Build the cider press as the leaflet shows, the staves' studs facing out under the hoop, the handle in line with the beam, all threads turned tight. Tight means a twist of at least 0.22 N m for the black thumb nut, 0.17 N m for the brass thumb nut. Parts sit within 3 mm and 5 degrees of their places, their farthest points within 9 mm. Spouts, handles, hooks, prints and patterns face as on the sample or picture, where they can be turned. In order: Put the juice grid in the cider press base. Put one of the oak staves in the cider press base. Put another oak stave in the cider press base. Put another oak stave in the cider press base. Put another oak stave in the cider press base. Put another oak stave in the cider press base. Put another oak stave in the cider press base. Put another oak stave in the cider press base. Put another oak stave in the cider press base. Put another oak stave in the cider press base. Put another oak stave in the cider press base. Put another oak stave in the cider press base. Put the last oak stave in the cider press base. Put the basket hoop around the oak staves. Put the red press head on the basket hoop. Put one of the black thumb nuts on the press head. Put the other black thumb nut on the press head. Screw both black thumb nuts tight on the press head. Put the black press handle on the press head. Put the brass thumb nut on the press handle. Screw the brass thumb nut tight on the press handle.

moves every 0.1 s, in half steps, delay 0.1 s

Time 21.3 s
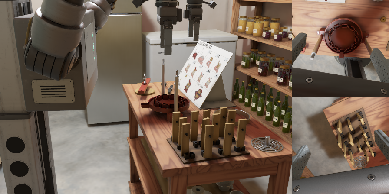C519 R515544475500600500496500600110e482454420 L553551582500600500504500400110e493476604

hold
B500500504
B500500513
B500500527
L498500504 B500500541
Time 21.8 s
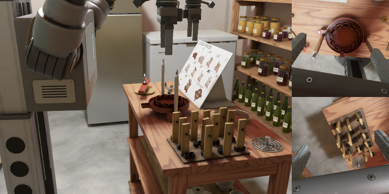C519 R516544477500600500494500600110e483454420 L551551585500600500506500400110e492476605

R499500506 B500500552
B500500562
L498500504 B500500569
B500500574
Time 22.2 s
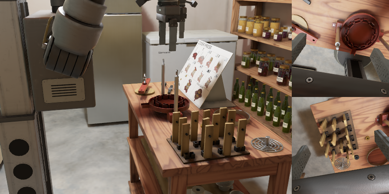C519 R517545491500600500480500598110e493454431 L537551602500600500520500402110e475476614

B500500576
B500500576
B500500574
B500500569
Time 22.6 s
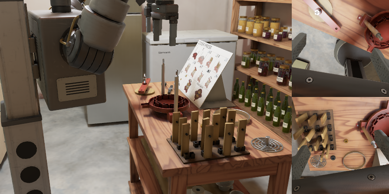C519 R516545515500600500456500590110e506454448 L507551629500600500544500410110e447476624

B500500562
B500500553
B500500542
L502498496 B500500529
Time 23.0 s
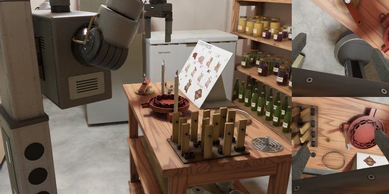C519 R511544530500600500443500582110e514454465 L485551641500600500557500418110e423476627

B500500516
R502500496 L505500497
hold
hold
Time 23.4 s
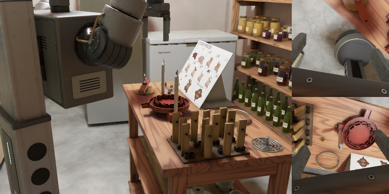C519 R509544535500600500438500578110e515454471 L477551644500600500562500422110e416476626

hold
hold
R516512492500504500460e524512497
R539526482500510500460e551526494
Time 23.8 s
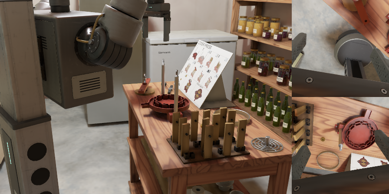C519 R510545535500600500438500579110e516454470 L477551644500600500562500421110e416476626

R564544471500522500460e580544487
R583556466500534500460
R591562461500540500460
R592562458500542500472
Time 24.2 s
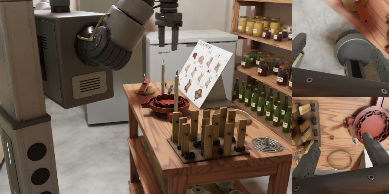C519 R523554529500600500453500588066e529461468 L477551644500600500562500421110e416476626

R590562459500542500500e572558471
R591562461499540498500e572566471
R593564460499540498500e572574468
R595564458501542497500e564574466
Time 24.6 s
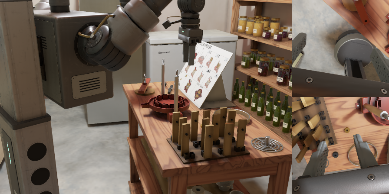C519 R539565522499600500477500597045e543473462 L477551644500600500562500421110e416476626

R593564460502542499500e560578464
R593562460500542500500e549572466
R593564460499540498500
R594564461499540498500
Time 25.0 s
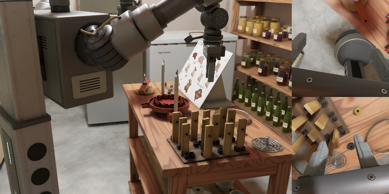C519 R561580513499600500510500600045e555488455 L477551643500600500562500421110e416476626

R592562462501540497500e530560476
R591562461502542499500e530566476
R593562460502542499500e526564481
R594562461499540498500
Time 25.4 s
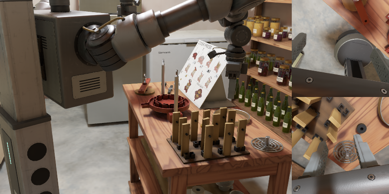C519 R580593504499600500538500592045e562501450 L477551644500600500562500421110e416476626

R592562462499540498500
R592560465501540497500e519562500
R592560462502540499500
R586560464502538499500
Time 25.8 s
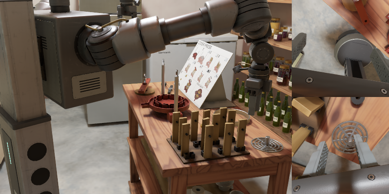C519 R598606496499600500563501578045e566513449 L477552644500600500562500421110e416476626

R561554477501528497500
R531544492501516497500
R510524501
hold
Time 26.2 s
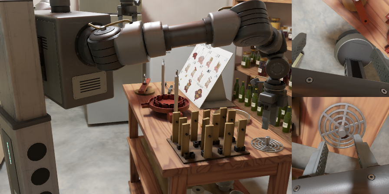C519 R609617492499600500575501566045e568522452 L477551644500600500562500421110e416476626

hold
hold
hold
hold
hold
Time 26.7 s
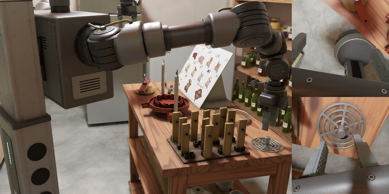C519 R609617492500600500575500566045e568523452 L477551644500600500562500421110e416476626

R499498503
hold
hold
hold
R502522499
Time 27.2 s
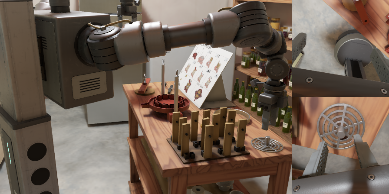C519 R609617492500600500575500566045e568523452 L477551644500600500562500421110e416476626

R502544499
R502560499
R503560501
R502550499
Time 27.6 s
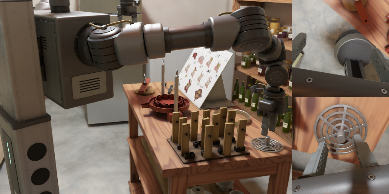C519 R609624492500600500575500566045e569527454 L477551644500600500562500421110e416476626

R500534500
R500516500
hold
hold
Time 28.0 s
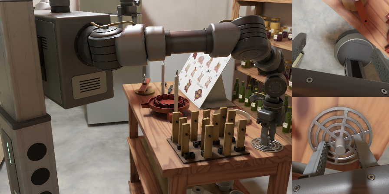C519 R610632492500600500575500566045e569532455 L477551644500600500562500421110e416476626

R498500501500500500460
R498500501500500500460
R500500500500500500460
R499500498500500500470
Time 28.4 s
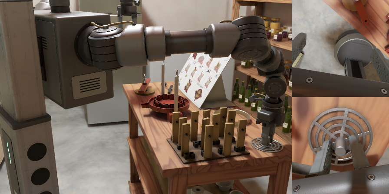C519 R610632492500600500575500566031e569532455 L477551644500600500562500421110e416476626

hold
hold
R500500500
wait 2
R499476503
R493454512500498500500
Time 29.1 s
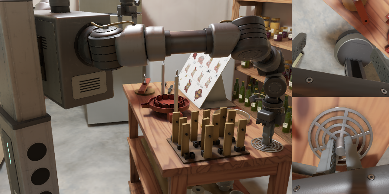C519 R610632492500600500575500566016e569532455 L477551644500600500562500421110e416476626

R477436538500488500500
R457434566500480500500
R445440588500474500500
R439448594500472500500
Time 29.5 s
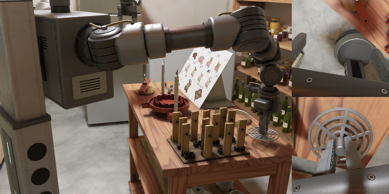C519 R607623497500600500571500570016e569525456 L477551643500600500562500421110e416476626

R434454594498472501500
R432456591500472500500
R430458590500472500500
R427458590501472502500
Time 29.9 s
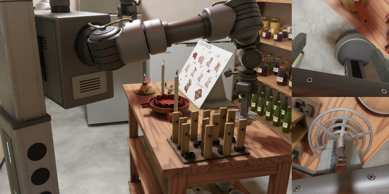C519 R594613515500600500557500582016e567518467 L477552644500600500562500421110e416476626

R425460586501472502500
R422460586500472500500
R418462583500472500500e472466568
R416464580500472500500e468466568
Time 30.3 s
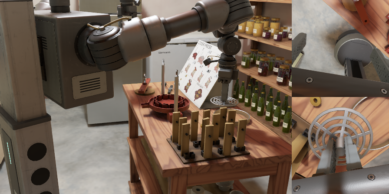C519 R577604536500600500537500593016e563512480 L477552644500600500562500421110e416476626

R412466578500472500500
R410468574500472500500
R406470572501472502500
R404470569501472502500
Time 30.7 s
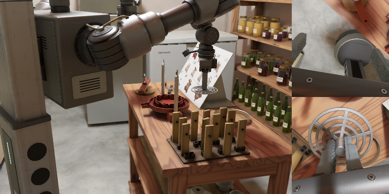C519 R559597552501600500518500598016e556506494 L477552644500600500562500421110e416476626

R401476564500474500500
R400484559500474500500
R404510554500478500500
R419540545500484500500
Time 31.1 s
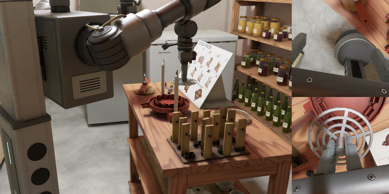C519 R539592565500600500499500600016e547503507 L477551644500600500562500421110e416476626

R444572531501492502500
R469586518
R488580508
R497558502
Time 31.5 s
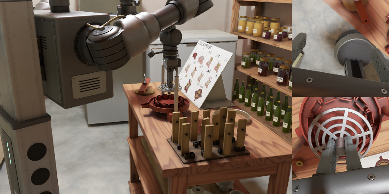C519 R526605572500600500491500600016e542511517 L477552644500600500562500421110e416476626

R497532499
R499510498
hold
hold
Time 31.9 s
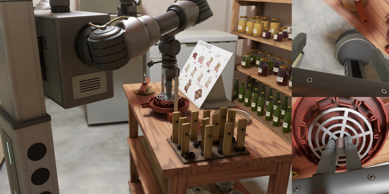C519 R526613572500600500491500600016e543517519 L477551644500600500562500421110e416476626

hold
hold
hold
R499498498
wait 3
R502512499
R502526496
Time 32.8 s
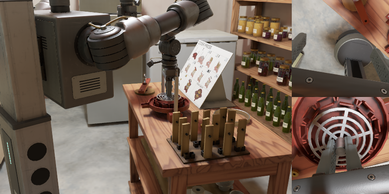C519 R526613572500600500491500600016e543517519 L477551644500600500562500421110e416476626

R501534497498500501500
R500532500
R500524500
R499518498500500500523
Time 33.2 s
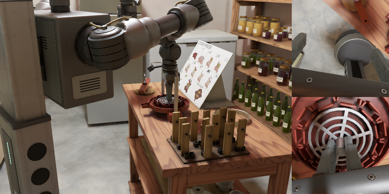C519 R526618572499600500492500600016e543521520 L477551644500600500562500421110e416476626

hold
R500502500
hold
hold
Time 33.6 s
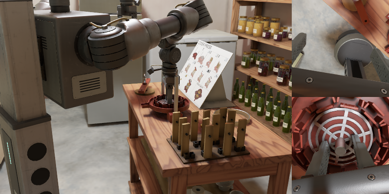C519 R526621572499600499491500600039e543523520 L477551644500600500562500421110e416476626

hold
R500476500
R502448499
R505416497502506499500
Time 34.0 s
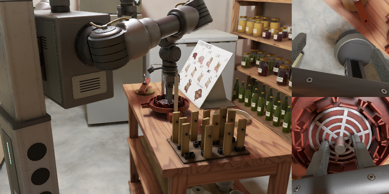C519 R526618572499600500492500600039e543522520 L477552644500600500562500421110e416476626

R511396491500512500500
R526386481500524500500
R540392470500532500500
R557406459500538500500e516436440
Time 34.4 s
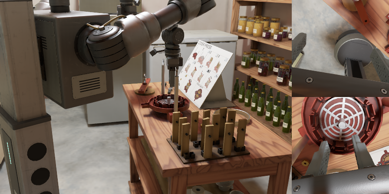C519 R530598569500600500503500600039e544509514 L477552644500600500562500421110e416476626

R566416451498538501500e510430434
R568424440498538501500e513438428
R560432431500536500500e517452423
R552438422499536498500e515452417
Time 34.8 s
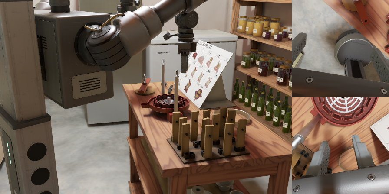C519 R543581559499600500529500596039e547496501 L477552644500600500562500421110e416476626

R540442415499534498500e509450414
R529448412500534500500e507458410
R520454409500532500500
R513460409498530501500e501470409
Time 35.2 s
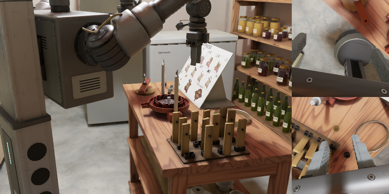C519 R551570542500600501552500585039e550486483 L477552644500600500562500421110e416476626

R507464410498526501500e493466414
R501472423498518501500e493472426
R498480444
R498490471
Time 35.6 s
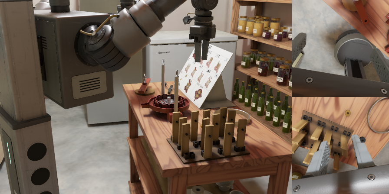C519 R552563525500600500565500576039e550481464 L477551643500600500562500421110e416476626

hold
hold
hold
hold
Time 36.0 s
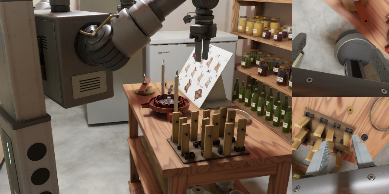C519 R552562522500600500565500576039e549480461 L477552644500600500562500421110e416476626

B500500502
B500500508
B500500518
B500500528
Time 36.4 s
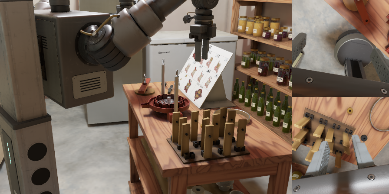C519 R552562524499600500564500577039e550480462 L475551644500600500563500422110e415476626

L497500502 B500500537
R498498504 B500500545
L496500500 B500500552
B500500559
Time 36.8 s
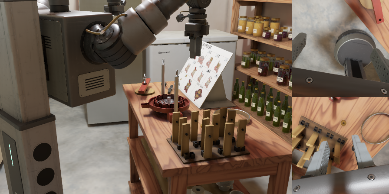C519 R547562539500600500554500584039e553480475 L457551650500600500572500430110e402476625

B500500565
R498500501 B500500572
B500500575
B500500580
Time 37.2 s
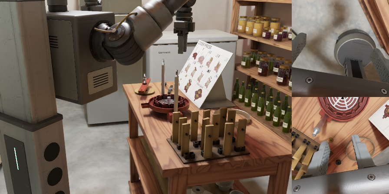C519 R538562560500600500539500592039e554480501 L431551654500600500582500443110e378476619

L497500499 B500500582
B500500585
R499500498502498499500 B500500585
B500500582
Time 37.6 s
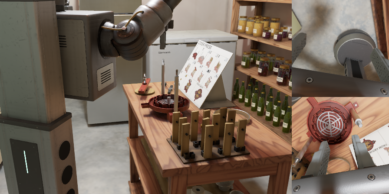C519 R517562590500600500513500599039e549480533 L388552651500600500595500468110e349476605

R500498500500500500500 B500500582
R500498500 B500500578
B500500576
B500500570
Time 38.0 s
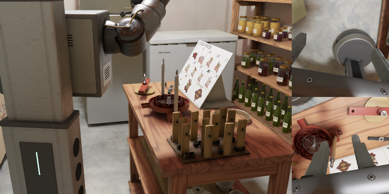C519 R492562610500600500489500599039e537480563 L353552638500600500600500491110e325476585

R502500499 B500500564
B500500558
R503500498 L503498501 B500500550
B500500543
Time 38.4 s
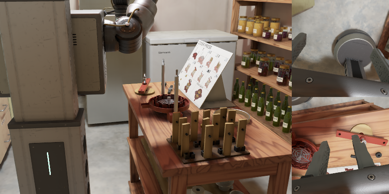C519 R470562621500600500471500596039e522480583 L328552623500600500600500509110e310476565

B500500534
L503500501 B500500524
B500500515
R504500500 L504500502 B501500507
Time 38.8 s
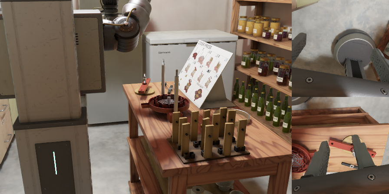C519 R458562625500600500462500593039e512480594 L316552615500600500598500518110e304476553

B508500501
B520500499
B534500499
B547500500
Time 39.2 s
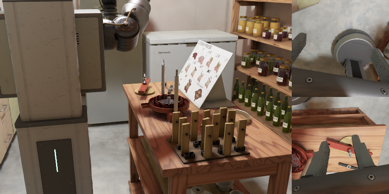C519 R458562627500600500461500592039e511480598 L316551616500600501598500519110e303476556

B556500500
B561500500
B562500500
B558500500
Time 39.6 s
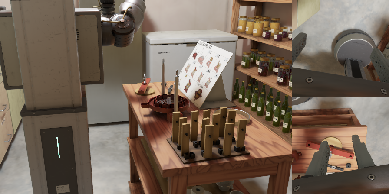C519 R452562654500600500461500592039e507480620 L310552643500600500598500519110e298476578

B553500500
B542500500
B530500500
B514500500
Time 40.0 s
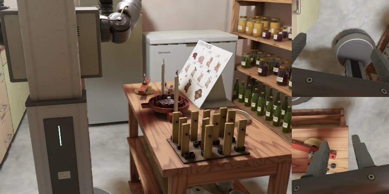C519 R449563673500600499461501592039e502480642 L307552662500600500598500519110e294476600

B504500498
B499500492
B499500485
B500500477
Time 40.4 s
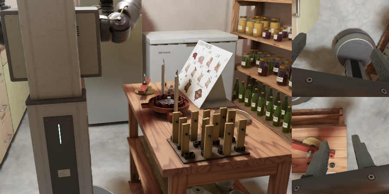C519 R450562675500600500463500593039e502480645 L308551666500600500598500518110e294476604

L503502505 B500500470
R503502501 B500500463
B500500457
R502498496 L502496499 B500500451
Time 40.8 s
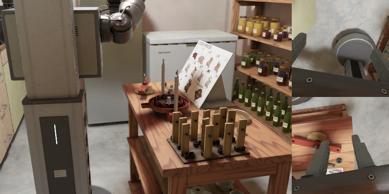C519 R462562671500600500472500596039e510480637 L319552676500600500600500508110e299476614

B500500445
R503500501500502500500 B500500440
B500500434
L503500498 B500500429
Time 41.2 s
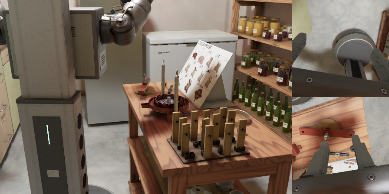C519 R479562663500600500486500599039e523480620 L339552688500600500600500494110e311476631

B500500425
B500500422
B500500420
B500500418
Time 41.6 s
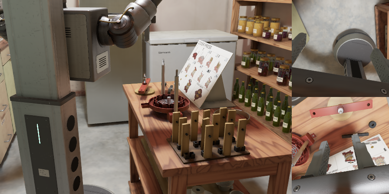C519 R505562642500600500511500599039e536480594 L376552701500600500595500470110e332476651

L500498500 B500500416
B500500415
B500500413
B500500413
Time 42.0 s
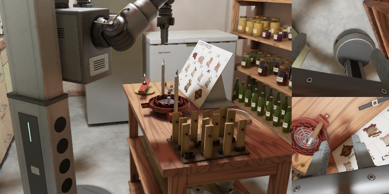C519 R526562616500600500536500593039e544480561 L415551705500600500585500447110e360476667

B500500414
B500500415
B500500417
B500500420
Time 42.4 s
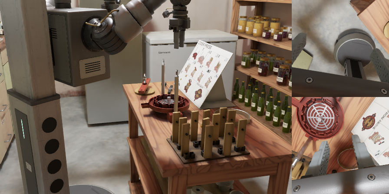C519 R539562585500600500558500582039e543480527 L454551699500600500569500427110e391476676

B500500422
B500500427
B500500431
B500500437
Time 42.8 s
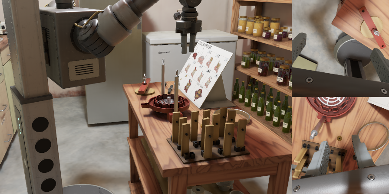C519 R544562555500600500575500567039e535480498 L487551685500600500551500414110e421476677

L498500501 B500500442
L497500502 B500500447
B500500453
B500500460
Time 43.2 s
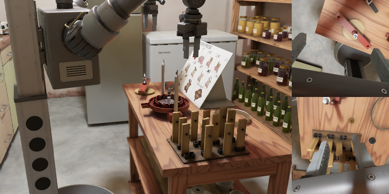C519 R544562535500600500584500555039e524480477 L507552672500600500537500407110e444476673

L498500501 B500500466
R499500503 B500500472
B500500480
L498500501 B500500488
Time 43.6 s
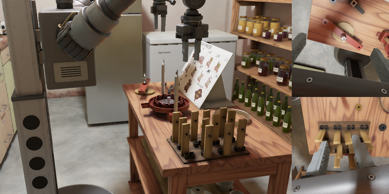C519 R542562520500600500589500545039e516480465 L520551661500600500527500404110e456476669

R499498503 L498500504 B500500494
hold
hold
R500500500500498500500
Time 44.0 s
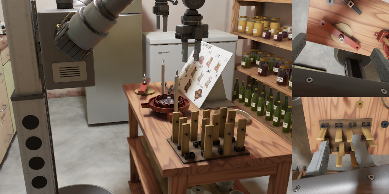C519 R541562518500600500590500543039e514480463 L522552659500600500525500403110e459476668

hold
hold
hold
R501508490500506500487
R502516477500514500500
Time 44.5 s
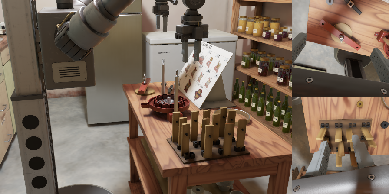C519 R541562518500600500590500544039e514480463 L522551659500600500525500403110e459476668

R504522469500526500500
R505520471500536500500
R503520475500540500500
R502520477500540500500
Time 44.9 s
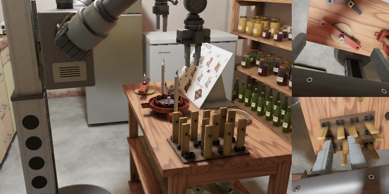C519 R542566513500600500596500529026e515483459 L522551659500600500525500403110e459476668

R502520477500540500500
R502520477500540500500
R502524477500540500500
R503524479500540500500
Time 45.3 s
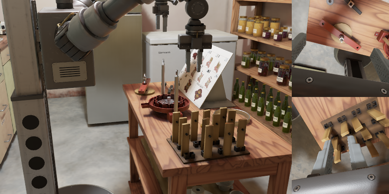C519 R542570509500600500600500501026e516487454 L522552660500600500525500403110e459476668

R501524480500540500500e500512486
R503524482499540498500
R501526483499540498500
R502526485500540500500
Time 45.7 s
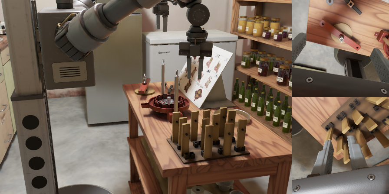C519 R543575504500600500596500472026e516490451 L522552660500600500525500403110e459476668

R502528485500540500500
R503528486500542500500
R501530487500540500500
R501530490500540500500
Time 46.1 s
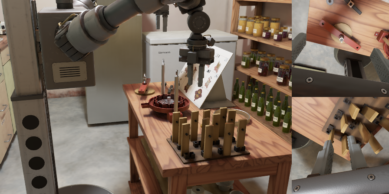C519 R543581501500600500584500446026e518494448 L522551659500600500525500403110e459476668

R501530490500540500500
R502530492500540500500
R501530494500540500500
R500530496500540500500e506514498
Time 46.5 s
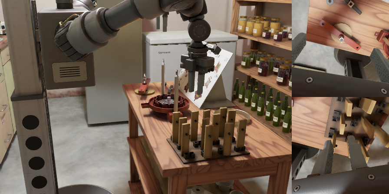C519 R544587499500600500566500425026e519499446 L522551660500600500525500403110e459476668

R500530496500540500500
R500532496500538500500
R501534497500530500500
R500532500500518500500
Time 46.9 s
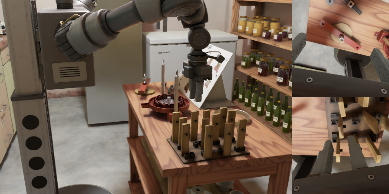C519 R544593499500600500545500411026e521503446 L522552660500600500525500403110e459476668

R500520500499508498500
hold
hold
R500498500500500500500
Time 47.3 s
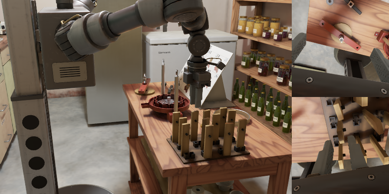C519 R544598498500600500534500406026e522506446 L522552660500600500525500403110e459476668

hold
R500508500
R500524500
R499538498501502502500
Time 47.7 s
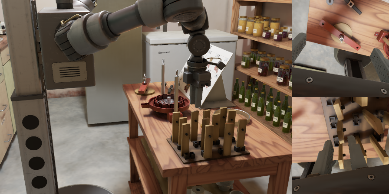C519 R544598499500600500534500406026e522506446 L522551660500600500525500403110e459476668

R501544497
R502540499
R500532500
R500520500
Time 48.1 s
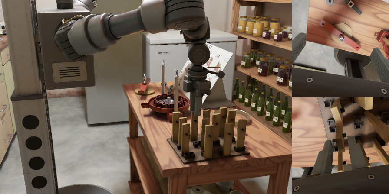C519 R544606498499600500533500406026e524511447 L522552659500600500525500403110e459476668

hold
hold
hold
R498500501500500500474
hold
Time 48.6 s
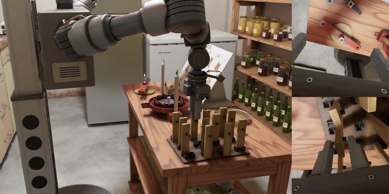C519 R544609498499600500533500406026e525513447 L522551660500600500525500403110e459476668

hold
hold
hold
hold
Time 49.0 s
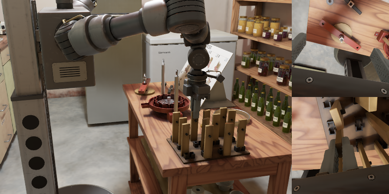C519 R544609498499600500533500406008e525513447 L522552660500600500525500403110e459476668

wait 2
R500476500
R501448502e486462497
R505416511e482442505
R509402525499498498500e484436520
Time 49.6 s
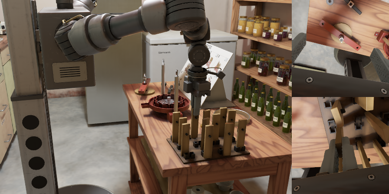C519 R544604498499600500533501406008e524510446 L522552659500600500525500403110e459476668

R520408556500492500500
R527434583498486501500
R530466607500482500500
R523488618500478500500
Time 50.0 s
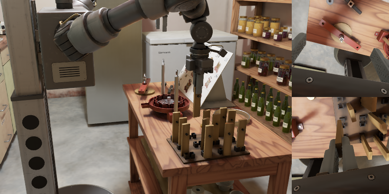C519 R547587508500600500538500407008e523498455 L521551659500600500525500403110e459476668

R506500620500478500500
R489500621502476499500e517492608
R471500618502476499500e509490603
R459500614502478499500e503492600
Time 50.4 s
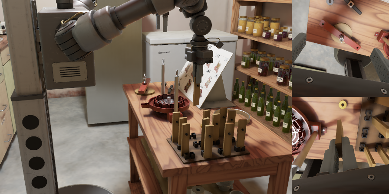C519 R549586532500600500552500414008e529497477 L522552660500600500525500403110e459476668

R450500608500480500500
R448502597500480500500
R460514568500486500500
R477526538
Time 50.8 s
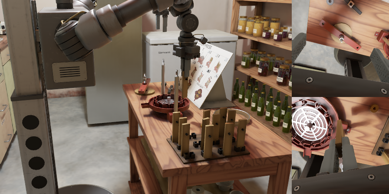C519 R540586554500600499564500423008e528495497 L522552660500600500525500403110e459476668

R491522513503498501500
hold
hold
hold
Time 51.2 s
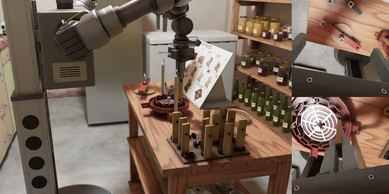C519 R537589560500600500567501425008e529498502 L522552660500600500525500403110e459476668

hold
R503510501497500499500
R503520501
R503524501498500501500
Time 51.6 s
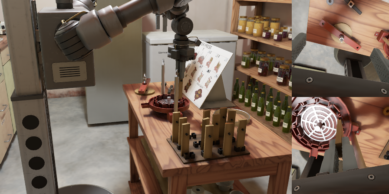C519 R537590560500600500567500425008e529498502 L521551660500600500525500403110e459476668

R500520500
R500520500
R497520499
hold
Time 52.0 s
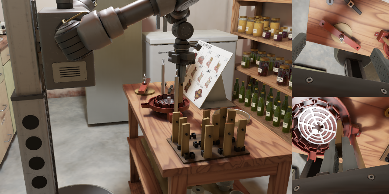C519 R537595560499600499567500425008e530501503 L522552660500600500525500403110e459476668

R500504500
hold
hold
hold
R500512500
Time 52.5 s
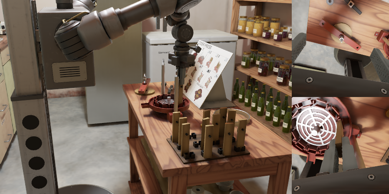C519 R537596560499600499567500425008e531502504 L522552660500600500525500403110e459476668

R500522500
R500522500
R500514500500500500516
hold
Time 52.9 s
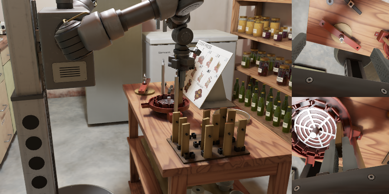C519 R537600560499600499567500425008e532505504 L522552660500600500525500403110e459476668

hold
hold
hold
hold
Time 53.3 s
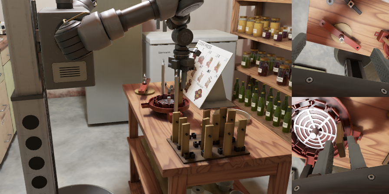C519 R537600560499600499567500425024e532505504 L522552660500600500525500403110e459476668

hold
hold
R500478500
R499454498500502500500
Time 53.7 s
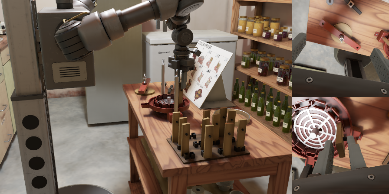C519 R537600560499600499567500425024e532505504 L522552660500600500525500403110e459476668

R498422497500504500500
R496402491500508500500e471432481
R495394474500514500500
R492404450500516500500
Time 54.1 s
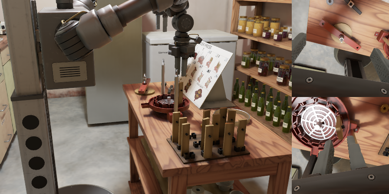C519 R537584558500600499564500423024e528496501 L522552660500600500525500403110e459476668

R488432422500518500500
R486462400500518500500e478466403
R482490390500518500500e476474396
R479506385500518500500e479488393
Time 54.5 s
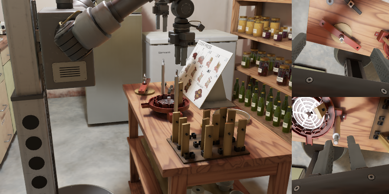C519 R535571542500600500553500415024e523486486 L522552660500600500525500403110e459476668

R480516387498518501500e483508392
R481518389498518501500e480516391
R483520388500516500500e475522395
R482524390500516500500e474526396
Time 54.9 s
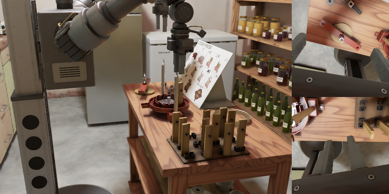C519 R531574519500600500542500409024e519486463 L522552660500600500525500403110e459476668

R483540399500516500500e478538410
R485558417498516501500
R490576440498516501500
R494582461498516501500
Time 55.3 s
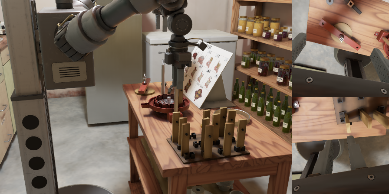C519 R528584500500600500531500405024e515493444 L521551659500600500525500403110e459476668

R498572482500510500500
R498554494500506500500
R497528499
R498510501
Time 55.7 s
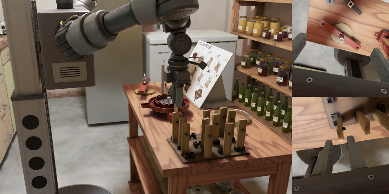C519 R527597496499600500525500403024e518504440 L522551659500600500525500403110e459476668

hold
hold
hold
R502516499
R502534499
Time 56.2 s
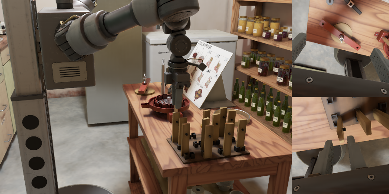C519 R527598496500600500525500403024e518505441 L522551660500600500525500403110e459476668

R501544497
R499544498
R500538500
R498528501
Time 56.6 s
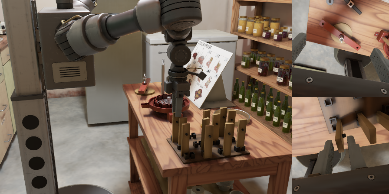C519 R527606496500600500525500403024e521510441 L522552659500600500525500403110e459476668

R500514500
hold
hold
R500500500502500499476
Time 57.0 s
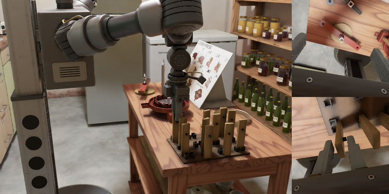C519 R527609496500600500525500403024e522513442 L522551660500600500525500403110e459476668

hold
hold
hold
hold
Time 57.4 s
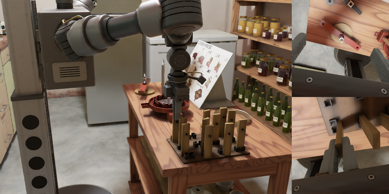C519 R527609496500600501525500403009e522513441 L522551659500600500525500403110e459476668

hold
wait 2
R500476500
R504452507
R519430530499492498500
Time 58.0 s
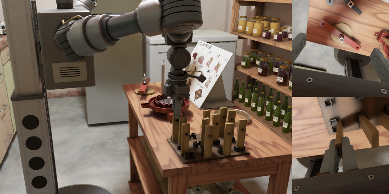C519 R527606496500600501525501403008e522512441 L522552659500600500525500403110e459476668

R536424556498482501500
R549424576498472501500
R552428585500468500500
R547432589500466500500e511446588
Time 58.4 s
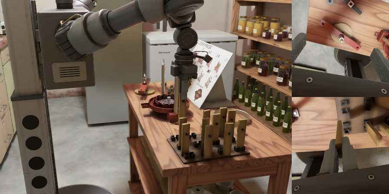C519 R535592508500600500538500408008e522502449 L522552660500600500525500403110e459476668

R539434591500466500500
R533434595502466499500
R527438601502468499500
R522442605500466500500
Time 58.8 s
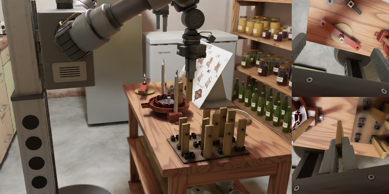C519 R543578526500600500559500419008e524492468 L521551660500600500525500403110e459476668

R514446607500466500500
R504450609500466500500
R495456610502466499500e478468607
R487470610502466499500
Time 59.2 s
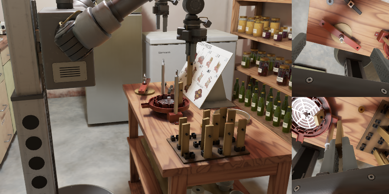C519 R545567549499600500577500436008e523486489 L522552660500600500525500403110e459476668

R484492601502468499500
R486536571500470500500
R495574537500472500500
R501596509500474500500
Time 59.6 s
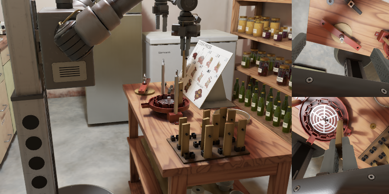C519 R542569566500600499589500454008e520484508 L521552660500600500525500403110e459476668

R502596499502476499500
R499580498502482499500
R497560499
R500530500500498500500
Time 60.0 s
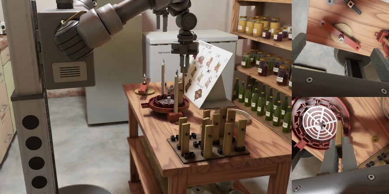C519 R542587567500600500595500468008e526494510 L522551659500600500525500403110e459476668

R500510500
hold
hold
hold
R502508499
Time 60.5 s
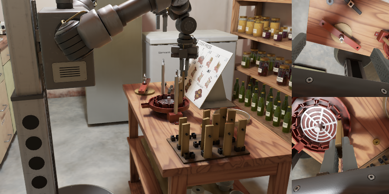C519 R542590567500600500595500468008e527497510 L522551660500600500525500403110e459476668

R501518497
R501524497
R499522498
R500522500
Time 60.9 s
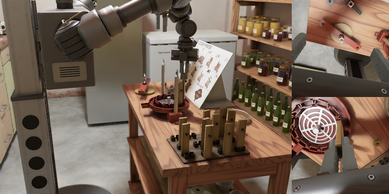C519 R542593567500600500595500468008e528499511 L522552660500600500525500403110e459476668

R500520500
R500512500
hold
hold
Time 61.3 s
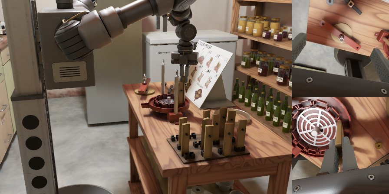C519 R542596567500600500595500468008e529501511 L522552660500600500525500403110e459476668

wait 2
R500512500
R500524500
R500524500
R500514500500500500516
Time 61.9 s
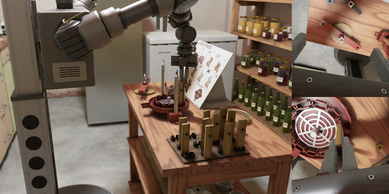C519 R542599567500600500595500468008e529503511 L522552660500600500525500403110e459476668

R500506500
hold
hold
hold
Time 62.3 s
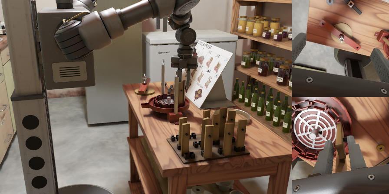C519 R542601567500600500595500468024e530504512 L521551660500600500525500403110e459476668

hold
hold
R499476498
R500452496
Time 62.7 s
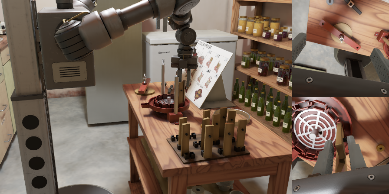C519 R542600567500600500595500468024e530504512 L522552660500600500525500403110e459476668

R504428476500510500500
R508422450500520500500e486446445
R515448419500528500500e493460419
R520482394500534500500
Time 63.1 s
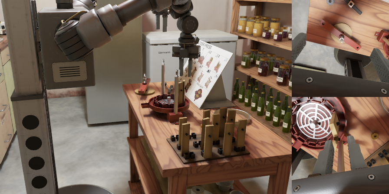C519 R543586560500600500592500460024e528496505 L521552660500600500525500403110e459476668

R523510383500536500500
R523516383500538500500
R521520384498538501500
R521518384498538501500
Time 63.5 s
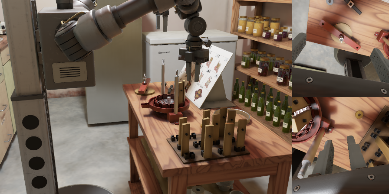C519 R548588537500600500578500438024e529496485 L522552659500600500525500403110e459476668

R521518384500536500500e490514402
R521518384500536500500e485516405
R520518387500536500500e481518410
R520522394500536500500e480522420
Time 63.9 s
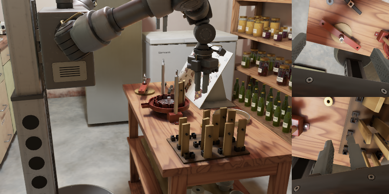C519 R552592514500600500560500420024e527499464 L522551659500600500525500403110e459476668

R515526426500526500500
R507530462497514499500
R501522487
hold
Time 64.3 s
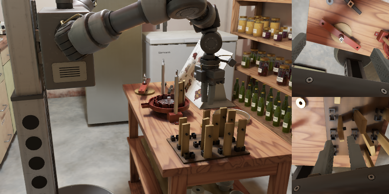C519 R555597500500600500546500411024e524504452 L522551659500600500525500403110e459476668

hold
hold
R500500500
hold
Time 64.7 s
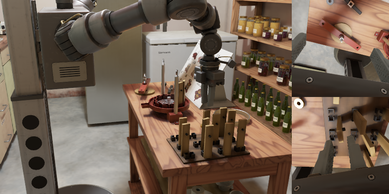C519 R555598500500600499546499411024e525504453 L521551659500600500525500403110e459476668

hold
hold
R500500500
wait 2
R500518500503504501500
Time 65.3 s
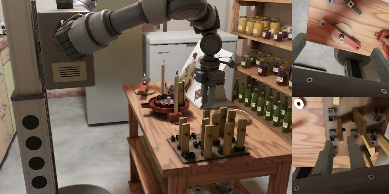C519 R555598500500600499546499411024e525504453 L522551659500600500525500403110e459476668

R500534500503506501500
R500544500e512538497
R502544499500504500500e514544496
R499538498e512538500
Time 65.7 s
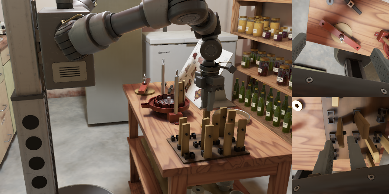C519 R555603501500600501544501410024e526509452 L522551660500600500525500403110e459476668

R500528500
R498514501
hold
hold
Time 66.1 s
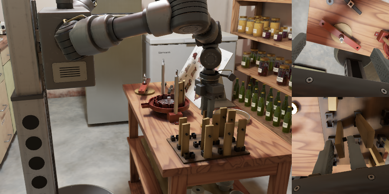C519 R555609500500600500543501410024e528514452 L522552660500600500525500403110e459476668

R500500500500500500476
hold
hold
hold
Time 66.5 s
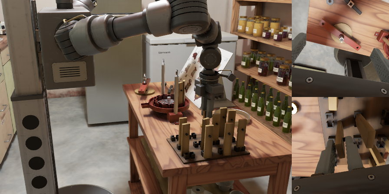C519 R555609500500600500543500410011e528514452 L522551660500600500525500403110e459476668

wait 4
R499498498
hold
hold
hold
R500478500
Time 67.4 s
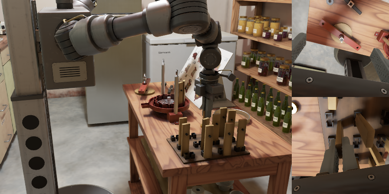C519 R555609500500600500543500410008e528514452 L522551660500600500525500403110e459476668

R499454503500498500500
R498422508500490500500
R494406520500480500500
R491408549500470500500
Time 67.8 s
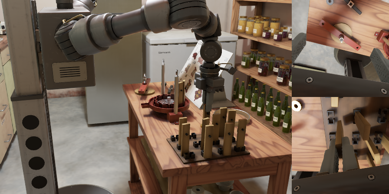C519 R555603500500600501544501410008e526509451 L522552659500600500525500403110e459476668

R486430575498464501500
R485446595498460501500e509452580
R487456601500460500500
R483458603500460500500
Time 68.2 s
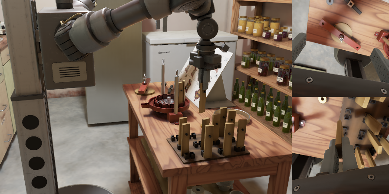C519 R552585514500600500565500424008e526499462 L522551659500600500525500403110e459476668

R483458603500460500500
R483458603500458500500
R484460601502460499500
R483458603502460499500
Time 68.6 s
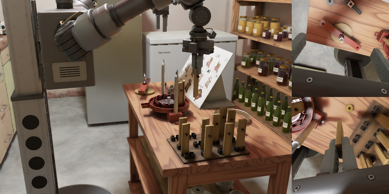C519 R550578532500600499582500442008e526492480 L522551659500600500525500403110e459476668

R483458603500460500500e478468595
R481458605500460500500e472468601
R482462602500460500500
R484476601500460500500
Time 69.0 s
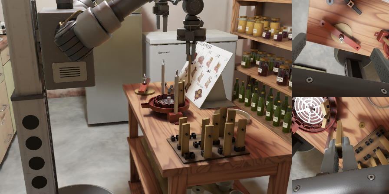C519 R546569556500600500596500471008e522486499 L522552659500600500525500403110e459476668

R486498592500462500500
R491538563502464499500
R497574528503466501500
R500592504501466502500
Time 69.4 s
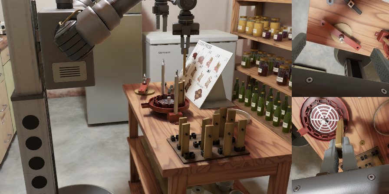C519 R543566573500600499600500495008e518486517 L521552660500600500525500403110e459476668

R502592499500470500500
R499576498502480499500
R498554501502490499500
R500528500
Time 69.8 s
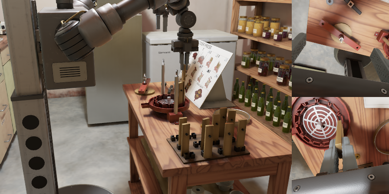C519 R543586575500600500598500519008e524495518 L522552659500600500525500403110e459476668

hold
hold
hold
hold
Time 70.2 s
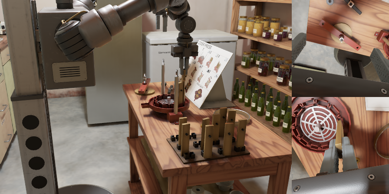C519 R543590575500600500598500520008e525498518 L522551660500600500525500403110e459476668

R500508500
R500518500
R500524500
R500524500
R500522500
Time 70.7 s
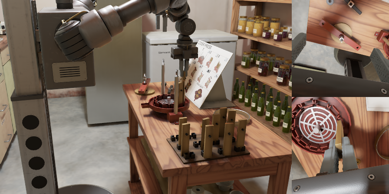C519 R543593575500600500598500520008e526500519 L522552660500600500525500403110e459476668

R500518500
R498512501
hold
hold
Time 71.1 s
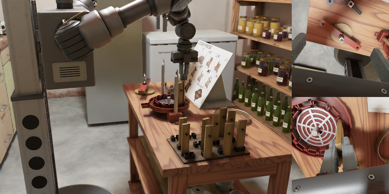C519 R543596575500600500598500520008e527502519 L522552660500600500525500403110e459476668

R499498498
hold
R500506500
R500518500
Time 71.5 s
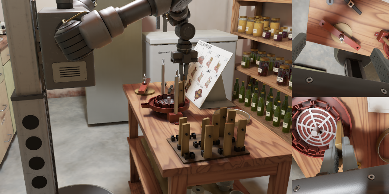C519 R542596575500600500598500520008e527502519 L522552660500600500525500403110e459476668

R500522500498500501500
R500518500
R500510500500500500516
R499504498
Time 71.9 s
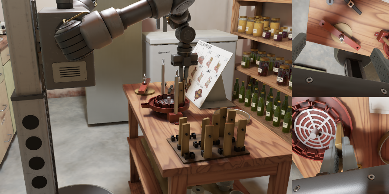C519 R543600575500600500598500520008e527504520 L522552660500600500525500403110e459476668

hold
hold
hold
hold
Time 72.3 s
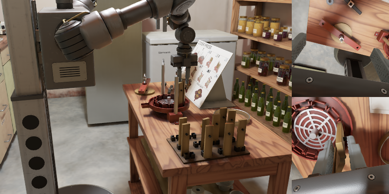C519 R542601575500600500598500520024e527505520 L522551660500600500525500403110e459476668

R500478500
R502456496500502500495
R507442481503510501500
R512444464506520501500
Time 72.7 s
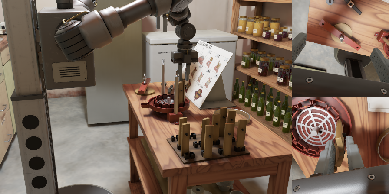C519 R543597575500600500598500520020e527502519 L522552660500600500525500403110e459476668

R518464450511530502500
R522486445513534501500e516494418
R522502445513536501500
R521504448512538500500
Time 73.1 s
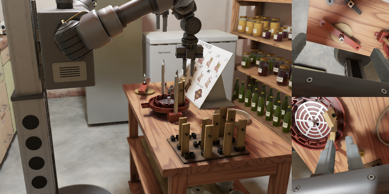C519 R547589565500600507600500498019e529498505 L522551659500600500525500403110e459476668

R520504447511538498500
R522504445512538497500
R524504444512536497500
R524504444511536495500
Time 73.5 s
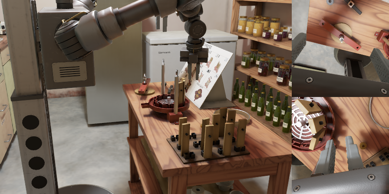C519 R551590554505599516596500471019e531501489 L522552660500600500525500403110e459476668

R525504446511538495500
R525504446511538495500
R525504446510538494500
R525504443509536492500
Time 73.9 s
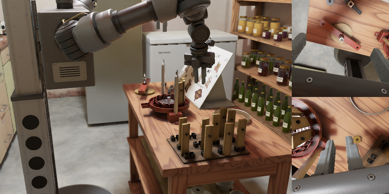C519 R556590544511597521587500450019e531504473 L522552660500600500525500403110e459476668

R525504443509536492500e487508442
R525504443509538492500e486506445
R525504443508538490500
R525504443508538490500
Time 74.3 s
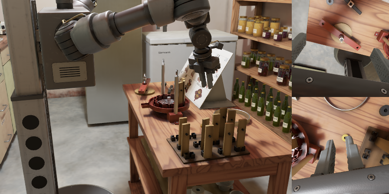C519 R561591533523595523571500429019e529506461 L522552659500600500525500403110e459476668

R524504442508536490500
R526504441505536490500
R526502441505538490500
R524502442505538490500
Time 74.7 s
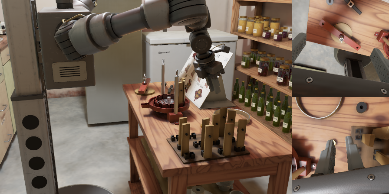C519 R567592519536591519547500412019e526509451 L522551659500600500525500403110e459476668

R524504442504536488500
R522506445502534489500e491504482
R517516460502526492500e497506492
R509526477501516494500
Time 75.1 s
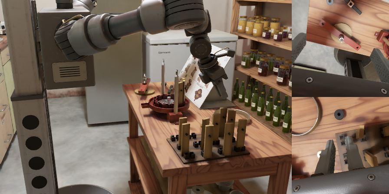C519 R571593509546588513526500403019e524511445 L522552659500600500525500403110e459476668

R505522492
R501508497499502498500
R500500500
hold
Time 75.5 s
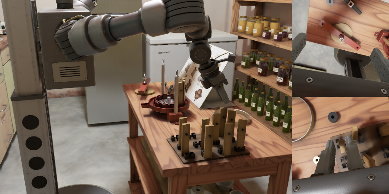C519 R573597506549587509519500402019e524513445 L522552660500600500525500403110e459476668

hold
R501516502
R501532502
R499546503
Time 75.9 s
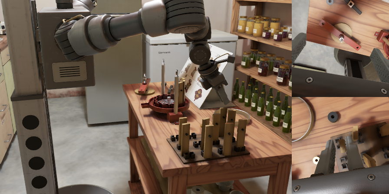C519 R573599506549586509519500402019e525513445 L521551660500600500525500403110e459476668

R500544500
R498538501
R500526500
R500514500
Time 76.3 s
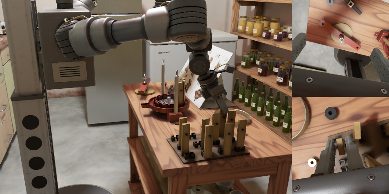C519 R573606506549587509519500402019e527519446 L522552660500600500525500403110e459476668

hold
hold
R498498501500500500481
hold
hold
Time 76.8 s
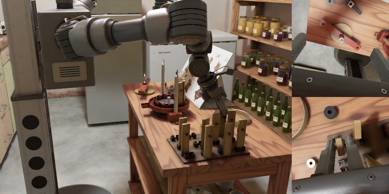C519 R573608506549587509519500402019e527520446 L522551660500600500525500403110e459476668

R500500500
hold
hold
R500478500
R499452503e491464501
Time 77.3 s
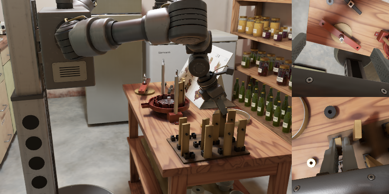C519 R573608507549587509519500402008e527520446 L522551660500600500525500403110e459476668

R498418511e488442508
R492400524e487432518
R489394545e492428536
R482404561e498430556
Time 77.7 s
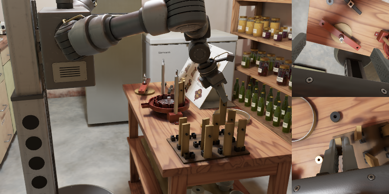C519 R572594509549586510519500402008e525510448 L522551659500600500525500403110e459476668

R477414579e502432570
R471424585e499436577
R463428588e495438581
R457432585e487436580
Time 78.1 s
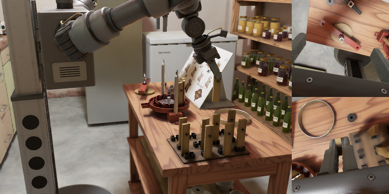C519 R568576523549586509519500402008e524497461 L522552660500600500525500403110e459476668

R447434584e474422581
R436436579e463422579
R425440572e457428570
R416450566501498502500e447428565
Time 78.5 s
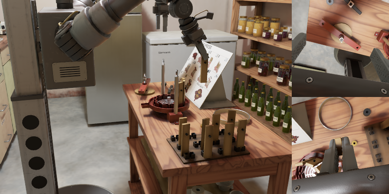C519 R557562540549586509519500402008e519482477 L522551659500600500525500403110e459476668

R408466557e446434563
R407488548e457456563
R424530537e485488562
R445566526
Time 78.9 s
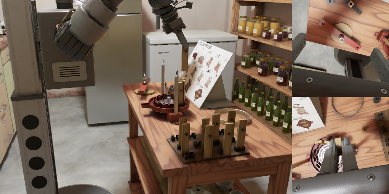C519 R539555552549586510519500402008e509469490 L521551660500600500525500403110e459476668

R469592515
R487596506
R496596500
R497592499
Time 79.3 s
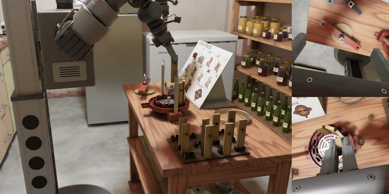C519 R531569556549587510519500402008e514475503 L522552660500600500525500403110e459476668

R497578499
R500558500e518538531
R500530500
hold
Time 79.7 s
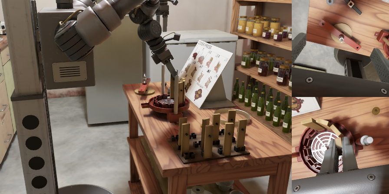C519 R531587556549587510519500402008e520486511 L522552660500600500525500403110e459476668

hold
hold
hold
R502510499
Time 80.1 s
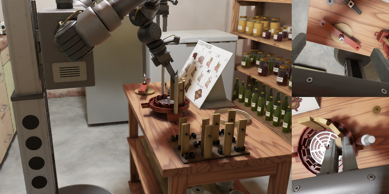C519 R531588556549587510520500402008e521487512 L521551660500600500525500403110e459476668

R502520499499498498500
R502524499
R500522500
R500520500
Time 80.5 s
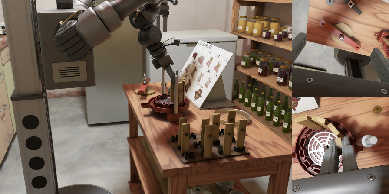C519 R531592556549586510520500402008e522489513 L522551660500600500525500403110e459476668

R498520501
R500512500
hold
R500500500
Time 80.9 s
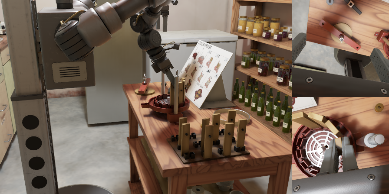C519 R531595556549586510521500402008e523493515 L522552660500600500525500403110e459476668

hold
hold
R500512500
R500522500
R500524500
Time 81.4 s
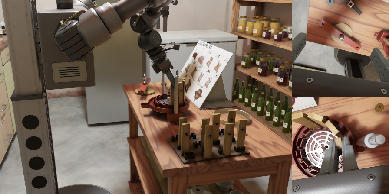C519 R531596556549586510520500402008e523493515 L521551660500600500525500403110e459476668

R500514500500500500516
hold
hold
hold
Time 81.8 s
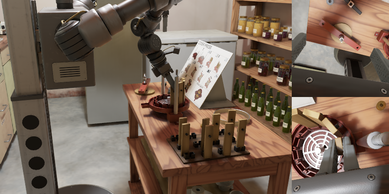C519 R531599556549586510520500402018e525496517 L522552660500600500525500403110e459476668

hold
hold
hold
hold
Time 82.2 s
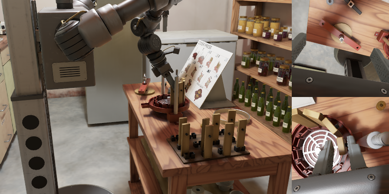C519 R531599556549586510520500402024e525496517 L522552660500600500525500403110e459476668

hold
hold
R500480500
R500456500
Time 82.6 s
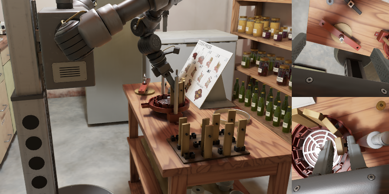C519 R531599556549586510520500402024e525496517 L522552660500600500525500403110e459476668

R499426498500500504500
R498408497498500508500e471426440
R501396490498500511500e466424424
R508398479497498514500e468436409
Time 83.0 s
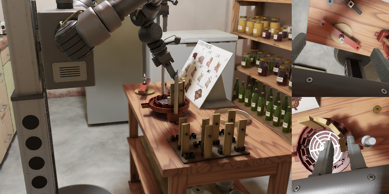C519 R531586556547588510520500402024e521486509 L522552660500600500525500403110e459476668

R520418454497498518500
R533446429496498519500
R543482411496498517500
R547510406496498517500
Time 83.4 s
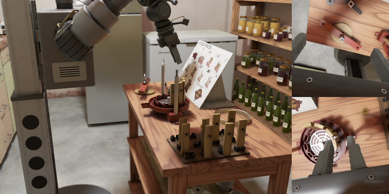C519 R534570550538592508521500402024e517477488 L521552660500600500525500403110e459476668

R546530404496500517500e512538404
R545536407496500517500
R544538405495498518500
R545536407495498518500
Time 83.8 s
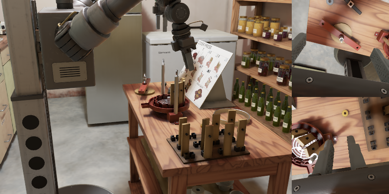C519 R544574528525597506523500403024e519484467 L522552660500600500525500403110e459476668

R546536404495498515500
R545538407495498515500e499534446
R544538405495498515500e498530456
R543538411495498515500e501530468
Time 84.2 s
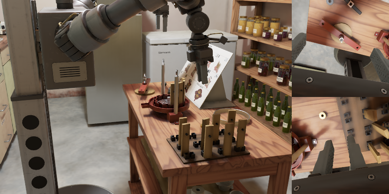C519 R552580511515599504524500403024e520493454 L522552659500600500525500403110e459476668

R536550422495498515500e510540479
R528562439495500515500e519554485
R515562464497500509500e522552493
R506548487498500504500
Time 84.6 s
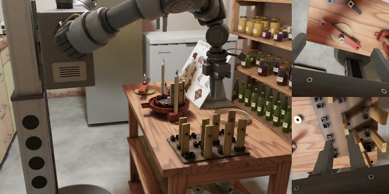C519 R561591493502600501525500403024e521501448 L521551659500600500525500403110e459476668

R502524499
R499506503500500500500
R499498503
R498500501
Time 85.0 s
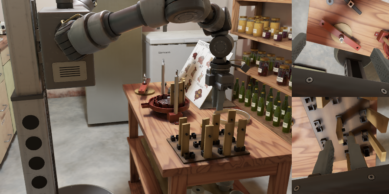C519 R562598491500600500525500403024e524506448 L522551660500600500525500403110e459476668

hold
R500508500
R500524500
R500538500
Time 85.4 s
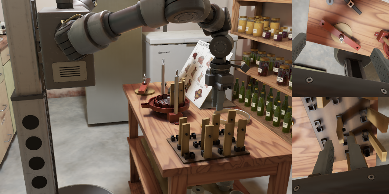C519 R562598491500600500525500403024e524506448 L522551659500600500525500403110e459476668

R499546498e511540495
R500542500e510542494
R499534498
R500520500
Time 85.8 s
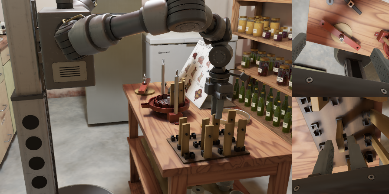C519 R561606491500600500525500403024e526513448 L522552660500600500525500403110e459476668

hold
hold
hold
R500500500500500500476
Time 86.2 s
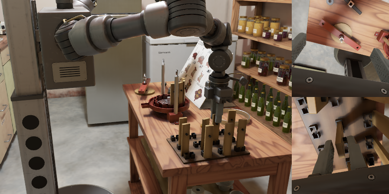C519 R562609491500600500525500403024e526515448 L522551660500600500525500403110e459476668

hold
hold
hold
hold
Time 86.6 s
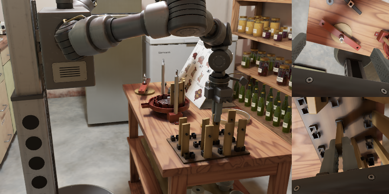C519 R562609491500600500525500403008e526515448 L522551660500600500525500403110e459476668

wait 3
R500476500
R500452507500498500500
R502438532500488500500
R503440560500478500500
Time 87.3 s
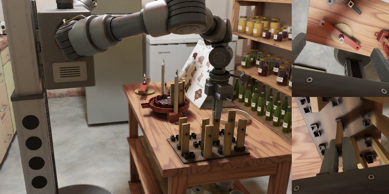C519 R562605492500600500526500403008e526513448 L522552659500600500525500403110e459476668

R504444576500468500500
R503452579500462500500
R502456577500458500500
R501460575500458500500
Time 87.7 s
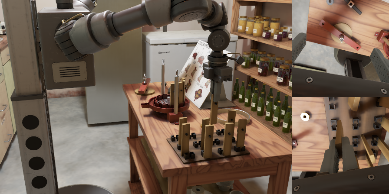C519 R562595503500600500541500409008e528506458 L522552660500600500525500403110e459476668

R496460576500458500500e504464569
R495460577500458500500
R492460576500458500500
R489462576500458500500
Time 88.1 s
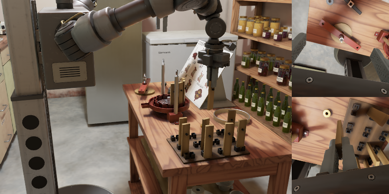C519 R562586521500600500569500428008e529499472 L522552659500600500525500403110e459476668

R488462577500458500500
R485464576500458500500
R482464576500460500500
R480466577502460499500
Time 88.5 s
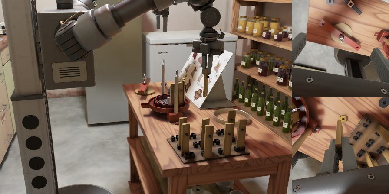C519 R560579535500600500586500448008e528493485 L522551659500600500525500403110e459476668

R476468577501458502500
R475470576500458500500
R472470575500458500500
R469470574502458499500
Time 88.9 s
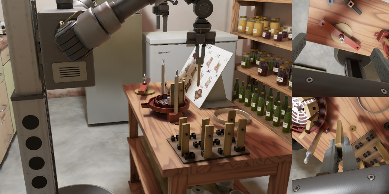C519 R555571552500600500598500479008e524489499 L522551660500600500525500403110e459476668

R465474575500460500500
R464474573500460500500
R461476573500458500500
R460482571501458502500
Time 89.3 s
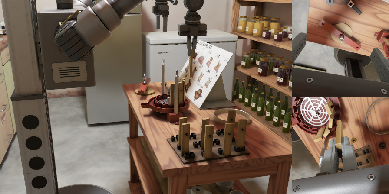C519 R548566567500600500600500508008e519485512 L522551659500600500525500403110e459476668

R461504565501460502500e473494555
R466530555500460500500
R478556533502458499500
R491574515502458499500
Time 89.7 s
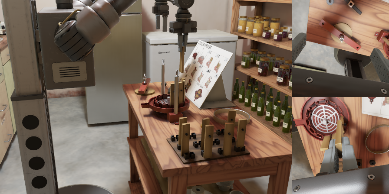C519 R540566581500600499593500537008e514484523 L521551660500600500525500403110e459476668

R499584503501460502500
R500584500500462500500
R500572500500474500500
R500556500
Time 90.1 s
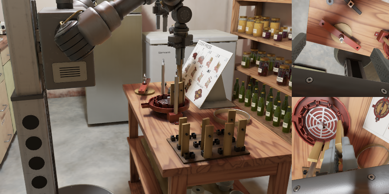C519 R539582583500600500579500562008e518491526 L522552659500600500525500403110e459476668

R499532498500496500500
hold
hold
hold
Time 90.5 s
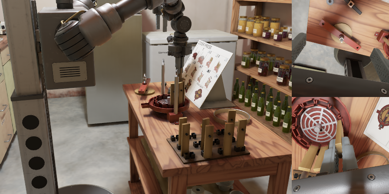C519 R539590583500600500575500567008e520495527 L522552660500600500525500403110e459476668

R500498500
hold
hold
R502498499
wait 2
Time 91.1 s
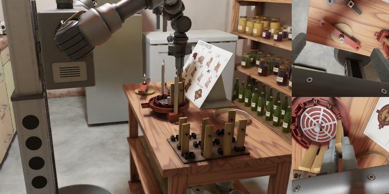C519 R539590583500600500575500566008e520495527 L522552660500600500525500403110e459476668

hold
R500510500
R500520500
R500524500
R500522500
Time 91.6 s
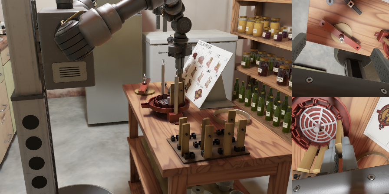C519 R539592583500600500575500566008e520496527 L521551660500600500525500403110e459476668

R499522498
R499520498
R500512500
R500504500
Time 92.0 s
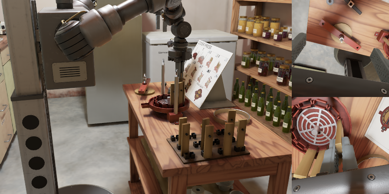C519 R539596583500600500575500566008e522499528 L522552660500600500525500403110e459476668

hold
hold
hold
R500512500
R500522500
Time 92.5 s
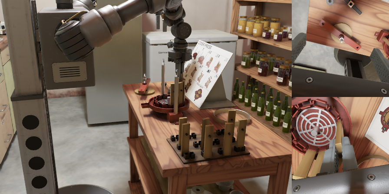C519 R539597583500600500575500566008e522500528 L522552660500600500525500403110e459476668

R500522500
R500514500500500500516
hold
hold
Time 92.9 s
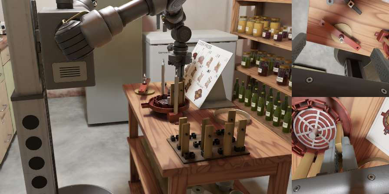C519 R539600583500600500575500566008e523502528 L522552660500600500525500403110e459476668

hold
hold
hold
hold
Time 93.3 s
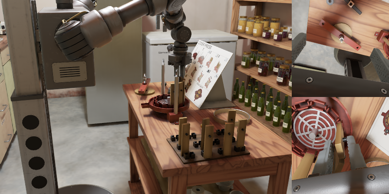C519 R539601583500600500575500566024e523502528 L522552660500600500525500403110e459476668

hold
hold
hold
hold
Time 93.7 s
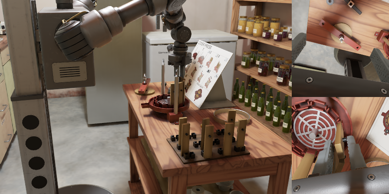C519 R539601583500600500575500566024e523502528 L522552660500600500525500403110e459476668

hold
hold
hold
R500496500
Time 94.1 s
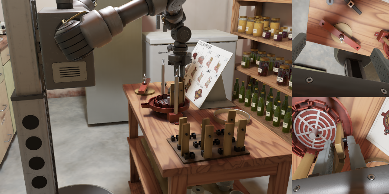C519 R539601583500600500575500566024e523502528 L522552660500600500525500403110e459476668

R499478498
R501454497502502499500
R503432486502512499500
R506424472500524500500
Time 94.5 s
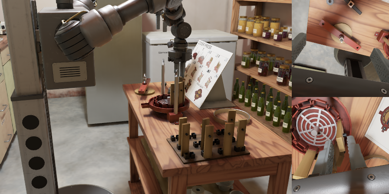C519 R539596583500600500575500566024e522499527 L522552660500600500525500403110e459476668

R510438453500534500500
R513464439500538500500
R515488431498540501500
R514500429498540501500
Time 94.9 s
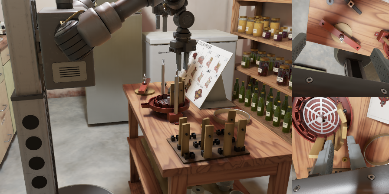C519 R541584572500600500589499546024e522492517 L521552660500600500525500403110e459476668

R513504428500542500500
R509504425500542500500
R507506426500542500500
R505508426500540500500
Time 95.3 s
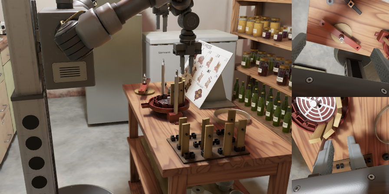C519 R544585558500600500598500518024e526492503 L522552660500600500525500403110e459476668

R503508427500540500500
R502506425500540500500e502500432
R499506427498540501500
R497506428498540501500
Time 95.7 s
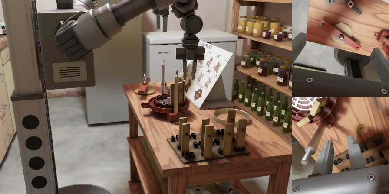C519 R544586543500600500599500489024e528493488 L522552660500600500525500403110e459476668

R494508428500542500500
R493508426500540500500
R491508427500540500500
R489508427500540500500
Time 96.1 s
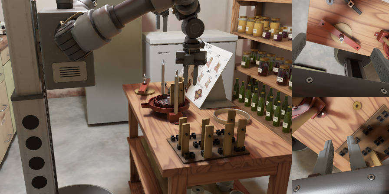C519 R543588528500600500592500461024e527495474 L522552660500600500525500403110e459476668

R488508429500540500500
R487508428498542501500
R485510429498542501500e481508436
R482510428500540500500e475508435
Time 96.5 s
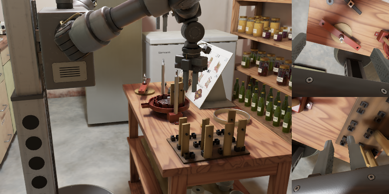C519 R541590513500600500577500436024e525498460 L522552660500600500525500403110e459476668

R481510429500540500500
R479510430500540500500
R477510431500540500500
R477510431500540500500
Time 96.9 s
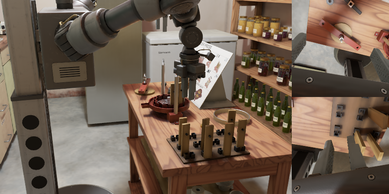C519 R537592499500600501556500417024e519500446 L522551660500600500525500403110e459476668

R477510431498540501500
R477512439498538501500
R482520457498528501500
R489528476500518500500e491518479
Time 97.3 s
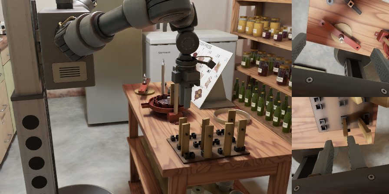C519 R532594485500600500531500405024e513505433 L522551659500600500525500403110e459476668

R496522491e498508494
hold
hold
hold
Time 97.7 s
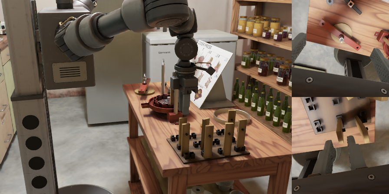C519 R532598484500600500526500403024e511507430 L522552660500600500525500403110e459476668

hold
hold
R500518500
R500534500500502500500
R499544498
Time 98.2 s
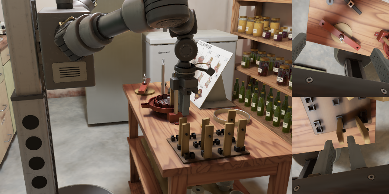C519 R531600484500600500526500403024e512508430 L521551660500600500525500403110e459476668

R500542500
R500536500
R500528500
R498516501
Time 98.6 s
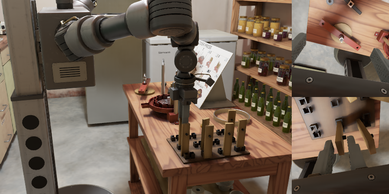C519 R532607483500600500525500403024e515513431 L522551659500600500525500403110e459476668

hold
hold
R500498500500500500476
hold
hold
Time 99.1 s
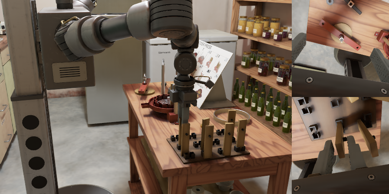C519 R531609484500600500525500403024e515514431 L522551660500600500525500403110e459476668

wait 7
R498500501
hold
hold
hold
R498478501
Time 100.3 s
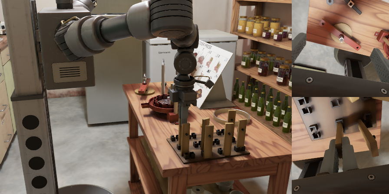C519 R531609484500600500525500403008e515514431 L522551660500600500525500403110e459476668

R499456506500498500500
R491442527500488500500e499456520
R483442551500478500500e509448540
R482448564500468500500
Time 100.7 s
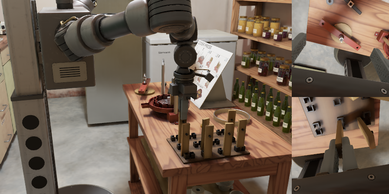C519 R531602486500600500528500404008e514509432 L522551659500600500525500403110e459476668

R483458563498462501500
R485462562500460500500
R486464559501460502500
R485464562501460502500
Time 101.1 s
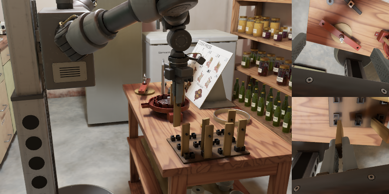C519 R527593498501600499551499414008e518500443 L522552660500600500525500403110e459476668

R486464564500458500500
R487464565500458500500e507460559
R490464566500460500500e506462558
R492466565500460500500e504466559
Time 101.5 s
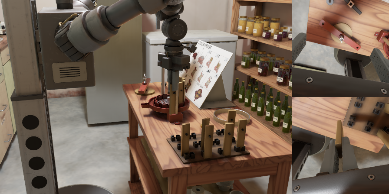C519 R524586511500600500574499432008e520493454 L522552660500600500525500403110e459476668

R491468563501460502500e502470556
R493468564501460502500
R494466565500460500500
R497468566500460500500
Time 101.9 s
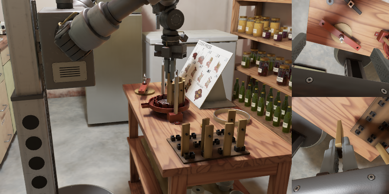C519 R523579524500600500590500456008e520486466 L522551659500600500525500403110e459476668

R497470566502460499500
R499472565502460499500
R500470567500460500500
R503470567500460500500
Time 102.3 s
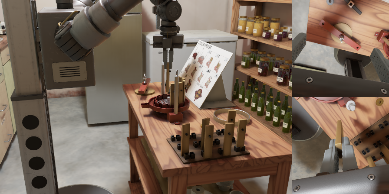C519 R522573538500600500599500483008e520482478 L522552660500600500525500403110e459476668

R505472568500460500500e487478561
R507474567500460500500e484480560
R508474568500458500500e483484563
R510476567500460500500e485488562
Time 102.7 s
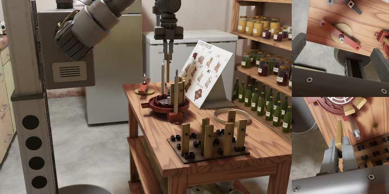C519 R523567552500600499599500512008e517478492 L522552660500600500525500403110e459476668

R513478568502460499500e482488561
R514480567502460499500
R516480566500460500500
R518484569500460500500
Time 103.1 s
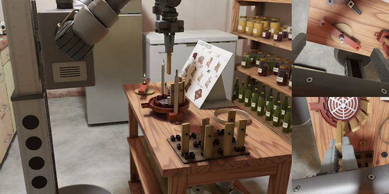C519 R525562565500600500592500540008e514476505 L522552660500600500525500403110e459476668

R518492569500460500500
R519508566500460500500
R519526559502460499500
R516546547502458499500
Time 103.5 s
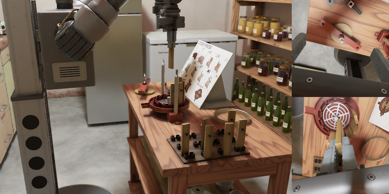C519 R529561579500600499577501564008e509476519 L521552660500600500525500403110e459476668

R512560533502458499500
R506568520500460500500
R502570511500460500500
R500572504500460500500
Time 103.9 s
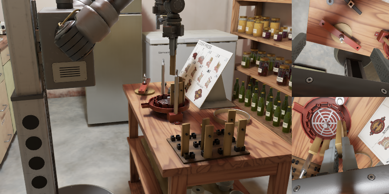C519 R531572587500600500555500583008e510483528 L522552660500600500525500403110e459476668

R500572500500464500500
R501564497500476500500
R499550498500488500500
R500528500502496499500
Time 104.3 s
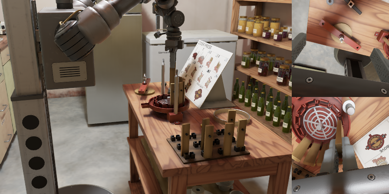C519 R532586588500600499534501594008e514490531 L522552660500600500525500403110e459476668

hold
hold
hold
hold
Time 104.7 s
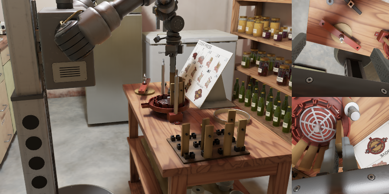C519 R531590588501600500532500595008e515492531 L522551660500600500525500403110e459476668

R502510499499500503500
R503518498
R502522499
R500520500
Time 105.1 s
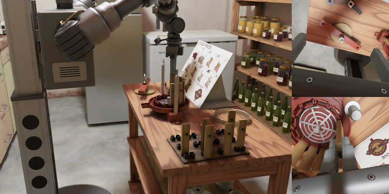C519 R532592587499600500532501595008e516493532 L522552660500600500525500403110e459476668

R500520500
R500520500
hold
R499506498
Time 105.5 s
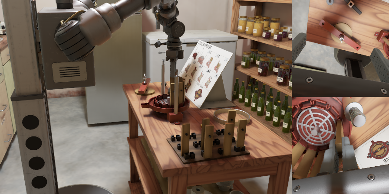C519 R532596587499600500532500595008e517496532 L522552660500600500525500403110e459476668

hold
hold
hold
R500510500
R500520500
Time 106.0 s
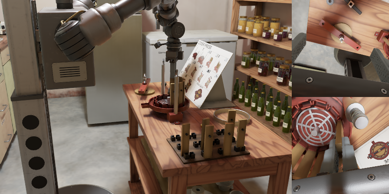C519 R532597587499600500532500595008e517496532 L522552660500600500525500403110e459476668

R500520500e512522500
R500514500500500500516e512520497
Re508512497
hold
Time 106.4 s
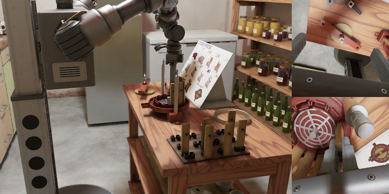C519 R532600587499600500532500595011e519500533 L522552660500600500525500403110e459476668

R499500498
hold
hold
hold
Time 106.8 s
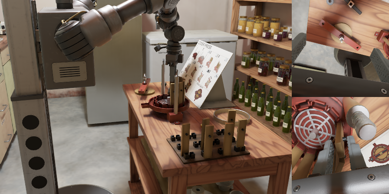C519 R532600587499600500532500595024e520500532 L521551660500600500525500403110e459476668

hold
hold
R500476500
R502454496500502500500
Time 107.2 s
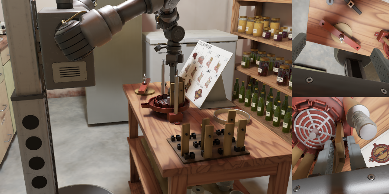C519 R532601587499600500532500595024e520500532 L522552660500600500525500403110e459476668

R510440482500512500500
R514446467500524500500
R521464458500534500500
R523486454500538500500
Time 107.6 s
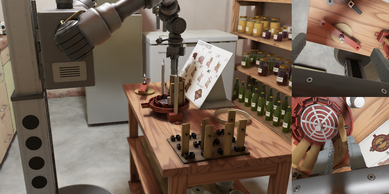C519 R534590584500600500540500592024e519494528 L521552660500600500525500403110e459476668

R525498453500540500500
R523502454500542500500
R521504455500542500500
R523504454500542500500
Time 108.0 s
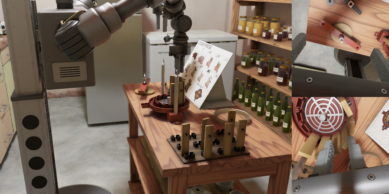C519 R538589575500600500563500577024e522493519 L522552660500600500525500403110e459476668

R523504454500540500500
R524504456500540500500
R523502454498540501500
R521502455498540501500
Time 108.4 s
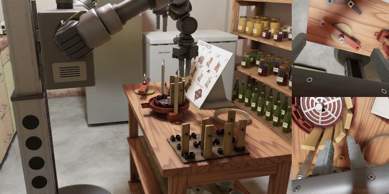C519 R542589567500600501581500559024e526495510 L522552660500600500525500403110e459476668

R523504454499540498500
R523504454499540498500
R523502454500540500500
R523502454500542500500
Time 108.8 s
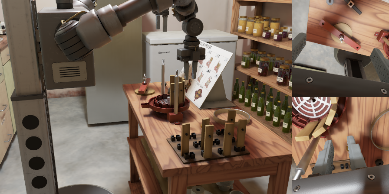C519 R547590558500600500594500533024e529497502 L522552660500600500525500403110e459476668

R523504454500542500500
R522504457500540500500
R523502454500540500500
R521502455500540500500
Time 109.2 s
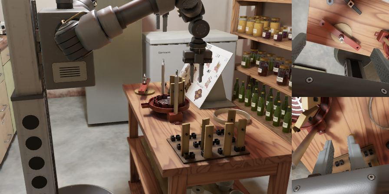C519 R553591547500600500600500501024e530499493 L522552660500600500525500403110e459476668

R523502454500542500500
R523504454500540500500
R523504454499540498500
R522504457497540499500e499502472
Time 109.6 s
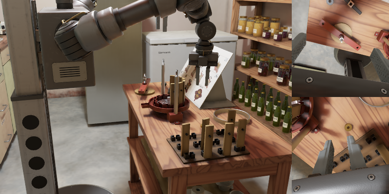C519 R557592538500600501596501472024e531501485 L522552660500600500525500403110e459476668

R524502456498542501500
R522502457500540500500
R521502455500540500500
R523502454500540500500
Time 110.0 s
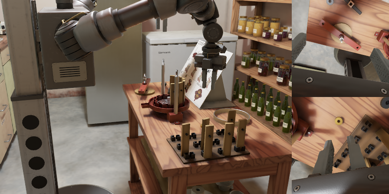C519 R562592530500600500586500449024e531502479 L522551660500600500525500403110e459476668

R523502454500540500500
R523504454500540500500
R523504454500542500500
R523504454499542498500
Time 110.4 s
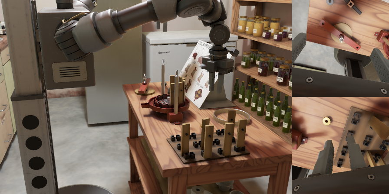C519 R566593521500600500568501427024e531505473 L522552659500600500525500403110e459476668

R523502454499542498500
R521502455500540500500
R522502457500540500500
R522504457500540500500
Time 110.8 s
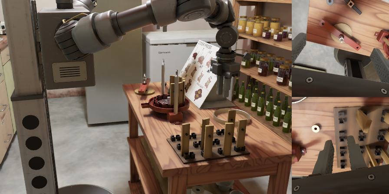C519 R572593511500600500540500408024e531507467 L522552660500600500525500403110e459476668

R523504454498540501500
R521506455498538501500
R515516471499528498500
R508526483499518498500
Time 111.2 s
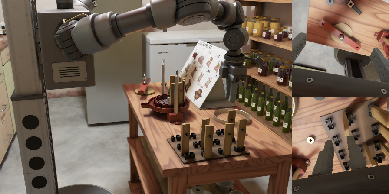C519 R576594503499600500516500401024e531510464 L522551660500600500525500403110e459476668

R503520493500508500500
hold
hold
hold
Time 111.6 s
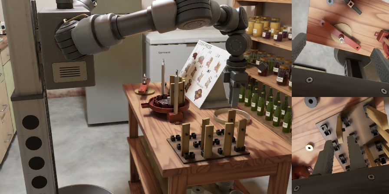C519 R577598499500600500505500400024e531512462 L522552660500600500525500403110e459476668

hold
R501516502500502500500
R501534502500504500500e504512502
R501544502
R500542500
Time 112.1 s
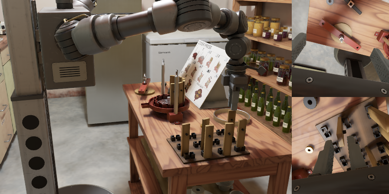C519 R578601500500600500504500400024e532514463 L521551660500600500525500403110e459476668

R500536500
R500526500
R500514500
hold
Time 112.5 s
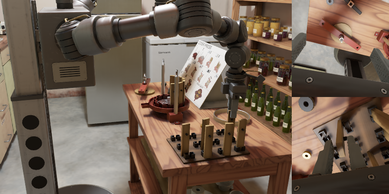C519 R578609500500600500503500400024e533518463 L522551660500600500525500403110e459476668

R498500501
R497500499499500498476
hold
hold
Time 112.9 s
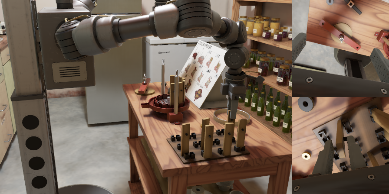C519 R577609500500600500503500400024e533518463 L522552660500600500525500403110e459476668

hold
hold
hold
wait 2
R501476502
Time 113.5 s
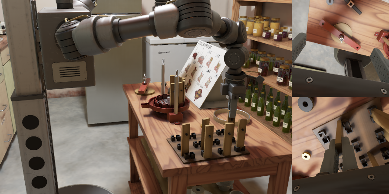C519 R577609500500600500503500400008e533518463 L522552660500600500525500403110e459476668

R499452510
R494434539500504500500
R488432574500506500500
R485434595500508500500e501452568
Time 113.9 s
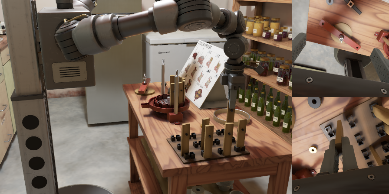C519 R577600505501600500501500400008e532514465 L522551659500600500525500403110e459476668

R483436603500510500500e497448578
R475438602501510502500e495450577
R467440600501510502500e488450574
R458440594500510500500e483450566
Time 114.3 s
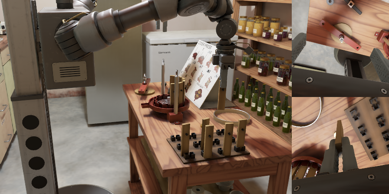C519 R573587525500600500495500400008e532504479 L522552660500600500525500403110e459476668

R445442588500512500500e477448557
R431444582500512500500e473448543
R420448572501510502500e474454533
R410450560501510502500e472452523
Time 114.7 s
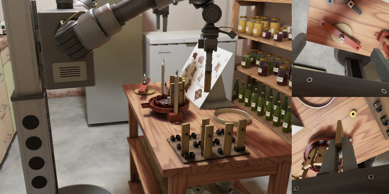C519 R561575543501600500487500401008e528493491 L522552660500600500525500403110e459476668

R400454552501510502500e468448516
R393460540500510500500e471456507
R387466532500510500500e477468501
R389480524501510502500e485478498
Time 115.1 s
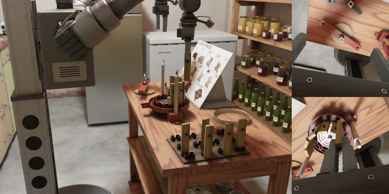C519 R543567552501600500481500402008e522483495 L522552660500600500525500403110e459476668

R395500518501510502500
R425538510499510503500
R460576504499510503500
R488598503501508502500
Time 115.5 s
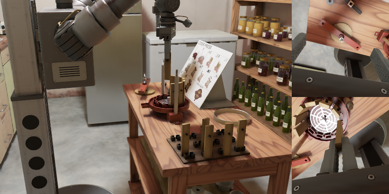C519 R523567556501600500474500404008e520481496 L521551659500600500525500403110e459476668

R498598501500508500500
R500580500
R497558499
R497530499502500499500
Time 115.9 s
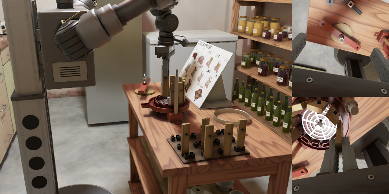C519 R521587556500600499469499405008e527494500 L522552660500600500525500403110e459476668

R499512498
R502500499
hold
hold
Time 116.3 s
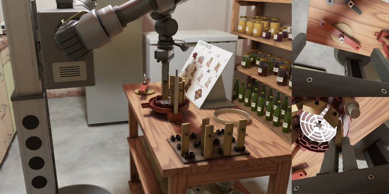C519 R521590556500600500468500405008e529497500 L522552660500600500525500403110e459476668

hold
R500508500e499500506
R501518502
R500522500
R500520500
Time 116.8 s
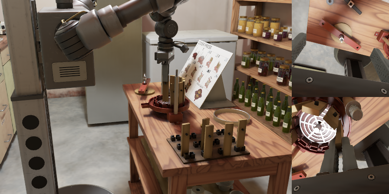C519 R521592556500600500468500405008e529497500 L522551660500600500525500403110e459476668

R500520500
R500518500
R498512501
hold
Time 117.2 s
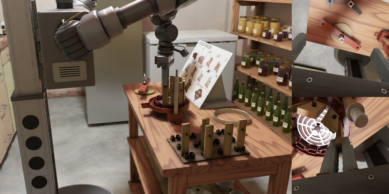C519 R521596556500600500468500405008e530500501 L522551660500600500525500403110e459476668

R500500500
hold
hold
R500512500
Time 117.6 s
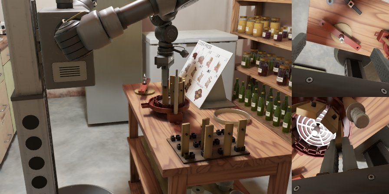C519 R521596556500600500468500405008e530500502 L522552660500600500525500403110e459476668

R500524500
R500524500
R500514500500502500516
R500506500
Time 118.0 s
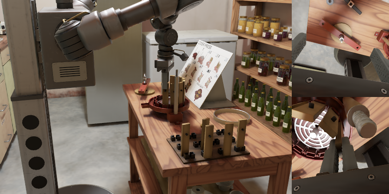C519 R521600556500600500468500405008e531503502 L522552660500600500525500403110e459476668

R500502500500500500500
hold
hold
hold
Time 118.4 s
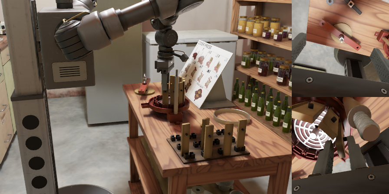C519 R521601556500600500468500405024e532504502 L522552660500600500525500403110e459476668

hold
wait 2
R500480500
R501456497
R500428486500494500500
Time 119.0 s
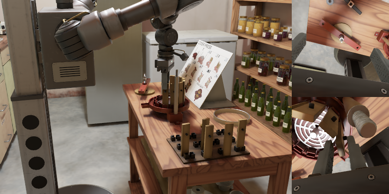C519 R521598556500600500468500405024e531503502 L522552660500600500525500403110e459476668

R497418466500486500500e473436453
R498438435500476500500
R502468406500470500500
R509496392498468501500
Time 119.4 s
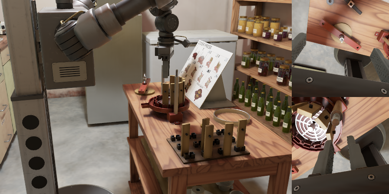C519 R521585547500600500480500402024e527492492 L521552660500600500525500403110e459476668

R515508390498468501500
R521512392500466500500
R526512393500466500500e483516392
R533514396500468500500e477518398
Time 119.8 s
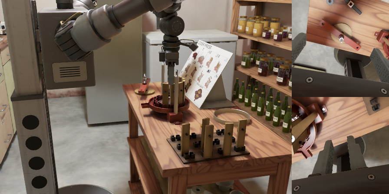C519 R525586525500600500503500400024e526494470 L522552660500600500525500403110e459476668

R540516396498468501500e476524404
R548518400498466501500e476530411
R554518403500466500500e474530422
R559518407499466498500
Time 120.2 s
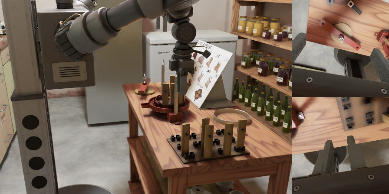C519 R532589507500600500523500403024e521499450 L521551659500600500525500403110e459476668

R562516411499468498500
R563518417499468498500
R563520424500470500500
R545526448500478500500
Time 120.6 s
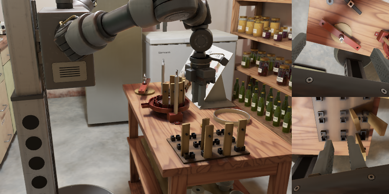C519 R546593487500600500546500411024e516505438 L521551659500600500525500403110e459476668

R522530474499488498500
R506522494
hold
hold
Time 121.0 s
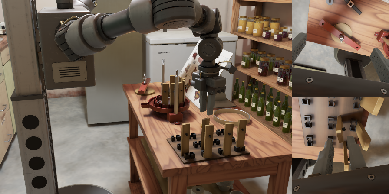C519 R550598481500600500553500415024e516509435 L522551659500600500525500403110e459476668

hold
hold
R503516501500498500500e504500507
R503532501
R503544501
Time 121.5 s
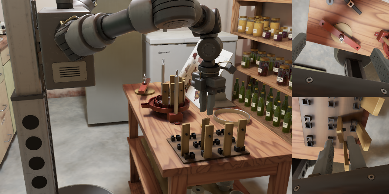C519 R550599482500600500553500415024e517509435 L522551659500600500525500403110e459476668

R501544502
R500538500
R499526498
R500514500500500500500
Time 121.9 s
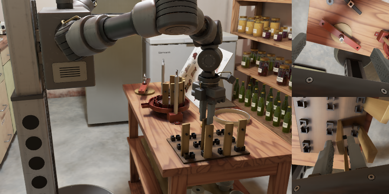C519 R551607482500600500554500416024e519513436 L522552659500600500525500403110e459476668

hold
hold
R499498498500500500476
hold
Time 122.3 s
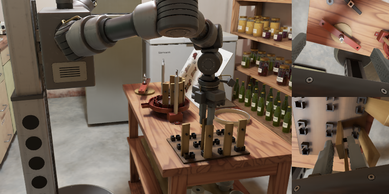C519 R551609482500600500554500416024e519514436 L522552660500600500525500403110e459476668

hold
hold
hold
hold
R498478501
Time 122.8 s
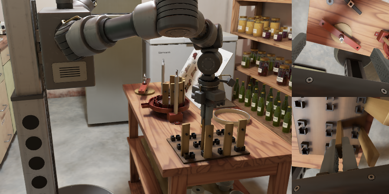C519 R551609482500600500554500416008e519514436 L522551660500600500525500403110e459476668

R494456506500502500500
R477450520500512500500
R455458534500524500500
R448472541500534500500
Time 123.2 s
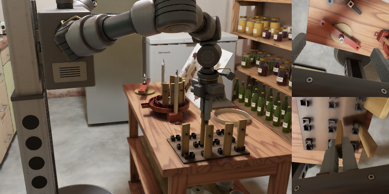C519 R549603483500600500551500414008e518511436 L522551659500600500525500403110e459476668

R449482540500538500500
R452488540501540502500e506482520
R455490541501540502500
R454490544501542502500
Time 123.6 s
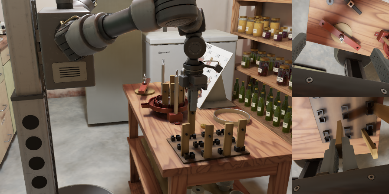C519 R539598491500600500528500404008e518507438 L522551659500600500525500403110e459476668

R454490544500542500500
R457488544500542500500
R460490545500542500500
R462490548501542502500
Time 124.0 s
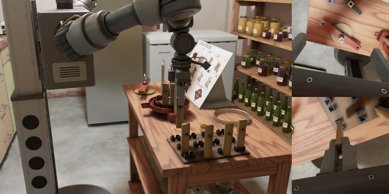C519 R530596500501600500499500400008e520504444 L522551660500600500525500403110e459476668

R465490549501540502500
R466488550500542500500e514474555
R464490551500542500500e513472561
R468490554500542500500
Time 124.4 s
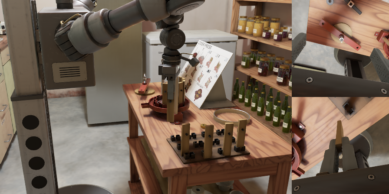C519 R522594510500600500470500405008e523500454 L522551659500600500525500403110e459476668

R471490554501542502500
R473490555501542502500
R475492554501540502500
R477492557500540500500
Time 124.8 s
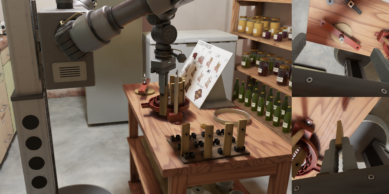C519 R517592519500600500447500415008e526496466 L522552660500600500525500403110e459476668

R480490558500542500500
R483490558500542500500
R484492560500542500500e499484565
R487494561500542500500e497484566
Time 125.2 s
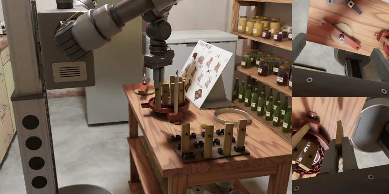C519 R512590531500600500425500434008e527493480 L522552660500600500525500403110e459476668

R489492561500540500500
R491492560500540500500
R494494561500542500500
R497494562502542499500
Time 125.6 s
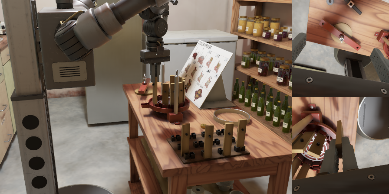C519 R509589545500600499408500462008e526491493 L522551660500600500525500403110e459476668

R498492560503540501500
R500492559500540500500
R501494561500542500500
R504496562500542500500e489500552
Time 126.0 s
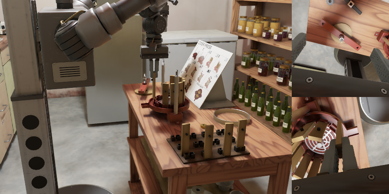C519 R509587557500600500400500490008e525491504 L522552660500600500525500403110e459476668

R506496561502540499500
R507494562502540499500
R507498559500536500500
R506512546500526500500
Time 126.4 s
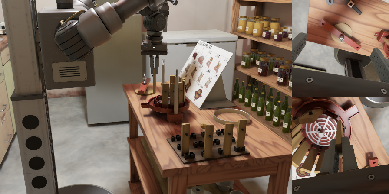C519 R510586570500600500402500519008e523492515 L522552660500600500525500403110e459476668

R504524528500514500500
R502520511
hold
hold
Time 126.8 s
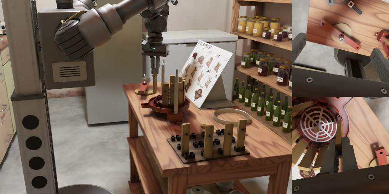C519 R511590577500600499405500532008e522495521 L522552660500600500525500403110e459476668

hold
hold
R501508502
R500518500502500499500
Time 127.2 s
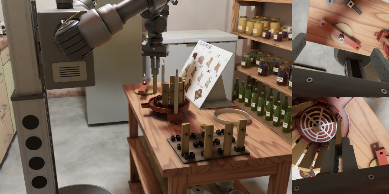C519 R511590577500600500405500532008e523495521 L522551660500600500525500403110e459476668

R500522500
R500520500
R500520500
R500520500
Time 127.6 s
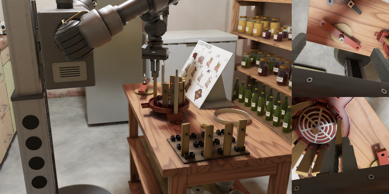C519 R511594577500600500405500532008e524498522 L522552660500600500525500403110e459476668

R500512500
hold
hold
R500514500
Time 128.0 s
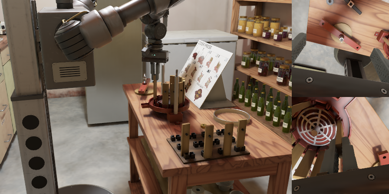C519 R511596577500600500405500532008e524500523 L522552660500600500525500403110e459476668

R500524500
R500524500e501512509
R500514500500500500516
hold
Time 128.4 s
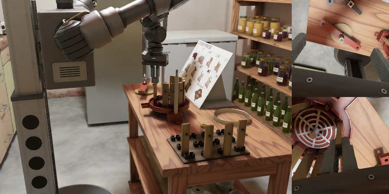C519 R511600577500600500405500532008e525502523 L522552660500600500525500403110e459476668

R498502501
hold
hold
hold
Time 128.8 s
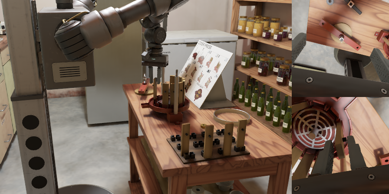C519 R511601577500600500405500532024e525503524 L522552660500600500525500403110e459476668

hold
R499476498
R501450494
R506426472496508500500
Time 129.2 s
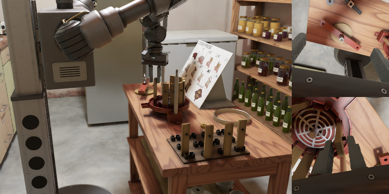C519 R511598577500600500405500532024e525502524 L522552660500600500525500403110e459476668

R510420446491516504500
R516444414487522506500e501458431
R521478392485524507500e512480419
R526504377484528508500e519498412
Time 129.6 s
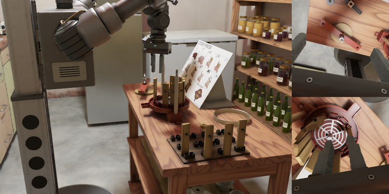C519 R513585565497600494409500542024e523492514 L521551660500600500525500403110e459476668

R526512377485528510500e520506409
R523512376485528510500e516510409
R521512377485528510500e512512407
R520512380488526510500e507514407
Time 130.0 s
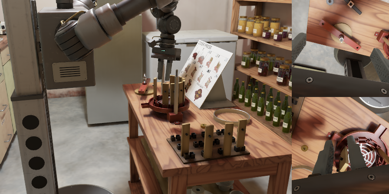C519 R518587539489598485420500559024e527493495 L522552660500600500525500403110e459476668

R522510379488528510500e502514406
R522510379486528511500e497514410
R520512380487528513500e485500422
R523510383489526512500e481498426
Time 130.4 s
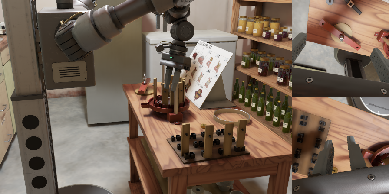C519 R523589515478595480433500574024e528496475 L522552659500600500525500403110e459476668

R523508383489528512500e484506427
R522510382490528514500e487518428
R522512382490528514500e487520435
R521512384491526515500e486520445
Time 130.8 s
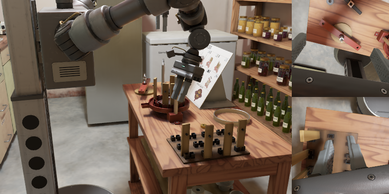C519 R527591491465591480449499586024e524497460 L521551660500600500525500403110e459476668

R519510393493524514500e489520457
R515520424494518509500
R509528459496510505500
R504522483497504502500
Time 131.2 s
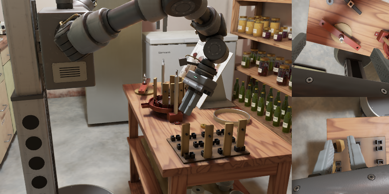C519 R531595472454587482463499593024e522501450 L522551659500600500525500403110e459476668

R501508497
hold
hold
hold
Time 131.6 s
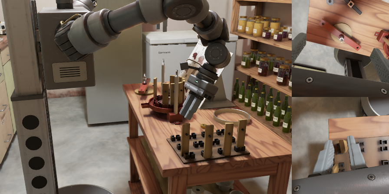C519 R531597471453586482464500593024e523504450 L522552660500600500525500403110e459476668

R503516501
R503534501
R500544500
R500544500
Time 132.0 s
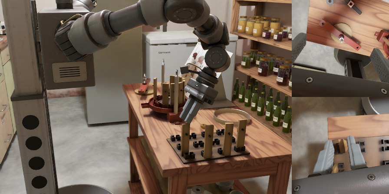C519 R531601471453586482464500593024e524506450 L522552660500600500525500403110e459476668

R500536500
R500526500
R500514500
R500504500
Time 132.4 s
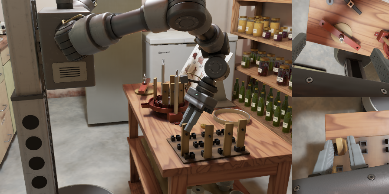C519 R531608471453586482464500593024e526511450 L522551659500600500525500403110e459476668

hold
R500498500500500500476
hold
hold
hold
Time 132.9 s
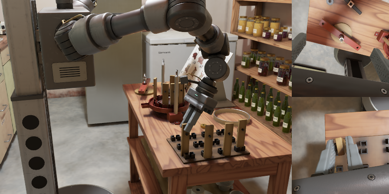C519 R531608471453586482464500593011e526511450 L522551660500600500525500403110e459476668

hold
hold
R498478501
R497456507500498500500e488466500
R492444524502488499500e491454515
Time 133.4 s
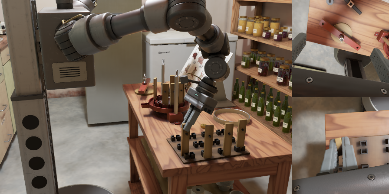C519 R531607471453586482464500593008e526510450 L522552659500600500525500403110e459476668

R484446541500476500500
R482456550500466500500
R483468547498462501500
R485474543500458500500
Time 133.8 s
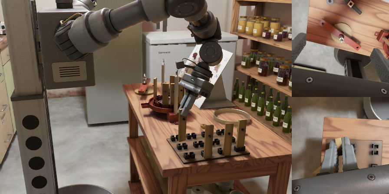C519 R529597476456587477453500589008e525502455 L521551659500600500525500403110e459476668

R486474542500458500500e499458562
R486474542500460500500e493450571
R486472545500460500500e492454569
R487472546501458502500
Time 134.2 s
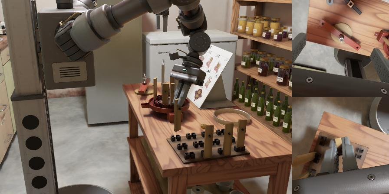C519 R526591486466587464428501569008e525494468 L522551659500600500525500403110e459476668

R489474545501458502500
R490476544500460500500
R491476546500460500500
R491476546500460500500
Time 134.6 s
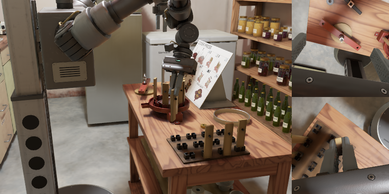C519 R523586496478587456411500545008e523487480 L522552660500600500525500403110e459476668

R492476548500460500500
R492474548500460500500e477468557
R492476548500460500500e475470557
R494476549500458500500e473472555
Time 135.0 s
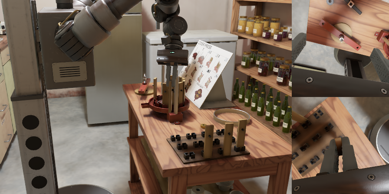C519 R522581505491587451402500518008e520481492 L522552660500600500525500403110e459476668

R495478551500458500500e471474552
R495478551501460502500e457462556
R496478550500460500500e452460555
R497476552500460500500e458468549
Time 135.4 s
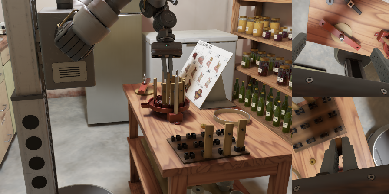C519 R521576516506587450401500488008e513475503 L522552660500600500525500403110e459476668

R497478554500458500500e465478542
R498480553500458500500e468480535
R500480552500460500500
R498480553500460500500
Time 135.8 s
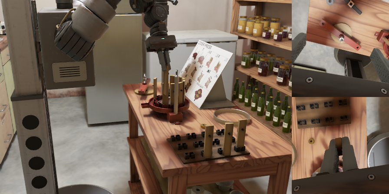C519 R520572525518586453407500463008e505469512 L521551660500600500525500403110e459476668

R500480555502460499500
R500480555502460499500
R501480557500458500500
R502482556500458500500
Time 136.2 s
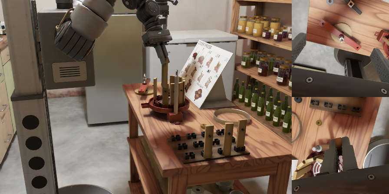C519 R520568538532587462423500436008e500466517 L521552660500600500525500403110e459476668

R503482557500458500500e474488515
R504482559500458500500e475488513
R503484557500460500500e479490511
R504484559502460499500e492496505
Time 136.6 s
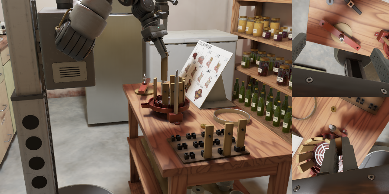C519 R520564549542586472446500416008e494464521 L522552660500600500525500403110e459476668

R504484559500458500500e501502502
R504484559501458502500e501502502
R507486559500458500500
R507486559502460499500
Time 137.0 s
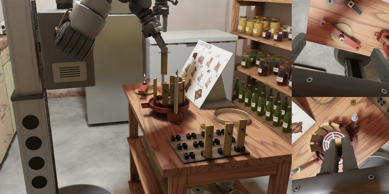C519 R521561560547587484469500405008e493464522 L522552660500600500525500403110e459476668

R507488559502460499500
R507492559500458500500
R507500559500460500500
R508520564500466500500
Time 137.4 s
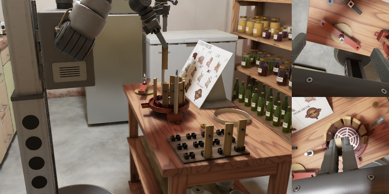C519 R523559574550587500501500400008e493464522 L521551660500600500525500403110e459476668

R507542567503474501500
R507568555502484499500e519544552
R505586534e520550556
R503596515500500500500e525556553
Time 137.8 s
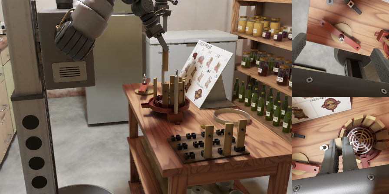C519 R524566586549587510520500402008e497471530 L522552660500600500525500403110e459476668

R500590504e527556542
R499558498e516536525
hold
R499502498
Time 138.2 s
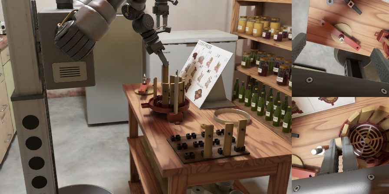C519 R525583589549587510520500402008e501481538 L522552660500600500525500403110e459476668

hold
hold
R500518500e517520504
R500536500e530540509
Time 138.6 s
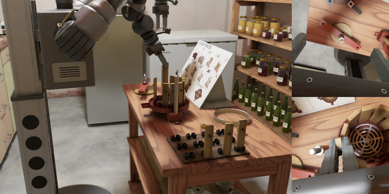C519 R524584588549587510520500402008e502481538 L521551660500600500525500403110e459476668

R500532500e526536507
hold
hold
hold
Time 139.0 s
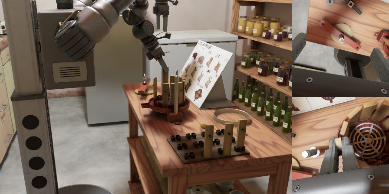C519 R525589589549587510520500402008e506487540 L522552660500600500525500403110e459476668

hold
R501510497
R501518497e515522502
R499522498e521530503
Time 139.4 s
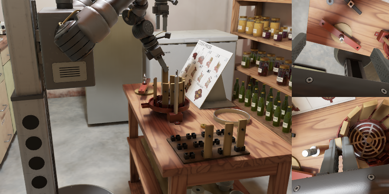C519 R524589588549587510520500402008e506487540 L522551660500600500525500403110e459476668

R500522500e519530504
R500522500e513524506
R500520500
R500512500
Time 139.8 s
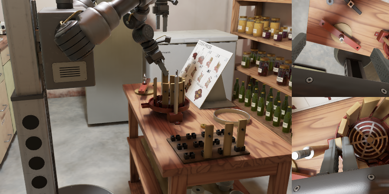C519 R524594588549587510520500402008e510493541 L522552660500600500525500403110e459476668

hold
hold
hold
R499510498
R500522500
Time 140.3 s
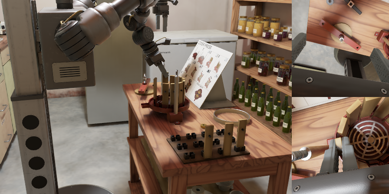C519 R524595588549587510520500402008e510494541 L522552660500600500525500403110e459476668

R500522500
R500514500500500500516e511520502
R499506498
hold
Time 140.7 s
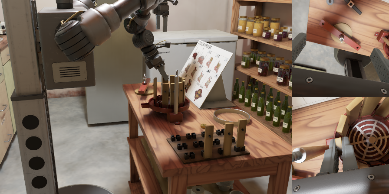C519 R525599588549587510520500402008e511498542 L522552660500600500525500403110e459476668

hold
hold
R500500500
hold
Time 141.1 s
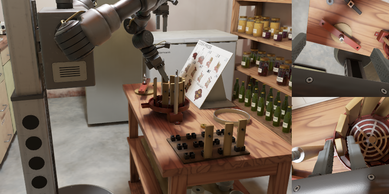C519 R524599588549586510520500402024e512498542 L522552660500600500525500403110e459476668

hold
hold
R500478500
R499454498
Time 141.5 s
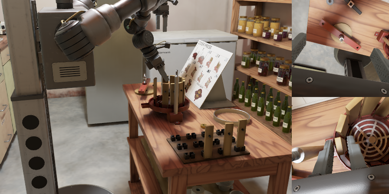C519 R525599588549586510520500402024e512498542 L522552660500600500525500403110e459476668

R501424494499500503500
R506406484499500506500
R518402465498500508500
R527416442498500511500
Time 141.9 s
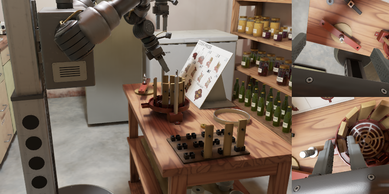C519 R525586587548587510520500402024e511489535 L521552660500600500525500403110e459476668

R538450419497500514500e525464394
R545482407497502514500
R547504399497502514500
R546512394499502513500
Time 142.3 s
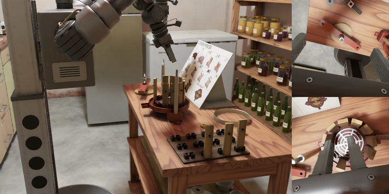C519 R532574572540591508520500402024e515481515 L521552659500600500525500403110e459476668

R541516393498500511500
R537518391496500512500e521516392
R534518390496500512500e514516392
R531518392498502511500e507520393
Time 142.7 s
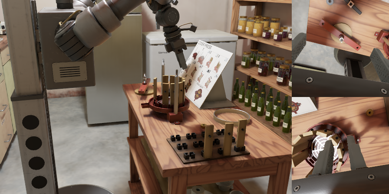C519 R541577551532595506519500402024e522485492 L522552660500600500525500403110e459476668

R526518393499502513500e501524395
R524520389497502514500
R520520390496500512500
R517522389496500512500
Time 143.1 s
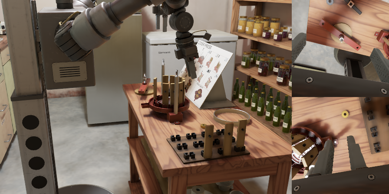C519 R547581529523597505518501402024e523489470 L522552660500600500525500403110e459476668

R514522389498500511500
R513522387498502511500e473528410
R510524386497502514500e470526417
R507522389497502514500e470528424
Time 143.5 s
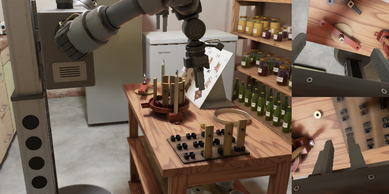C519 R550586506515599503518500402024e519496450 L522552660500600500525500403110e459476668

R504524388496500512500e469528430
R503524389498500511500
R500524393498500511500
R499524398498502511500
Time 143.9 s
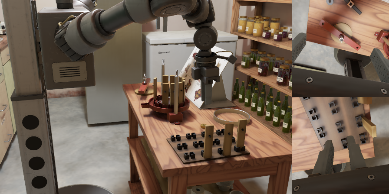C519 R551591483506600502518500402024e513502435 L522552660500600500525500403110e459476668

R499530432497502507500
R499534465498500504500
R499524491
R500508500498500501500
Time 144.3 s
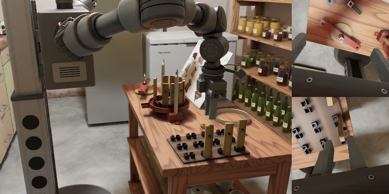C519 R551597468500600501517501402024e509508427 L522551659500600500525500403110e459476668

R500500500
hold
hold
R500516500
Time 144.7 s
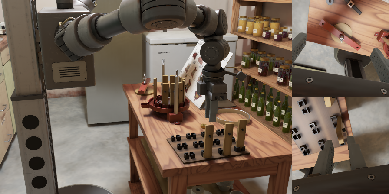C519 R551598468500600500517500402024e510508427 L522551660500600500525500403110e459476668

R498532501e507526496
R498544501e508532495
R500544500e509530496
R502536499e508524497
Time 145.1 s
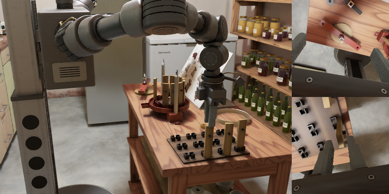C519 R551603468500600500517500402024e511512427 L522552660500600500525500403110e459476668

R500526500e505522497
R500514500
hold
hold
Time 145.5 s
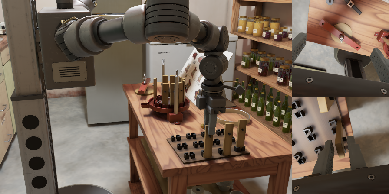C519 R551609468500600500517500402024e512517427 L522552660500600500525500403110e459476668

R498498501500500500476
hold
hold
R500500500
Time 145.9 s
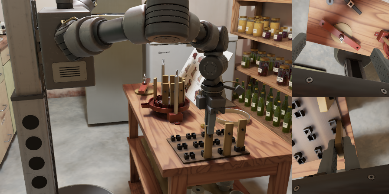C519 R551609468500600500517500402009e512517427 L522551660500600500525500403110e459476668

hold
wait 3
R498478501
R494456506500502500500
R477446531500512500500
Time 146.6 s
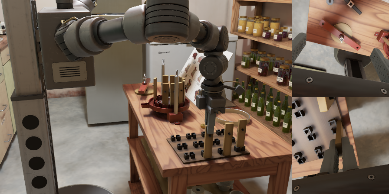C519 R551608468500600500517500402008e512516427 L522552659500600500525500403110e459476668

R458454560502522499500
R446466575500530500500
R446476579501536502500e518470536
R447482581501540502500
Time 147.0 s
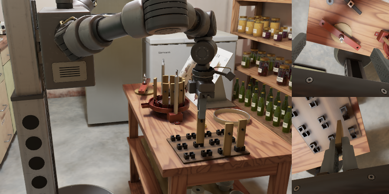C519 R544599477501600500504500400008e512511429 L521551660500600500525500403110e459476668

R450484582501542502500
R451484583501542502500
R452486585500542500500
R455486586500540500500
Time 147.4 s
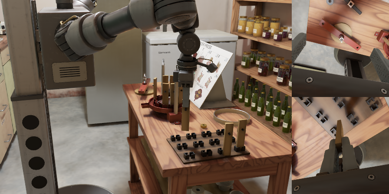C519 R533595494500600500476500403008e518506439 L522551659500600500525500403110e459476668

R459486588501540502500e530468583
R462486589501542502500
R463486590501542502500
R465486589501542502500
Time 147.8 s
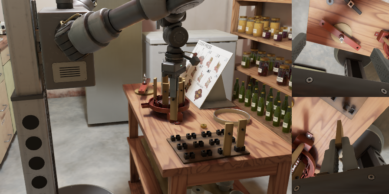C519 R525592512500600500449500414008e524499455 L522551660500600500525500403110e459476668

R468486592500542500500
R472488589500540500500e510478598
R472488594500540500500e506478598
R475488594502542499500e501484594
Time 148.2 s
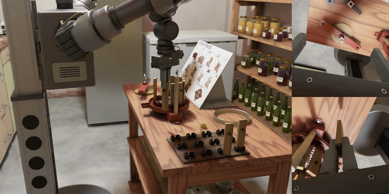C519 R518590530500600499427500432008e527495475 L522551659500600500525500403110e459476668

R477490593502542499500e499490591
R479490594501542502500e494492591
R482490595501540502500
R485492595500538500500
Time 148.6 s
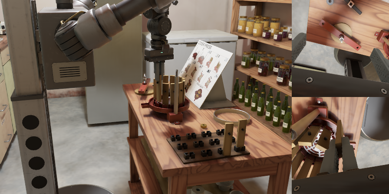C519 R513587549500600500410500456008e527492495 L522551660500600500525500403110e459476668

R487494594502536499500
R491508568502524499500
R495522537502512499500
R500520512
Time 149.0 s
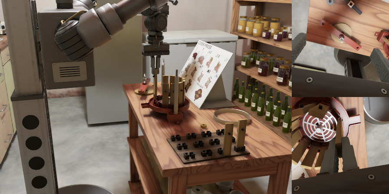C519 R511586566500600500403500477008e525493512 L522552660500600500525500403110e459476668

hold
R501500497
hold
hold
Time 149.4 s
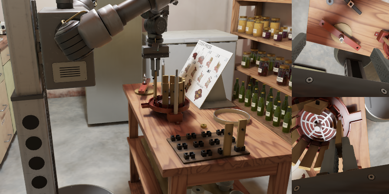C519 R510590569500600500402500480008e525496514 L522551659500600500525500403110e459476668

R500510500
R500518500
R497524499
R497522499
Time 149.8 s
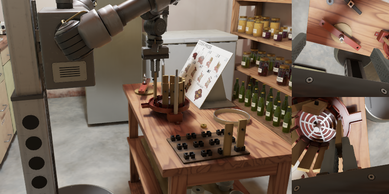C519 R510591569500600500402500480008e526497514 L522552660500600500525500403110e459476668

R500520500
R500518500
R500512500
hold
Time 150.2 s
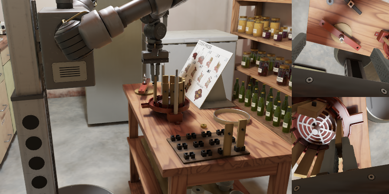C519 R510596569500600500402500480008e527500515 L522552660500600500525500403110e459476668

R500500500
hold
hold
R500512500e500502504
R500522500
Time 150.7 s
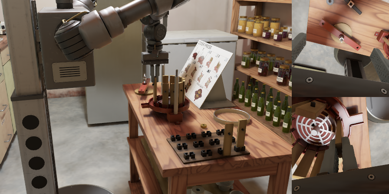C519 R510596569500600500402500480008e527501515 L522551660500600500525500403110e459476668

R500522500
R500514500500500500516
hold
hold
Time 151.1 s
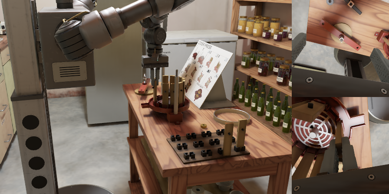C519 R510600569500600500402500480008e528503517 L522552660500600500525500403110e459476668

hold
hold
hold
hold
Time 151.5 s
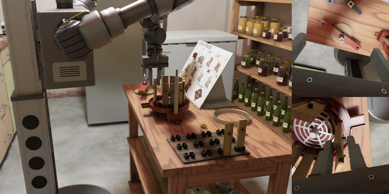C519 R510600569500600500402500480024e528503517 L522552660500600500525500403110e459476668

hold
hold
R500480500
R500454500
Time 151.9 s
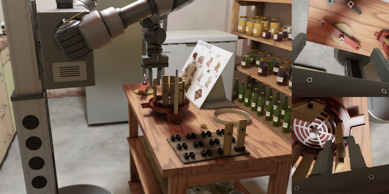C519 R510600569500600500402500480024e528503517 L522552660500600500525500403110e459476668

R501422497500508500500
R505404492500518500500
R515394479500528500500e473430451
R530402462498534501500e476438437
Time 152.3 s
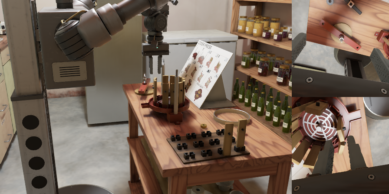C519 R511584568500600501401500488024e525494512 L521552660500600500525500403110e459476668

R547428439498538501500e490460421
R560456423500538500500e500482412
R568486414500538500500e508500409
R570504410500538500500e508510412
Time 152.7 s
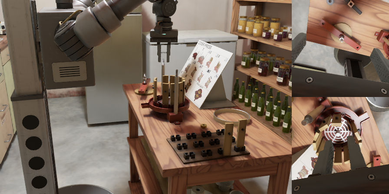C519 R519571557500600500401500511024e522485497 L521551660500600500525500403110e459476668

R570514410500538500500e499502420
R570514410500538500500e495502425
R569514411500538500500e498510430
R569514411500538500500
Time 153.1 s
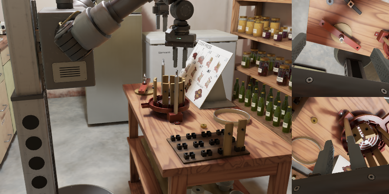C519 R535573537500600501409500540024e523486480 L522551660500600500525500403110e459476668

R570516413499536498500
R572516411499538498500
R572514411499538498500
R570514410498538501500e497520454
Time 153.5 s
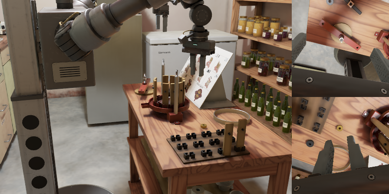C519 R550576519500600501423500563024e523491466 L522552660500600500525500403110e459476668

R569514411498538501500e497518462
R569514411499538498500e498520468
R570516413499538498500e500522474
R570516413499536498500
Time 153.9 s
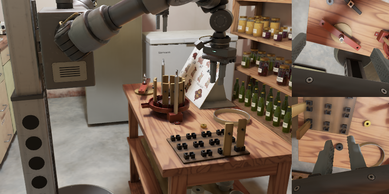C519 R564579500500600500442500582024e523495458 L522552660500600500525500403110e459476668

R568522414499536498500
R564532421499536498500
R549554440499534498500
R535570458499532498500
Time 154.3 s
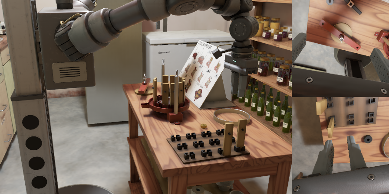C519 R578585483500600500465500594024e524501454 L522551659500600500525500403110e459476668

R518568479500522500500
R507552493500512500500
R500528500
R498510501499502498500
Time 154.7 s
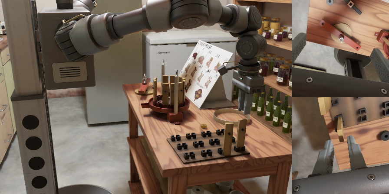C519 R581597479499600500478500598024e528510454 L522552659500600500525500403110e459476668

hold
hold
hold
R501516502
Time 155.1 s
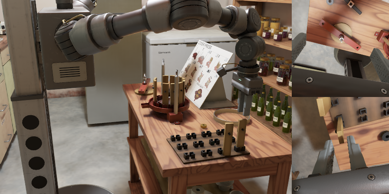C519 R581598479500600500479500598024e528511453 L522551660500600500525500403110e459476668

R501532502
R500544500
R500544500
R500536500
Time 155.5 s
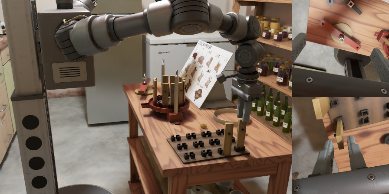C519 R581604479500600500479500598024e529514453 L522552660500600500525500403110e459476668

R500526500
R500514500
hold
hold
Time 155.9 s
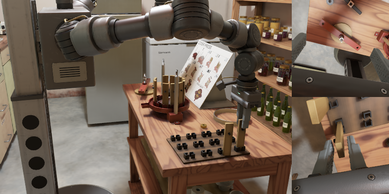C519 R581609479500600500479500598024e530518453 L522552660500600500525500403110e459476668

R500500500502500499476
hold
hold
hold
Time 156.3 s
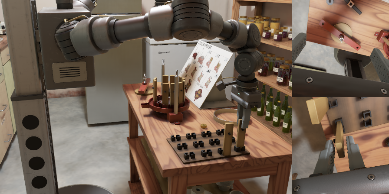C519 R581609479500600500479500598014e529518453 L522551660500600500525500403110e459476668

hold
hold
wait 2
R498478501
R497458507
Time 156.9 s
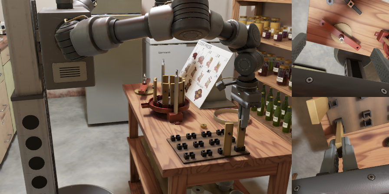C519 R581609479500600500479500598008e529518453 L522551660500600500525500403110e459476668

R489442531500492500500
R478438559501482502500e497454525
R472442579498472501500
R471448588498466501500
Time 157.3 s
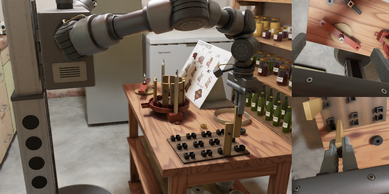C519 R578598487500600501471499596008e528512454 L522551659500600500525500403110e459476668

R467454590500462500500
R466456588501462502500
R466458584501464502500
R466460576500466500500e498464544
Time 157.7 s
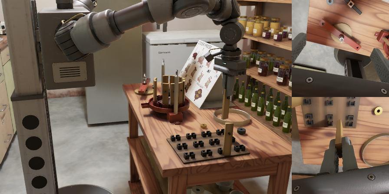C519 R572588505500600500447500585008e529504462 L522551659500600500525500403110e459476668

R472468561500474500500
R479478545500472500500
R489488524501442502500
R497496509501408502500
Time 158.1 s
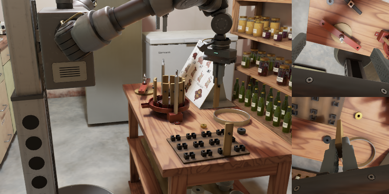C519 R566582517500600500429500571008e528498470 L521552660500600500525500403110e459476668

R500500500500388500500e491478508
R502500499502384499500
R500498500500382500500e495490503
R500500500500382500500
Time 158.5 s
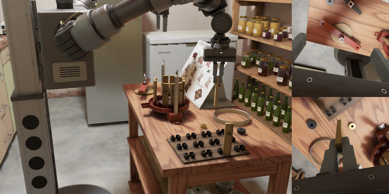C519 R566582517500600500400500501008e527495472 L522551660500600500525500403110e459476668

R500500500499382498500e502502499
R500500500500382500500
R500500500500382500500e500500500
R498498501500388500500
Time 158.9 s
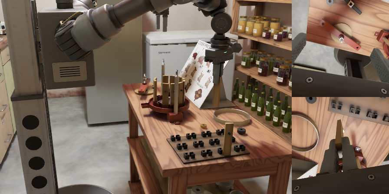C519 R566583517500600500432500427008e527494472 L522551659500600500525500403110e459476668

R491490515502420499500e497494507
R482482535500454500500e497488518
R470472557500470500500
R461466573500468500500
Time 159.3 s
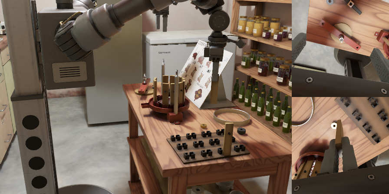C519 R564580522500600500475500403008e526493474 L522551659500600500525500403110e459476668

R455462581500464500500
R450462585500462500500
R448462586500462500500
R444464583501462502500
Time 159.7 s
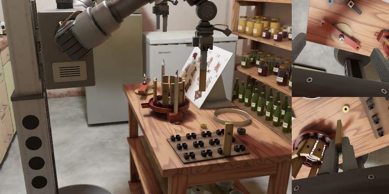C519 R555573538500600500501500400008e524487484 L522552660500600500525500403110e459476668

R443466582501462502500e476468558
R440466581500460500500
R438468580500460500500
R436470579500462500500
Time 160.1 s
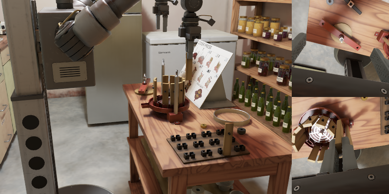C519 R543566555500600500528500404008e519481496 L522552660500600500525500403110e459476668

R434472578501462502500
R432474575501462502500
R428482572500462500500
R428494572502464499500
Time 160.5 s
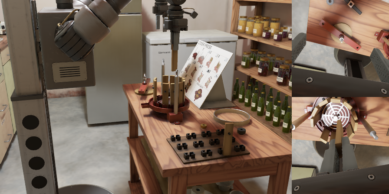C519 R529560570500600500553500415008e514477508 L522552660500600500525500403110e459476668

R436524563500474500500
R449554550501486502500e499522550
R467576533501494502500e514536541
R483586518
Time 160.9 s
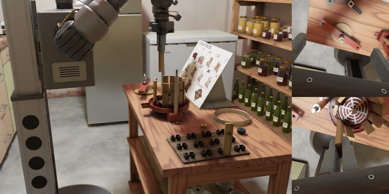C519 R517567582500600500566500425008e510478520 L521551660500600500525500403110e459476668

R493590507
R497586502
R499570498
R499552498
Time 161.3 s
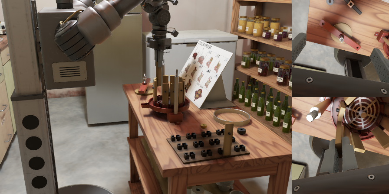C519 R515585584500600500566500425008e516488526 L522552660500600500525500403110e459476668

R500526500
hold
R500500500
hold
hold
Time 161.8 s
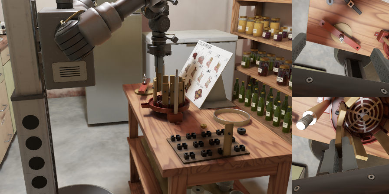C519 R515590584500600500566500425008e518492527 L522551660500600500525500403110e459476668

R502508499
R502518499
R502524499
R502524499
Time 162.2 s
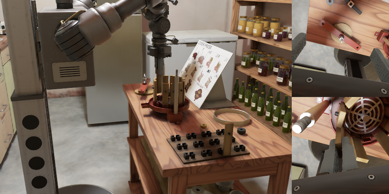C519 R515592584500600500566500425008e519494527 L522551660500600500525500403110e459476668

R500522500
R500520500
hold
R500504500
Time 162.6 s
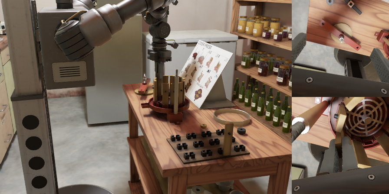C519 R515597584500600500566500425008e520497529 L522551660500600500525500403110e459476668

hold
hold
R500510500
R500522500
R500522500
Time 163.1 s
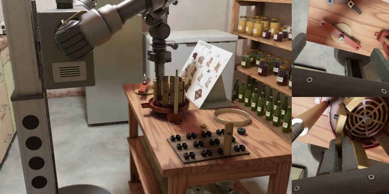C519 R515597584500600500566500425008e520498529 L521551660500600500525500403110e459476668

R502514499500500500516
R502506499
R500502500
hold
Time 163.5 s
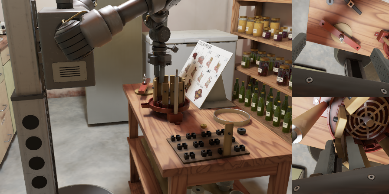C519 R516601584500600500566500425024e521500530 L522552660500600500525500403110e459476668

hold
hold
hold
hold
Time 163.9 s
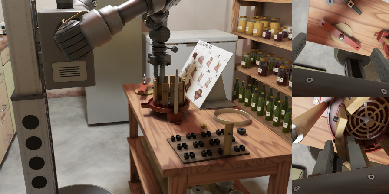C519 R516601584500600500566500425024e521500530 L522552660500600500525500403110e459476668

hold
hold
hold
R500496500
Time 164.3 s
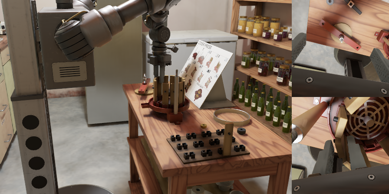C519 R515601584500600500566500425024e521500530 L522552660500600500525500403110e459476668

R500476500
R501452497e485462491
R509422487500504500500
R517404475500508500500
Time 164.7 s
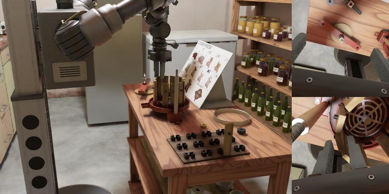C519 R516594584500600500566500425024e520497529 L522552660500600500525500403110e459476668

R538416452500512500500
R556448428498516501500
R569480411498518501500
R573500403500518500500
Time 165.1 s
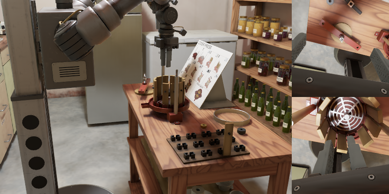C519 R524580573500600500559500419024e519487517 L521551660500600500525500403110e459476668

R569510401500516500500e522504412
R566512399500516500500e516504414
R560512397500516500500
R557512397500516500500
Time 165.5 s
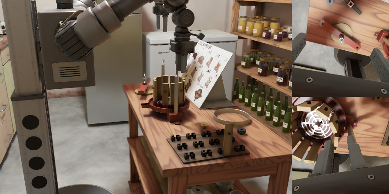C519 R538582553500600500549500413024e524487498 L522552660500600500525500403110e459476668

R555514393499516498500
R552514393499518498500
R550514392500518500500
R548516389500518500500e502530413
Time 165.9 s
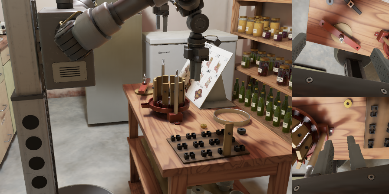C519 R550584531500600500538500407024e525490480 L522552660500600500525500403110e459476668

R543516389497516499500e497530417
R539518390497516499500
R538518388500516500500e490536418
R534518386500516500500e488538418
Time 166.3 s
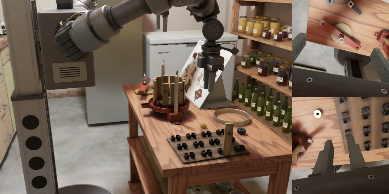C519 R559588508500600500527500404024e525496463 L522552659500600500525500403110e459476668

R532518387500516500500
R529518386499516498500
R526520388499518498500
R522520398499516498500
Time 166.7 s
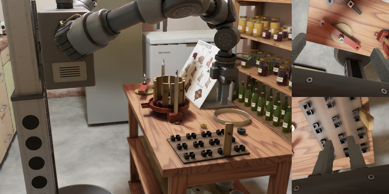C519 R565592485500600500515500401024e522503447 L522551659500600500525500403110e459476668

R515528426500512500500
R507532460
R503522486
R502508499
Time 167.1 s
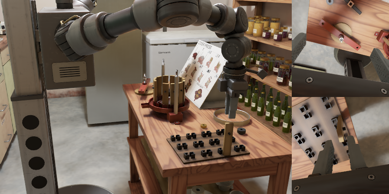C519 R568597472500600501508501400024e519508439 L522551659500600500525500403110e459476668

R499500503
hold
hold
R500516500
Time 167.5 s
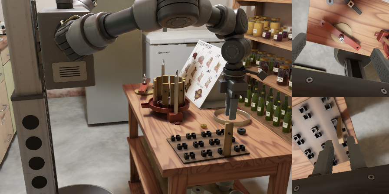C519 R568598472500600500509500400024e519509439 L521551660500600500525500403110e459476668

R499532503497502499500e509526499
R498542501
R500542500
R500536500
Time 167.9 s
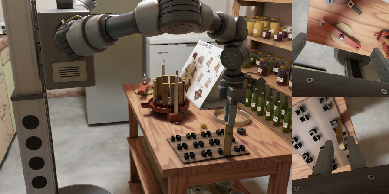C519 R568604472500600499508499400024e521512439 L522552660500600500525500403110e459476668

R500528500
hold
R500504500
hold
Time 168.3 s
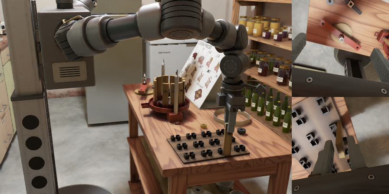C519 R568609472500600499508499400024e522516439 L522551659500600500525500403110e459476668

R498500501500500500476
hold
R500500500
hold
hold
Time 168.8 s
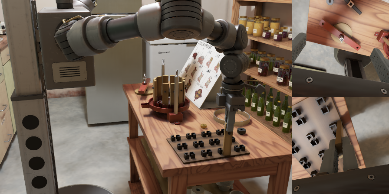C519 R568609472500600499508499400009e522516439 L522552660500600500525500403110e459476668

hold
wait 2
R498478501
R493456504
R475438523500506500500
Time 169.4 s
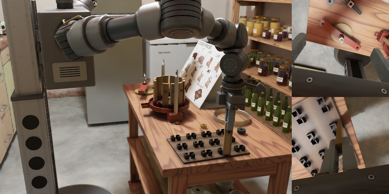C519 R568607472500600499508499400008e522515439 L522552659500600500525500403110e459476668

R451436546501512502500
R436438563500518500500
R429444571500520500500
R430448576501522502500e494454520
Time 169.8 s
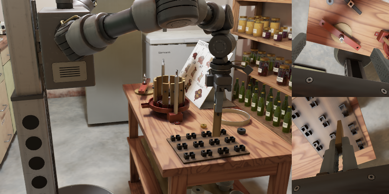C519 R558594482501600499498499400008e519509438 L521551660500600500525500403110e459476668

R431452578501524502500e496448531
R431452582501524502500e500450538
R433454581501522502500
R436452586501524502500e502448556
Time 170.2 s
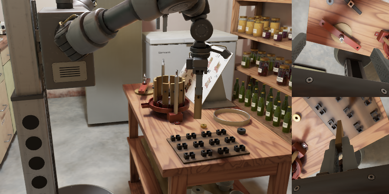C519 R544584497501600500482500402008e518500443 L522551660500600500525500403110e459476668

R440456588501524502500e498438568
R443456593501524502500e498442575
R444458595501522502500e502454577
R448462597501522502500e504462581
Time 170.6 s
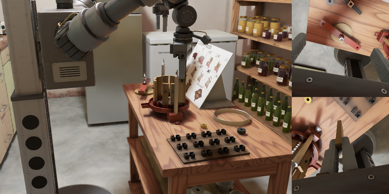C519 R532575515501600500466500406008e518488456 L522552660500600500525500403110e459476668

R452464600501524502500e503464586
R455466600501524502500e499468591
R459466602500524500500
R463470605500522500500
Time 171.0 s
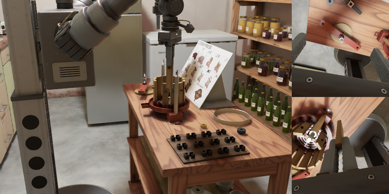C519 R523569533500600500453500412008e518481473 L522552659500600500525500403110e459476668

R467474604500522500500
R470494598501522502500
R477520586503522501500e502510584
R486554556502522499500
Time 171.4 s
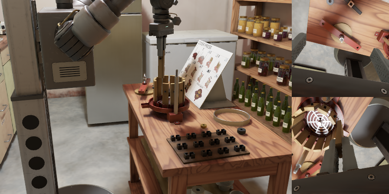C519 R515565556500600499438499421008e517477493 L521552660500600500525500403110e459476668

R495578525502520499500
R498590504501518502500
R501590497500516500500
R501574497500512500500
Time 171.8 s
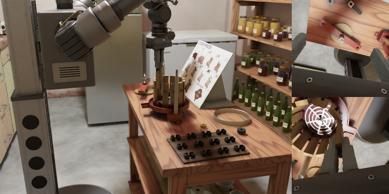C519 R514580561499600500428499431008e522486503 L522551660500600500525500403110e459476668

R500552500
R498528501
hold
hold
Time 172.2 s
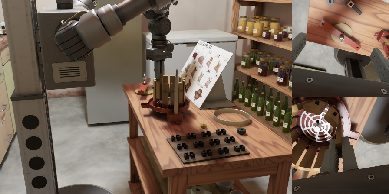C519 R514590561500600500425499434008e526494506 L522552660500600500525500403110e459476668

hold
hold
R500508500
R502516499e502504506
R501522497
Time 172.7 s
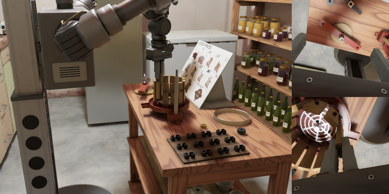C519 R514590561500600500425500434008e527495506 L522552660500600500525500403110e459476668

R500520500502500499500
R499520498
R500518500
R500512500
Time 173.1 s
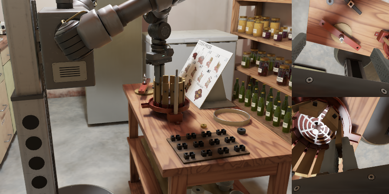C519 R514594561500600500425500434008e528497507 L522552660500600500525500403110e459476668

R500506500
R500500500
hold
hold
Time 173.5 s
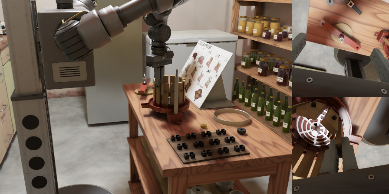C519 R514596561500600500425500434008e528498508 L522552660500600500525500403110e459476668

R500512500
R500522500
R500522500
R500514500500500500516
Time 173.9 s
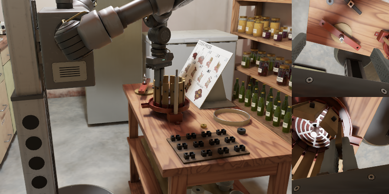C519 R514599561500600500425500434008e529500508 L522551660500600500525500403110e459476668

hold
R500502500
hold
hold
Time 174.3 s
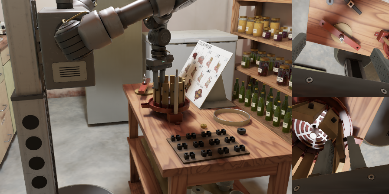C519 R514600561500600500425500434024e529501509 L522551660500600500525500403110e459476668

hold
hold
R500476500500500500494
R503450501
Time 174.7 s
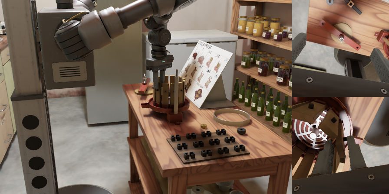C519 R514600561500600500425500434024e529501509 L522552660500600500525500403110e459476668

R522424505499506498500
R547418510499512498500
R580446518500518500500e486472493
R603486520501520502500e498502508
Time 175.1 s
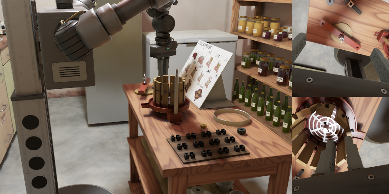C519 R519587562501600500423501437018e526493506 L521551660500600500525500403110e459476668

R618514514500522500500
R618522503500522500500
R617526487499522498500
R614530470499522498500
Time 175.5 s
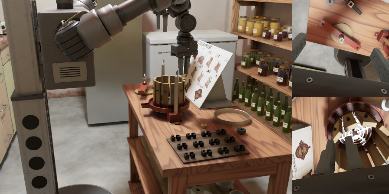C519 R544588565499600500413499451018e527496508 L522552660500600500525500403110e459476668

R610534456501522497500
R600540445502522499500
R588552441500522500500
R574566445499522498500e520550490
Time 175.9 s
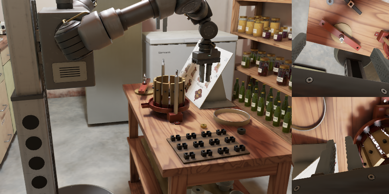C519 R565594556500600500406500465018e531504507 L522552660500600500525500403110e459476668

R549582461499520498500
R530592476499518498500e522576493
R514584489499512498500
R506564494500508500500
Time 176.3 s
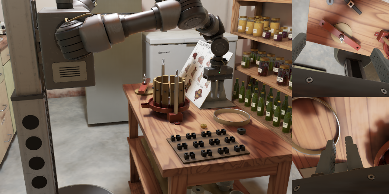C519 R575611549500600500403500478018e535516506 L521551660500600500525500403110e459476668

R501534497
hold
R498498501501500497500
hold
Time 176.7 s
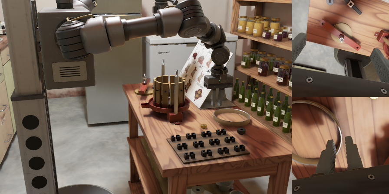C519 R575617548500600500402500480018e536523506 L522552660500600500525500403110e459476668

hold
hold
R500520500
R500540500
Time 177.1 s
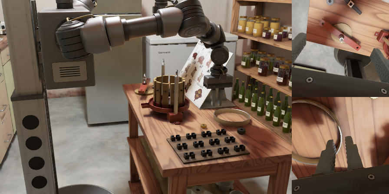C519 R575617548500600500402500480018e536523505 L522552660500600500525500403110e459476668

R500556500
R502556499
R500546500
R500532500
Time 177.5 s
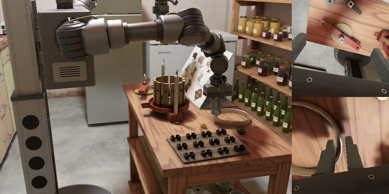C519 R575628548500600500402500480018e537530507 L522552660500600500525500403110e459476668

hold
R500506500
R500500500
R500500500500500500482
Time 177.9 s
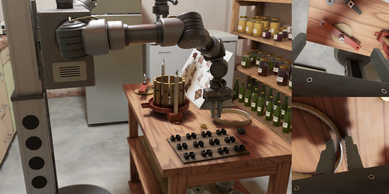C519 R575631548500600500402500480018e537533507 L522551660500600500525500403110e459476668

hold
hold
hold
hold
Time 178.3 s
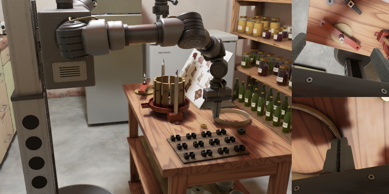C519 R575631548500600500402500480003e537533507 L522552660500600500525500403110e459476668

hold
R499476498
R499450498
R500416500
R498394501
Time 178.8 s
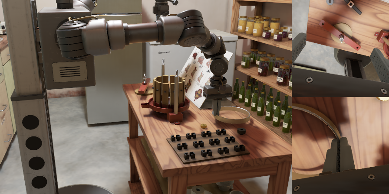C519 R575628548500600500402500480003e537530506 L522552660500600500525500403110e459476668

R498378501e487416494
R497380502e481414500
R488382510
R477386520
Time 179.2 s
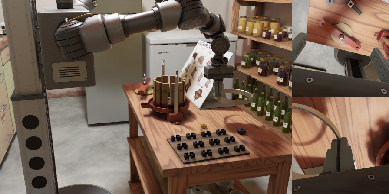C519 R575604548500600500402500480003e535514504 L522552660500600500525500403110e459476668

R455406538
R435426554
R415456564e476456522
R404476566e477462524
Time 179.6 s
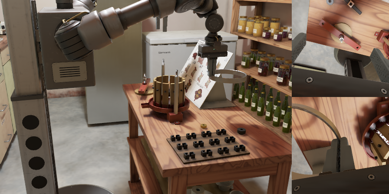C519 R569586554500600500402500480003e530502506 L522551659500600500525500403110e459476668

R396490557e483472518
R390490544e488480508
R385492531501500502500e491484501
R383492521
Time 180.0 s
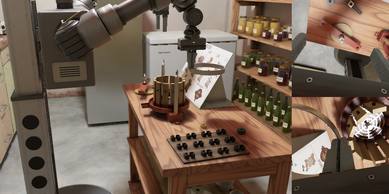C519 R546581567501600500402501480003e526495510 L522552660500600500525500403110e459476668

R379492511
R380496501
R389508493
R404524490e499506513
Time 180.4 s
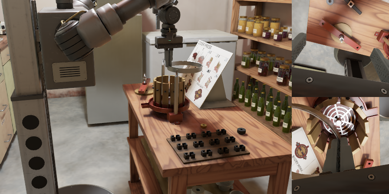C519 R522580570501600500402501480003e525493510 L522552660500600500525500403110e459476668

R439538494e505516516
R473544498e510524515
R494530499
hold
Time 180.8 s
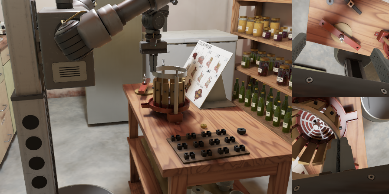C519 R508586568500600500402500480003e526496513 L521551660500600500525500403110e459476668

R500500500
hold
hold
R501502497495500496500
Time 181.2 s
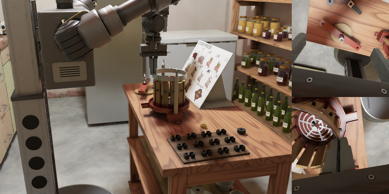C519 R508588568500600500402500480003e526497513 L521551659500600500525500403110e459476668

R502506496493500493500
R501510497493500493500
R499514498
R499518498
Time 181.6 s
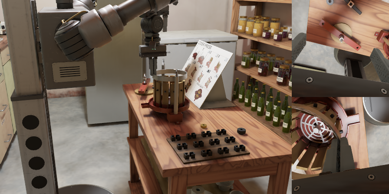C519 R508589568503600496402502480003e525496516 L522552660500600500525500403110e459476668

R500518500
R500512500
hold
hold
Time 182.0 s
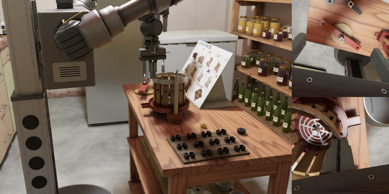C519 R508592568503600496402503480003e526499518 L522552659500600500525500403110e459476668

hold
hold
R500482500
R500468500
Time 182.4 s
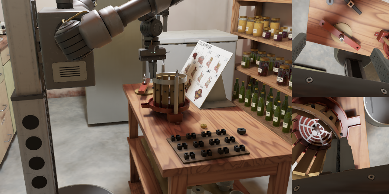C519 R508592568503600496402503480003e526499518 L522552660500600500525500403110e459476668

R500472500
hold
hold
hold
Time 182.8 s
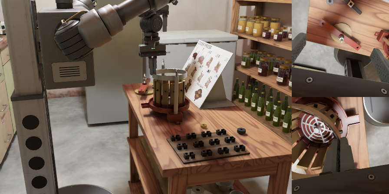C519 R508588568504600496402503480003e525496517 L521551660500600500525500403110e459476668

hold
R499502498502500499500
R499506498503500498500
R501512497
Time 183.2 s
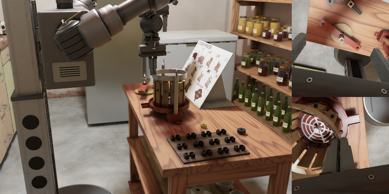C519 R508588568504600496402503480003e525496517 L522552660500600500525500403110e459476668

R501516497
R500518500
R500516500
R500510500
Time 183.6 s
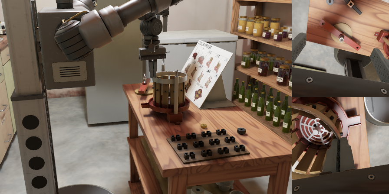C519 R508592568504600497402503480003e526498517 L522552660500600500525500403110e459476668

hold
hold
hold
R500482500
R500468500
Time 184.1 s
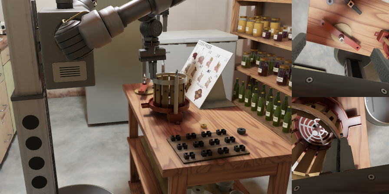C519 R508593567504600497402504480003e526499517 L522552660500600500525500403110e459476668

R500472500
hold
hold
hold
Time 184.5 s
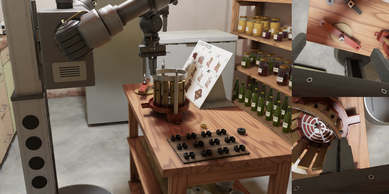C519 R508588567504600497402504480003e525496516 L521551660500600500525500403110e459476668

hold
hold
hold
hold
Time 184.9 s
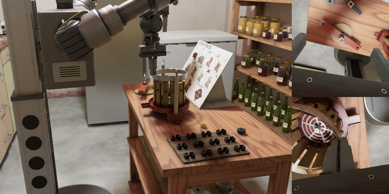C519 R508588568504600497402504480003e525496516 L522552660500600500525500403110e459476668

hold
hold
hold
hold
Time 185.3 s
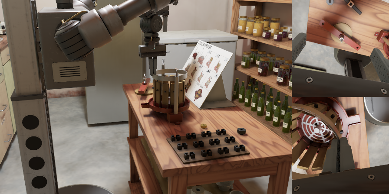C519 R508588568504600497402504480003e525496516 L522552660500600500525500403110e459476668

hold
R499502498506500501500
R499506498508500502500
R499510498
R502514499503500501500
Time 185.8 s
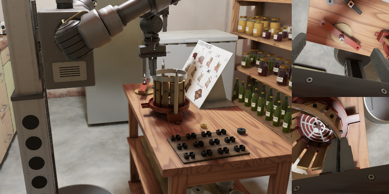C519 R508589567503600500402503480003e526497514 L522552660500600500525500403110e459476668

R500518500
R500516500
R500510500
hold
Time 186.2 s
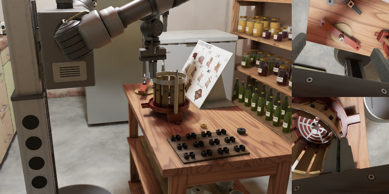C519 R508592567503600501402503480003e528500514 L522552660500600500525500403110e459476668

hold
hold
R500500500499500503500
R501502502500500507500
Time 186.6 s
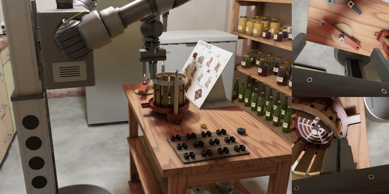C519 R508593567503600501402503480003e528501514 L522551660500600500525500403110e459476668

R501504502499500513500
R502504503498500515500
R499502503499500513500e504506495
R499502503499500510510
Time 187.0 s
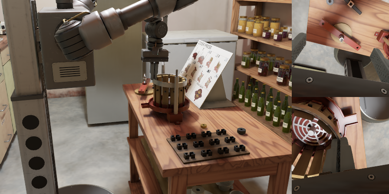C519 R509594568493600500402494480003e529503512 L522552660500600500525500403110e459476668

R500500500499500506509
hold
hold
hold
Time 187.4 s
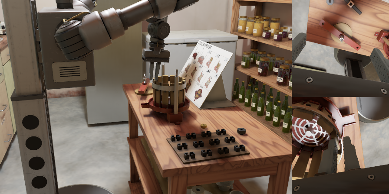C519 R509594568490599499403490480012e530503512 L522552660500600500525500403110e459476668

hold
hold
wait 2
R500480500 L491512494500506500460
R508460497 L482524490500514500460
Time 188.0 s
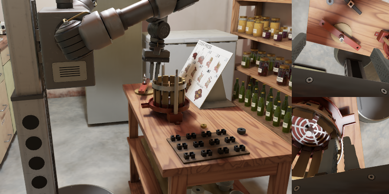C519 R509594568490600499403490480012e530503512 L522552660500600500525500403110e459476668

R538454492499490498500 L475530487500526500460
R571466485501480497500 L477528486500536500460
R596488476501470497500 L477530486500540500461
R607510470501468497500e502496477 L479530485500540500500
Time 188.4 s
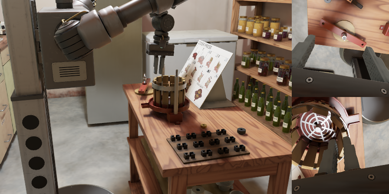C519 R516586567491600499404491473012e528498508 L517557657500600500509500400076e457478672

R608522461501466494500 L479530485500540500500
R603522457501466494500 L477528486500540500500
R599524451501466494500 L477528486498540501500
R598528445501466494500 L477530486498542501500e497522521
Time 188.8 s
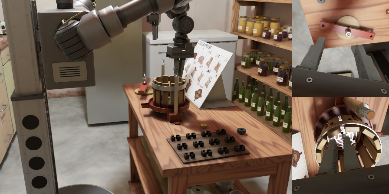C519 R537589560494600498413493452012e529499503 L513563655500600500480500402051e455479675

R593532438503466493500 L478532488500542500500
R590532433504466495500 L478532488500540500500
R582532428502466496500e510514463 L480530487500540500500
R579534423502466496500e512522459 L480532487500542500500
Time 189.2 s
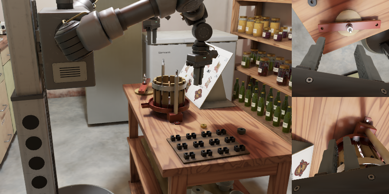C519 R554594549497600498424497435012e532502497 L509569652500600500456500410051e454483679

R572534423502470496500e515534453 L482534490500540500500e505526518
R564534426502474496500e516546447 L482534490500540500500e507534522
R546532442501484497500e511540462 L485536491500540500500e508528516
R528528463 L485536491500540500500
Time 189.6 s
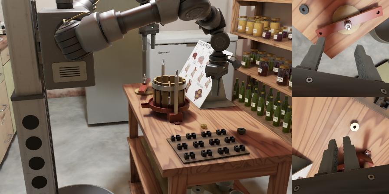C519 R571602532499600500442500418012e534509488 L505576650500600500430500429051e455488682

R511516484 L486536493500540500500
R502506496 L485536495500542500500
L487536494500540500500e511532514
L488538493500540500500e512536516
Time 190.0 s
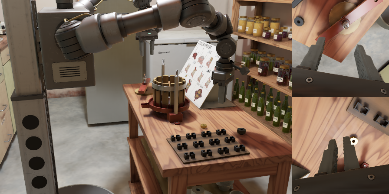C519 R575606527500600500445500417012e535513485 L502584648500600500412500452051e457491684

L491538494500540500500
L493538497500540500500
L493538497500540500500
L495540496500540500500
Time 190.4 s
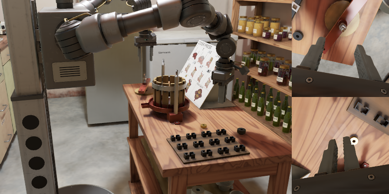C519 R575606527500600500445500417012e535512485 L500592647500600500402500479051e459498686

L496540498500540500500
L497538499500538500500
L497538499500528500500e511540510
L499534498500518500500e511540510
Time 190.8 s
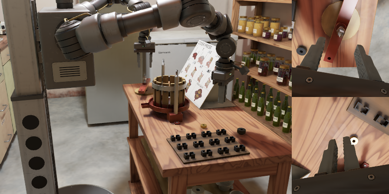C519 R575606527500600500444500417012e535512485 L499600647500600500400500507051e462503687

L500522500500510500500
L500508500
hold
hold
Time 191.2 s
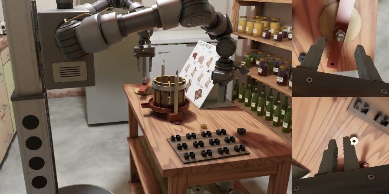C519 R575606527500600500445500417012e535513485 L499605647500600500401500516051e464508688

hold
L501518497
L501540497
L499560498
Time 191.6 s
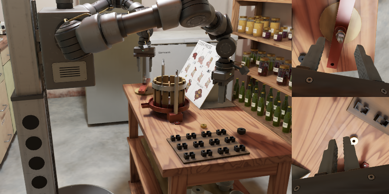C519 R575606527500600500444500417012e535513485 L499606646500600500401500516051e464509688

L500566500
L500566500
L500558500e510556508
L500544500
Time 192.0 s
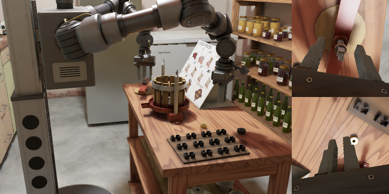C519 R575606527500600500444500417012e535513485 L499618646500600500401500516051e468518688

L498532501
L500516500
hold
hold
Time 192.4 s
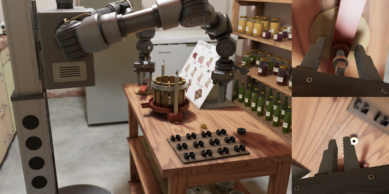C519 R575606527500600500444500417012e535513485 L499626646500600500401500516051e469525689

L500500500500498500460
L500500500500498500460
L499500498500500500460
L499498498500502500460
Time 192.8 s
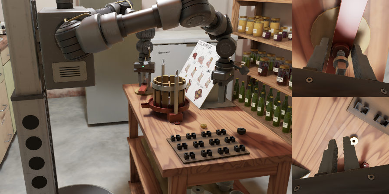C519 R575606527500600500444500417012e535513485 L499626646500600500401500515032e469525689

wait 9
L500496500
hold
hold
L500476500
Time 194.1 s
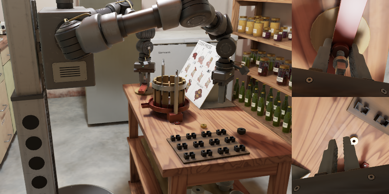C519 R575606527500600500444500417012e535513485 L499626646500600500401500516030e469525689

L499450498500498500500
L501418497499496498500
L499396498500494500500
L500382500500492500500e468424499
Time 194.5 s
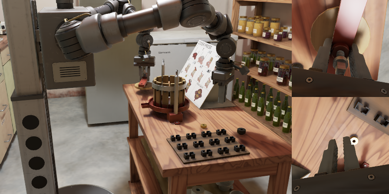C519 R575606527500600500444500417012e535513485 L499614646500600500401500514030e467520690

L500382500500490500500e466422496
L501380497500490500500e466420488
L500382493500490500500e467412478
L506386480500490500500e476410466
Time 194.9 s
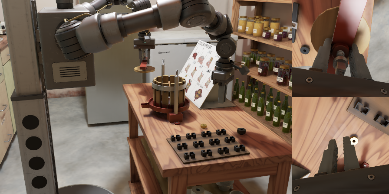C519 R575606527500600500444500417012e535513485 L499591646500600500400500508030e460504689

L514392463500490500500e492422458
L523408440500492500500e509424440
L530426421500492500500e522428424
L534448405500490500500e540444418
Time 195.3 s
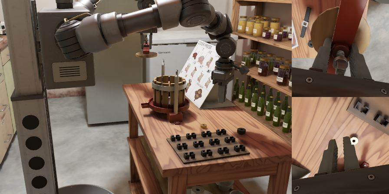C519 R575605527500600500444500417012e535512485 L502573639500600500400500502030e458488681

L537464395500490500500e553464416
L540476391500490500500e559478415
L541482393500492500500e556486414
L540484391499492498500e552490410
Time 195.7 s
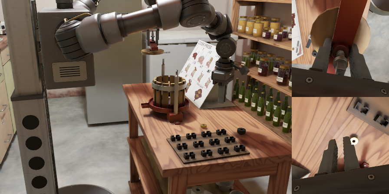C519 R575606527500600500444500417012e535512485 L510564616500600500400500494030e468479664

L538484393499490498500e547490406
L538482393500490500500e543494404
L539482394500490500500e539496401
L539486394500492500500e533502400
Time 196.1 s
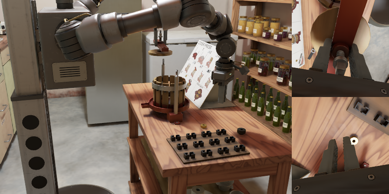C519 R575606527500600500445500417012e535512485 L518561594499600500401500487030e478477644

L537496398499492498500e530506402
L530522414499492498500e532522420
L523548436499492498500e537536443
L512558466e532538472
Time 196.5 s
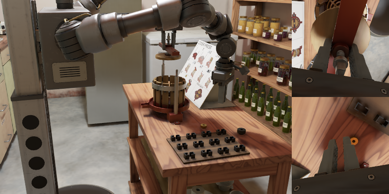C519 R575606527500600500444500417012e535513485 L525564575500600500402500481030e485479625

L505548490e522528493
L498526501e511516502
L497508502e504506502
R499498498 Le498500501
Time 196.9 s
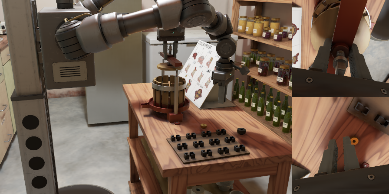C519 R575606527500600500445500417012e535512485 L527572572500600500402500480030e490486621

hold
hold
L501502502
L499508503
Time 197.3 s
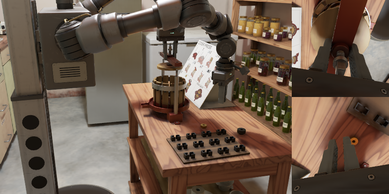C519 R575606527500600500445500417012e535513485 L527572572500600500402500480030e490486621

L498512501
L497514499
L499516498
L500516500
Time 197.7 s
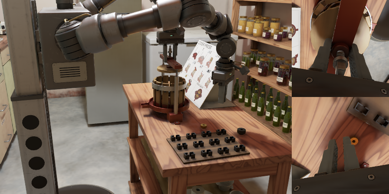C519 R575606527500600500444500417012e535513485 L527575572500600500402500480030e491487622

L498510501
L498502501
hold
hold
L500514500
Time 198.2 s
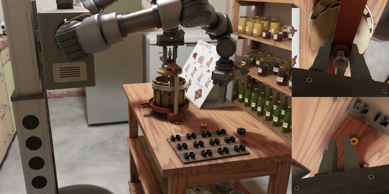C519 R575606527500600500444500417012e535513485 L527578572500600500402500480030e492489622

L500532500
L498532501
L500518500501500502520
L500506500
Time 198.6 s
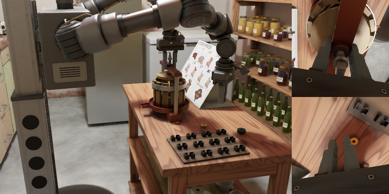C519 R575606527500600500444500417012e535513485 L527583572500600500402500480030e494492622

hold
hold
hold
hold
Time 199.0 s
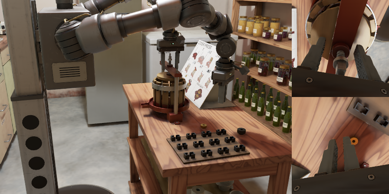C519 R575606527500600500444500417012e535513485 L527583572499600500402499480050e494493622

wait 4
L498500501
hold
hold
hold
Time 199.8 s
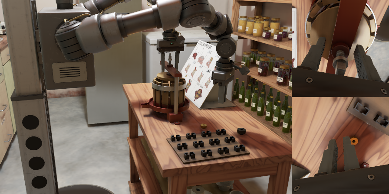C519 R575606527500600500444500417012e535513485 L526583572499600500402500480050e494493622

L500480500
L500456500e483468499
L500422504e469448501
L498408515e462442508
L498432549500496500500e466458536
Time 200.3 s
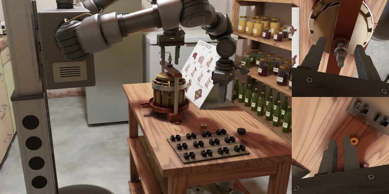C519 R575606527500600500444500417012e535512485 L527575573499600500402500480050e491487621

L500468585500490500500
L502504608500480500500
L503522612500472500500
L502532610500470500500
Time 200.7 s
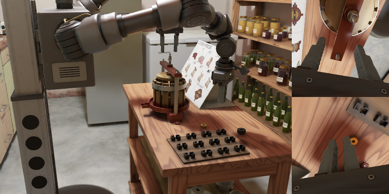C519 R575606527500600500444500417012e535513485 L527567587500600500404500473050e486482633

L501532609500468500500e483520585
L500532607500468500500
L499530610500468500500
L500530612500470500500
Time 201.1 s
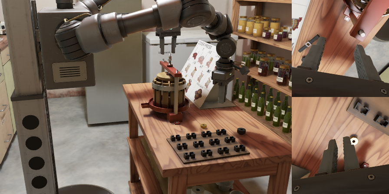C519 R575606527500600500444500417012e535512485 L527573609500600500412500452050e483487651

L502532610502470499500
L501532609503468501500e474524559
L501530609501468502500e473522555
L501530609500468500500e472524553
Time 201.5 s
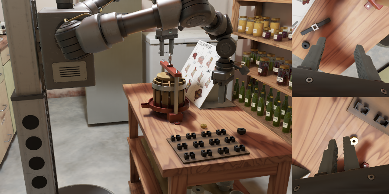C519 R575606527500600500444500417012e535513485 L527580632500600500425500434050e478493665

L501532609502470499500
L501536609502470499500
L501540606500470500500
L500550593500470500500
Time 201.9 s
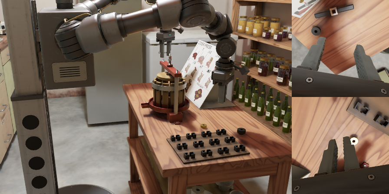C519 R575606527500600500444500417012e535513485 L527586654500600500441500419050e472499676

L501562583502470499500
L501574564502472499500
L501584549502472499500
L501590531500474500500
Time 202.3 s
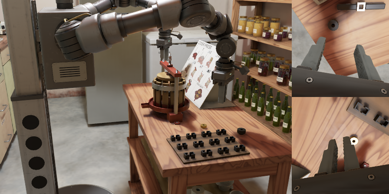C519 R575606527500600500444500417012e535513485 L527596670500600500457500410050e470508683

L501588516500476500500
L500574507500482500500
L498552501502490499500
L499526498
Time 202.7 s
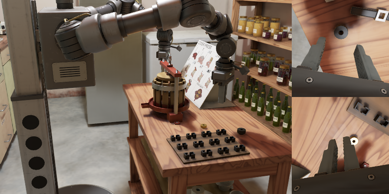C519 R575606527500600500444500417012e535513485 L527616676499600500474500403050e472520685

L501508497
hold
hold
hold
L499520498e499524506
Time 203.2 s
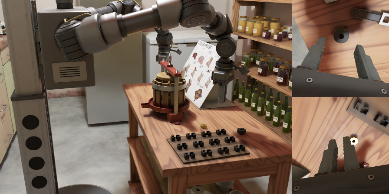C519 R575606527500600500444500417012e535513485 L527620676500600500476500403050e473523686

L498540497e502542506
L497554499e503548505
L500552500e504536502
L500544500
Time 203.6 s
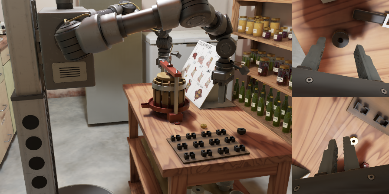C519 R575606527500600500445500417012e535513485 L527626675500600500476500403050e473529686

L499532498
L500516500
L500506500
hold
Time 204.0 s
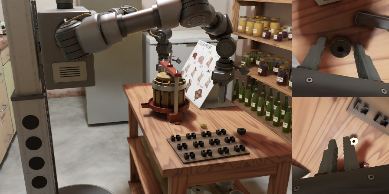C519 R575606527500600500444500417012e535513485 L527633675500600500476500403050e474534686

L500500500500500500460
L500500500500500500460
L499500498500500500460
hold
L500498500500500500465
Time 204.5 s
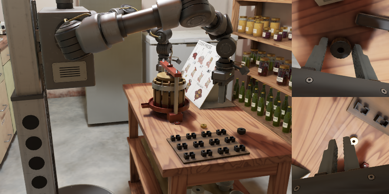C519 R575606527500600500444500417012e535513485 L527633675500600500476500403035e474534686

hold
hold
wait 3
L500480500
L499456498
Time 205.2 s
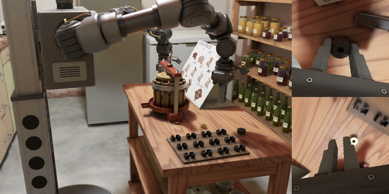C519 R575606527500600500444500417012e535513485 L527633675500600500476500403031e474534686

L500424496499498498500
L498402489498496501500
L498392478498496501500e487434499
L497396462501496502500e494432490
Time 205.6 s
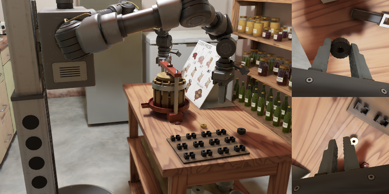C519 R575606527500600500444500417012e535513485 L527620674501600500477500403031e472526687

L496404441e497438485
L495414425500496500500e506432472
L493432414498496501500e512438466
L493440404498496501500e516440459
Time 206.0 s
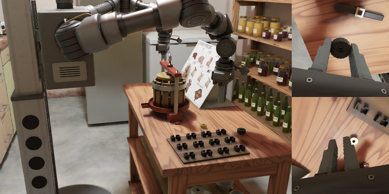C519 R575606527500600500444500417012e535513485 L526600664501600500479500402031e471513684

L492450398e520446454
L492452398500496500500e522454453
L491454397e524462452
L491454397498496501500e523464447
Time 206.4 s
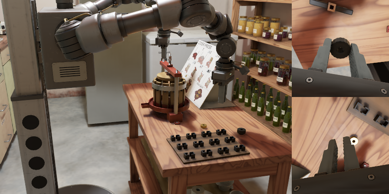C519 R575606527500600500444500417012e535512485 L525589644500600500482500402031e475501675

L491452397498496501500e518450436
L492454398e518450432
L491452397500498500500e519458433
L492454398500496500500e520468435
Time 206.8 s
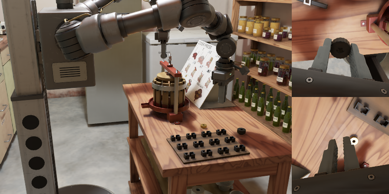C519 R575606527500600500445500417012e535513485 L523580623500600500485500401031e479492663

L493454400e518470432
L494460406498496501500e515474434
L495484432
L496508464
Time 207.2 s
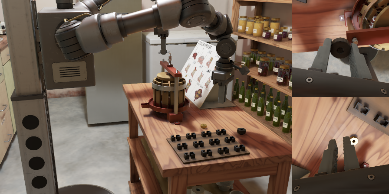C519 R575606527500600500444500417012e535513485 L522571603500600500487500401031e483486649

L498516489
hold
L500502500
hold
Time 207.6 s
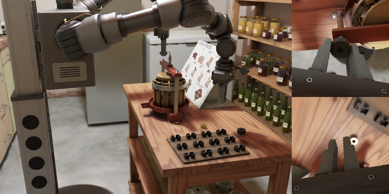C519 R575606527500600500445500417012e535513485 L521572598500600500488500401031e485487646

hold
L500506500
L499514498
L499518498
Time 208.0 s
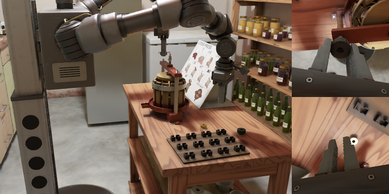C519 R575606527500600500444500417012e535513485 L521573598500600500488500401031e485487646

L499518498
L500518500
L500518500
L500516500
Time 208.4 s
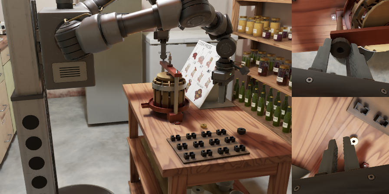C519 R575606527500600500444500417012e535513485 L521576597500600500488500401031e486489646

hold
L500506500500500500500
hold
hold
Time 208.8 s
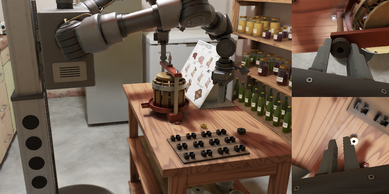C519 R575606527500600500445500417012e535513485 L521578598500600500488500401031e487490646

R508504495500492500540
R517510489500482500500e503514498
R520512487500472500500e505520497
R520510487500466500500
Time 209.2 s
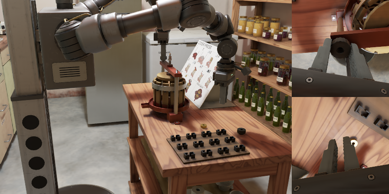C519 R577606526500600500449500414014e536514485 L521578598500600500488500401031e487490646

R517510489500460500500e503512501
R515510490500458500500e503514501
R516508492500458500500
R517508489500458500500
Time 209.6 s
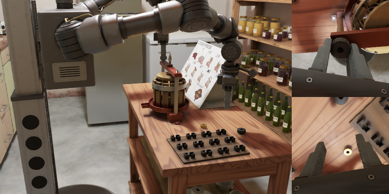C519 R580608524500600500470500405052e536517486 L521578598500600500488500401031e487490646

R517508489500458500500e503514501
R515510490500458500500e503514501
R515510490500458500500e503520498
R515508490500458500500
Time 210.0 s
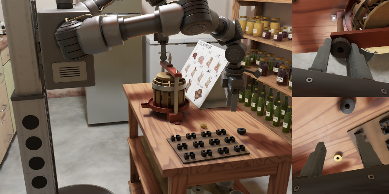C519 R583610522500600500499500400052e537519486 L521578598500600500488500401031e487490646

R517508489500460500500
R517508489500458500500
R517508489502458499500e503514505
R515508490502458499500e503514505
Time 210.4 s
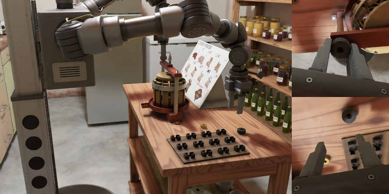C519 R587612520500600500528500404052e537521488 L521578598500600500488500401031e487490647

R515510490500460500500e502516503
R515510490499460498500e503516508
R516510492500458500500e502516511
R517508489500458500500e502516511
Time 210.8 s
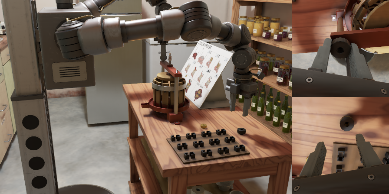C519 R590614518500600500558500419052e538524489 L521578598500600500488500401031e487490646

R515512490500458500500
R512516492500462500500
R507520496500470500500e503522505
R503522498500480500500
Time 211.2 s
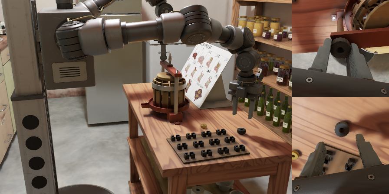C519 R593617516500600500579500439052e538527492 L521578598500600500488500401031e487490647

R502516499500490500500
R500506500
hold
hold
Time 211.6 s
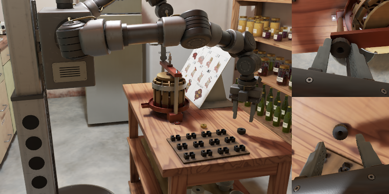C519 R594620516500600500585500447052e539530492 L521578598500600500488500401031e487490647

hold
R502520499
R502540499
R500556500499498498500
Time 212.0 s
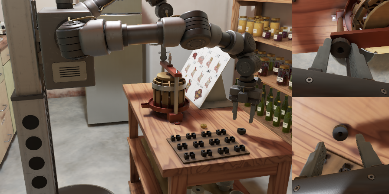C519 R593622516500600500584500446052e539531492 L521578598500600500488500401031e487490647

R503554501e500546507
R500546500500500500500
R500532500
R500516500
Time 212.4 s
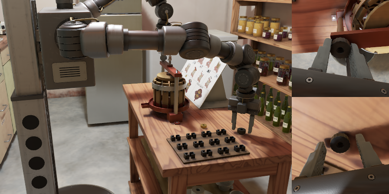C519 R594632516500600500585500447052e539540494 L521578598500600500488500401031e487490647

hold
hold
R500498500500500500460
R500498500500500500460
R500500500500500500460
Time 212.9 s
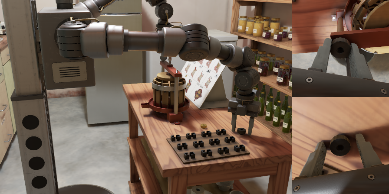C519 R594633516500600500585500447052e539541495 L521578598500600500488500401031e487490647

R500500500500500500460
R500500500500500500467
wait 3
R500478500500498500500
R500456500500494500500
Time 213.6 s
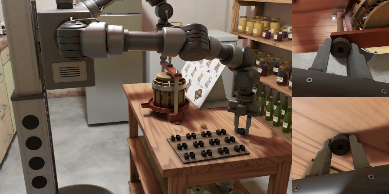C519 R594633516500600500585500447031e539541495 L521578598500600500488500401031e487490647

R500436500500482500500
R496436500500468500500
R494436502500460500500
R491440504500460500500
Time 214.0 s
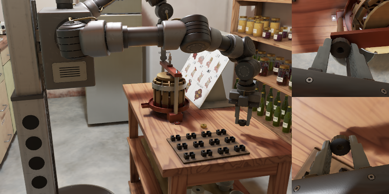C519 R594624516500600500589500454031e539533492 L521578598500600500488500401031e487490647

R485442507500460500500
R481442507501460502500
R476444511499460503500
R473448513498460501500
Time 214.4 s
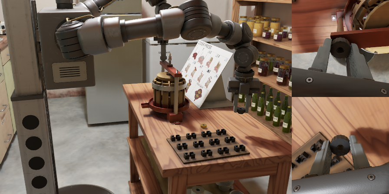C519 R591610517501600500599499485031e538522489 L521578598500600500488500401031e487490647

R466452517500460500500
R463456517500460500500
R460460519500460500500
R457462523501460502500
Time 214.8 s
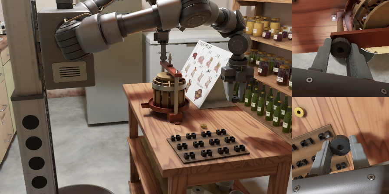C519 R584600520501600500599499514031e535512485 L521578598500600500488500401031e487490646

R456466524501460502500
R453468523500460500500
R450472522498460501500
R451472524498460501500
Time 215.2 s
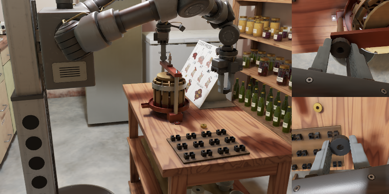C519 R576594524501600500592499538031e532504483 L521578598500600500488500401031e487490647

R451472524501460502500
R451472524501460502500
R451472524501460502500
R452472526500460500500
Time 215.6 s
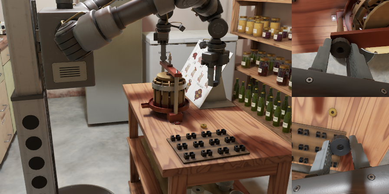C519 R565587529500600500576500565031e529497482 L521578598500600500488500401031e487490646

R450472525500458500500
R451472524500460500500
R451474524500460500500
R451472524500460500500
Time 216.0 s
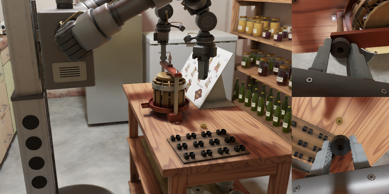C519 R555582534501600500554499584031e526491482 L521578598500600500488500401031e487490647

R451472524499460503500
R451472524499460503500
R451474524500460500500
R450472525500458500500
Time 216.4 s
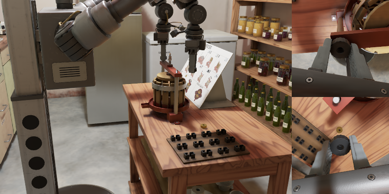C519 R545576539500600500528500596031e523486484 L521578598500600500488500401031e487490647

R450472522500460500500
R451474524500464500500
R462494519500476500500
R475512513499486503500
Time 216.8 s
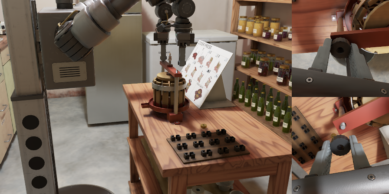C519 R535571544501600500500500600031e519480486 L521578598500600500488500401031e487490647

R489516505
hold
hold
hold
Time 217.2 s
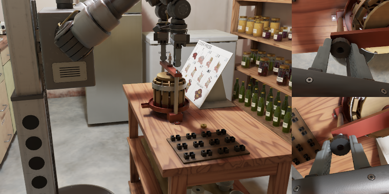C519 R532572546500600500494500600031e520481488 L521578598500600500488500401031e487490647

R502506499502500499500
R502512499
R500516500
R500518500
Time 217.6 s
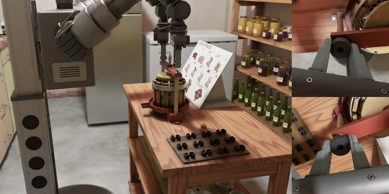C519 R532574546500600501494499600031e520482487 L521578598500600500488500401031e487490647

R500520500
R500518500
R500512500
hold
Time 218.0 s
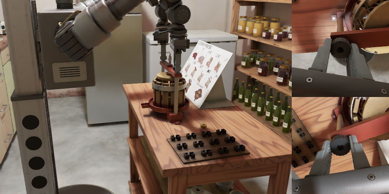C519 R532577546500600500494500600031e522484488 L521578598500600500488500401031e487490647

hold
R500504500500546500500 L500504500500546500500
R500504500500590500500e506506501 L500504500500592500500e495486492
R500504500500616500500 L500504500500616500500
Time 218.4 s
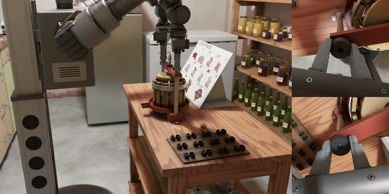C519 R532577546500600500503500600031e522484488 L521578598500600500478500402031e487490646

R500502500500616500500 L499504498500616500500
R500502500500618500500 L499504498500618500500e492484488
R500502500500620500500 L499502498500620500500
R500502500500618500500 L499502498500618500500
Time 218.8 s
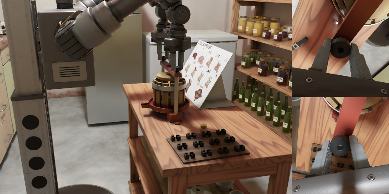C519 R532577546500600500581500558031e524486487 L521578598500600500410500457031e485486645

R500502500500618500500e506512498 L499502498500618500500e492484488
R499502498500618500500 L499502498500618500500
R499502498500620500500 L499502498500620500500
R499502498500618500500 L499502498500618500500e492482484
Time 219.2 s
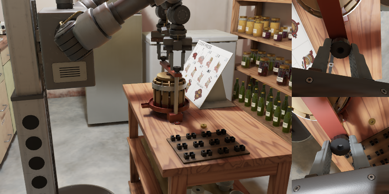C519 R532577546500600500598500480031e525489487 L521578598500600500407500537031e483483643

R499502498500618500500e504506500 L499502498500618500500
R499502498500618500500e496490500 L499502498500620500500
R499502498500618500500 L499502498500618500500
R499502498500618500500e502504499 L499502498500618500500
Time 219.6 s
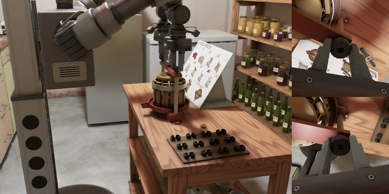C519 R532578546500600500553500415031e526490487 L521578598500600500464500593031e482479639

R499502498502618499500 L499502498500618500500
R497502499502618499500e499498498 L497502499500618500500
R497502499500618500500e496490500 L497502499500618500500e499498498
R497502499503616501500 L497502499500616500500
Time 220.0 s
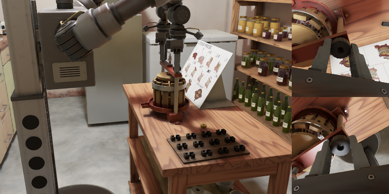C519 R532578546500600500473500404031e526490487 L521578598500600500543500590031e480476636

R498502501503616501500 L498502501500616500500e503504505
R498502501502618499500e503506498 L498502501500618500500
R498502501502616499500e494490499 L500502500500616500500e502504503
R498502501502618499500 L498502501500618500500
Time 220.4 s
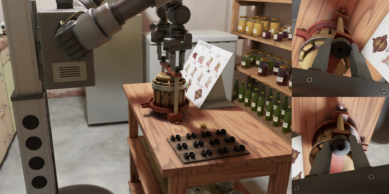C519 R532578546500600500412500453031e526491487 L521578598500600500595500530031e480476637

R500502500502618499500e502504496 L500502500500618500500
R500502500502618499500 L500502500500618500500e502504503
R500502500502616499500e503506498 L500502500500616500500
R500502500500618500500e496492500 L500502500500616500500
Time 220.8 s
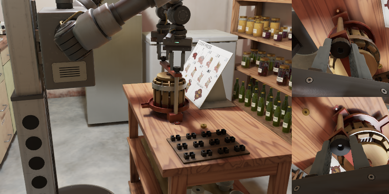C519 R532578546500600500405500533031e526491487 L521578598500600500587500451031e480476636

R500502500500612500500 L500502500500610500500
R500502500500572500500 L500502500500570500500
L500502500500528500500
hold
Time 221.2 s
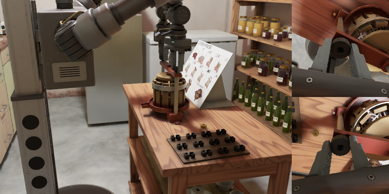C519 R532578546500600500443500582031e526490487 L521578598500600500543500410031e479475634

hold
R500502500500454500510e496492500 L500502500500454500510
R500502500500408500508 L500502500500410500508
R500502500500384500500 L500502500500386500500
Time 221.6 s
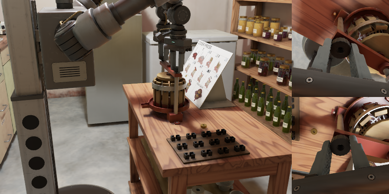C519 R532578546500600500428500570031e526490487 L521578598500600500558500419035e479475635

R500500500500382500500e492486503 L500500500500384500500
R500498500500382500500 L500500500500384500500
R500498500502384499500 L500498500499386498500
R500500500502382499500e489484505 L500500500500384500500
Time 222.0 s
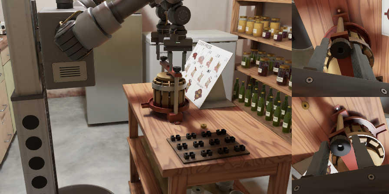C519 R532578546500600500400500495039e524488487 L521578598500600500599500486039e481479638

R500500500499382498500 L500500500500384500500
R498500501499384498500 L500500500500386500500
R498498501500384500500 L500500500500384500500e506514513
R499500498500384500500 L500500500500386500500
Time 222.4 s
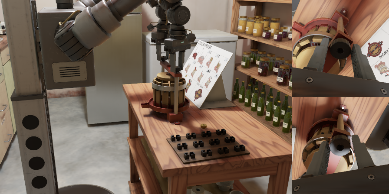C519 R532578546500600500436500423039e522485488 L521578598500600500579500562039e483483642

R501500497500382500500e489484505 L500500500500386500500
R500500500500384500500 L499500498500386500500
R501498502500384500500 L498500501500386500500
R500500500500384500500 L498500501500386500500e507514507
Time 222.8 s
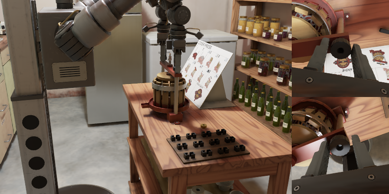C519 R532578546500600500512500401039e521482489 L521578598500600500510500600039e485486644

R500500500500384500500 L500500500500384500500
R499500498500384500500e487484509 L499500498500386500500
R500500500500384500500 L500500500500386500500
R500500500500384500500 L500500500500386500500
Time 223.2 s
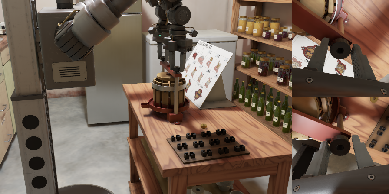C519 R532578546500600500581500441039e519480490 L521578598500600500435500576039e486489646

R500500500500382500500 L500500500500384500500e506508501
R500500500502384499500 L500500500500386500500e497492495
R499500498500384500500e501500497 L500500500500386500500
R497498499500384500500 L499500498500386500500e502502499
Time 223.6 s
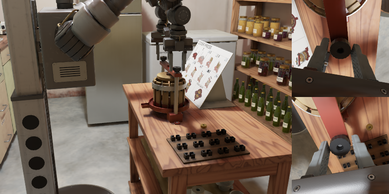C519 R532578546500600500598500519039e517477492 L521578598500600500400500505039e487491647

R500498500500398500461 L500500500500400500461e497492495
R501500502500474500500 L500500500500476500500
R500500500500558500500 L498498501500558500500
R498500501500608500500 L499500498500608500500e492482491
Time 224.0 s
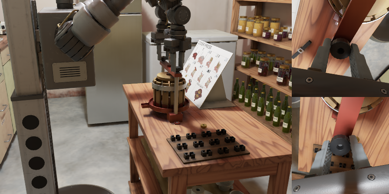C519 R532578546500600500582500558031e516477492 L521578598501600500406501465031e487490646

R498500501500618500500 L500500500501618502500
R498500501500618500500 L500500500500618500500
R498500501500618500500e510512494 L500500500500618500500e491482489
R500500500500616500500 L500500500500616500500
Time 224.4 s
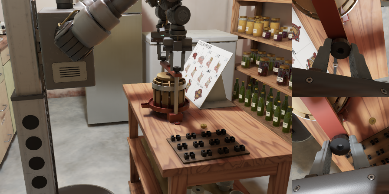C519 R532578546500600500598500480031e519480490 L521578598500600500410500544030e485486645

R500500500500618500500 L500500500500618500500
R500500500500618500500e508512495 L500500500500618500500
R500500500502618499500 L500500500500618500500e490480485
R500500500502618499500 L500500500500618500500
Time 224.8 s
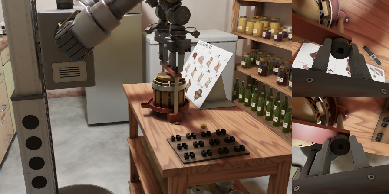C519 R532578546500600500552500414031e521483489 L521578598500600499472501596030e483483643

R500500500500618500500 L500500500502618499500
R500500500500616500500e508512495 L500500500502616499500
R500500500502616499500 L500500500502616499500
R500500500502618499500 L500500500502618499500e489480479
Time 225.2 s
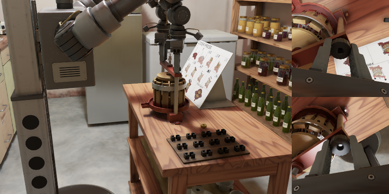C519 R532578546500600500473500404031e523486488 L521578598500600500551500586030e482480640

R500500500502618499500 L500500500502618499500
R499500498502618499500e507510496 L500500500500618500500e497494495
R499500498502618499500 L500500500500618500500
R499500498500616500500 L500500500500616500500e501500502
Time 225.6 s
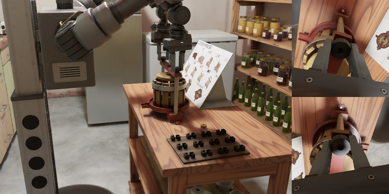C519 R532578546500600500411500455031e525488487 L521578598499600500598501521030e480477637

R499500498500618500500 L500500500502618499500e501502502
R499500498500618500500 L500500500499618498500
R499500498500616500500e505510497 L500500500499618498500
R499500498500618500500 L500500500499618498500
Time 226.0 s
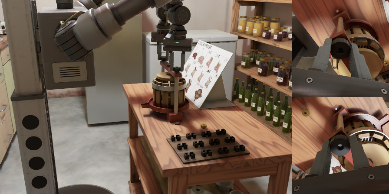C519 R532578546500600500406500535031e526491487 L521578598499600500581500442030e480477637

R499500498500610500500 L500500500499610498500
R499500498500572500500 L500500500499572498500
R499500498500530500500
hold
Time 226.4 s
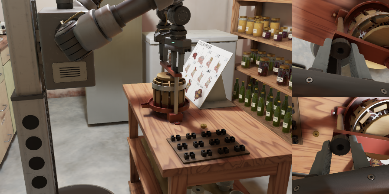C519 R532578546500600500445500583031e528493486 L521578598500600500532500405030e479474634

hold
R499500498500454500510e494488502 L500500500499454498510
R499500498500408500508 L500500500500408500509
R497500499500382500500 L500500500500384500500e507512515
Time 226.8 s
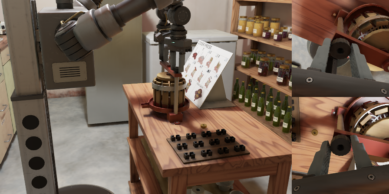C519 R532578546500600500438500578035e527493486 L521578598500600500541500409033e479475634

R498500501500380500500 L500498500500382500500
R500498500500382500500 L499498498499382498500
R500498500502382499500e491484504 L499500498500382500500
R500500500501384497500 L500500500500384500500
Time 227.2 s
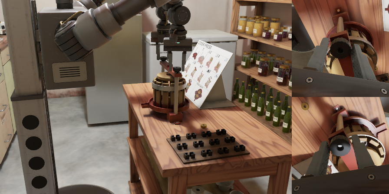C519 R532578546500600500400500497039e526491487 L521578597500600500597500477039e481478638

R500500500499382498500 L500500500500382500500
R500500500500382500500e492488505 L500500500500382500500e506514513
R500500500500384500500 L498500501500384500500
R500500500500382500500 L500500500500382500500
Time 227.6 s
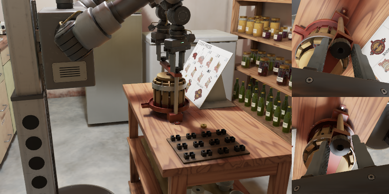C519 R532578546500600500435500424039e524488487 L521578598500600500583500556039e483481641

R498500501500384500500e492486505 L500500500500384500500
R500500500500384500500 L500500500500384500500
R500500500500384500500 L500500500500382500500e507514507
R499498498499382498500 L500500500501382502500
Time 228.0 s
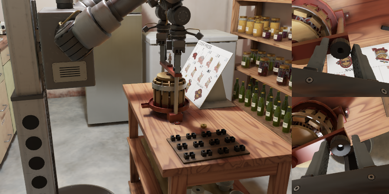C519 R532578546500600500511500401039e523485488 L521578598500600500515500599039e484485644

R499498498500384500500e488484508 L500500500500384500500
R500500500500382500500 L498500501500382500500
R501500502500382500500 L498500501500382500500
R500500500500382500500 L500500500500382500500e508514505
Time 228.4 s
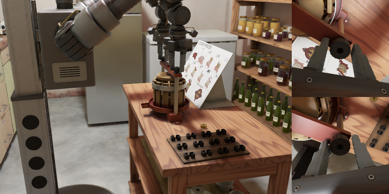C519 R532578546500600500580500440039e521482489 L521578598500600500438501578039e486488646

R500500500500382500500 L500500500500382500500
R500500500500382500500e485482507 L499500498500382500500
R500498500500384500500 L499500498500384500500e501498497
R498498501500382500500 L500500500500382500500e498494497
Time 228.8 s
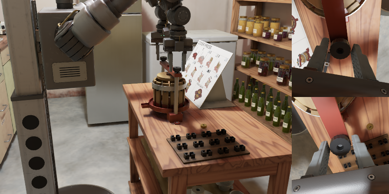C519 R532578546500600500598500518039e519480491 L521578597501600500400501507039e487492647

R498498501500396500461 L500498500500396500461
R499500498500476500500 L500500500500476500500
R500500500500560500500 L500500500500560500500e495488496
R499502498500608500500 L500502500500608500500
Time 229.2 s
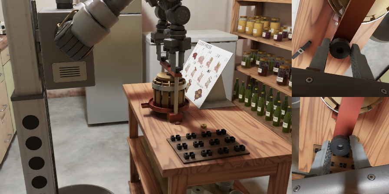C519 R532578546501600500578500563032e517477492 L521578598501600500409501459035e487492647

R499502498500616500500 L500500500500616500500
R499502498501618502500e511514491 L500500500501618502500e491482489
R499502498500618500500 L500500500500618500500
R499502498500620500500 L500500500500620500500
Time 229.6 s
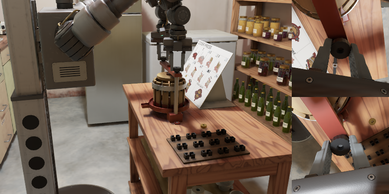C519 R532578546500600500598500480031e519480490 L521578598500600500411501545030e486488646

R499502498502618499500 L498500501501616502500e491482487
R499502498500618500500 L498500501500618500500
R499502498500618500500e508512495 L498500501502616499500
R499502498500620500500 L500500500502618499500
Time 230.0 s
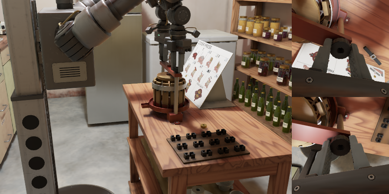C519 R532578546500600500551500414031e521483489 L521578598500600499473501596030e484485644

R499502498500618500500 L500500500502616499500e492480484
R497502499502618499500 L500500500502618499500
R497502499502616499500e508512495 L500500500502618499500
R497502499502618499500 L500500500502618499500
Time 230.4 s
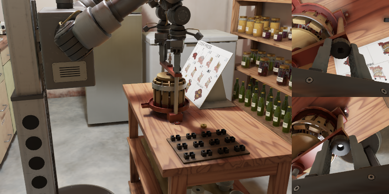C519 R532578546500600500472500404031e523486488 L521578598500600500551501586030e483481641

R497502499502618499500 L500500500502618499500e490480480
R498502501502618499500 L500500500502618499500
R498502501502618499500e508512495 L500500500500616500500
R498502501502618499500 L500500500499618498500e498496497
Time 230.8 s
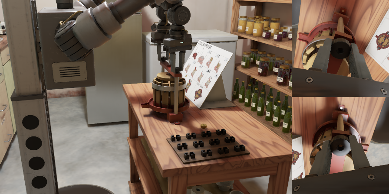C519 R532578546500600500411500455031e525488487 L521579598499600500598501521030e481478637

R498502501502618499500 L500500500499620498500
R498502501502618499500 L500500500500618500500e499502503
R500502500502618499500 L500500500499618498500e500502504
R500502500502618499500 L500500500499618498500
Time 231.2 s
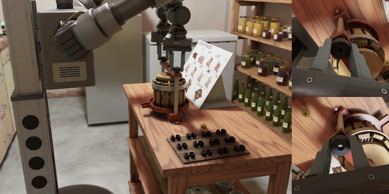C519 R532578546500600500407500536031e526491487 L521579598500600500581501441030e480477636

R500502500502610499500e501502497 L500500500500610500500
R500500500502572499500 L500500500500570500500
L500500500499530498500
R500500500500506500500
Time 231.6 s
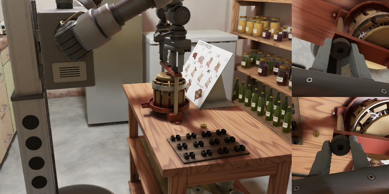C519 R532578546500600500444500583031e527492486 L521579598500600500533500406030e480476635

hold
hold
R500500500500454500510 L500500500500452500510
R500500500500408500508e492486503 L500500500500406500509
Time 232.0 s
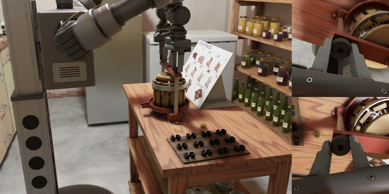C519 R532578546500600500444500583031e527492486 L521579598500600500533500405030e480475635

R500500500499382498500 L500500500499382498500
R498500501500384500500 L498500501499384498500
R498500501500384500500e492488503 L498500501500384500500
R500500500500384500500 L500500500500384500500
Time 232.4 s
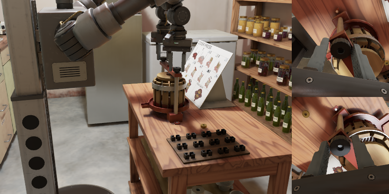C519 R532578546500600500402500518039e526490487 L521579598500600500591500458039e481479638

R502500499500382500500 L501500497500382500500e508514512
R500500500500382500500 L499500498500382500500
R500500500500382500500e491484504 L500500500500382500500
R498500501500382500500 L501500502500382500500
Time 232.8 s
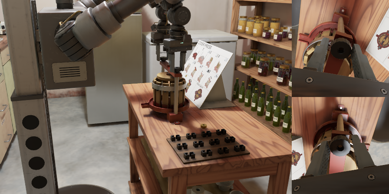C519 R532578546500600500420500440039e524487488 L521579597500600500593500538039e483482641

R500498500500382500500 L500500500500382500500
R500498500500382500500e491484504 L500500500500382500500e506514510
R500500500502382499500 L500500500500382500500
R497500499500384500500 L500500500500384500500
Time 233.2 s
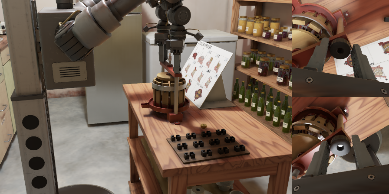C519 R532578546500600500491500400039e522484489 L521579598500600500534500594039e485486644

R499500498500384500500e490486506 L498500501500384500500
R500500500500384500500 L500500500500382500500
R501500502500382500500 L500500500500382500500e508514505
R500500500500384500500 L499500498501384502500
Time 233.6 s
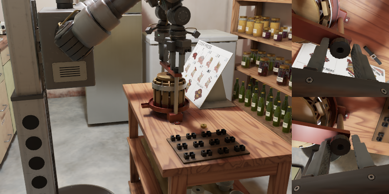C519 R532578546500600500559500419039e520481490 L521579598500600500463501593039e487489646

R500498500502382499500e487484506 L499500498500382500500
R499500498500382500500 L500500500500382500500e499498498
R500500500500382500500 L498500501500382500500
R500498500500384500500 L498498501500384500500e500502500
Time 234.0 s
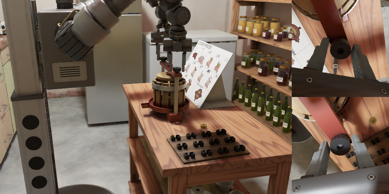C519 R532579546500600500600500498039e518478491 L521579598500600500404500526039e488492647

R500498500500382500500e501500497 L500500500500382500500e500500500
R500500500500398500461 L500500500500398500461e497490495
R500502500500474500500 L500500500500474500500
R500500500500558500500 L500500500500558500500
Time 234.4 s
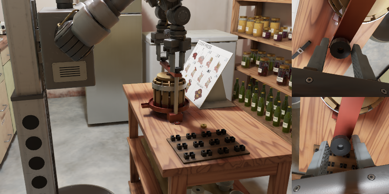C519 R532578546500600500576500566036e517478492 L521579598500600500411500455039e487491647

R498500501500608500500 L500500500500606500500e492484491
R498500501500618500500 L499500498500618500500
R498500501500620500500 L499500498500620500500
R498500501502618499500 L499500498500618500500e492480488
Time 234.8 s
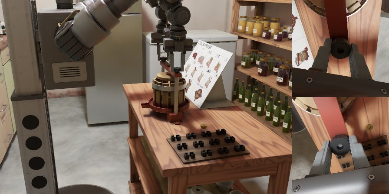C519 R532578546500600500600500500031e519480490 L521579598500600500403500524030e486488645

R500500500502618499500 L499500498500616500500
R500500500500618500500e508510495 L499500498500618500500
R500500500500618500500 L499500498500618500500
R500500500502616499500 L497500499500616500500
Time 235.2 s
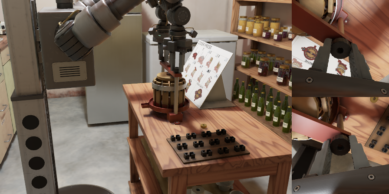C519 R532579546500600500568500426031e522483489 L521579598500600500452500588030e484484643

R500500500502616499500e507512493 L497500499500618500500e489480483
R500500500502618499500 L497500499500618500500
R500500500502618499500 L498500501500618500500
R500500500502618499500 L498500501500616500500
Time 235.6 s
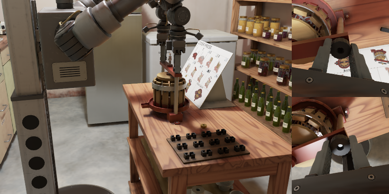C519 R532579546500600500502500400031e523486488 L521579598500600500522500597030e483481640

R500500500500616500500e507510496 L498500501500616500500e491482482
R500500500502618499500 L498500501500618500500
R499500498502618499500 L498500501500618500500e495490492
R499500498500618500500 L498500501502618499500e499498498
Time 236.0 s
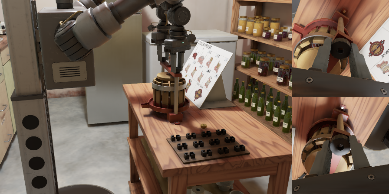C519 R532579546500600500422500438031e525489487 L521579598499600500591501541030e481478637

R499500498500616500500 L498500501500618500500
R499500498500616500500e507510496 L498500501500616500500e501500502
R499500498500618500500e502504499 L500500500499618498500
R499500498500618500500e493490500 L500500500499618498500
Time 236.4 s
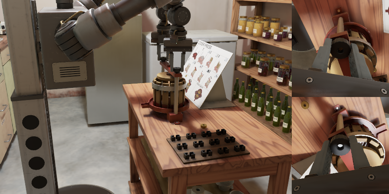C519 R532579546500600500401500515031e527491487 L521579598499600500592501461030e481477637

R499500498500620500500 L500500500499618498500
R499500498500610500500 L500500500499610498500
R499500498500570500500e502502499 L500500500499572498500
R499500498500530500500
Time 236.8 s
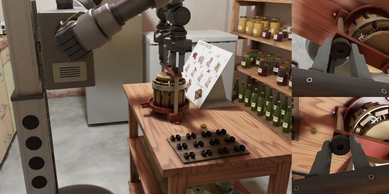C519 R532579546500600500435500576031e527491487 L521579598500600500544501410030e479475634

hold
hold
R499500498500452500510 L500500500499454498510
R497500499500406500508 L500500500499408498509
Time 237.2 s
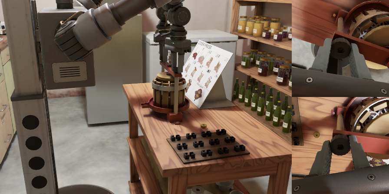C519 R532579546500600500444500583031e526491487 L521579598500600501535501406030e479474633

R499500498500384500500 L500500500499386498500
R499498498500380500500e491484504 L500500500499382498500
R498498501500380500500 L500500500500382500500
R498500501499382498500 L500500500500384500500
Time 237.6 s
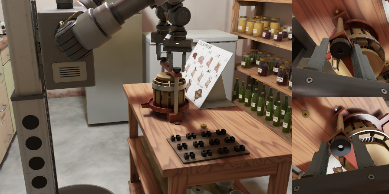C519 R532579546500600500402500517039e525489487 L521579598500600500591500459039e481478637

R498500501500382500500e492486505 L500500500500384500500e507514515
R502500499500384500500 L500500500500384500500
R500498500500384500500 L499498498500384500500
R500500500500382500500e491484504 L500500500500382500500
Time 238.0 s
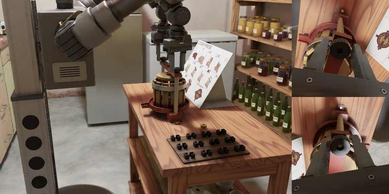C519 R532579546500600500420500440039e524486488 L521579598500600500592500538039e483481640

R500500500500382500500 L500500500499382498500
R500500500500384500500 L500500500500384500500e506514513
R498500501500382500500 L498500501500384500500
R500500500500380500500e489484505 L500500500500382500500
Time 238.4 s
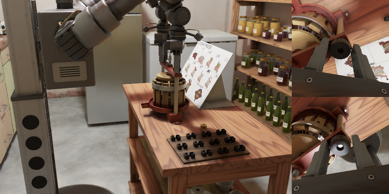C519 R532579546500600500490500400039e522484489 L521579598500600500535500594039e484485643

R500500500500382500500 L500500500500382500500
R500498500500384500500 L500500500500382500500
R500500500500382500500e489486505 L500500500500384500500e506514506
R500500500502382499500 L499500498500382500500
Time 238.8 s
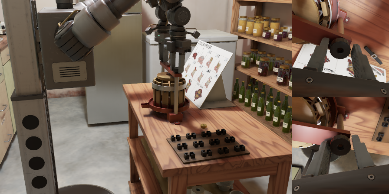C519 R532579546500600500559500419039e520481490 L521579598500600500464500593039e486489646

R499500498500382500500 L499500498500382500500
R500498500500384500500e488486508 L498500501500384500500
R501500502500384500500 L501500502500384500500e502500499
R500498500500384500500e499498498 L500500500500384500500e497492495
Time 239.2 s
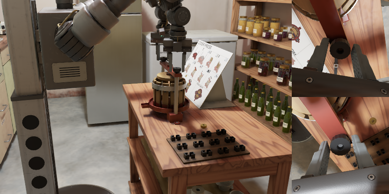C519 R532579546500600500600500499039e518478492 L521579598501600500404501527039e488492647

R499500498500382500500 L499500498500384500500
R499500498500398500462 L499500498498400501461
R500500500500472500500 L500500500498474501500e501500502
R499500503500558500500 L499500503500558500500
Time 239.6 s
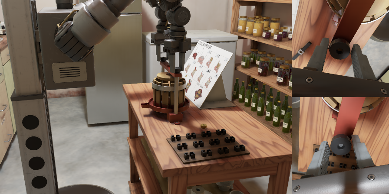C519 R532579546500600500575500566039e517478492 L521579597500600500410500457039e488493647

R500500500500606500500 L498498501500606500500
R499500498500618500500 L500498500500618500500
R500500500500620500500 L500498500502620499500e491480487
R500500500500618500500 L500498500502616499500
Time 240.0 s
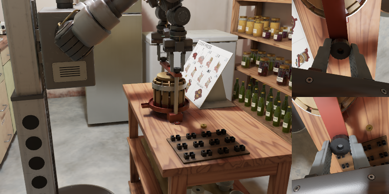C519 R532579546500600500600500502031e519480491 L521579598500600499403500526031e487490647

R500500500502618499500e507510493 L500498500500618500500
R500500500502618499500 L500498500500618500500
R500500500502616499500 L500498500500616500500e490478488
R500500500502618499500 L500498500500618500500
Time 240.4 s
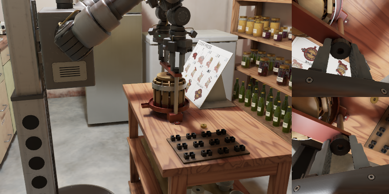C519 R532579546500600500568500427031e521483490 L521579598500600500454500589031e486487644

R500500500502616499500e507512493 L500498500500616500500
R500500500502616499500 L500498500500616500500
R500500500502616499500 L500498500500616500500
R500500500502618499500e508512495 L500498500500618500500e489478486
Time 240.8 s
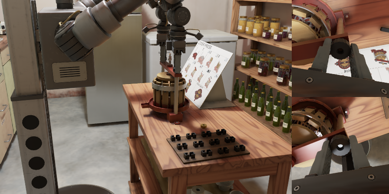C519 R532579546500600500494500400031e523485488 L521579598500600500533500594031e484483642

R500500500502618499500 L500498500500618500500
R500500500502618499500 L500498500500618500500
R500500500502616499500e507512493 L500498500500616500500
R499500498502616499500 L500498500500618500500
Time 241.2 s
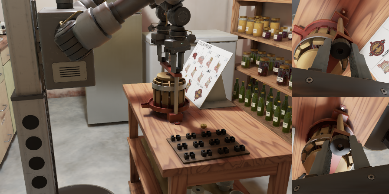C519 R532579546500600500422500438031e525488488 L521579598500600500592500539031e482480639

R499500498502616499500 L500498500500616500500
R499500498502618499500e507510496 L500498500500618500500e496496498
R499500498502618499500 L500498500500618500500
R499500498500620500500 L500498500500620500500
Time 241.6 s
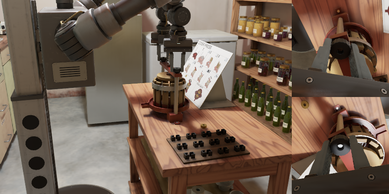C519 R532579546500600500401500514031e526491487 L521579598500600500591500460031e481477637

R499500498500618500500e503506498 L500498500500618500500
R499500498500610500500e492488503 L500498500500610500500
R499500498500572500500 L500498500500572500500
R499500498500530500500 L500498500500530500500
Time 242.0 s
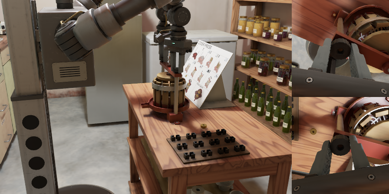C519 R532579546500600500440500580031e527491486 L521579598500600500536500407031e480475634

hold
hold
R499500498499454498510 L500498500500452500510
R499500498499408498508e493486504 L500498500500406500508e506508513
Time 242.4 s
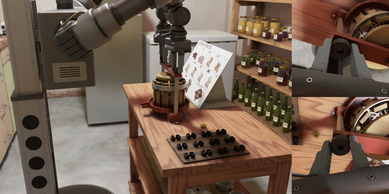C519 R532579546500600501443500582031e526491486 L521579598500600500533500405031e479475634

R499500498500384500500 L500498500500384500500
R498498501500382500500 L497498499500384500500
R500500500500382500500e490484506 L497502499498382501500
R501500502499382498500 L500502500500384500500
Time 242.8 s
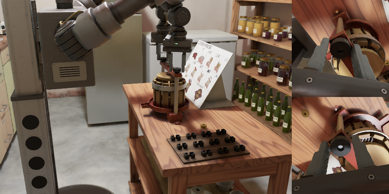C519 R532579546500600500401500517039e525489487 L521579598500600500590500457039e481477637

R500500500499382498500 L500500500500382500500e506514513
R498498501500382500500 L499498498500382500500
R499498498500382500500 L500498500500382500500
R500500500500382500500e491484504 L500500500500382500500
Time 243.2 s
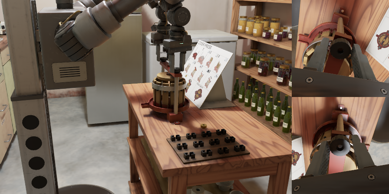C519 R532579546500600500421500439039e523486488 L521579597500600500593500537039e482481640

R500500500500382500500 L500502500500382500500
R500500500500384500500 L500500500500384500500e508514512
R500500500500382500500 L500500500500382500500
R500500500500382500500e488484508 L499500498500382500500
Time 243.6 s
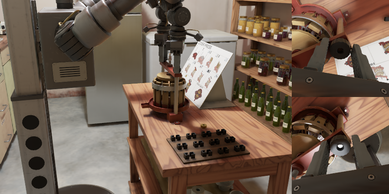C519 R532579546500600500481500402039e522483489 L521579598500600500545500589039e484484643

R500498500500382500500 L499500498500382500500
R500498500500382500500 L500498500500382500500e505514508
R498500501500382500500 L498500501500382500500
R500500500502382499500e488484508 L498500501500382500500
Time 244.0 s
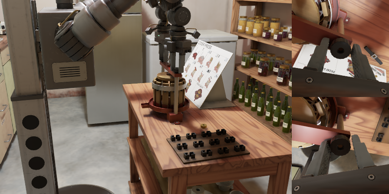C519 R532579546500600500567500426039e519481490 L521579598500600500455500589039e486488645

R500500500502382499500 L500500500500382500500
R500498500500384500500 L500500500500382500500
R500500500499382498500e500502500 L500500500500382500500e507514503
R500500500500382500500 L500500500500382500500e498494497
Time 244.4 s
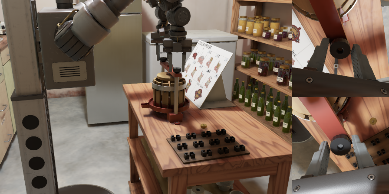C519 R532579546500600500600500499039e517478492 L521579598501600500404501527039e488492647

R499500498500382500500 L500500500500382500500
R499498498500398500461 L499500498500398500461e500500500
R498500501500474500500 L498500501500474500500
R500500500500556500500 L498500501500556500500
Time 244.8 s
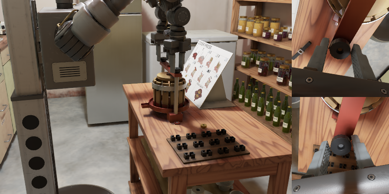C519 R532579546501600500575499566032e517477492 L521579598501600500410501456038e488492647

R499500498500604500500 L500500500500604500500
R499500498500616500500 L499500498501614502500e492482491
R499500498501616502500 L499500498501614502500
R500500500501616502500 L499500498500616500500
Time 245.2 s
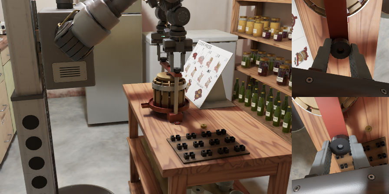C519 R532579546501600500600499504031e518479491 L521579598500600500403500522030e487490646

R500500500501616502500e508510495 L499500498500616500500e492482491
R500500500501614502500 L499500498500614500500
R500500500500614500500 L497498499500614500500
R499500498500614500500 L497498499500614500500e491482487
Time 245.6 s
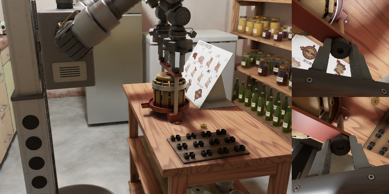C519 R532579546500600500573500431030e520482490 L521579598500600500449500586030e485486644

R499500498500618500500 L498498501500616500500
R499500498500620500500e508512495 L500498500500616500500
R500500500500622500500 L500498500500618500500
R500500500500620500500 L500500500500620500500
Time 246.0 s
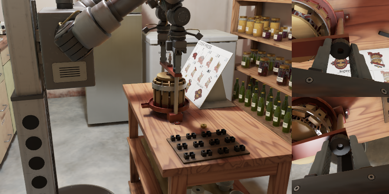C519 R532579546500600500502500400031e523485488 L521579598500600500524500597031e484483642

R500500500500616500500e508512497 L500500500500620500500e489480483
R502500499500612500500 L500500500499612498500
R499500498500574500500 L500498500499574498500
R499500498500534500500
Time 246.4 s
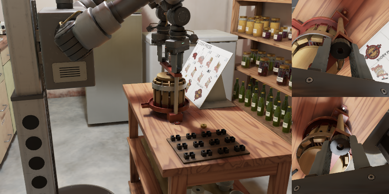C519 R532579546500600500434500425031e524487488 L521579598500600500584500553031e482480639

hold
hold
hold
hold
L500498500502530499500
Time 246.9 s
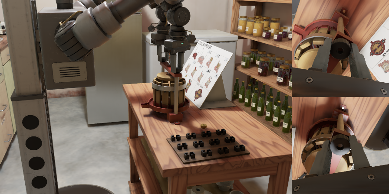C519 R532579546500600500429500430031e524488487 L521579598500600499588500548030e482479639

L500498500502552499500
L500498500500544500500
L500500500500522500500
hold
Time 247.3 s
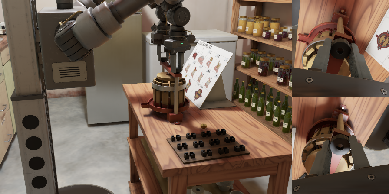C519 R532579546500600500428500430031e525488487 L521579598500600500596500528031e481478638

hold
R499500498500502500516 L500500500500506500517
hold
hold
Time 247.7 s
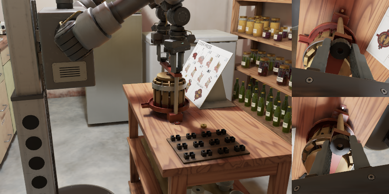C519 R532579546500600500428500430031e525488487 L521579598500600500597500526040e481478638

L499498498
R500500500
hold
hold
hold
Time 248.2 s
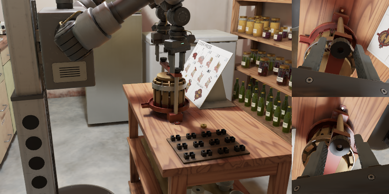C519 R532579546500600500428500431047e525488487 L521579598500600500597500524047e481478638

R500478500 L500478500
R502458496500498500500 L500454504500500500496
R514452477500490500500 L507440529500504500500
R523466454500480500500e481478460 L511450557500510500500
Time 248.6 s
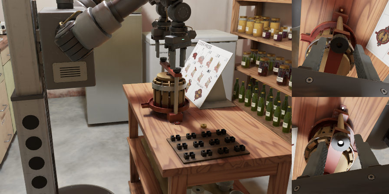C519 R532574545500600500428500430047e523486486 L521573598500600500597500524047e479476638

R534492442500470500500 L521492581500514500500e489510552
R538520440500462500500 L526538593500518500500e513548572
R538536440498460501500 L529566600500518500500e527574583
R537538443498460501500 L526570600500518500500e521576577
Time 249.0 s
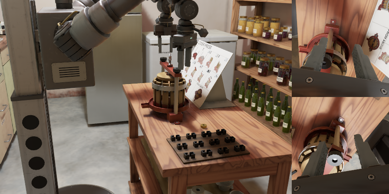C519 R539574534500600501446501416047e521484477 L525574615500600499599500513043e477478648

R533534441499460498500 L523570599502520499500e515574569
R532534439501460497500 L521568596502520499500e512576563
R533536441500460500500 L522566593502518499500e509576558
R534542445500460500500e511538462 L523572592500518500500e506576551
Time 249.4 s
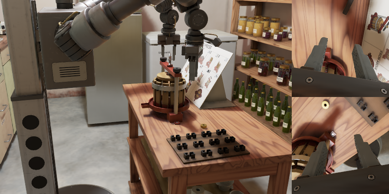C519 R546581522500600501471501404047e522488469 L530588635500600500600500500043e480493663

R529554453500462500500e517552463 L522580583500518500500e508568538
R523564462499466498500 L518586569502518499500e509574532
R514560474499478498500 L512590549502518499500e512572523
R507548488e516538492 L506592532502516499500
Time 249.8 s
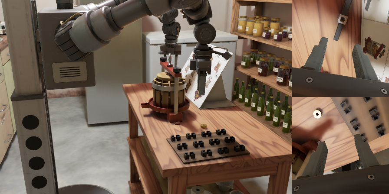C519 R552592513500600500496500400047e525497462 L534605650500600500599500487043e481508671

R502528499e512530492 L504580517500512500500
L502558506
L502530499
L499510498501502497500
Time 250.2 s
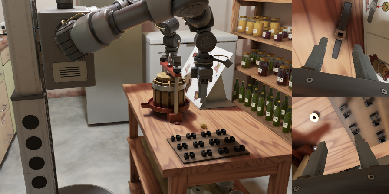C519 R552597512500600500498500400047e528503461 L535620654499600500598501481043e484519673

R497498499
L500498500500500500500
L500498500
hold
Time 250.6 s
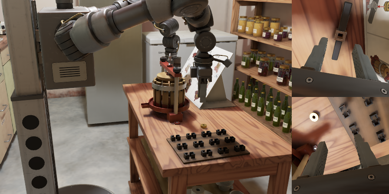C519 R552597512501600500497500400047e527503461 L535620654500600500598500480043e484520673

L499510498
L501528497
L501546497
L500556500
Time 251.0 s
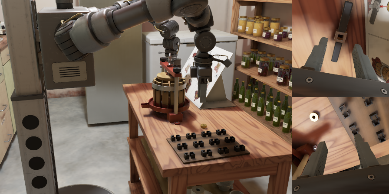C519 R552597512501600500497500400047e527503461 L535624653500600500598500480043e485522673

L500552500
L500540500
L498524501
hold
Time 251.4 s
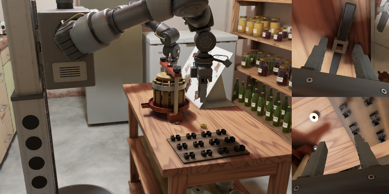C519 R552597512500600500497500400047e527503461 L535633653500600500598500480043e487529672

hold
hold
L500498500500500500460
L500500500500500500460
L500500500500500500461
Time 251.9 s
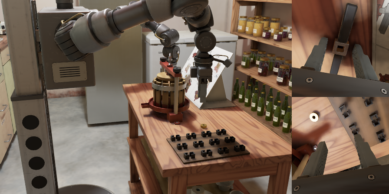C519 R552597512500600500497500400047e527503461 L535634653500600500598500480039e487529672

hold
hold
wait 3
L500478500
L501452497
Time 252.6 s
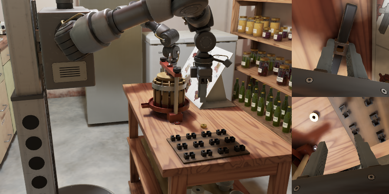C519 R552597512500600500497500400047e527503461 L535634653500600500598500480021e487529672

L503418493500496500500
L503398486500492500500
L506388472500488500500
L509392459501488502500
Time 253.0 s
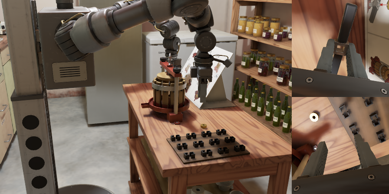C519 R552597512500600500497500400047e527503461 L535622653500600500598500482021e485520672

L515398445501488502500
L516404433500488500500
L517414423500488500500
L515422417500490500500
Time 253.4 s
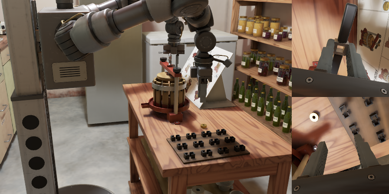C519 R552597512500600500497500400047e527503461 L538598642500600500600500491021e485508666

L512426411498490501500
L507426407498488501500e510446430
L501428405500488500500e505440426
L495430403500488500500e500444426
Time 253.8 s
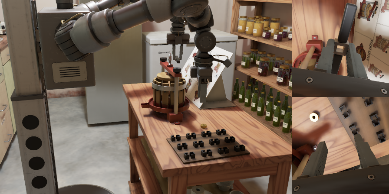C519 R552597512500600500497500400047e527503461 L541585626500600500600500498021e488498654

L487436402500488500500e495446429
L482438402500488500500e492450429
L475442402500490500500
L471444400498490501500e487460435
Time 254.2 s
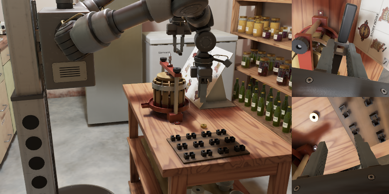C519 R552597512500600500497500400047e527503461 L539569604500600501600500508021e487487639

L466448398498488501500e483456433
L461454402500488500500
L458470405500490500500
L460490416500492500500
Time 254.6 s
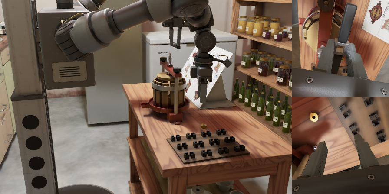C519 R552597512500600500497500400047e528503461 L532559584500600500599500516021e485479625

L474516448
L488534477
L498528497498498501500
L501512502
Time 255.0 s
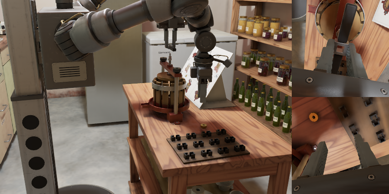C519 R552597512500600500497500400047e528503461 L526560572500600501598500519021e486479619

hold
hold
L498508501
L499518503
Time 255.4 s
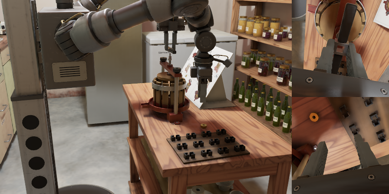C519 R552597512500600500497500400047e528503461 L527562572500600500598500520021e487481620

L499524503499502498500
L500522500
L497520499500500500500
L499518498
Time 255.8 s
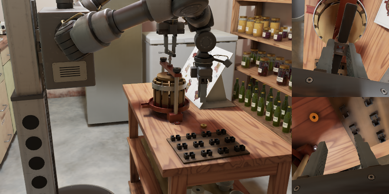C519 R552597512500600500497500400047e528503461 L526566572500600500598500520021e488483621

L500512500
hold
hold
L497510499
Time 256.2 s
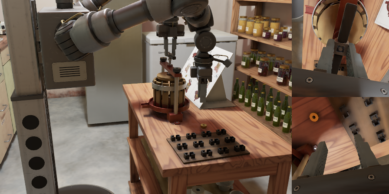C519 R552597512500600500497500400047e528503461 L527568572500600500598500520021e489484621

L497514499
L497514499
L497512499500500500520
hold
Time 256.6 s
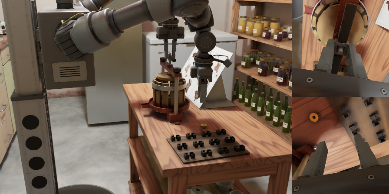C519 R552597512500600500497500400047e528503461 L527570572500600500598500520021e490485622

hold
hold
hold
hold
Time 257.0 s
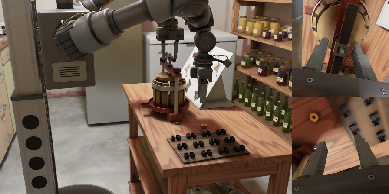C519 R552597512500600500497500400047e527503461 L526572572500600500598500520041e490486622

R504506509500492500500 L500478500
R507514519500484500500 L502454503
R510520522500474500500 L511436521500494500500
R509516521500466500500 L521436541500488500500
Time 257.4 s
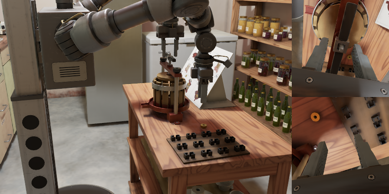C519 R553599514500600500503500400047e528503463 L526567572501600500598499520041e489484621

R507516519500460500500 L533460562500478500500
R506514520500458500500 L539492575500470500500e492496529
R507516519500458500500e510522512 L544516583500466500500e497504533
R507514519500460500500 L543520582500464500500e502510532
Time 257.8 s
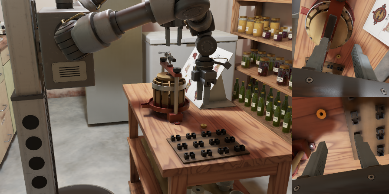C519 R554602518500600500529500404047e530505468 L532559583500600500594500534041e485480626

R506516517500460500500 L543518582500464500500
R508514516500458500500 L542518580500464500500
R506514517500458500500 L543518582500464500500
R507514519500458500500 L543520582500466500500
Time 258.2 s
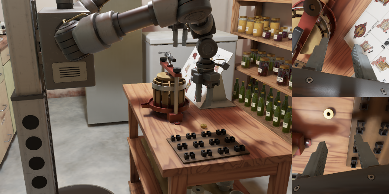C519 R556605521500600500555500417047e532508471 L541563600500600500583500556041e486483632

R507514519502460499500 L543520582502466499500
R506514517500460500500 L542520580502466499500
R506514517500460500500e508516516 L542518580502466499500
R506516517500458500500e509522513 L541518578500470500500
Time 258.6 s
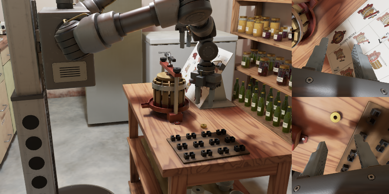C519 R557608525500600500577500436047e533509476 L550567616500600500567500574041e489489636

R505518516500458500500 L535516566500482500500
R506518513500460500500 L525512546
R504520509500460500500 L513504525
R503520508502460499500
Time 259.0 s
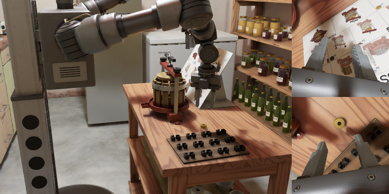C519 R558612528500600500592500461047e535513479 L557570630500600500556501583041e493495636

R503522508502460499500e506520506
R502524506500462500500e508528505
R502528503500470500500 L500500500
R501528502500480500500
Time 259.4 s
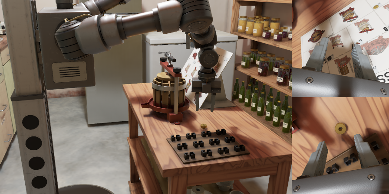C519 R559616530500600500599500488047e536516481 L557570631500600500556500583041e493495636

R499518498500490500500
hold
hold
hold
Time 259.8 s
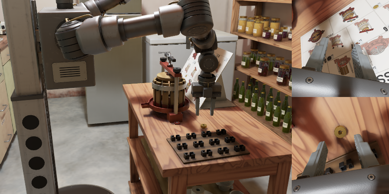C519 R559620530500600500600500498047e537519481 L557570631500600500556500583041e493495636

R499520503
R499540503
R498554501
R502552499
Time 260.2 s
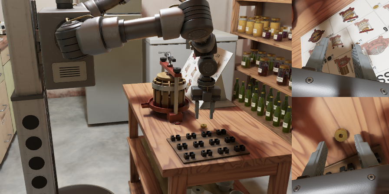C519 R559625530500600500600500498047e537522482 L557570631500600500556500583041e493495636

R499546498
R500532500
R500516500
hold
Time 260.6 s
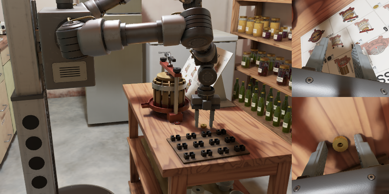C519 R559633530500600500600500498047e538528483 L557570631500600500556500583041e493495636

hold
R498500501499500498460
R498500501499500498460
R500500500500500500460
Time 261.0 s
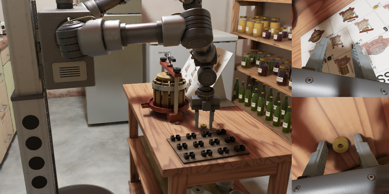C519 R559634530500600500600500498038e538529484 L557570631500600500556500583041e493495636

R500498500500500500469
hold
hold
R500500500
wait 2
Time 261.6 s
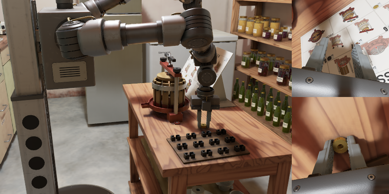C519 R559634530500600500600500498024e538529484 L557570631500600500556500583041e493495636

R499478498500498500500
R500454500500494500500
R499432503500484500500
R497424507501470502500
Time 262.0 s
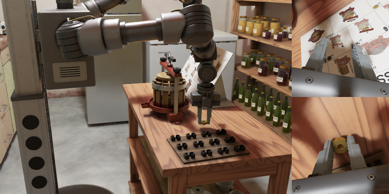C519 R559630530501600500600499500024e538526483 L557571631500600500556500583041e493495636

R498422511500462500500
R497424514500460500500
R497426521500460500500e485440517
R497428525500460500500e484440522
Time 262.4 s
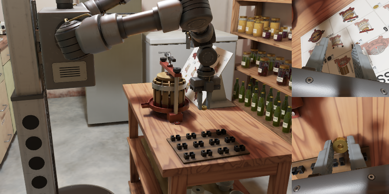C519 R559612532501600500596499527024e536515483 L557570631500600500556500583041e493495636

R495430529498462501500
R494432532498462501500
R494434539500460500500
R494438542500460500500
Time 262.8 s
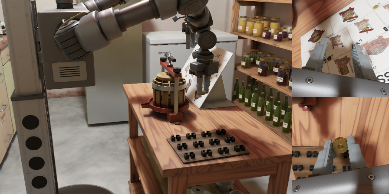C519 R558598539500600500585500552024e532503488 L557570631500600500556500583041e493495636

R491440549500460500500
R489442550500460500500
R484442549500460500500
R481442548500460500500
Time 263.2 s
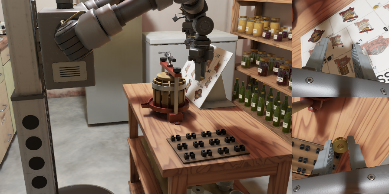C519 R556586548500600500567500574024e528495495 L557571631500600500556500583041e493495636

R474446545500462500500
R470448545500462500500
R463450543500462500500
R458450541500460500500
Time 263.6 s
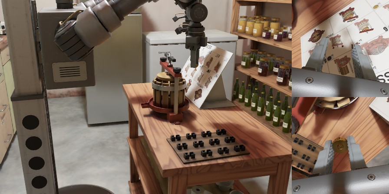C519 R550575557500600500544500590024e523487502 L557570631500600500556500583041e493495636

R453452537500460500500
R449456535500460500500
R445458533501460502500
R444460531501460502500
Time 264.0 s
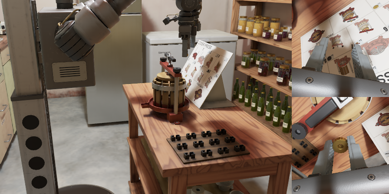C519 R540566565501600500517500599024e516479507 L557570631500600500556500583041e493495636

R440464529498462501500
R439468527500464500500
R453490519500476500500
R472510511500488500500
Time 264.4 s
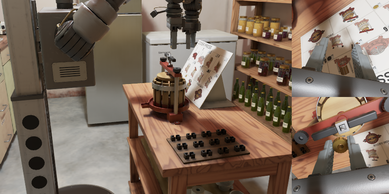C519 R530559570500600500494500600024e510473510 L557570631500600500556500583041e493495636

R489516505
hold
R500502500501500502500
hold
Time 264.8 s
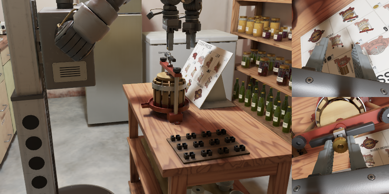C519 R526561572500600500489500599024e510473511 L558571631500600500556500583041e493495636

hold
R500504500
R500510500
R500516500
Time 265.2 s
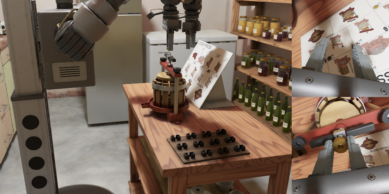C519 R526562572500600500488500599024e510474511 L557570631500600500556500583041e493495636

R500518500
R500518500
R499516498
R499512498
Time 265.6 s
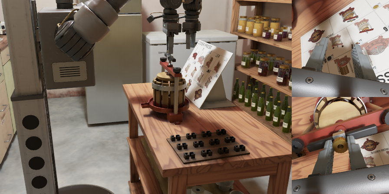C519 R526565572500600500488500599024e512475511 L557570631500600500556500583041e493495636

hold
hold
R499500498500546500500
R499500498498590501500
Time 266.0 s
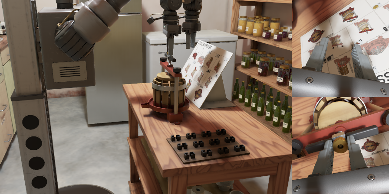C519 R526566572500600501491500600024e512476512 L557570631500600500556500583041e493495636

R499500498498614501500
R499500498500616500500e514516496
R498500497500616500500
R498500497500616500500
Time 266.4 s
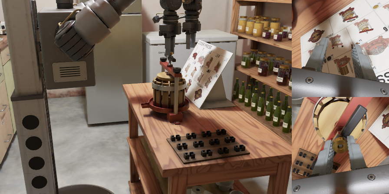C519 R526566572500600500563499577024e515480511 L557571631500600500556500583041e493495636

R498500497500616500500
R498500497501618502500e512516497
R497500495501616502500e503502498
R497500495500616500500
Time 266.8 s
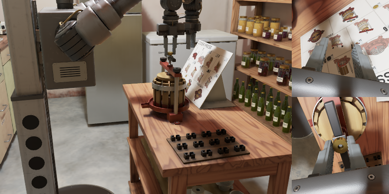C519 R527566572500600501600500506024e518483511 L557571631500600500556500583041e493495636

R497500495498616501500e498498501
R495500496498616501500
R495500496498618501500e497496502
R495500496501616502500e497496499
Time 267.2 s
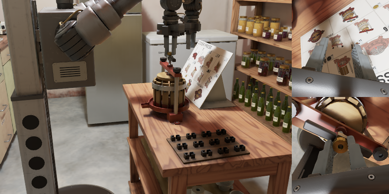C519 R527567572501600501580500440024e518483511 L557571631500600500556500583041e493495636

R495500496500616500500e498498501
R493500497499616503500e498500501
R493500497499618503500
R493500497501616502500e498498501
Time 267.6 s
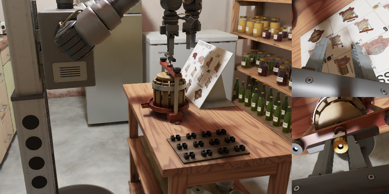C519 R527567572501600500500500400024e518483511 L558571631500600500556500583041e493495636

R494500499501614502500
R494500499501616502500e498496501
R494500499501616502500e497496499
R494500499500616500500
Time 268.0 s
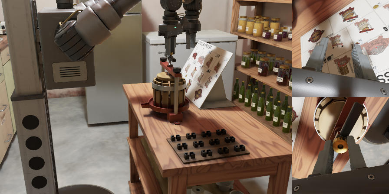C519 R527567572501600500428500431024e518483511 L558571631500600500556500583041e493495636

R496500500500616500500e500500500
R496500500501616502500
R496500500500616500500e497496499
R496500500500618500500e499500498
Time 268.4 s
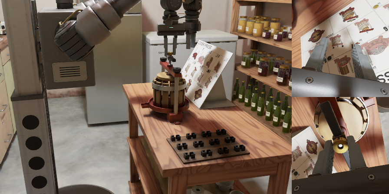C519 R527567572500600499400500506024e518483511 L557570631500600500556500583041e493495636

R496500500502616499500
R498500501502608499500
R498500501500570500500
R498500501500528500500
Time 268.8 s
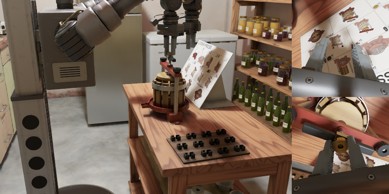C519 R526567572500600500432500573024e519485511 L557571631500600500556500583041e493495636

hold
hold
R498500501500454500510e492486498
R498500501500410500509
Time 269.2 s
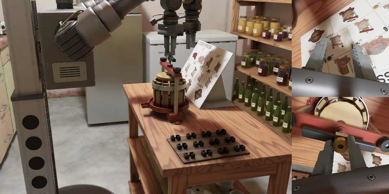C519 R526567572500600500435500576024e520486511 L557570631500600500556500583041e493495636

R498500501500386500500
R498500501500384500500e484480501
R498500501500382500500
R497500499500384500500
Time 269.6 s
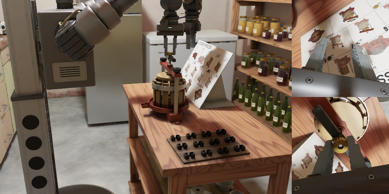C519 R527567572500600500400500508025e517482511 L557571631500600500556500583041e493495636

R499500498500384500500e481478503
R500498500500384500500
R500498500500384500500
R500498500500384500500
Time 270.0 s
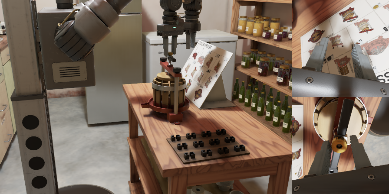C519 R526567572500600500426500432033e513477512 L557570631500600500556500583041e493495636

R500500500500384500500e478478507
R500500500500384500500
R500500500500384500500
R500500500500384500500
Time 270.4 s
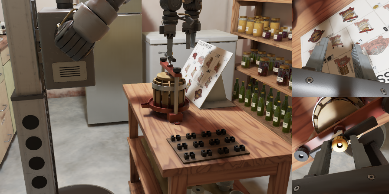C519 R526567572500600500498500400033e509473513 L557570631500600500556500583041e493495636

R500498500502382499500e475480506
R500498500502384499500
R499498498500384500500
R499500498500386500500
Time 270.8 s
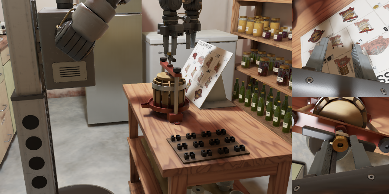C519 R526567572500600500573500431033e505470514 L557571631500600500556500583041e493495636

R500500500500384500500e491494504
R500500500500384500500e500500500
R500500500500384500500
R500500500500384500500e503502498
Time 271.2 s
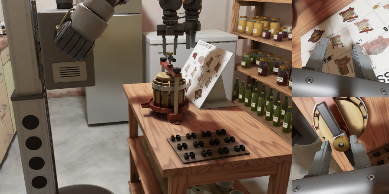C519 R526567572500600500600500505033e503468515 L557570631500600500556500583041e493495636

R498498501500386500500
R500498500500398500467e507506496
R500500500500474500500
R500500500500560500500
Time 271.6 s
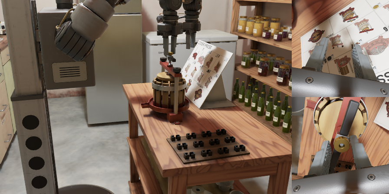C519 R526566572500600500571500570033e503468515 L557570631500600500556500583041e493495636

R502500499500608500500
R496500498500618500500
R496500498500620500500
R496500498501620502500
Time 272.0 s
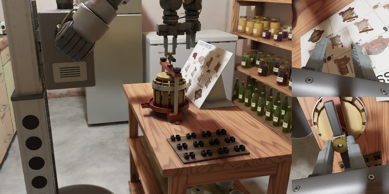C519 R527566572501600500600499506024e507472513 L557571631500600500556500583041e493495636

R496500498501618502500
R496500498501618502500e520516494
R496500498501618502500
R496500498501618502500
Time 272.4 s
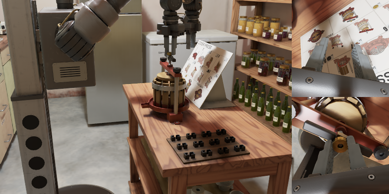C519 R527567572501600500572500430024e512476512 L558571631500600500556500583041e493495636

R496500498501620502500
R496500498501618502500
R496500498501618502500e515520497
R494500499501620502500
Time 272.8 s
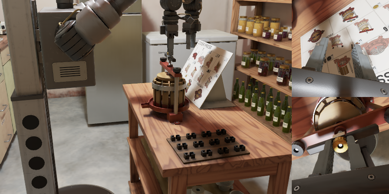C519 R527567572501600500497500400024e516480511 L558571631500600500556500583041e493495636

R494500499501620502500e512514497
R494500499501618502500e505504497
R494500499500620500500
R494500499500620500500e499500498
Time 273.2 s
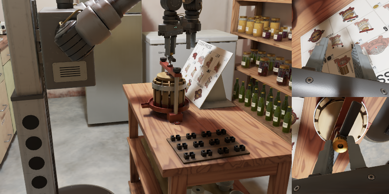C519 R527567572500600500424500435024e518483511 L558571631500600500556500583041e493495636

R496500500500618500500e501500497
R496500500500620500500e497496499
R497500499500618500500e501500497
R497500499500618500500
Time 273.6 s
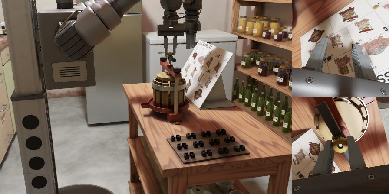C519 R527567572500600500401500514024e518483511 L557570631500600500556500583041e493495636

R497500499500618500500e509510496
R497500499500612500500e501500497
R497500499500574500500
hold
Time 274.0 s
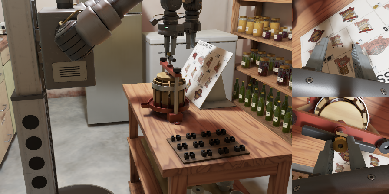C519 R527567572500600500439500579024e519484511 L557571631500600500556500583041e493495636

hold
R497500499500500500500
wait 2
R497500499500452500510
R497500499500406500509e486480500
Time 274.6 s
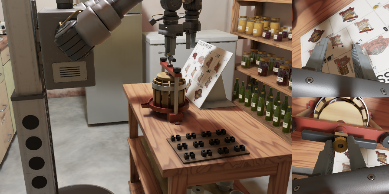C519 R527567572500600500444500583024e519484511 L557571631500600500556500583041e493495636

R497500499500384500500
R500498500502382499500
R500500500500380500500e481478503
R500500500500380500500
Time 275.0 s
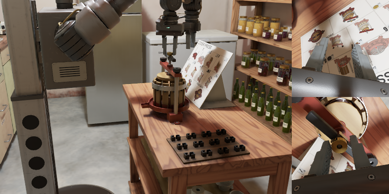C519 R526567572500600500403500526033e516480511 L557570631500600500556500583041e493495636

R500500500500382500500
R500498500500382500500e479478504
R500498500500382500500
R500498500500380500500
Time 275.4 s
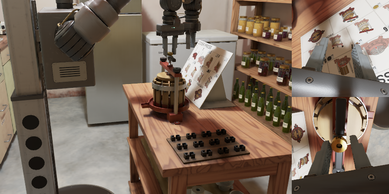C519 R526567572500600500416500446033e512476512 L557570631500600500556500583041e493495636

R500500500500380500500e478480507
R500500500500384500500
R500500500500382500500
R500500500500382500500e477482508
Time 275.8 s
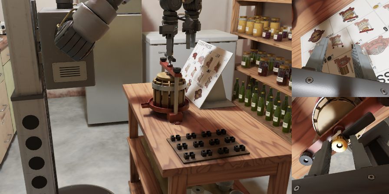C519 R526567572500600500484500401033e507472514 L557570631500600500556500583041e493495636

R499500498500382500500
R499498498500382500500
R498498501500380500500e493494500
R500500500502382499500
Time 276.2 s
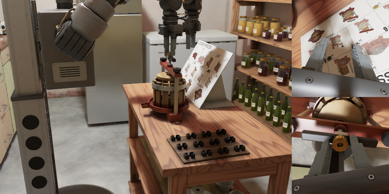C519 R526567572500600500562500421033e503469516 L557570631500600500556500583041e493495636

R500502500501384502500e501500497 L500500500
R500500500500382500500e505504497
R500500500500382500500
R500500500500382500500e502500499
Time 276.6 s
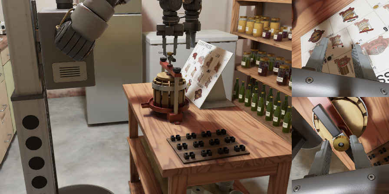C519 R526567572500600500600500493033e503469515 L557570631500600500556500583041e493495636

R500498500500380500500e500500500
R500498500500396500467e508504497
R500500500500474500500
R500500500500558500500
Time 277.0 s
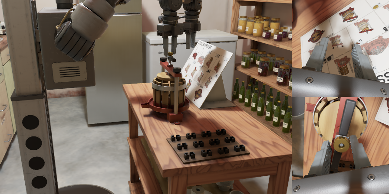C519 R526567572500600500575500566033e503469515 L557570631500600500556500583041e493495636

R500500500500608500500
R496500498500618500500
R496500498500618500500
R496500498501618502500
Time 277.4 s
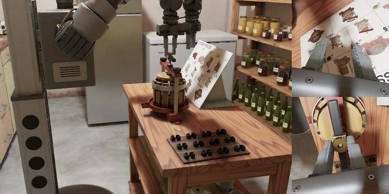C519 R527567572501600500599499516024e508472513 L557571631500600500556500583041e493495636

R496500498501620502500e519518493
R496500498501620502500
R496500498501618502500
R496500498501618502500
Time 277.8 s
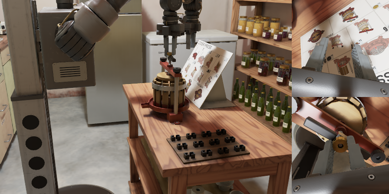C519 R527567572501600500578499438024e512476512 L557571631500600500556500583041e493495636

R496500498501620502500
R496500498501618502500e517520496
R496500498501620502500
R496500498501620502500
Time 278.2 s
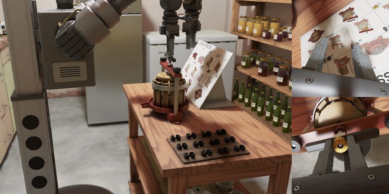C519 R527567572501600500508500400024e516480511 L557571631500600500556500583041e493495636

R496500498501620502500
R496500498501616502500e503504498
R496500498500620500500
R496500498500618500500e497496499
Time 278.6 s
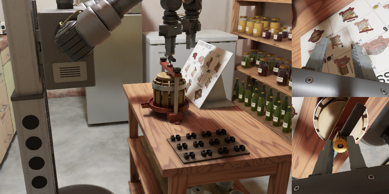C519 R527567572500600500431500427024e518483511 L558571631500600500556500583041e493495636

R496500498500618500500e499498498
R497500499500618500500e500498500
R497500499500618500500e500498500
R497500499500618500500
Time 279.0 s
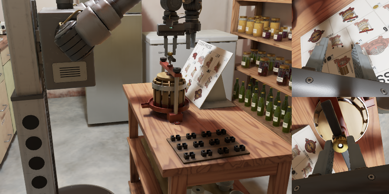C519 R527567572500600500400500502024e518483511 L557571631500600500556500583041e493495636

R497500499500618500500e508512497
R497500499500610500500e502502499
R497500499500572500500
hold
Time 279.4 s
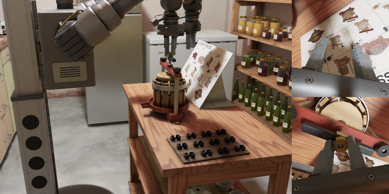C519 R527567572500600500433500574024e519484511 L557571631500600500556500583041e493495636

hold
hold
R497500499500454500510e490486499
R497500499500408500509
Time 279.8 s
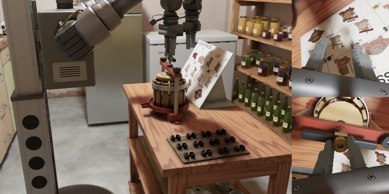C519 R527567572500600500443500582024e519484511 L557571631500600500556500583041e493495636

R497500499500384500500
R500500500500380500500e482478502
R500500500500380500500
R500498500500382500500
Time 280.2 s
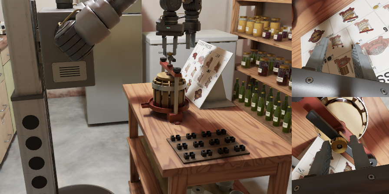C519 R526567572500600500403500524033e516480512 L557570631500600500556500583041e493495636

R500498500500382500500e479480504
R500500500500380500500
R499500498500382500500
R500500500500384500500e477478505
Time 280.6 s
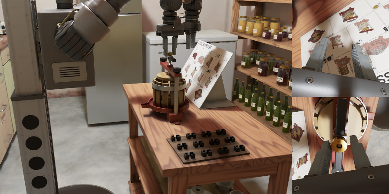C519 R526567572500600500417500444033e512476512 L557571631500600500556500583041e493495636

R500498500500384500500
R500498500500382500500
R500500500500382500500
R500500500500382500500e477482508
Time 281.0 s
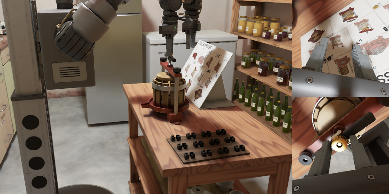C519 R526567572500600500485500401033e507472514 L557570631500600500556500583041e493495636

R500500500500382500500
R500500500500384500500e488490503
R500500500500382500500
R500500500500380500500e501498497
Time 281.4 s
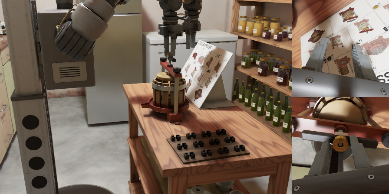C519 R526567572500600500563500422033e503469516 L557570631500600500556500583041e493495636

R500498500500380500500
R500500500501384502500e504502495
R500500500500382500500e501500497
R500500500500382500500e503502498
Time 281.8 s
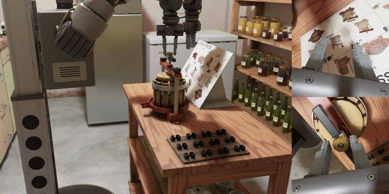C519 R526567572500600500599500484033e503469516 L557571631500600500556500583041e493495636

R499498498500382500500
R499500498500396500467e503502498
R500500500500470500500
R500500500500552500500
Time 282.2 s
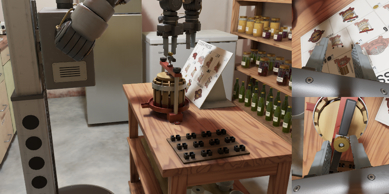C519 R526567572500600500574500567033e503468516 L557570631500600500556500583041e493495636

R498500497500600500500
R498500497500612500500
R496500498500612500500
R496500498500612500500
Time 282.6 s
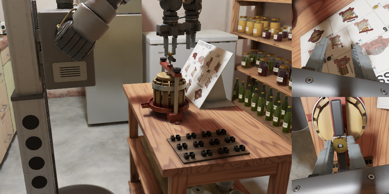C519 R527567572500600500597500523024e507472514 L557571631500600500556500583041e493495636

R496500498501612502500e518516491
R496500498500612500500
R496500498500612500500
R496500498500612500500
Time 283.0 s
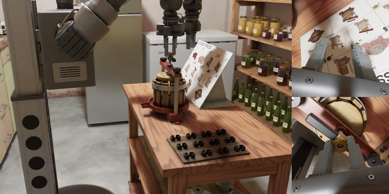C519 R527567572501600500586500449024e511475513 L557571631500600500556500583041e493495636

R496500498500612500500
R496500498500610500500e516516495
R496500498500612500500
R496500498500610500500
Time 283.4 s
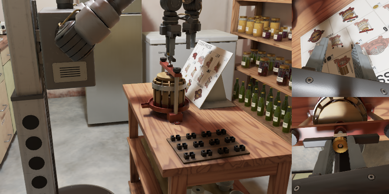C519 R527567572501600500526500403024e515479512 L557571631500600500556500583041e493495636

R494500499501610502500
R494500499501612502500e514516496
R494500499500614500500
R494500499500612500500e502502499
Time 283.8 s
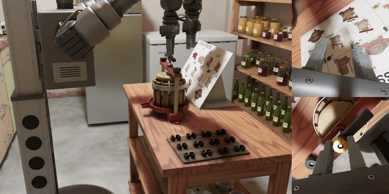C519 R527567572500600500452500412024e518483511 L558571631500600500556500583041e493495636

R494500499502610499500
R496500500502612499500e496494498
R496500500500612500500
R496500500500610500500e502502499
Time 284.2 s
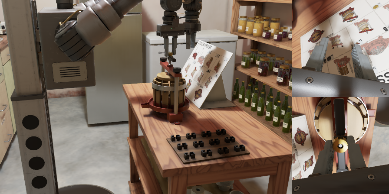C519 R527567572500600500404500471024e518483511 L557571631500600500556500583041e493495636

R497500499500612500500e498498497
R497500499500606500500
R497500499500570500500
hold
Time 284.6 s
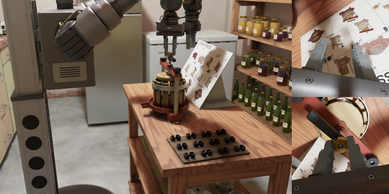C519 R527567572500600499410501544024e518483511 L557571631500600500556500583041e493495636

hold
hold
R498500501500504500517
hold
hold
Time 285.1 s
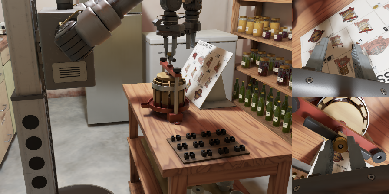C519 R527567572500600499416500554024e519484511 L557570631500600500556500583041e493495636

hold
hold
hold
R499478498
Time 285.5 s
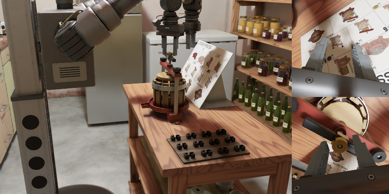C519 R526567572500600499417500555041e519484511 L557570631500600500556500583041e493495636

R497460492
R497456466e482462461
R495466437e481456434
R494478416e487464416
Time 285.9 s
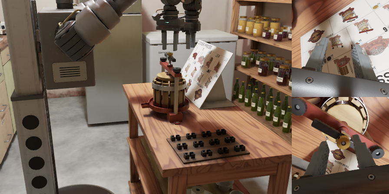C519 R526561569500600499417500556041e517480508 L557571631500600500556500583041e493495636

R493488407e496480408
R493492407501500502500e499492406
R494494413e496496412
R495494429
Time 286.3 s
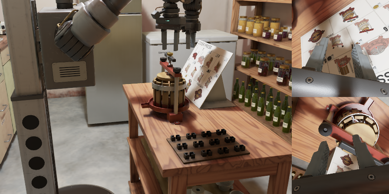C519 R525558549500600501417500556041e515475490 L557571631500600500556500583041e493495636

R495494448
R497496473
hold
R500500500
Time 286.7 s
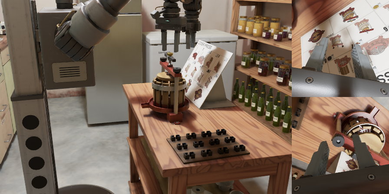C519 R524557540500600501417500555041e514475479 L557570631500600500556500583041e493495636

hold
hold
hold
hold
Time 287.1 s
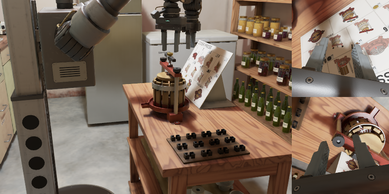C519 R524557540500600500417500555041e514475479 L557570631500600500556500583041e493495636

hold
hold
hold
hold
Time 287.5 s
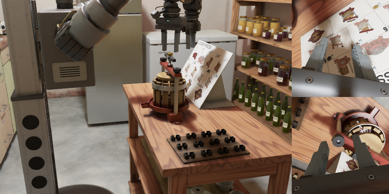C519 R524557540500600500417500556041e514475479 L557570631500600500556500583041e493495636

hold
hold
hold
hold
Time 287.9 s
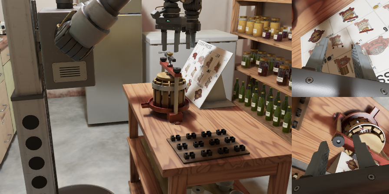C519 R524557540500600500417500556041e514475479 L557570631500600500556500583041e493495636

done
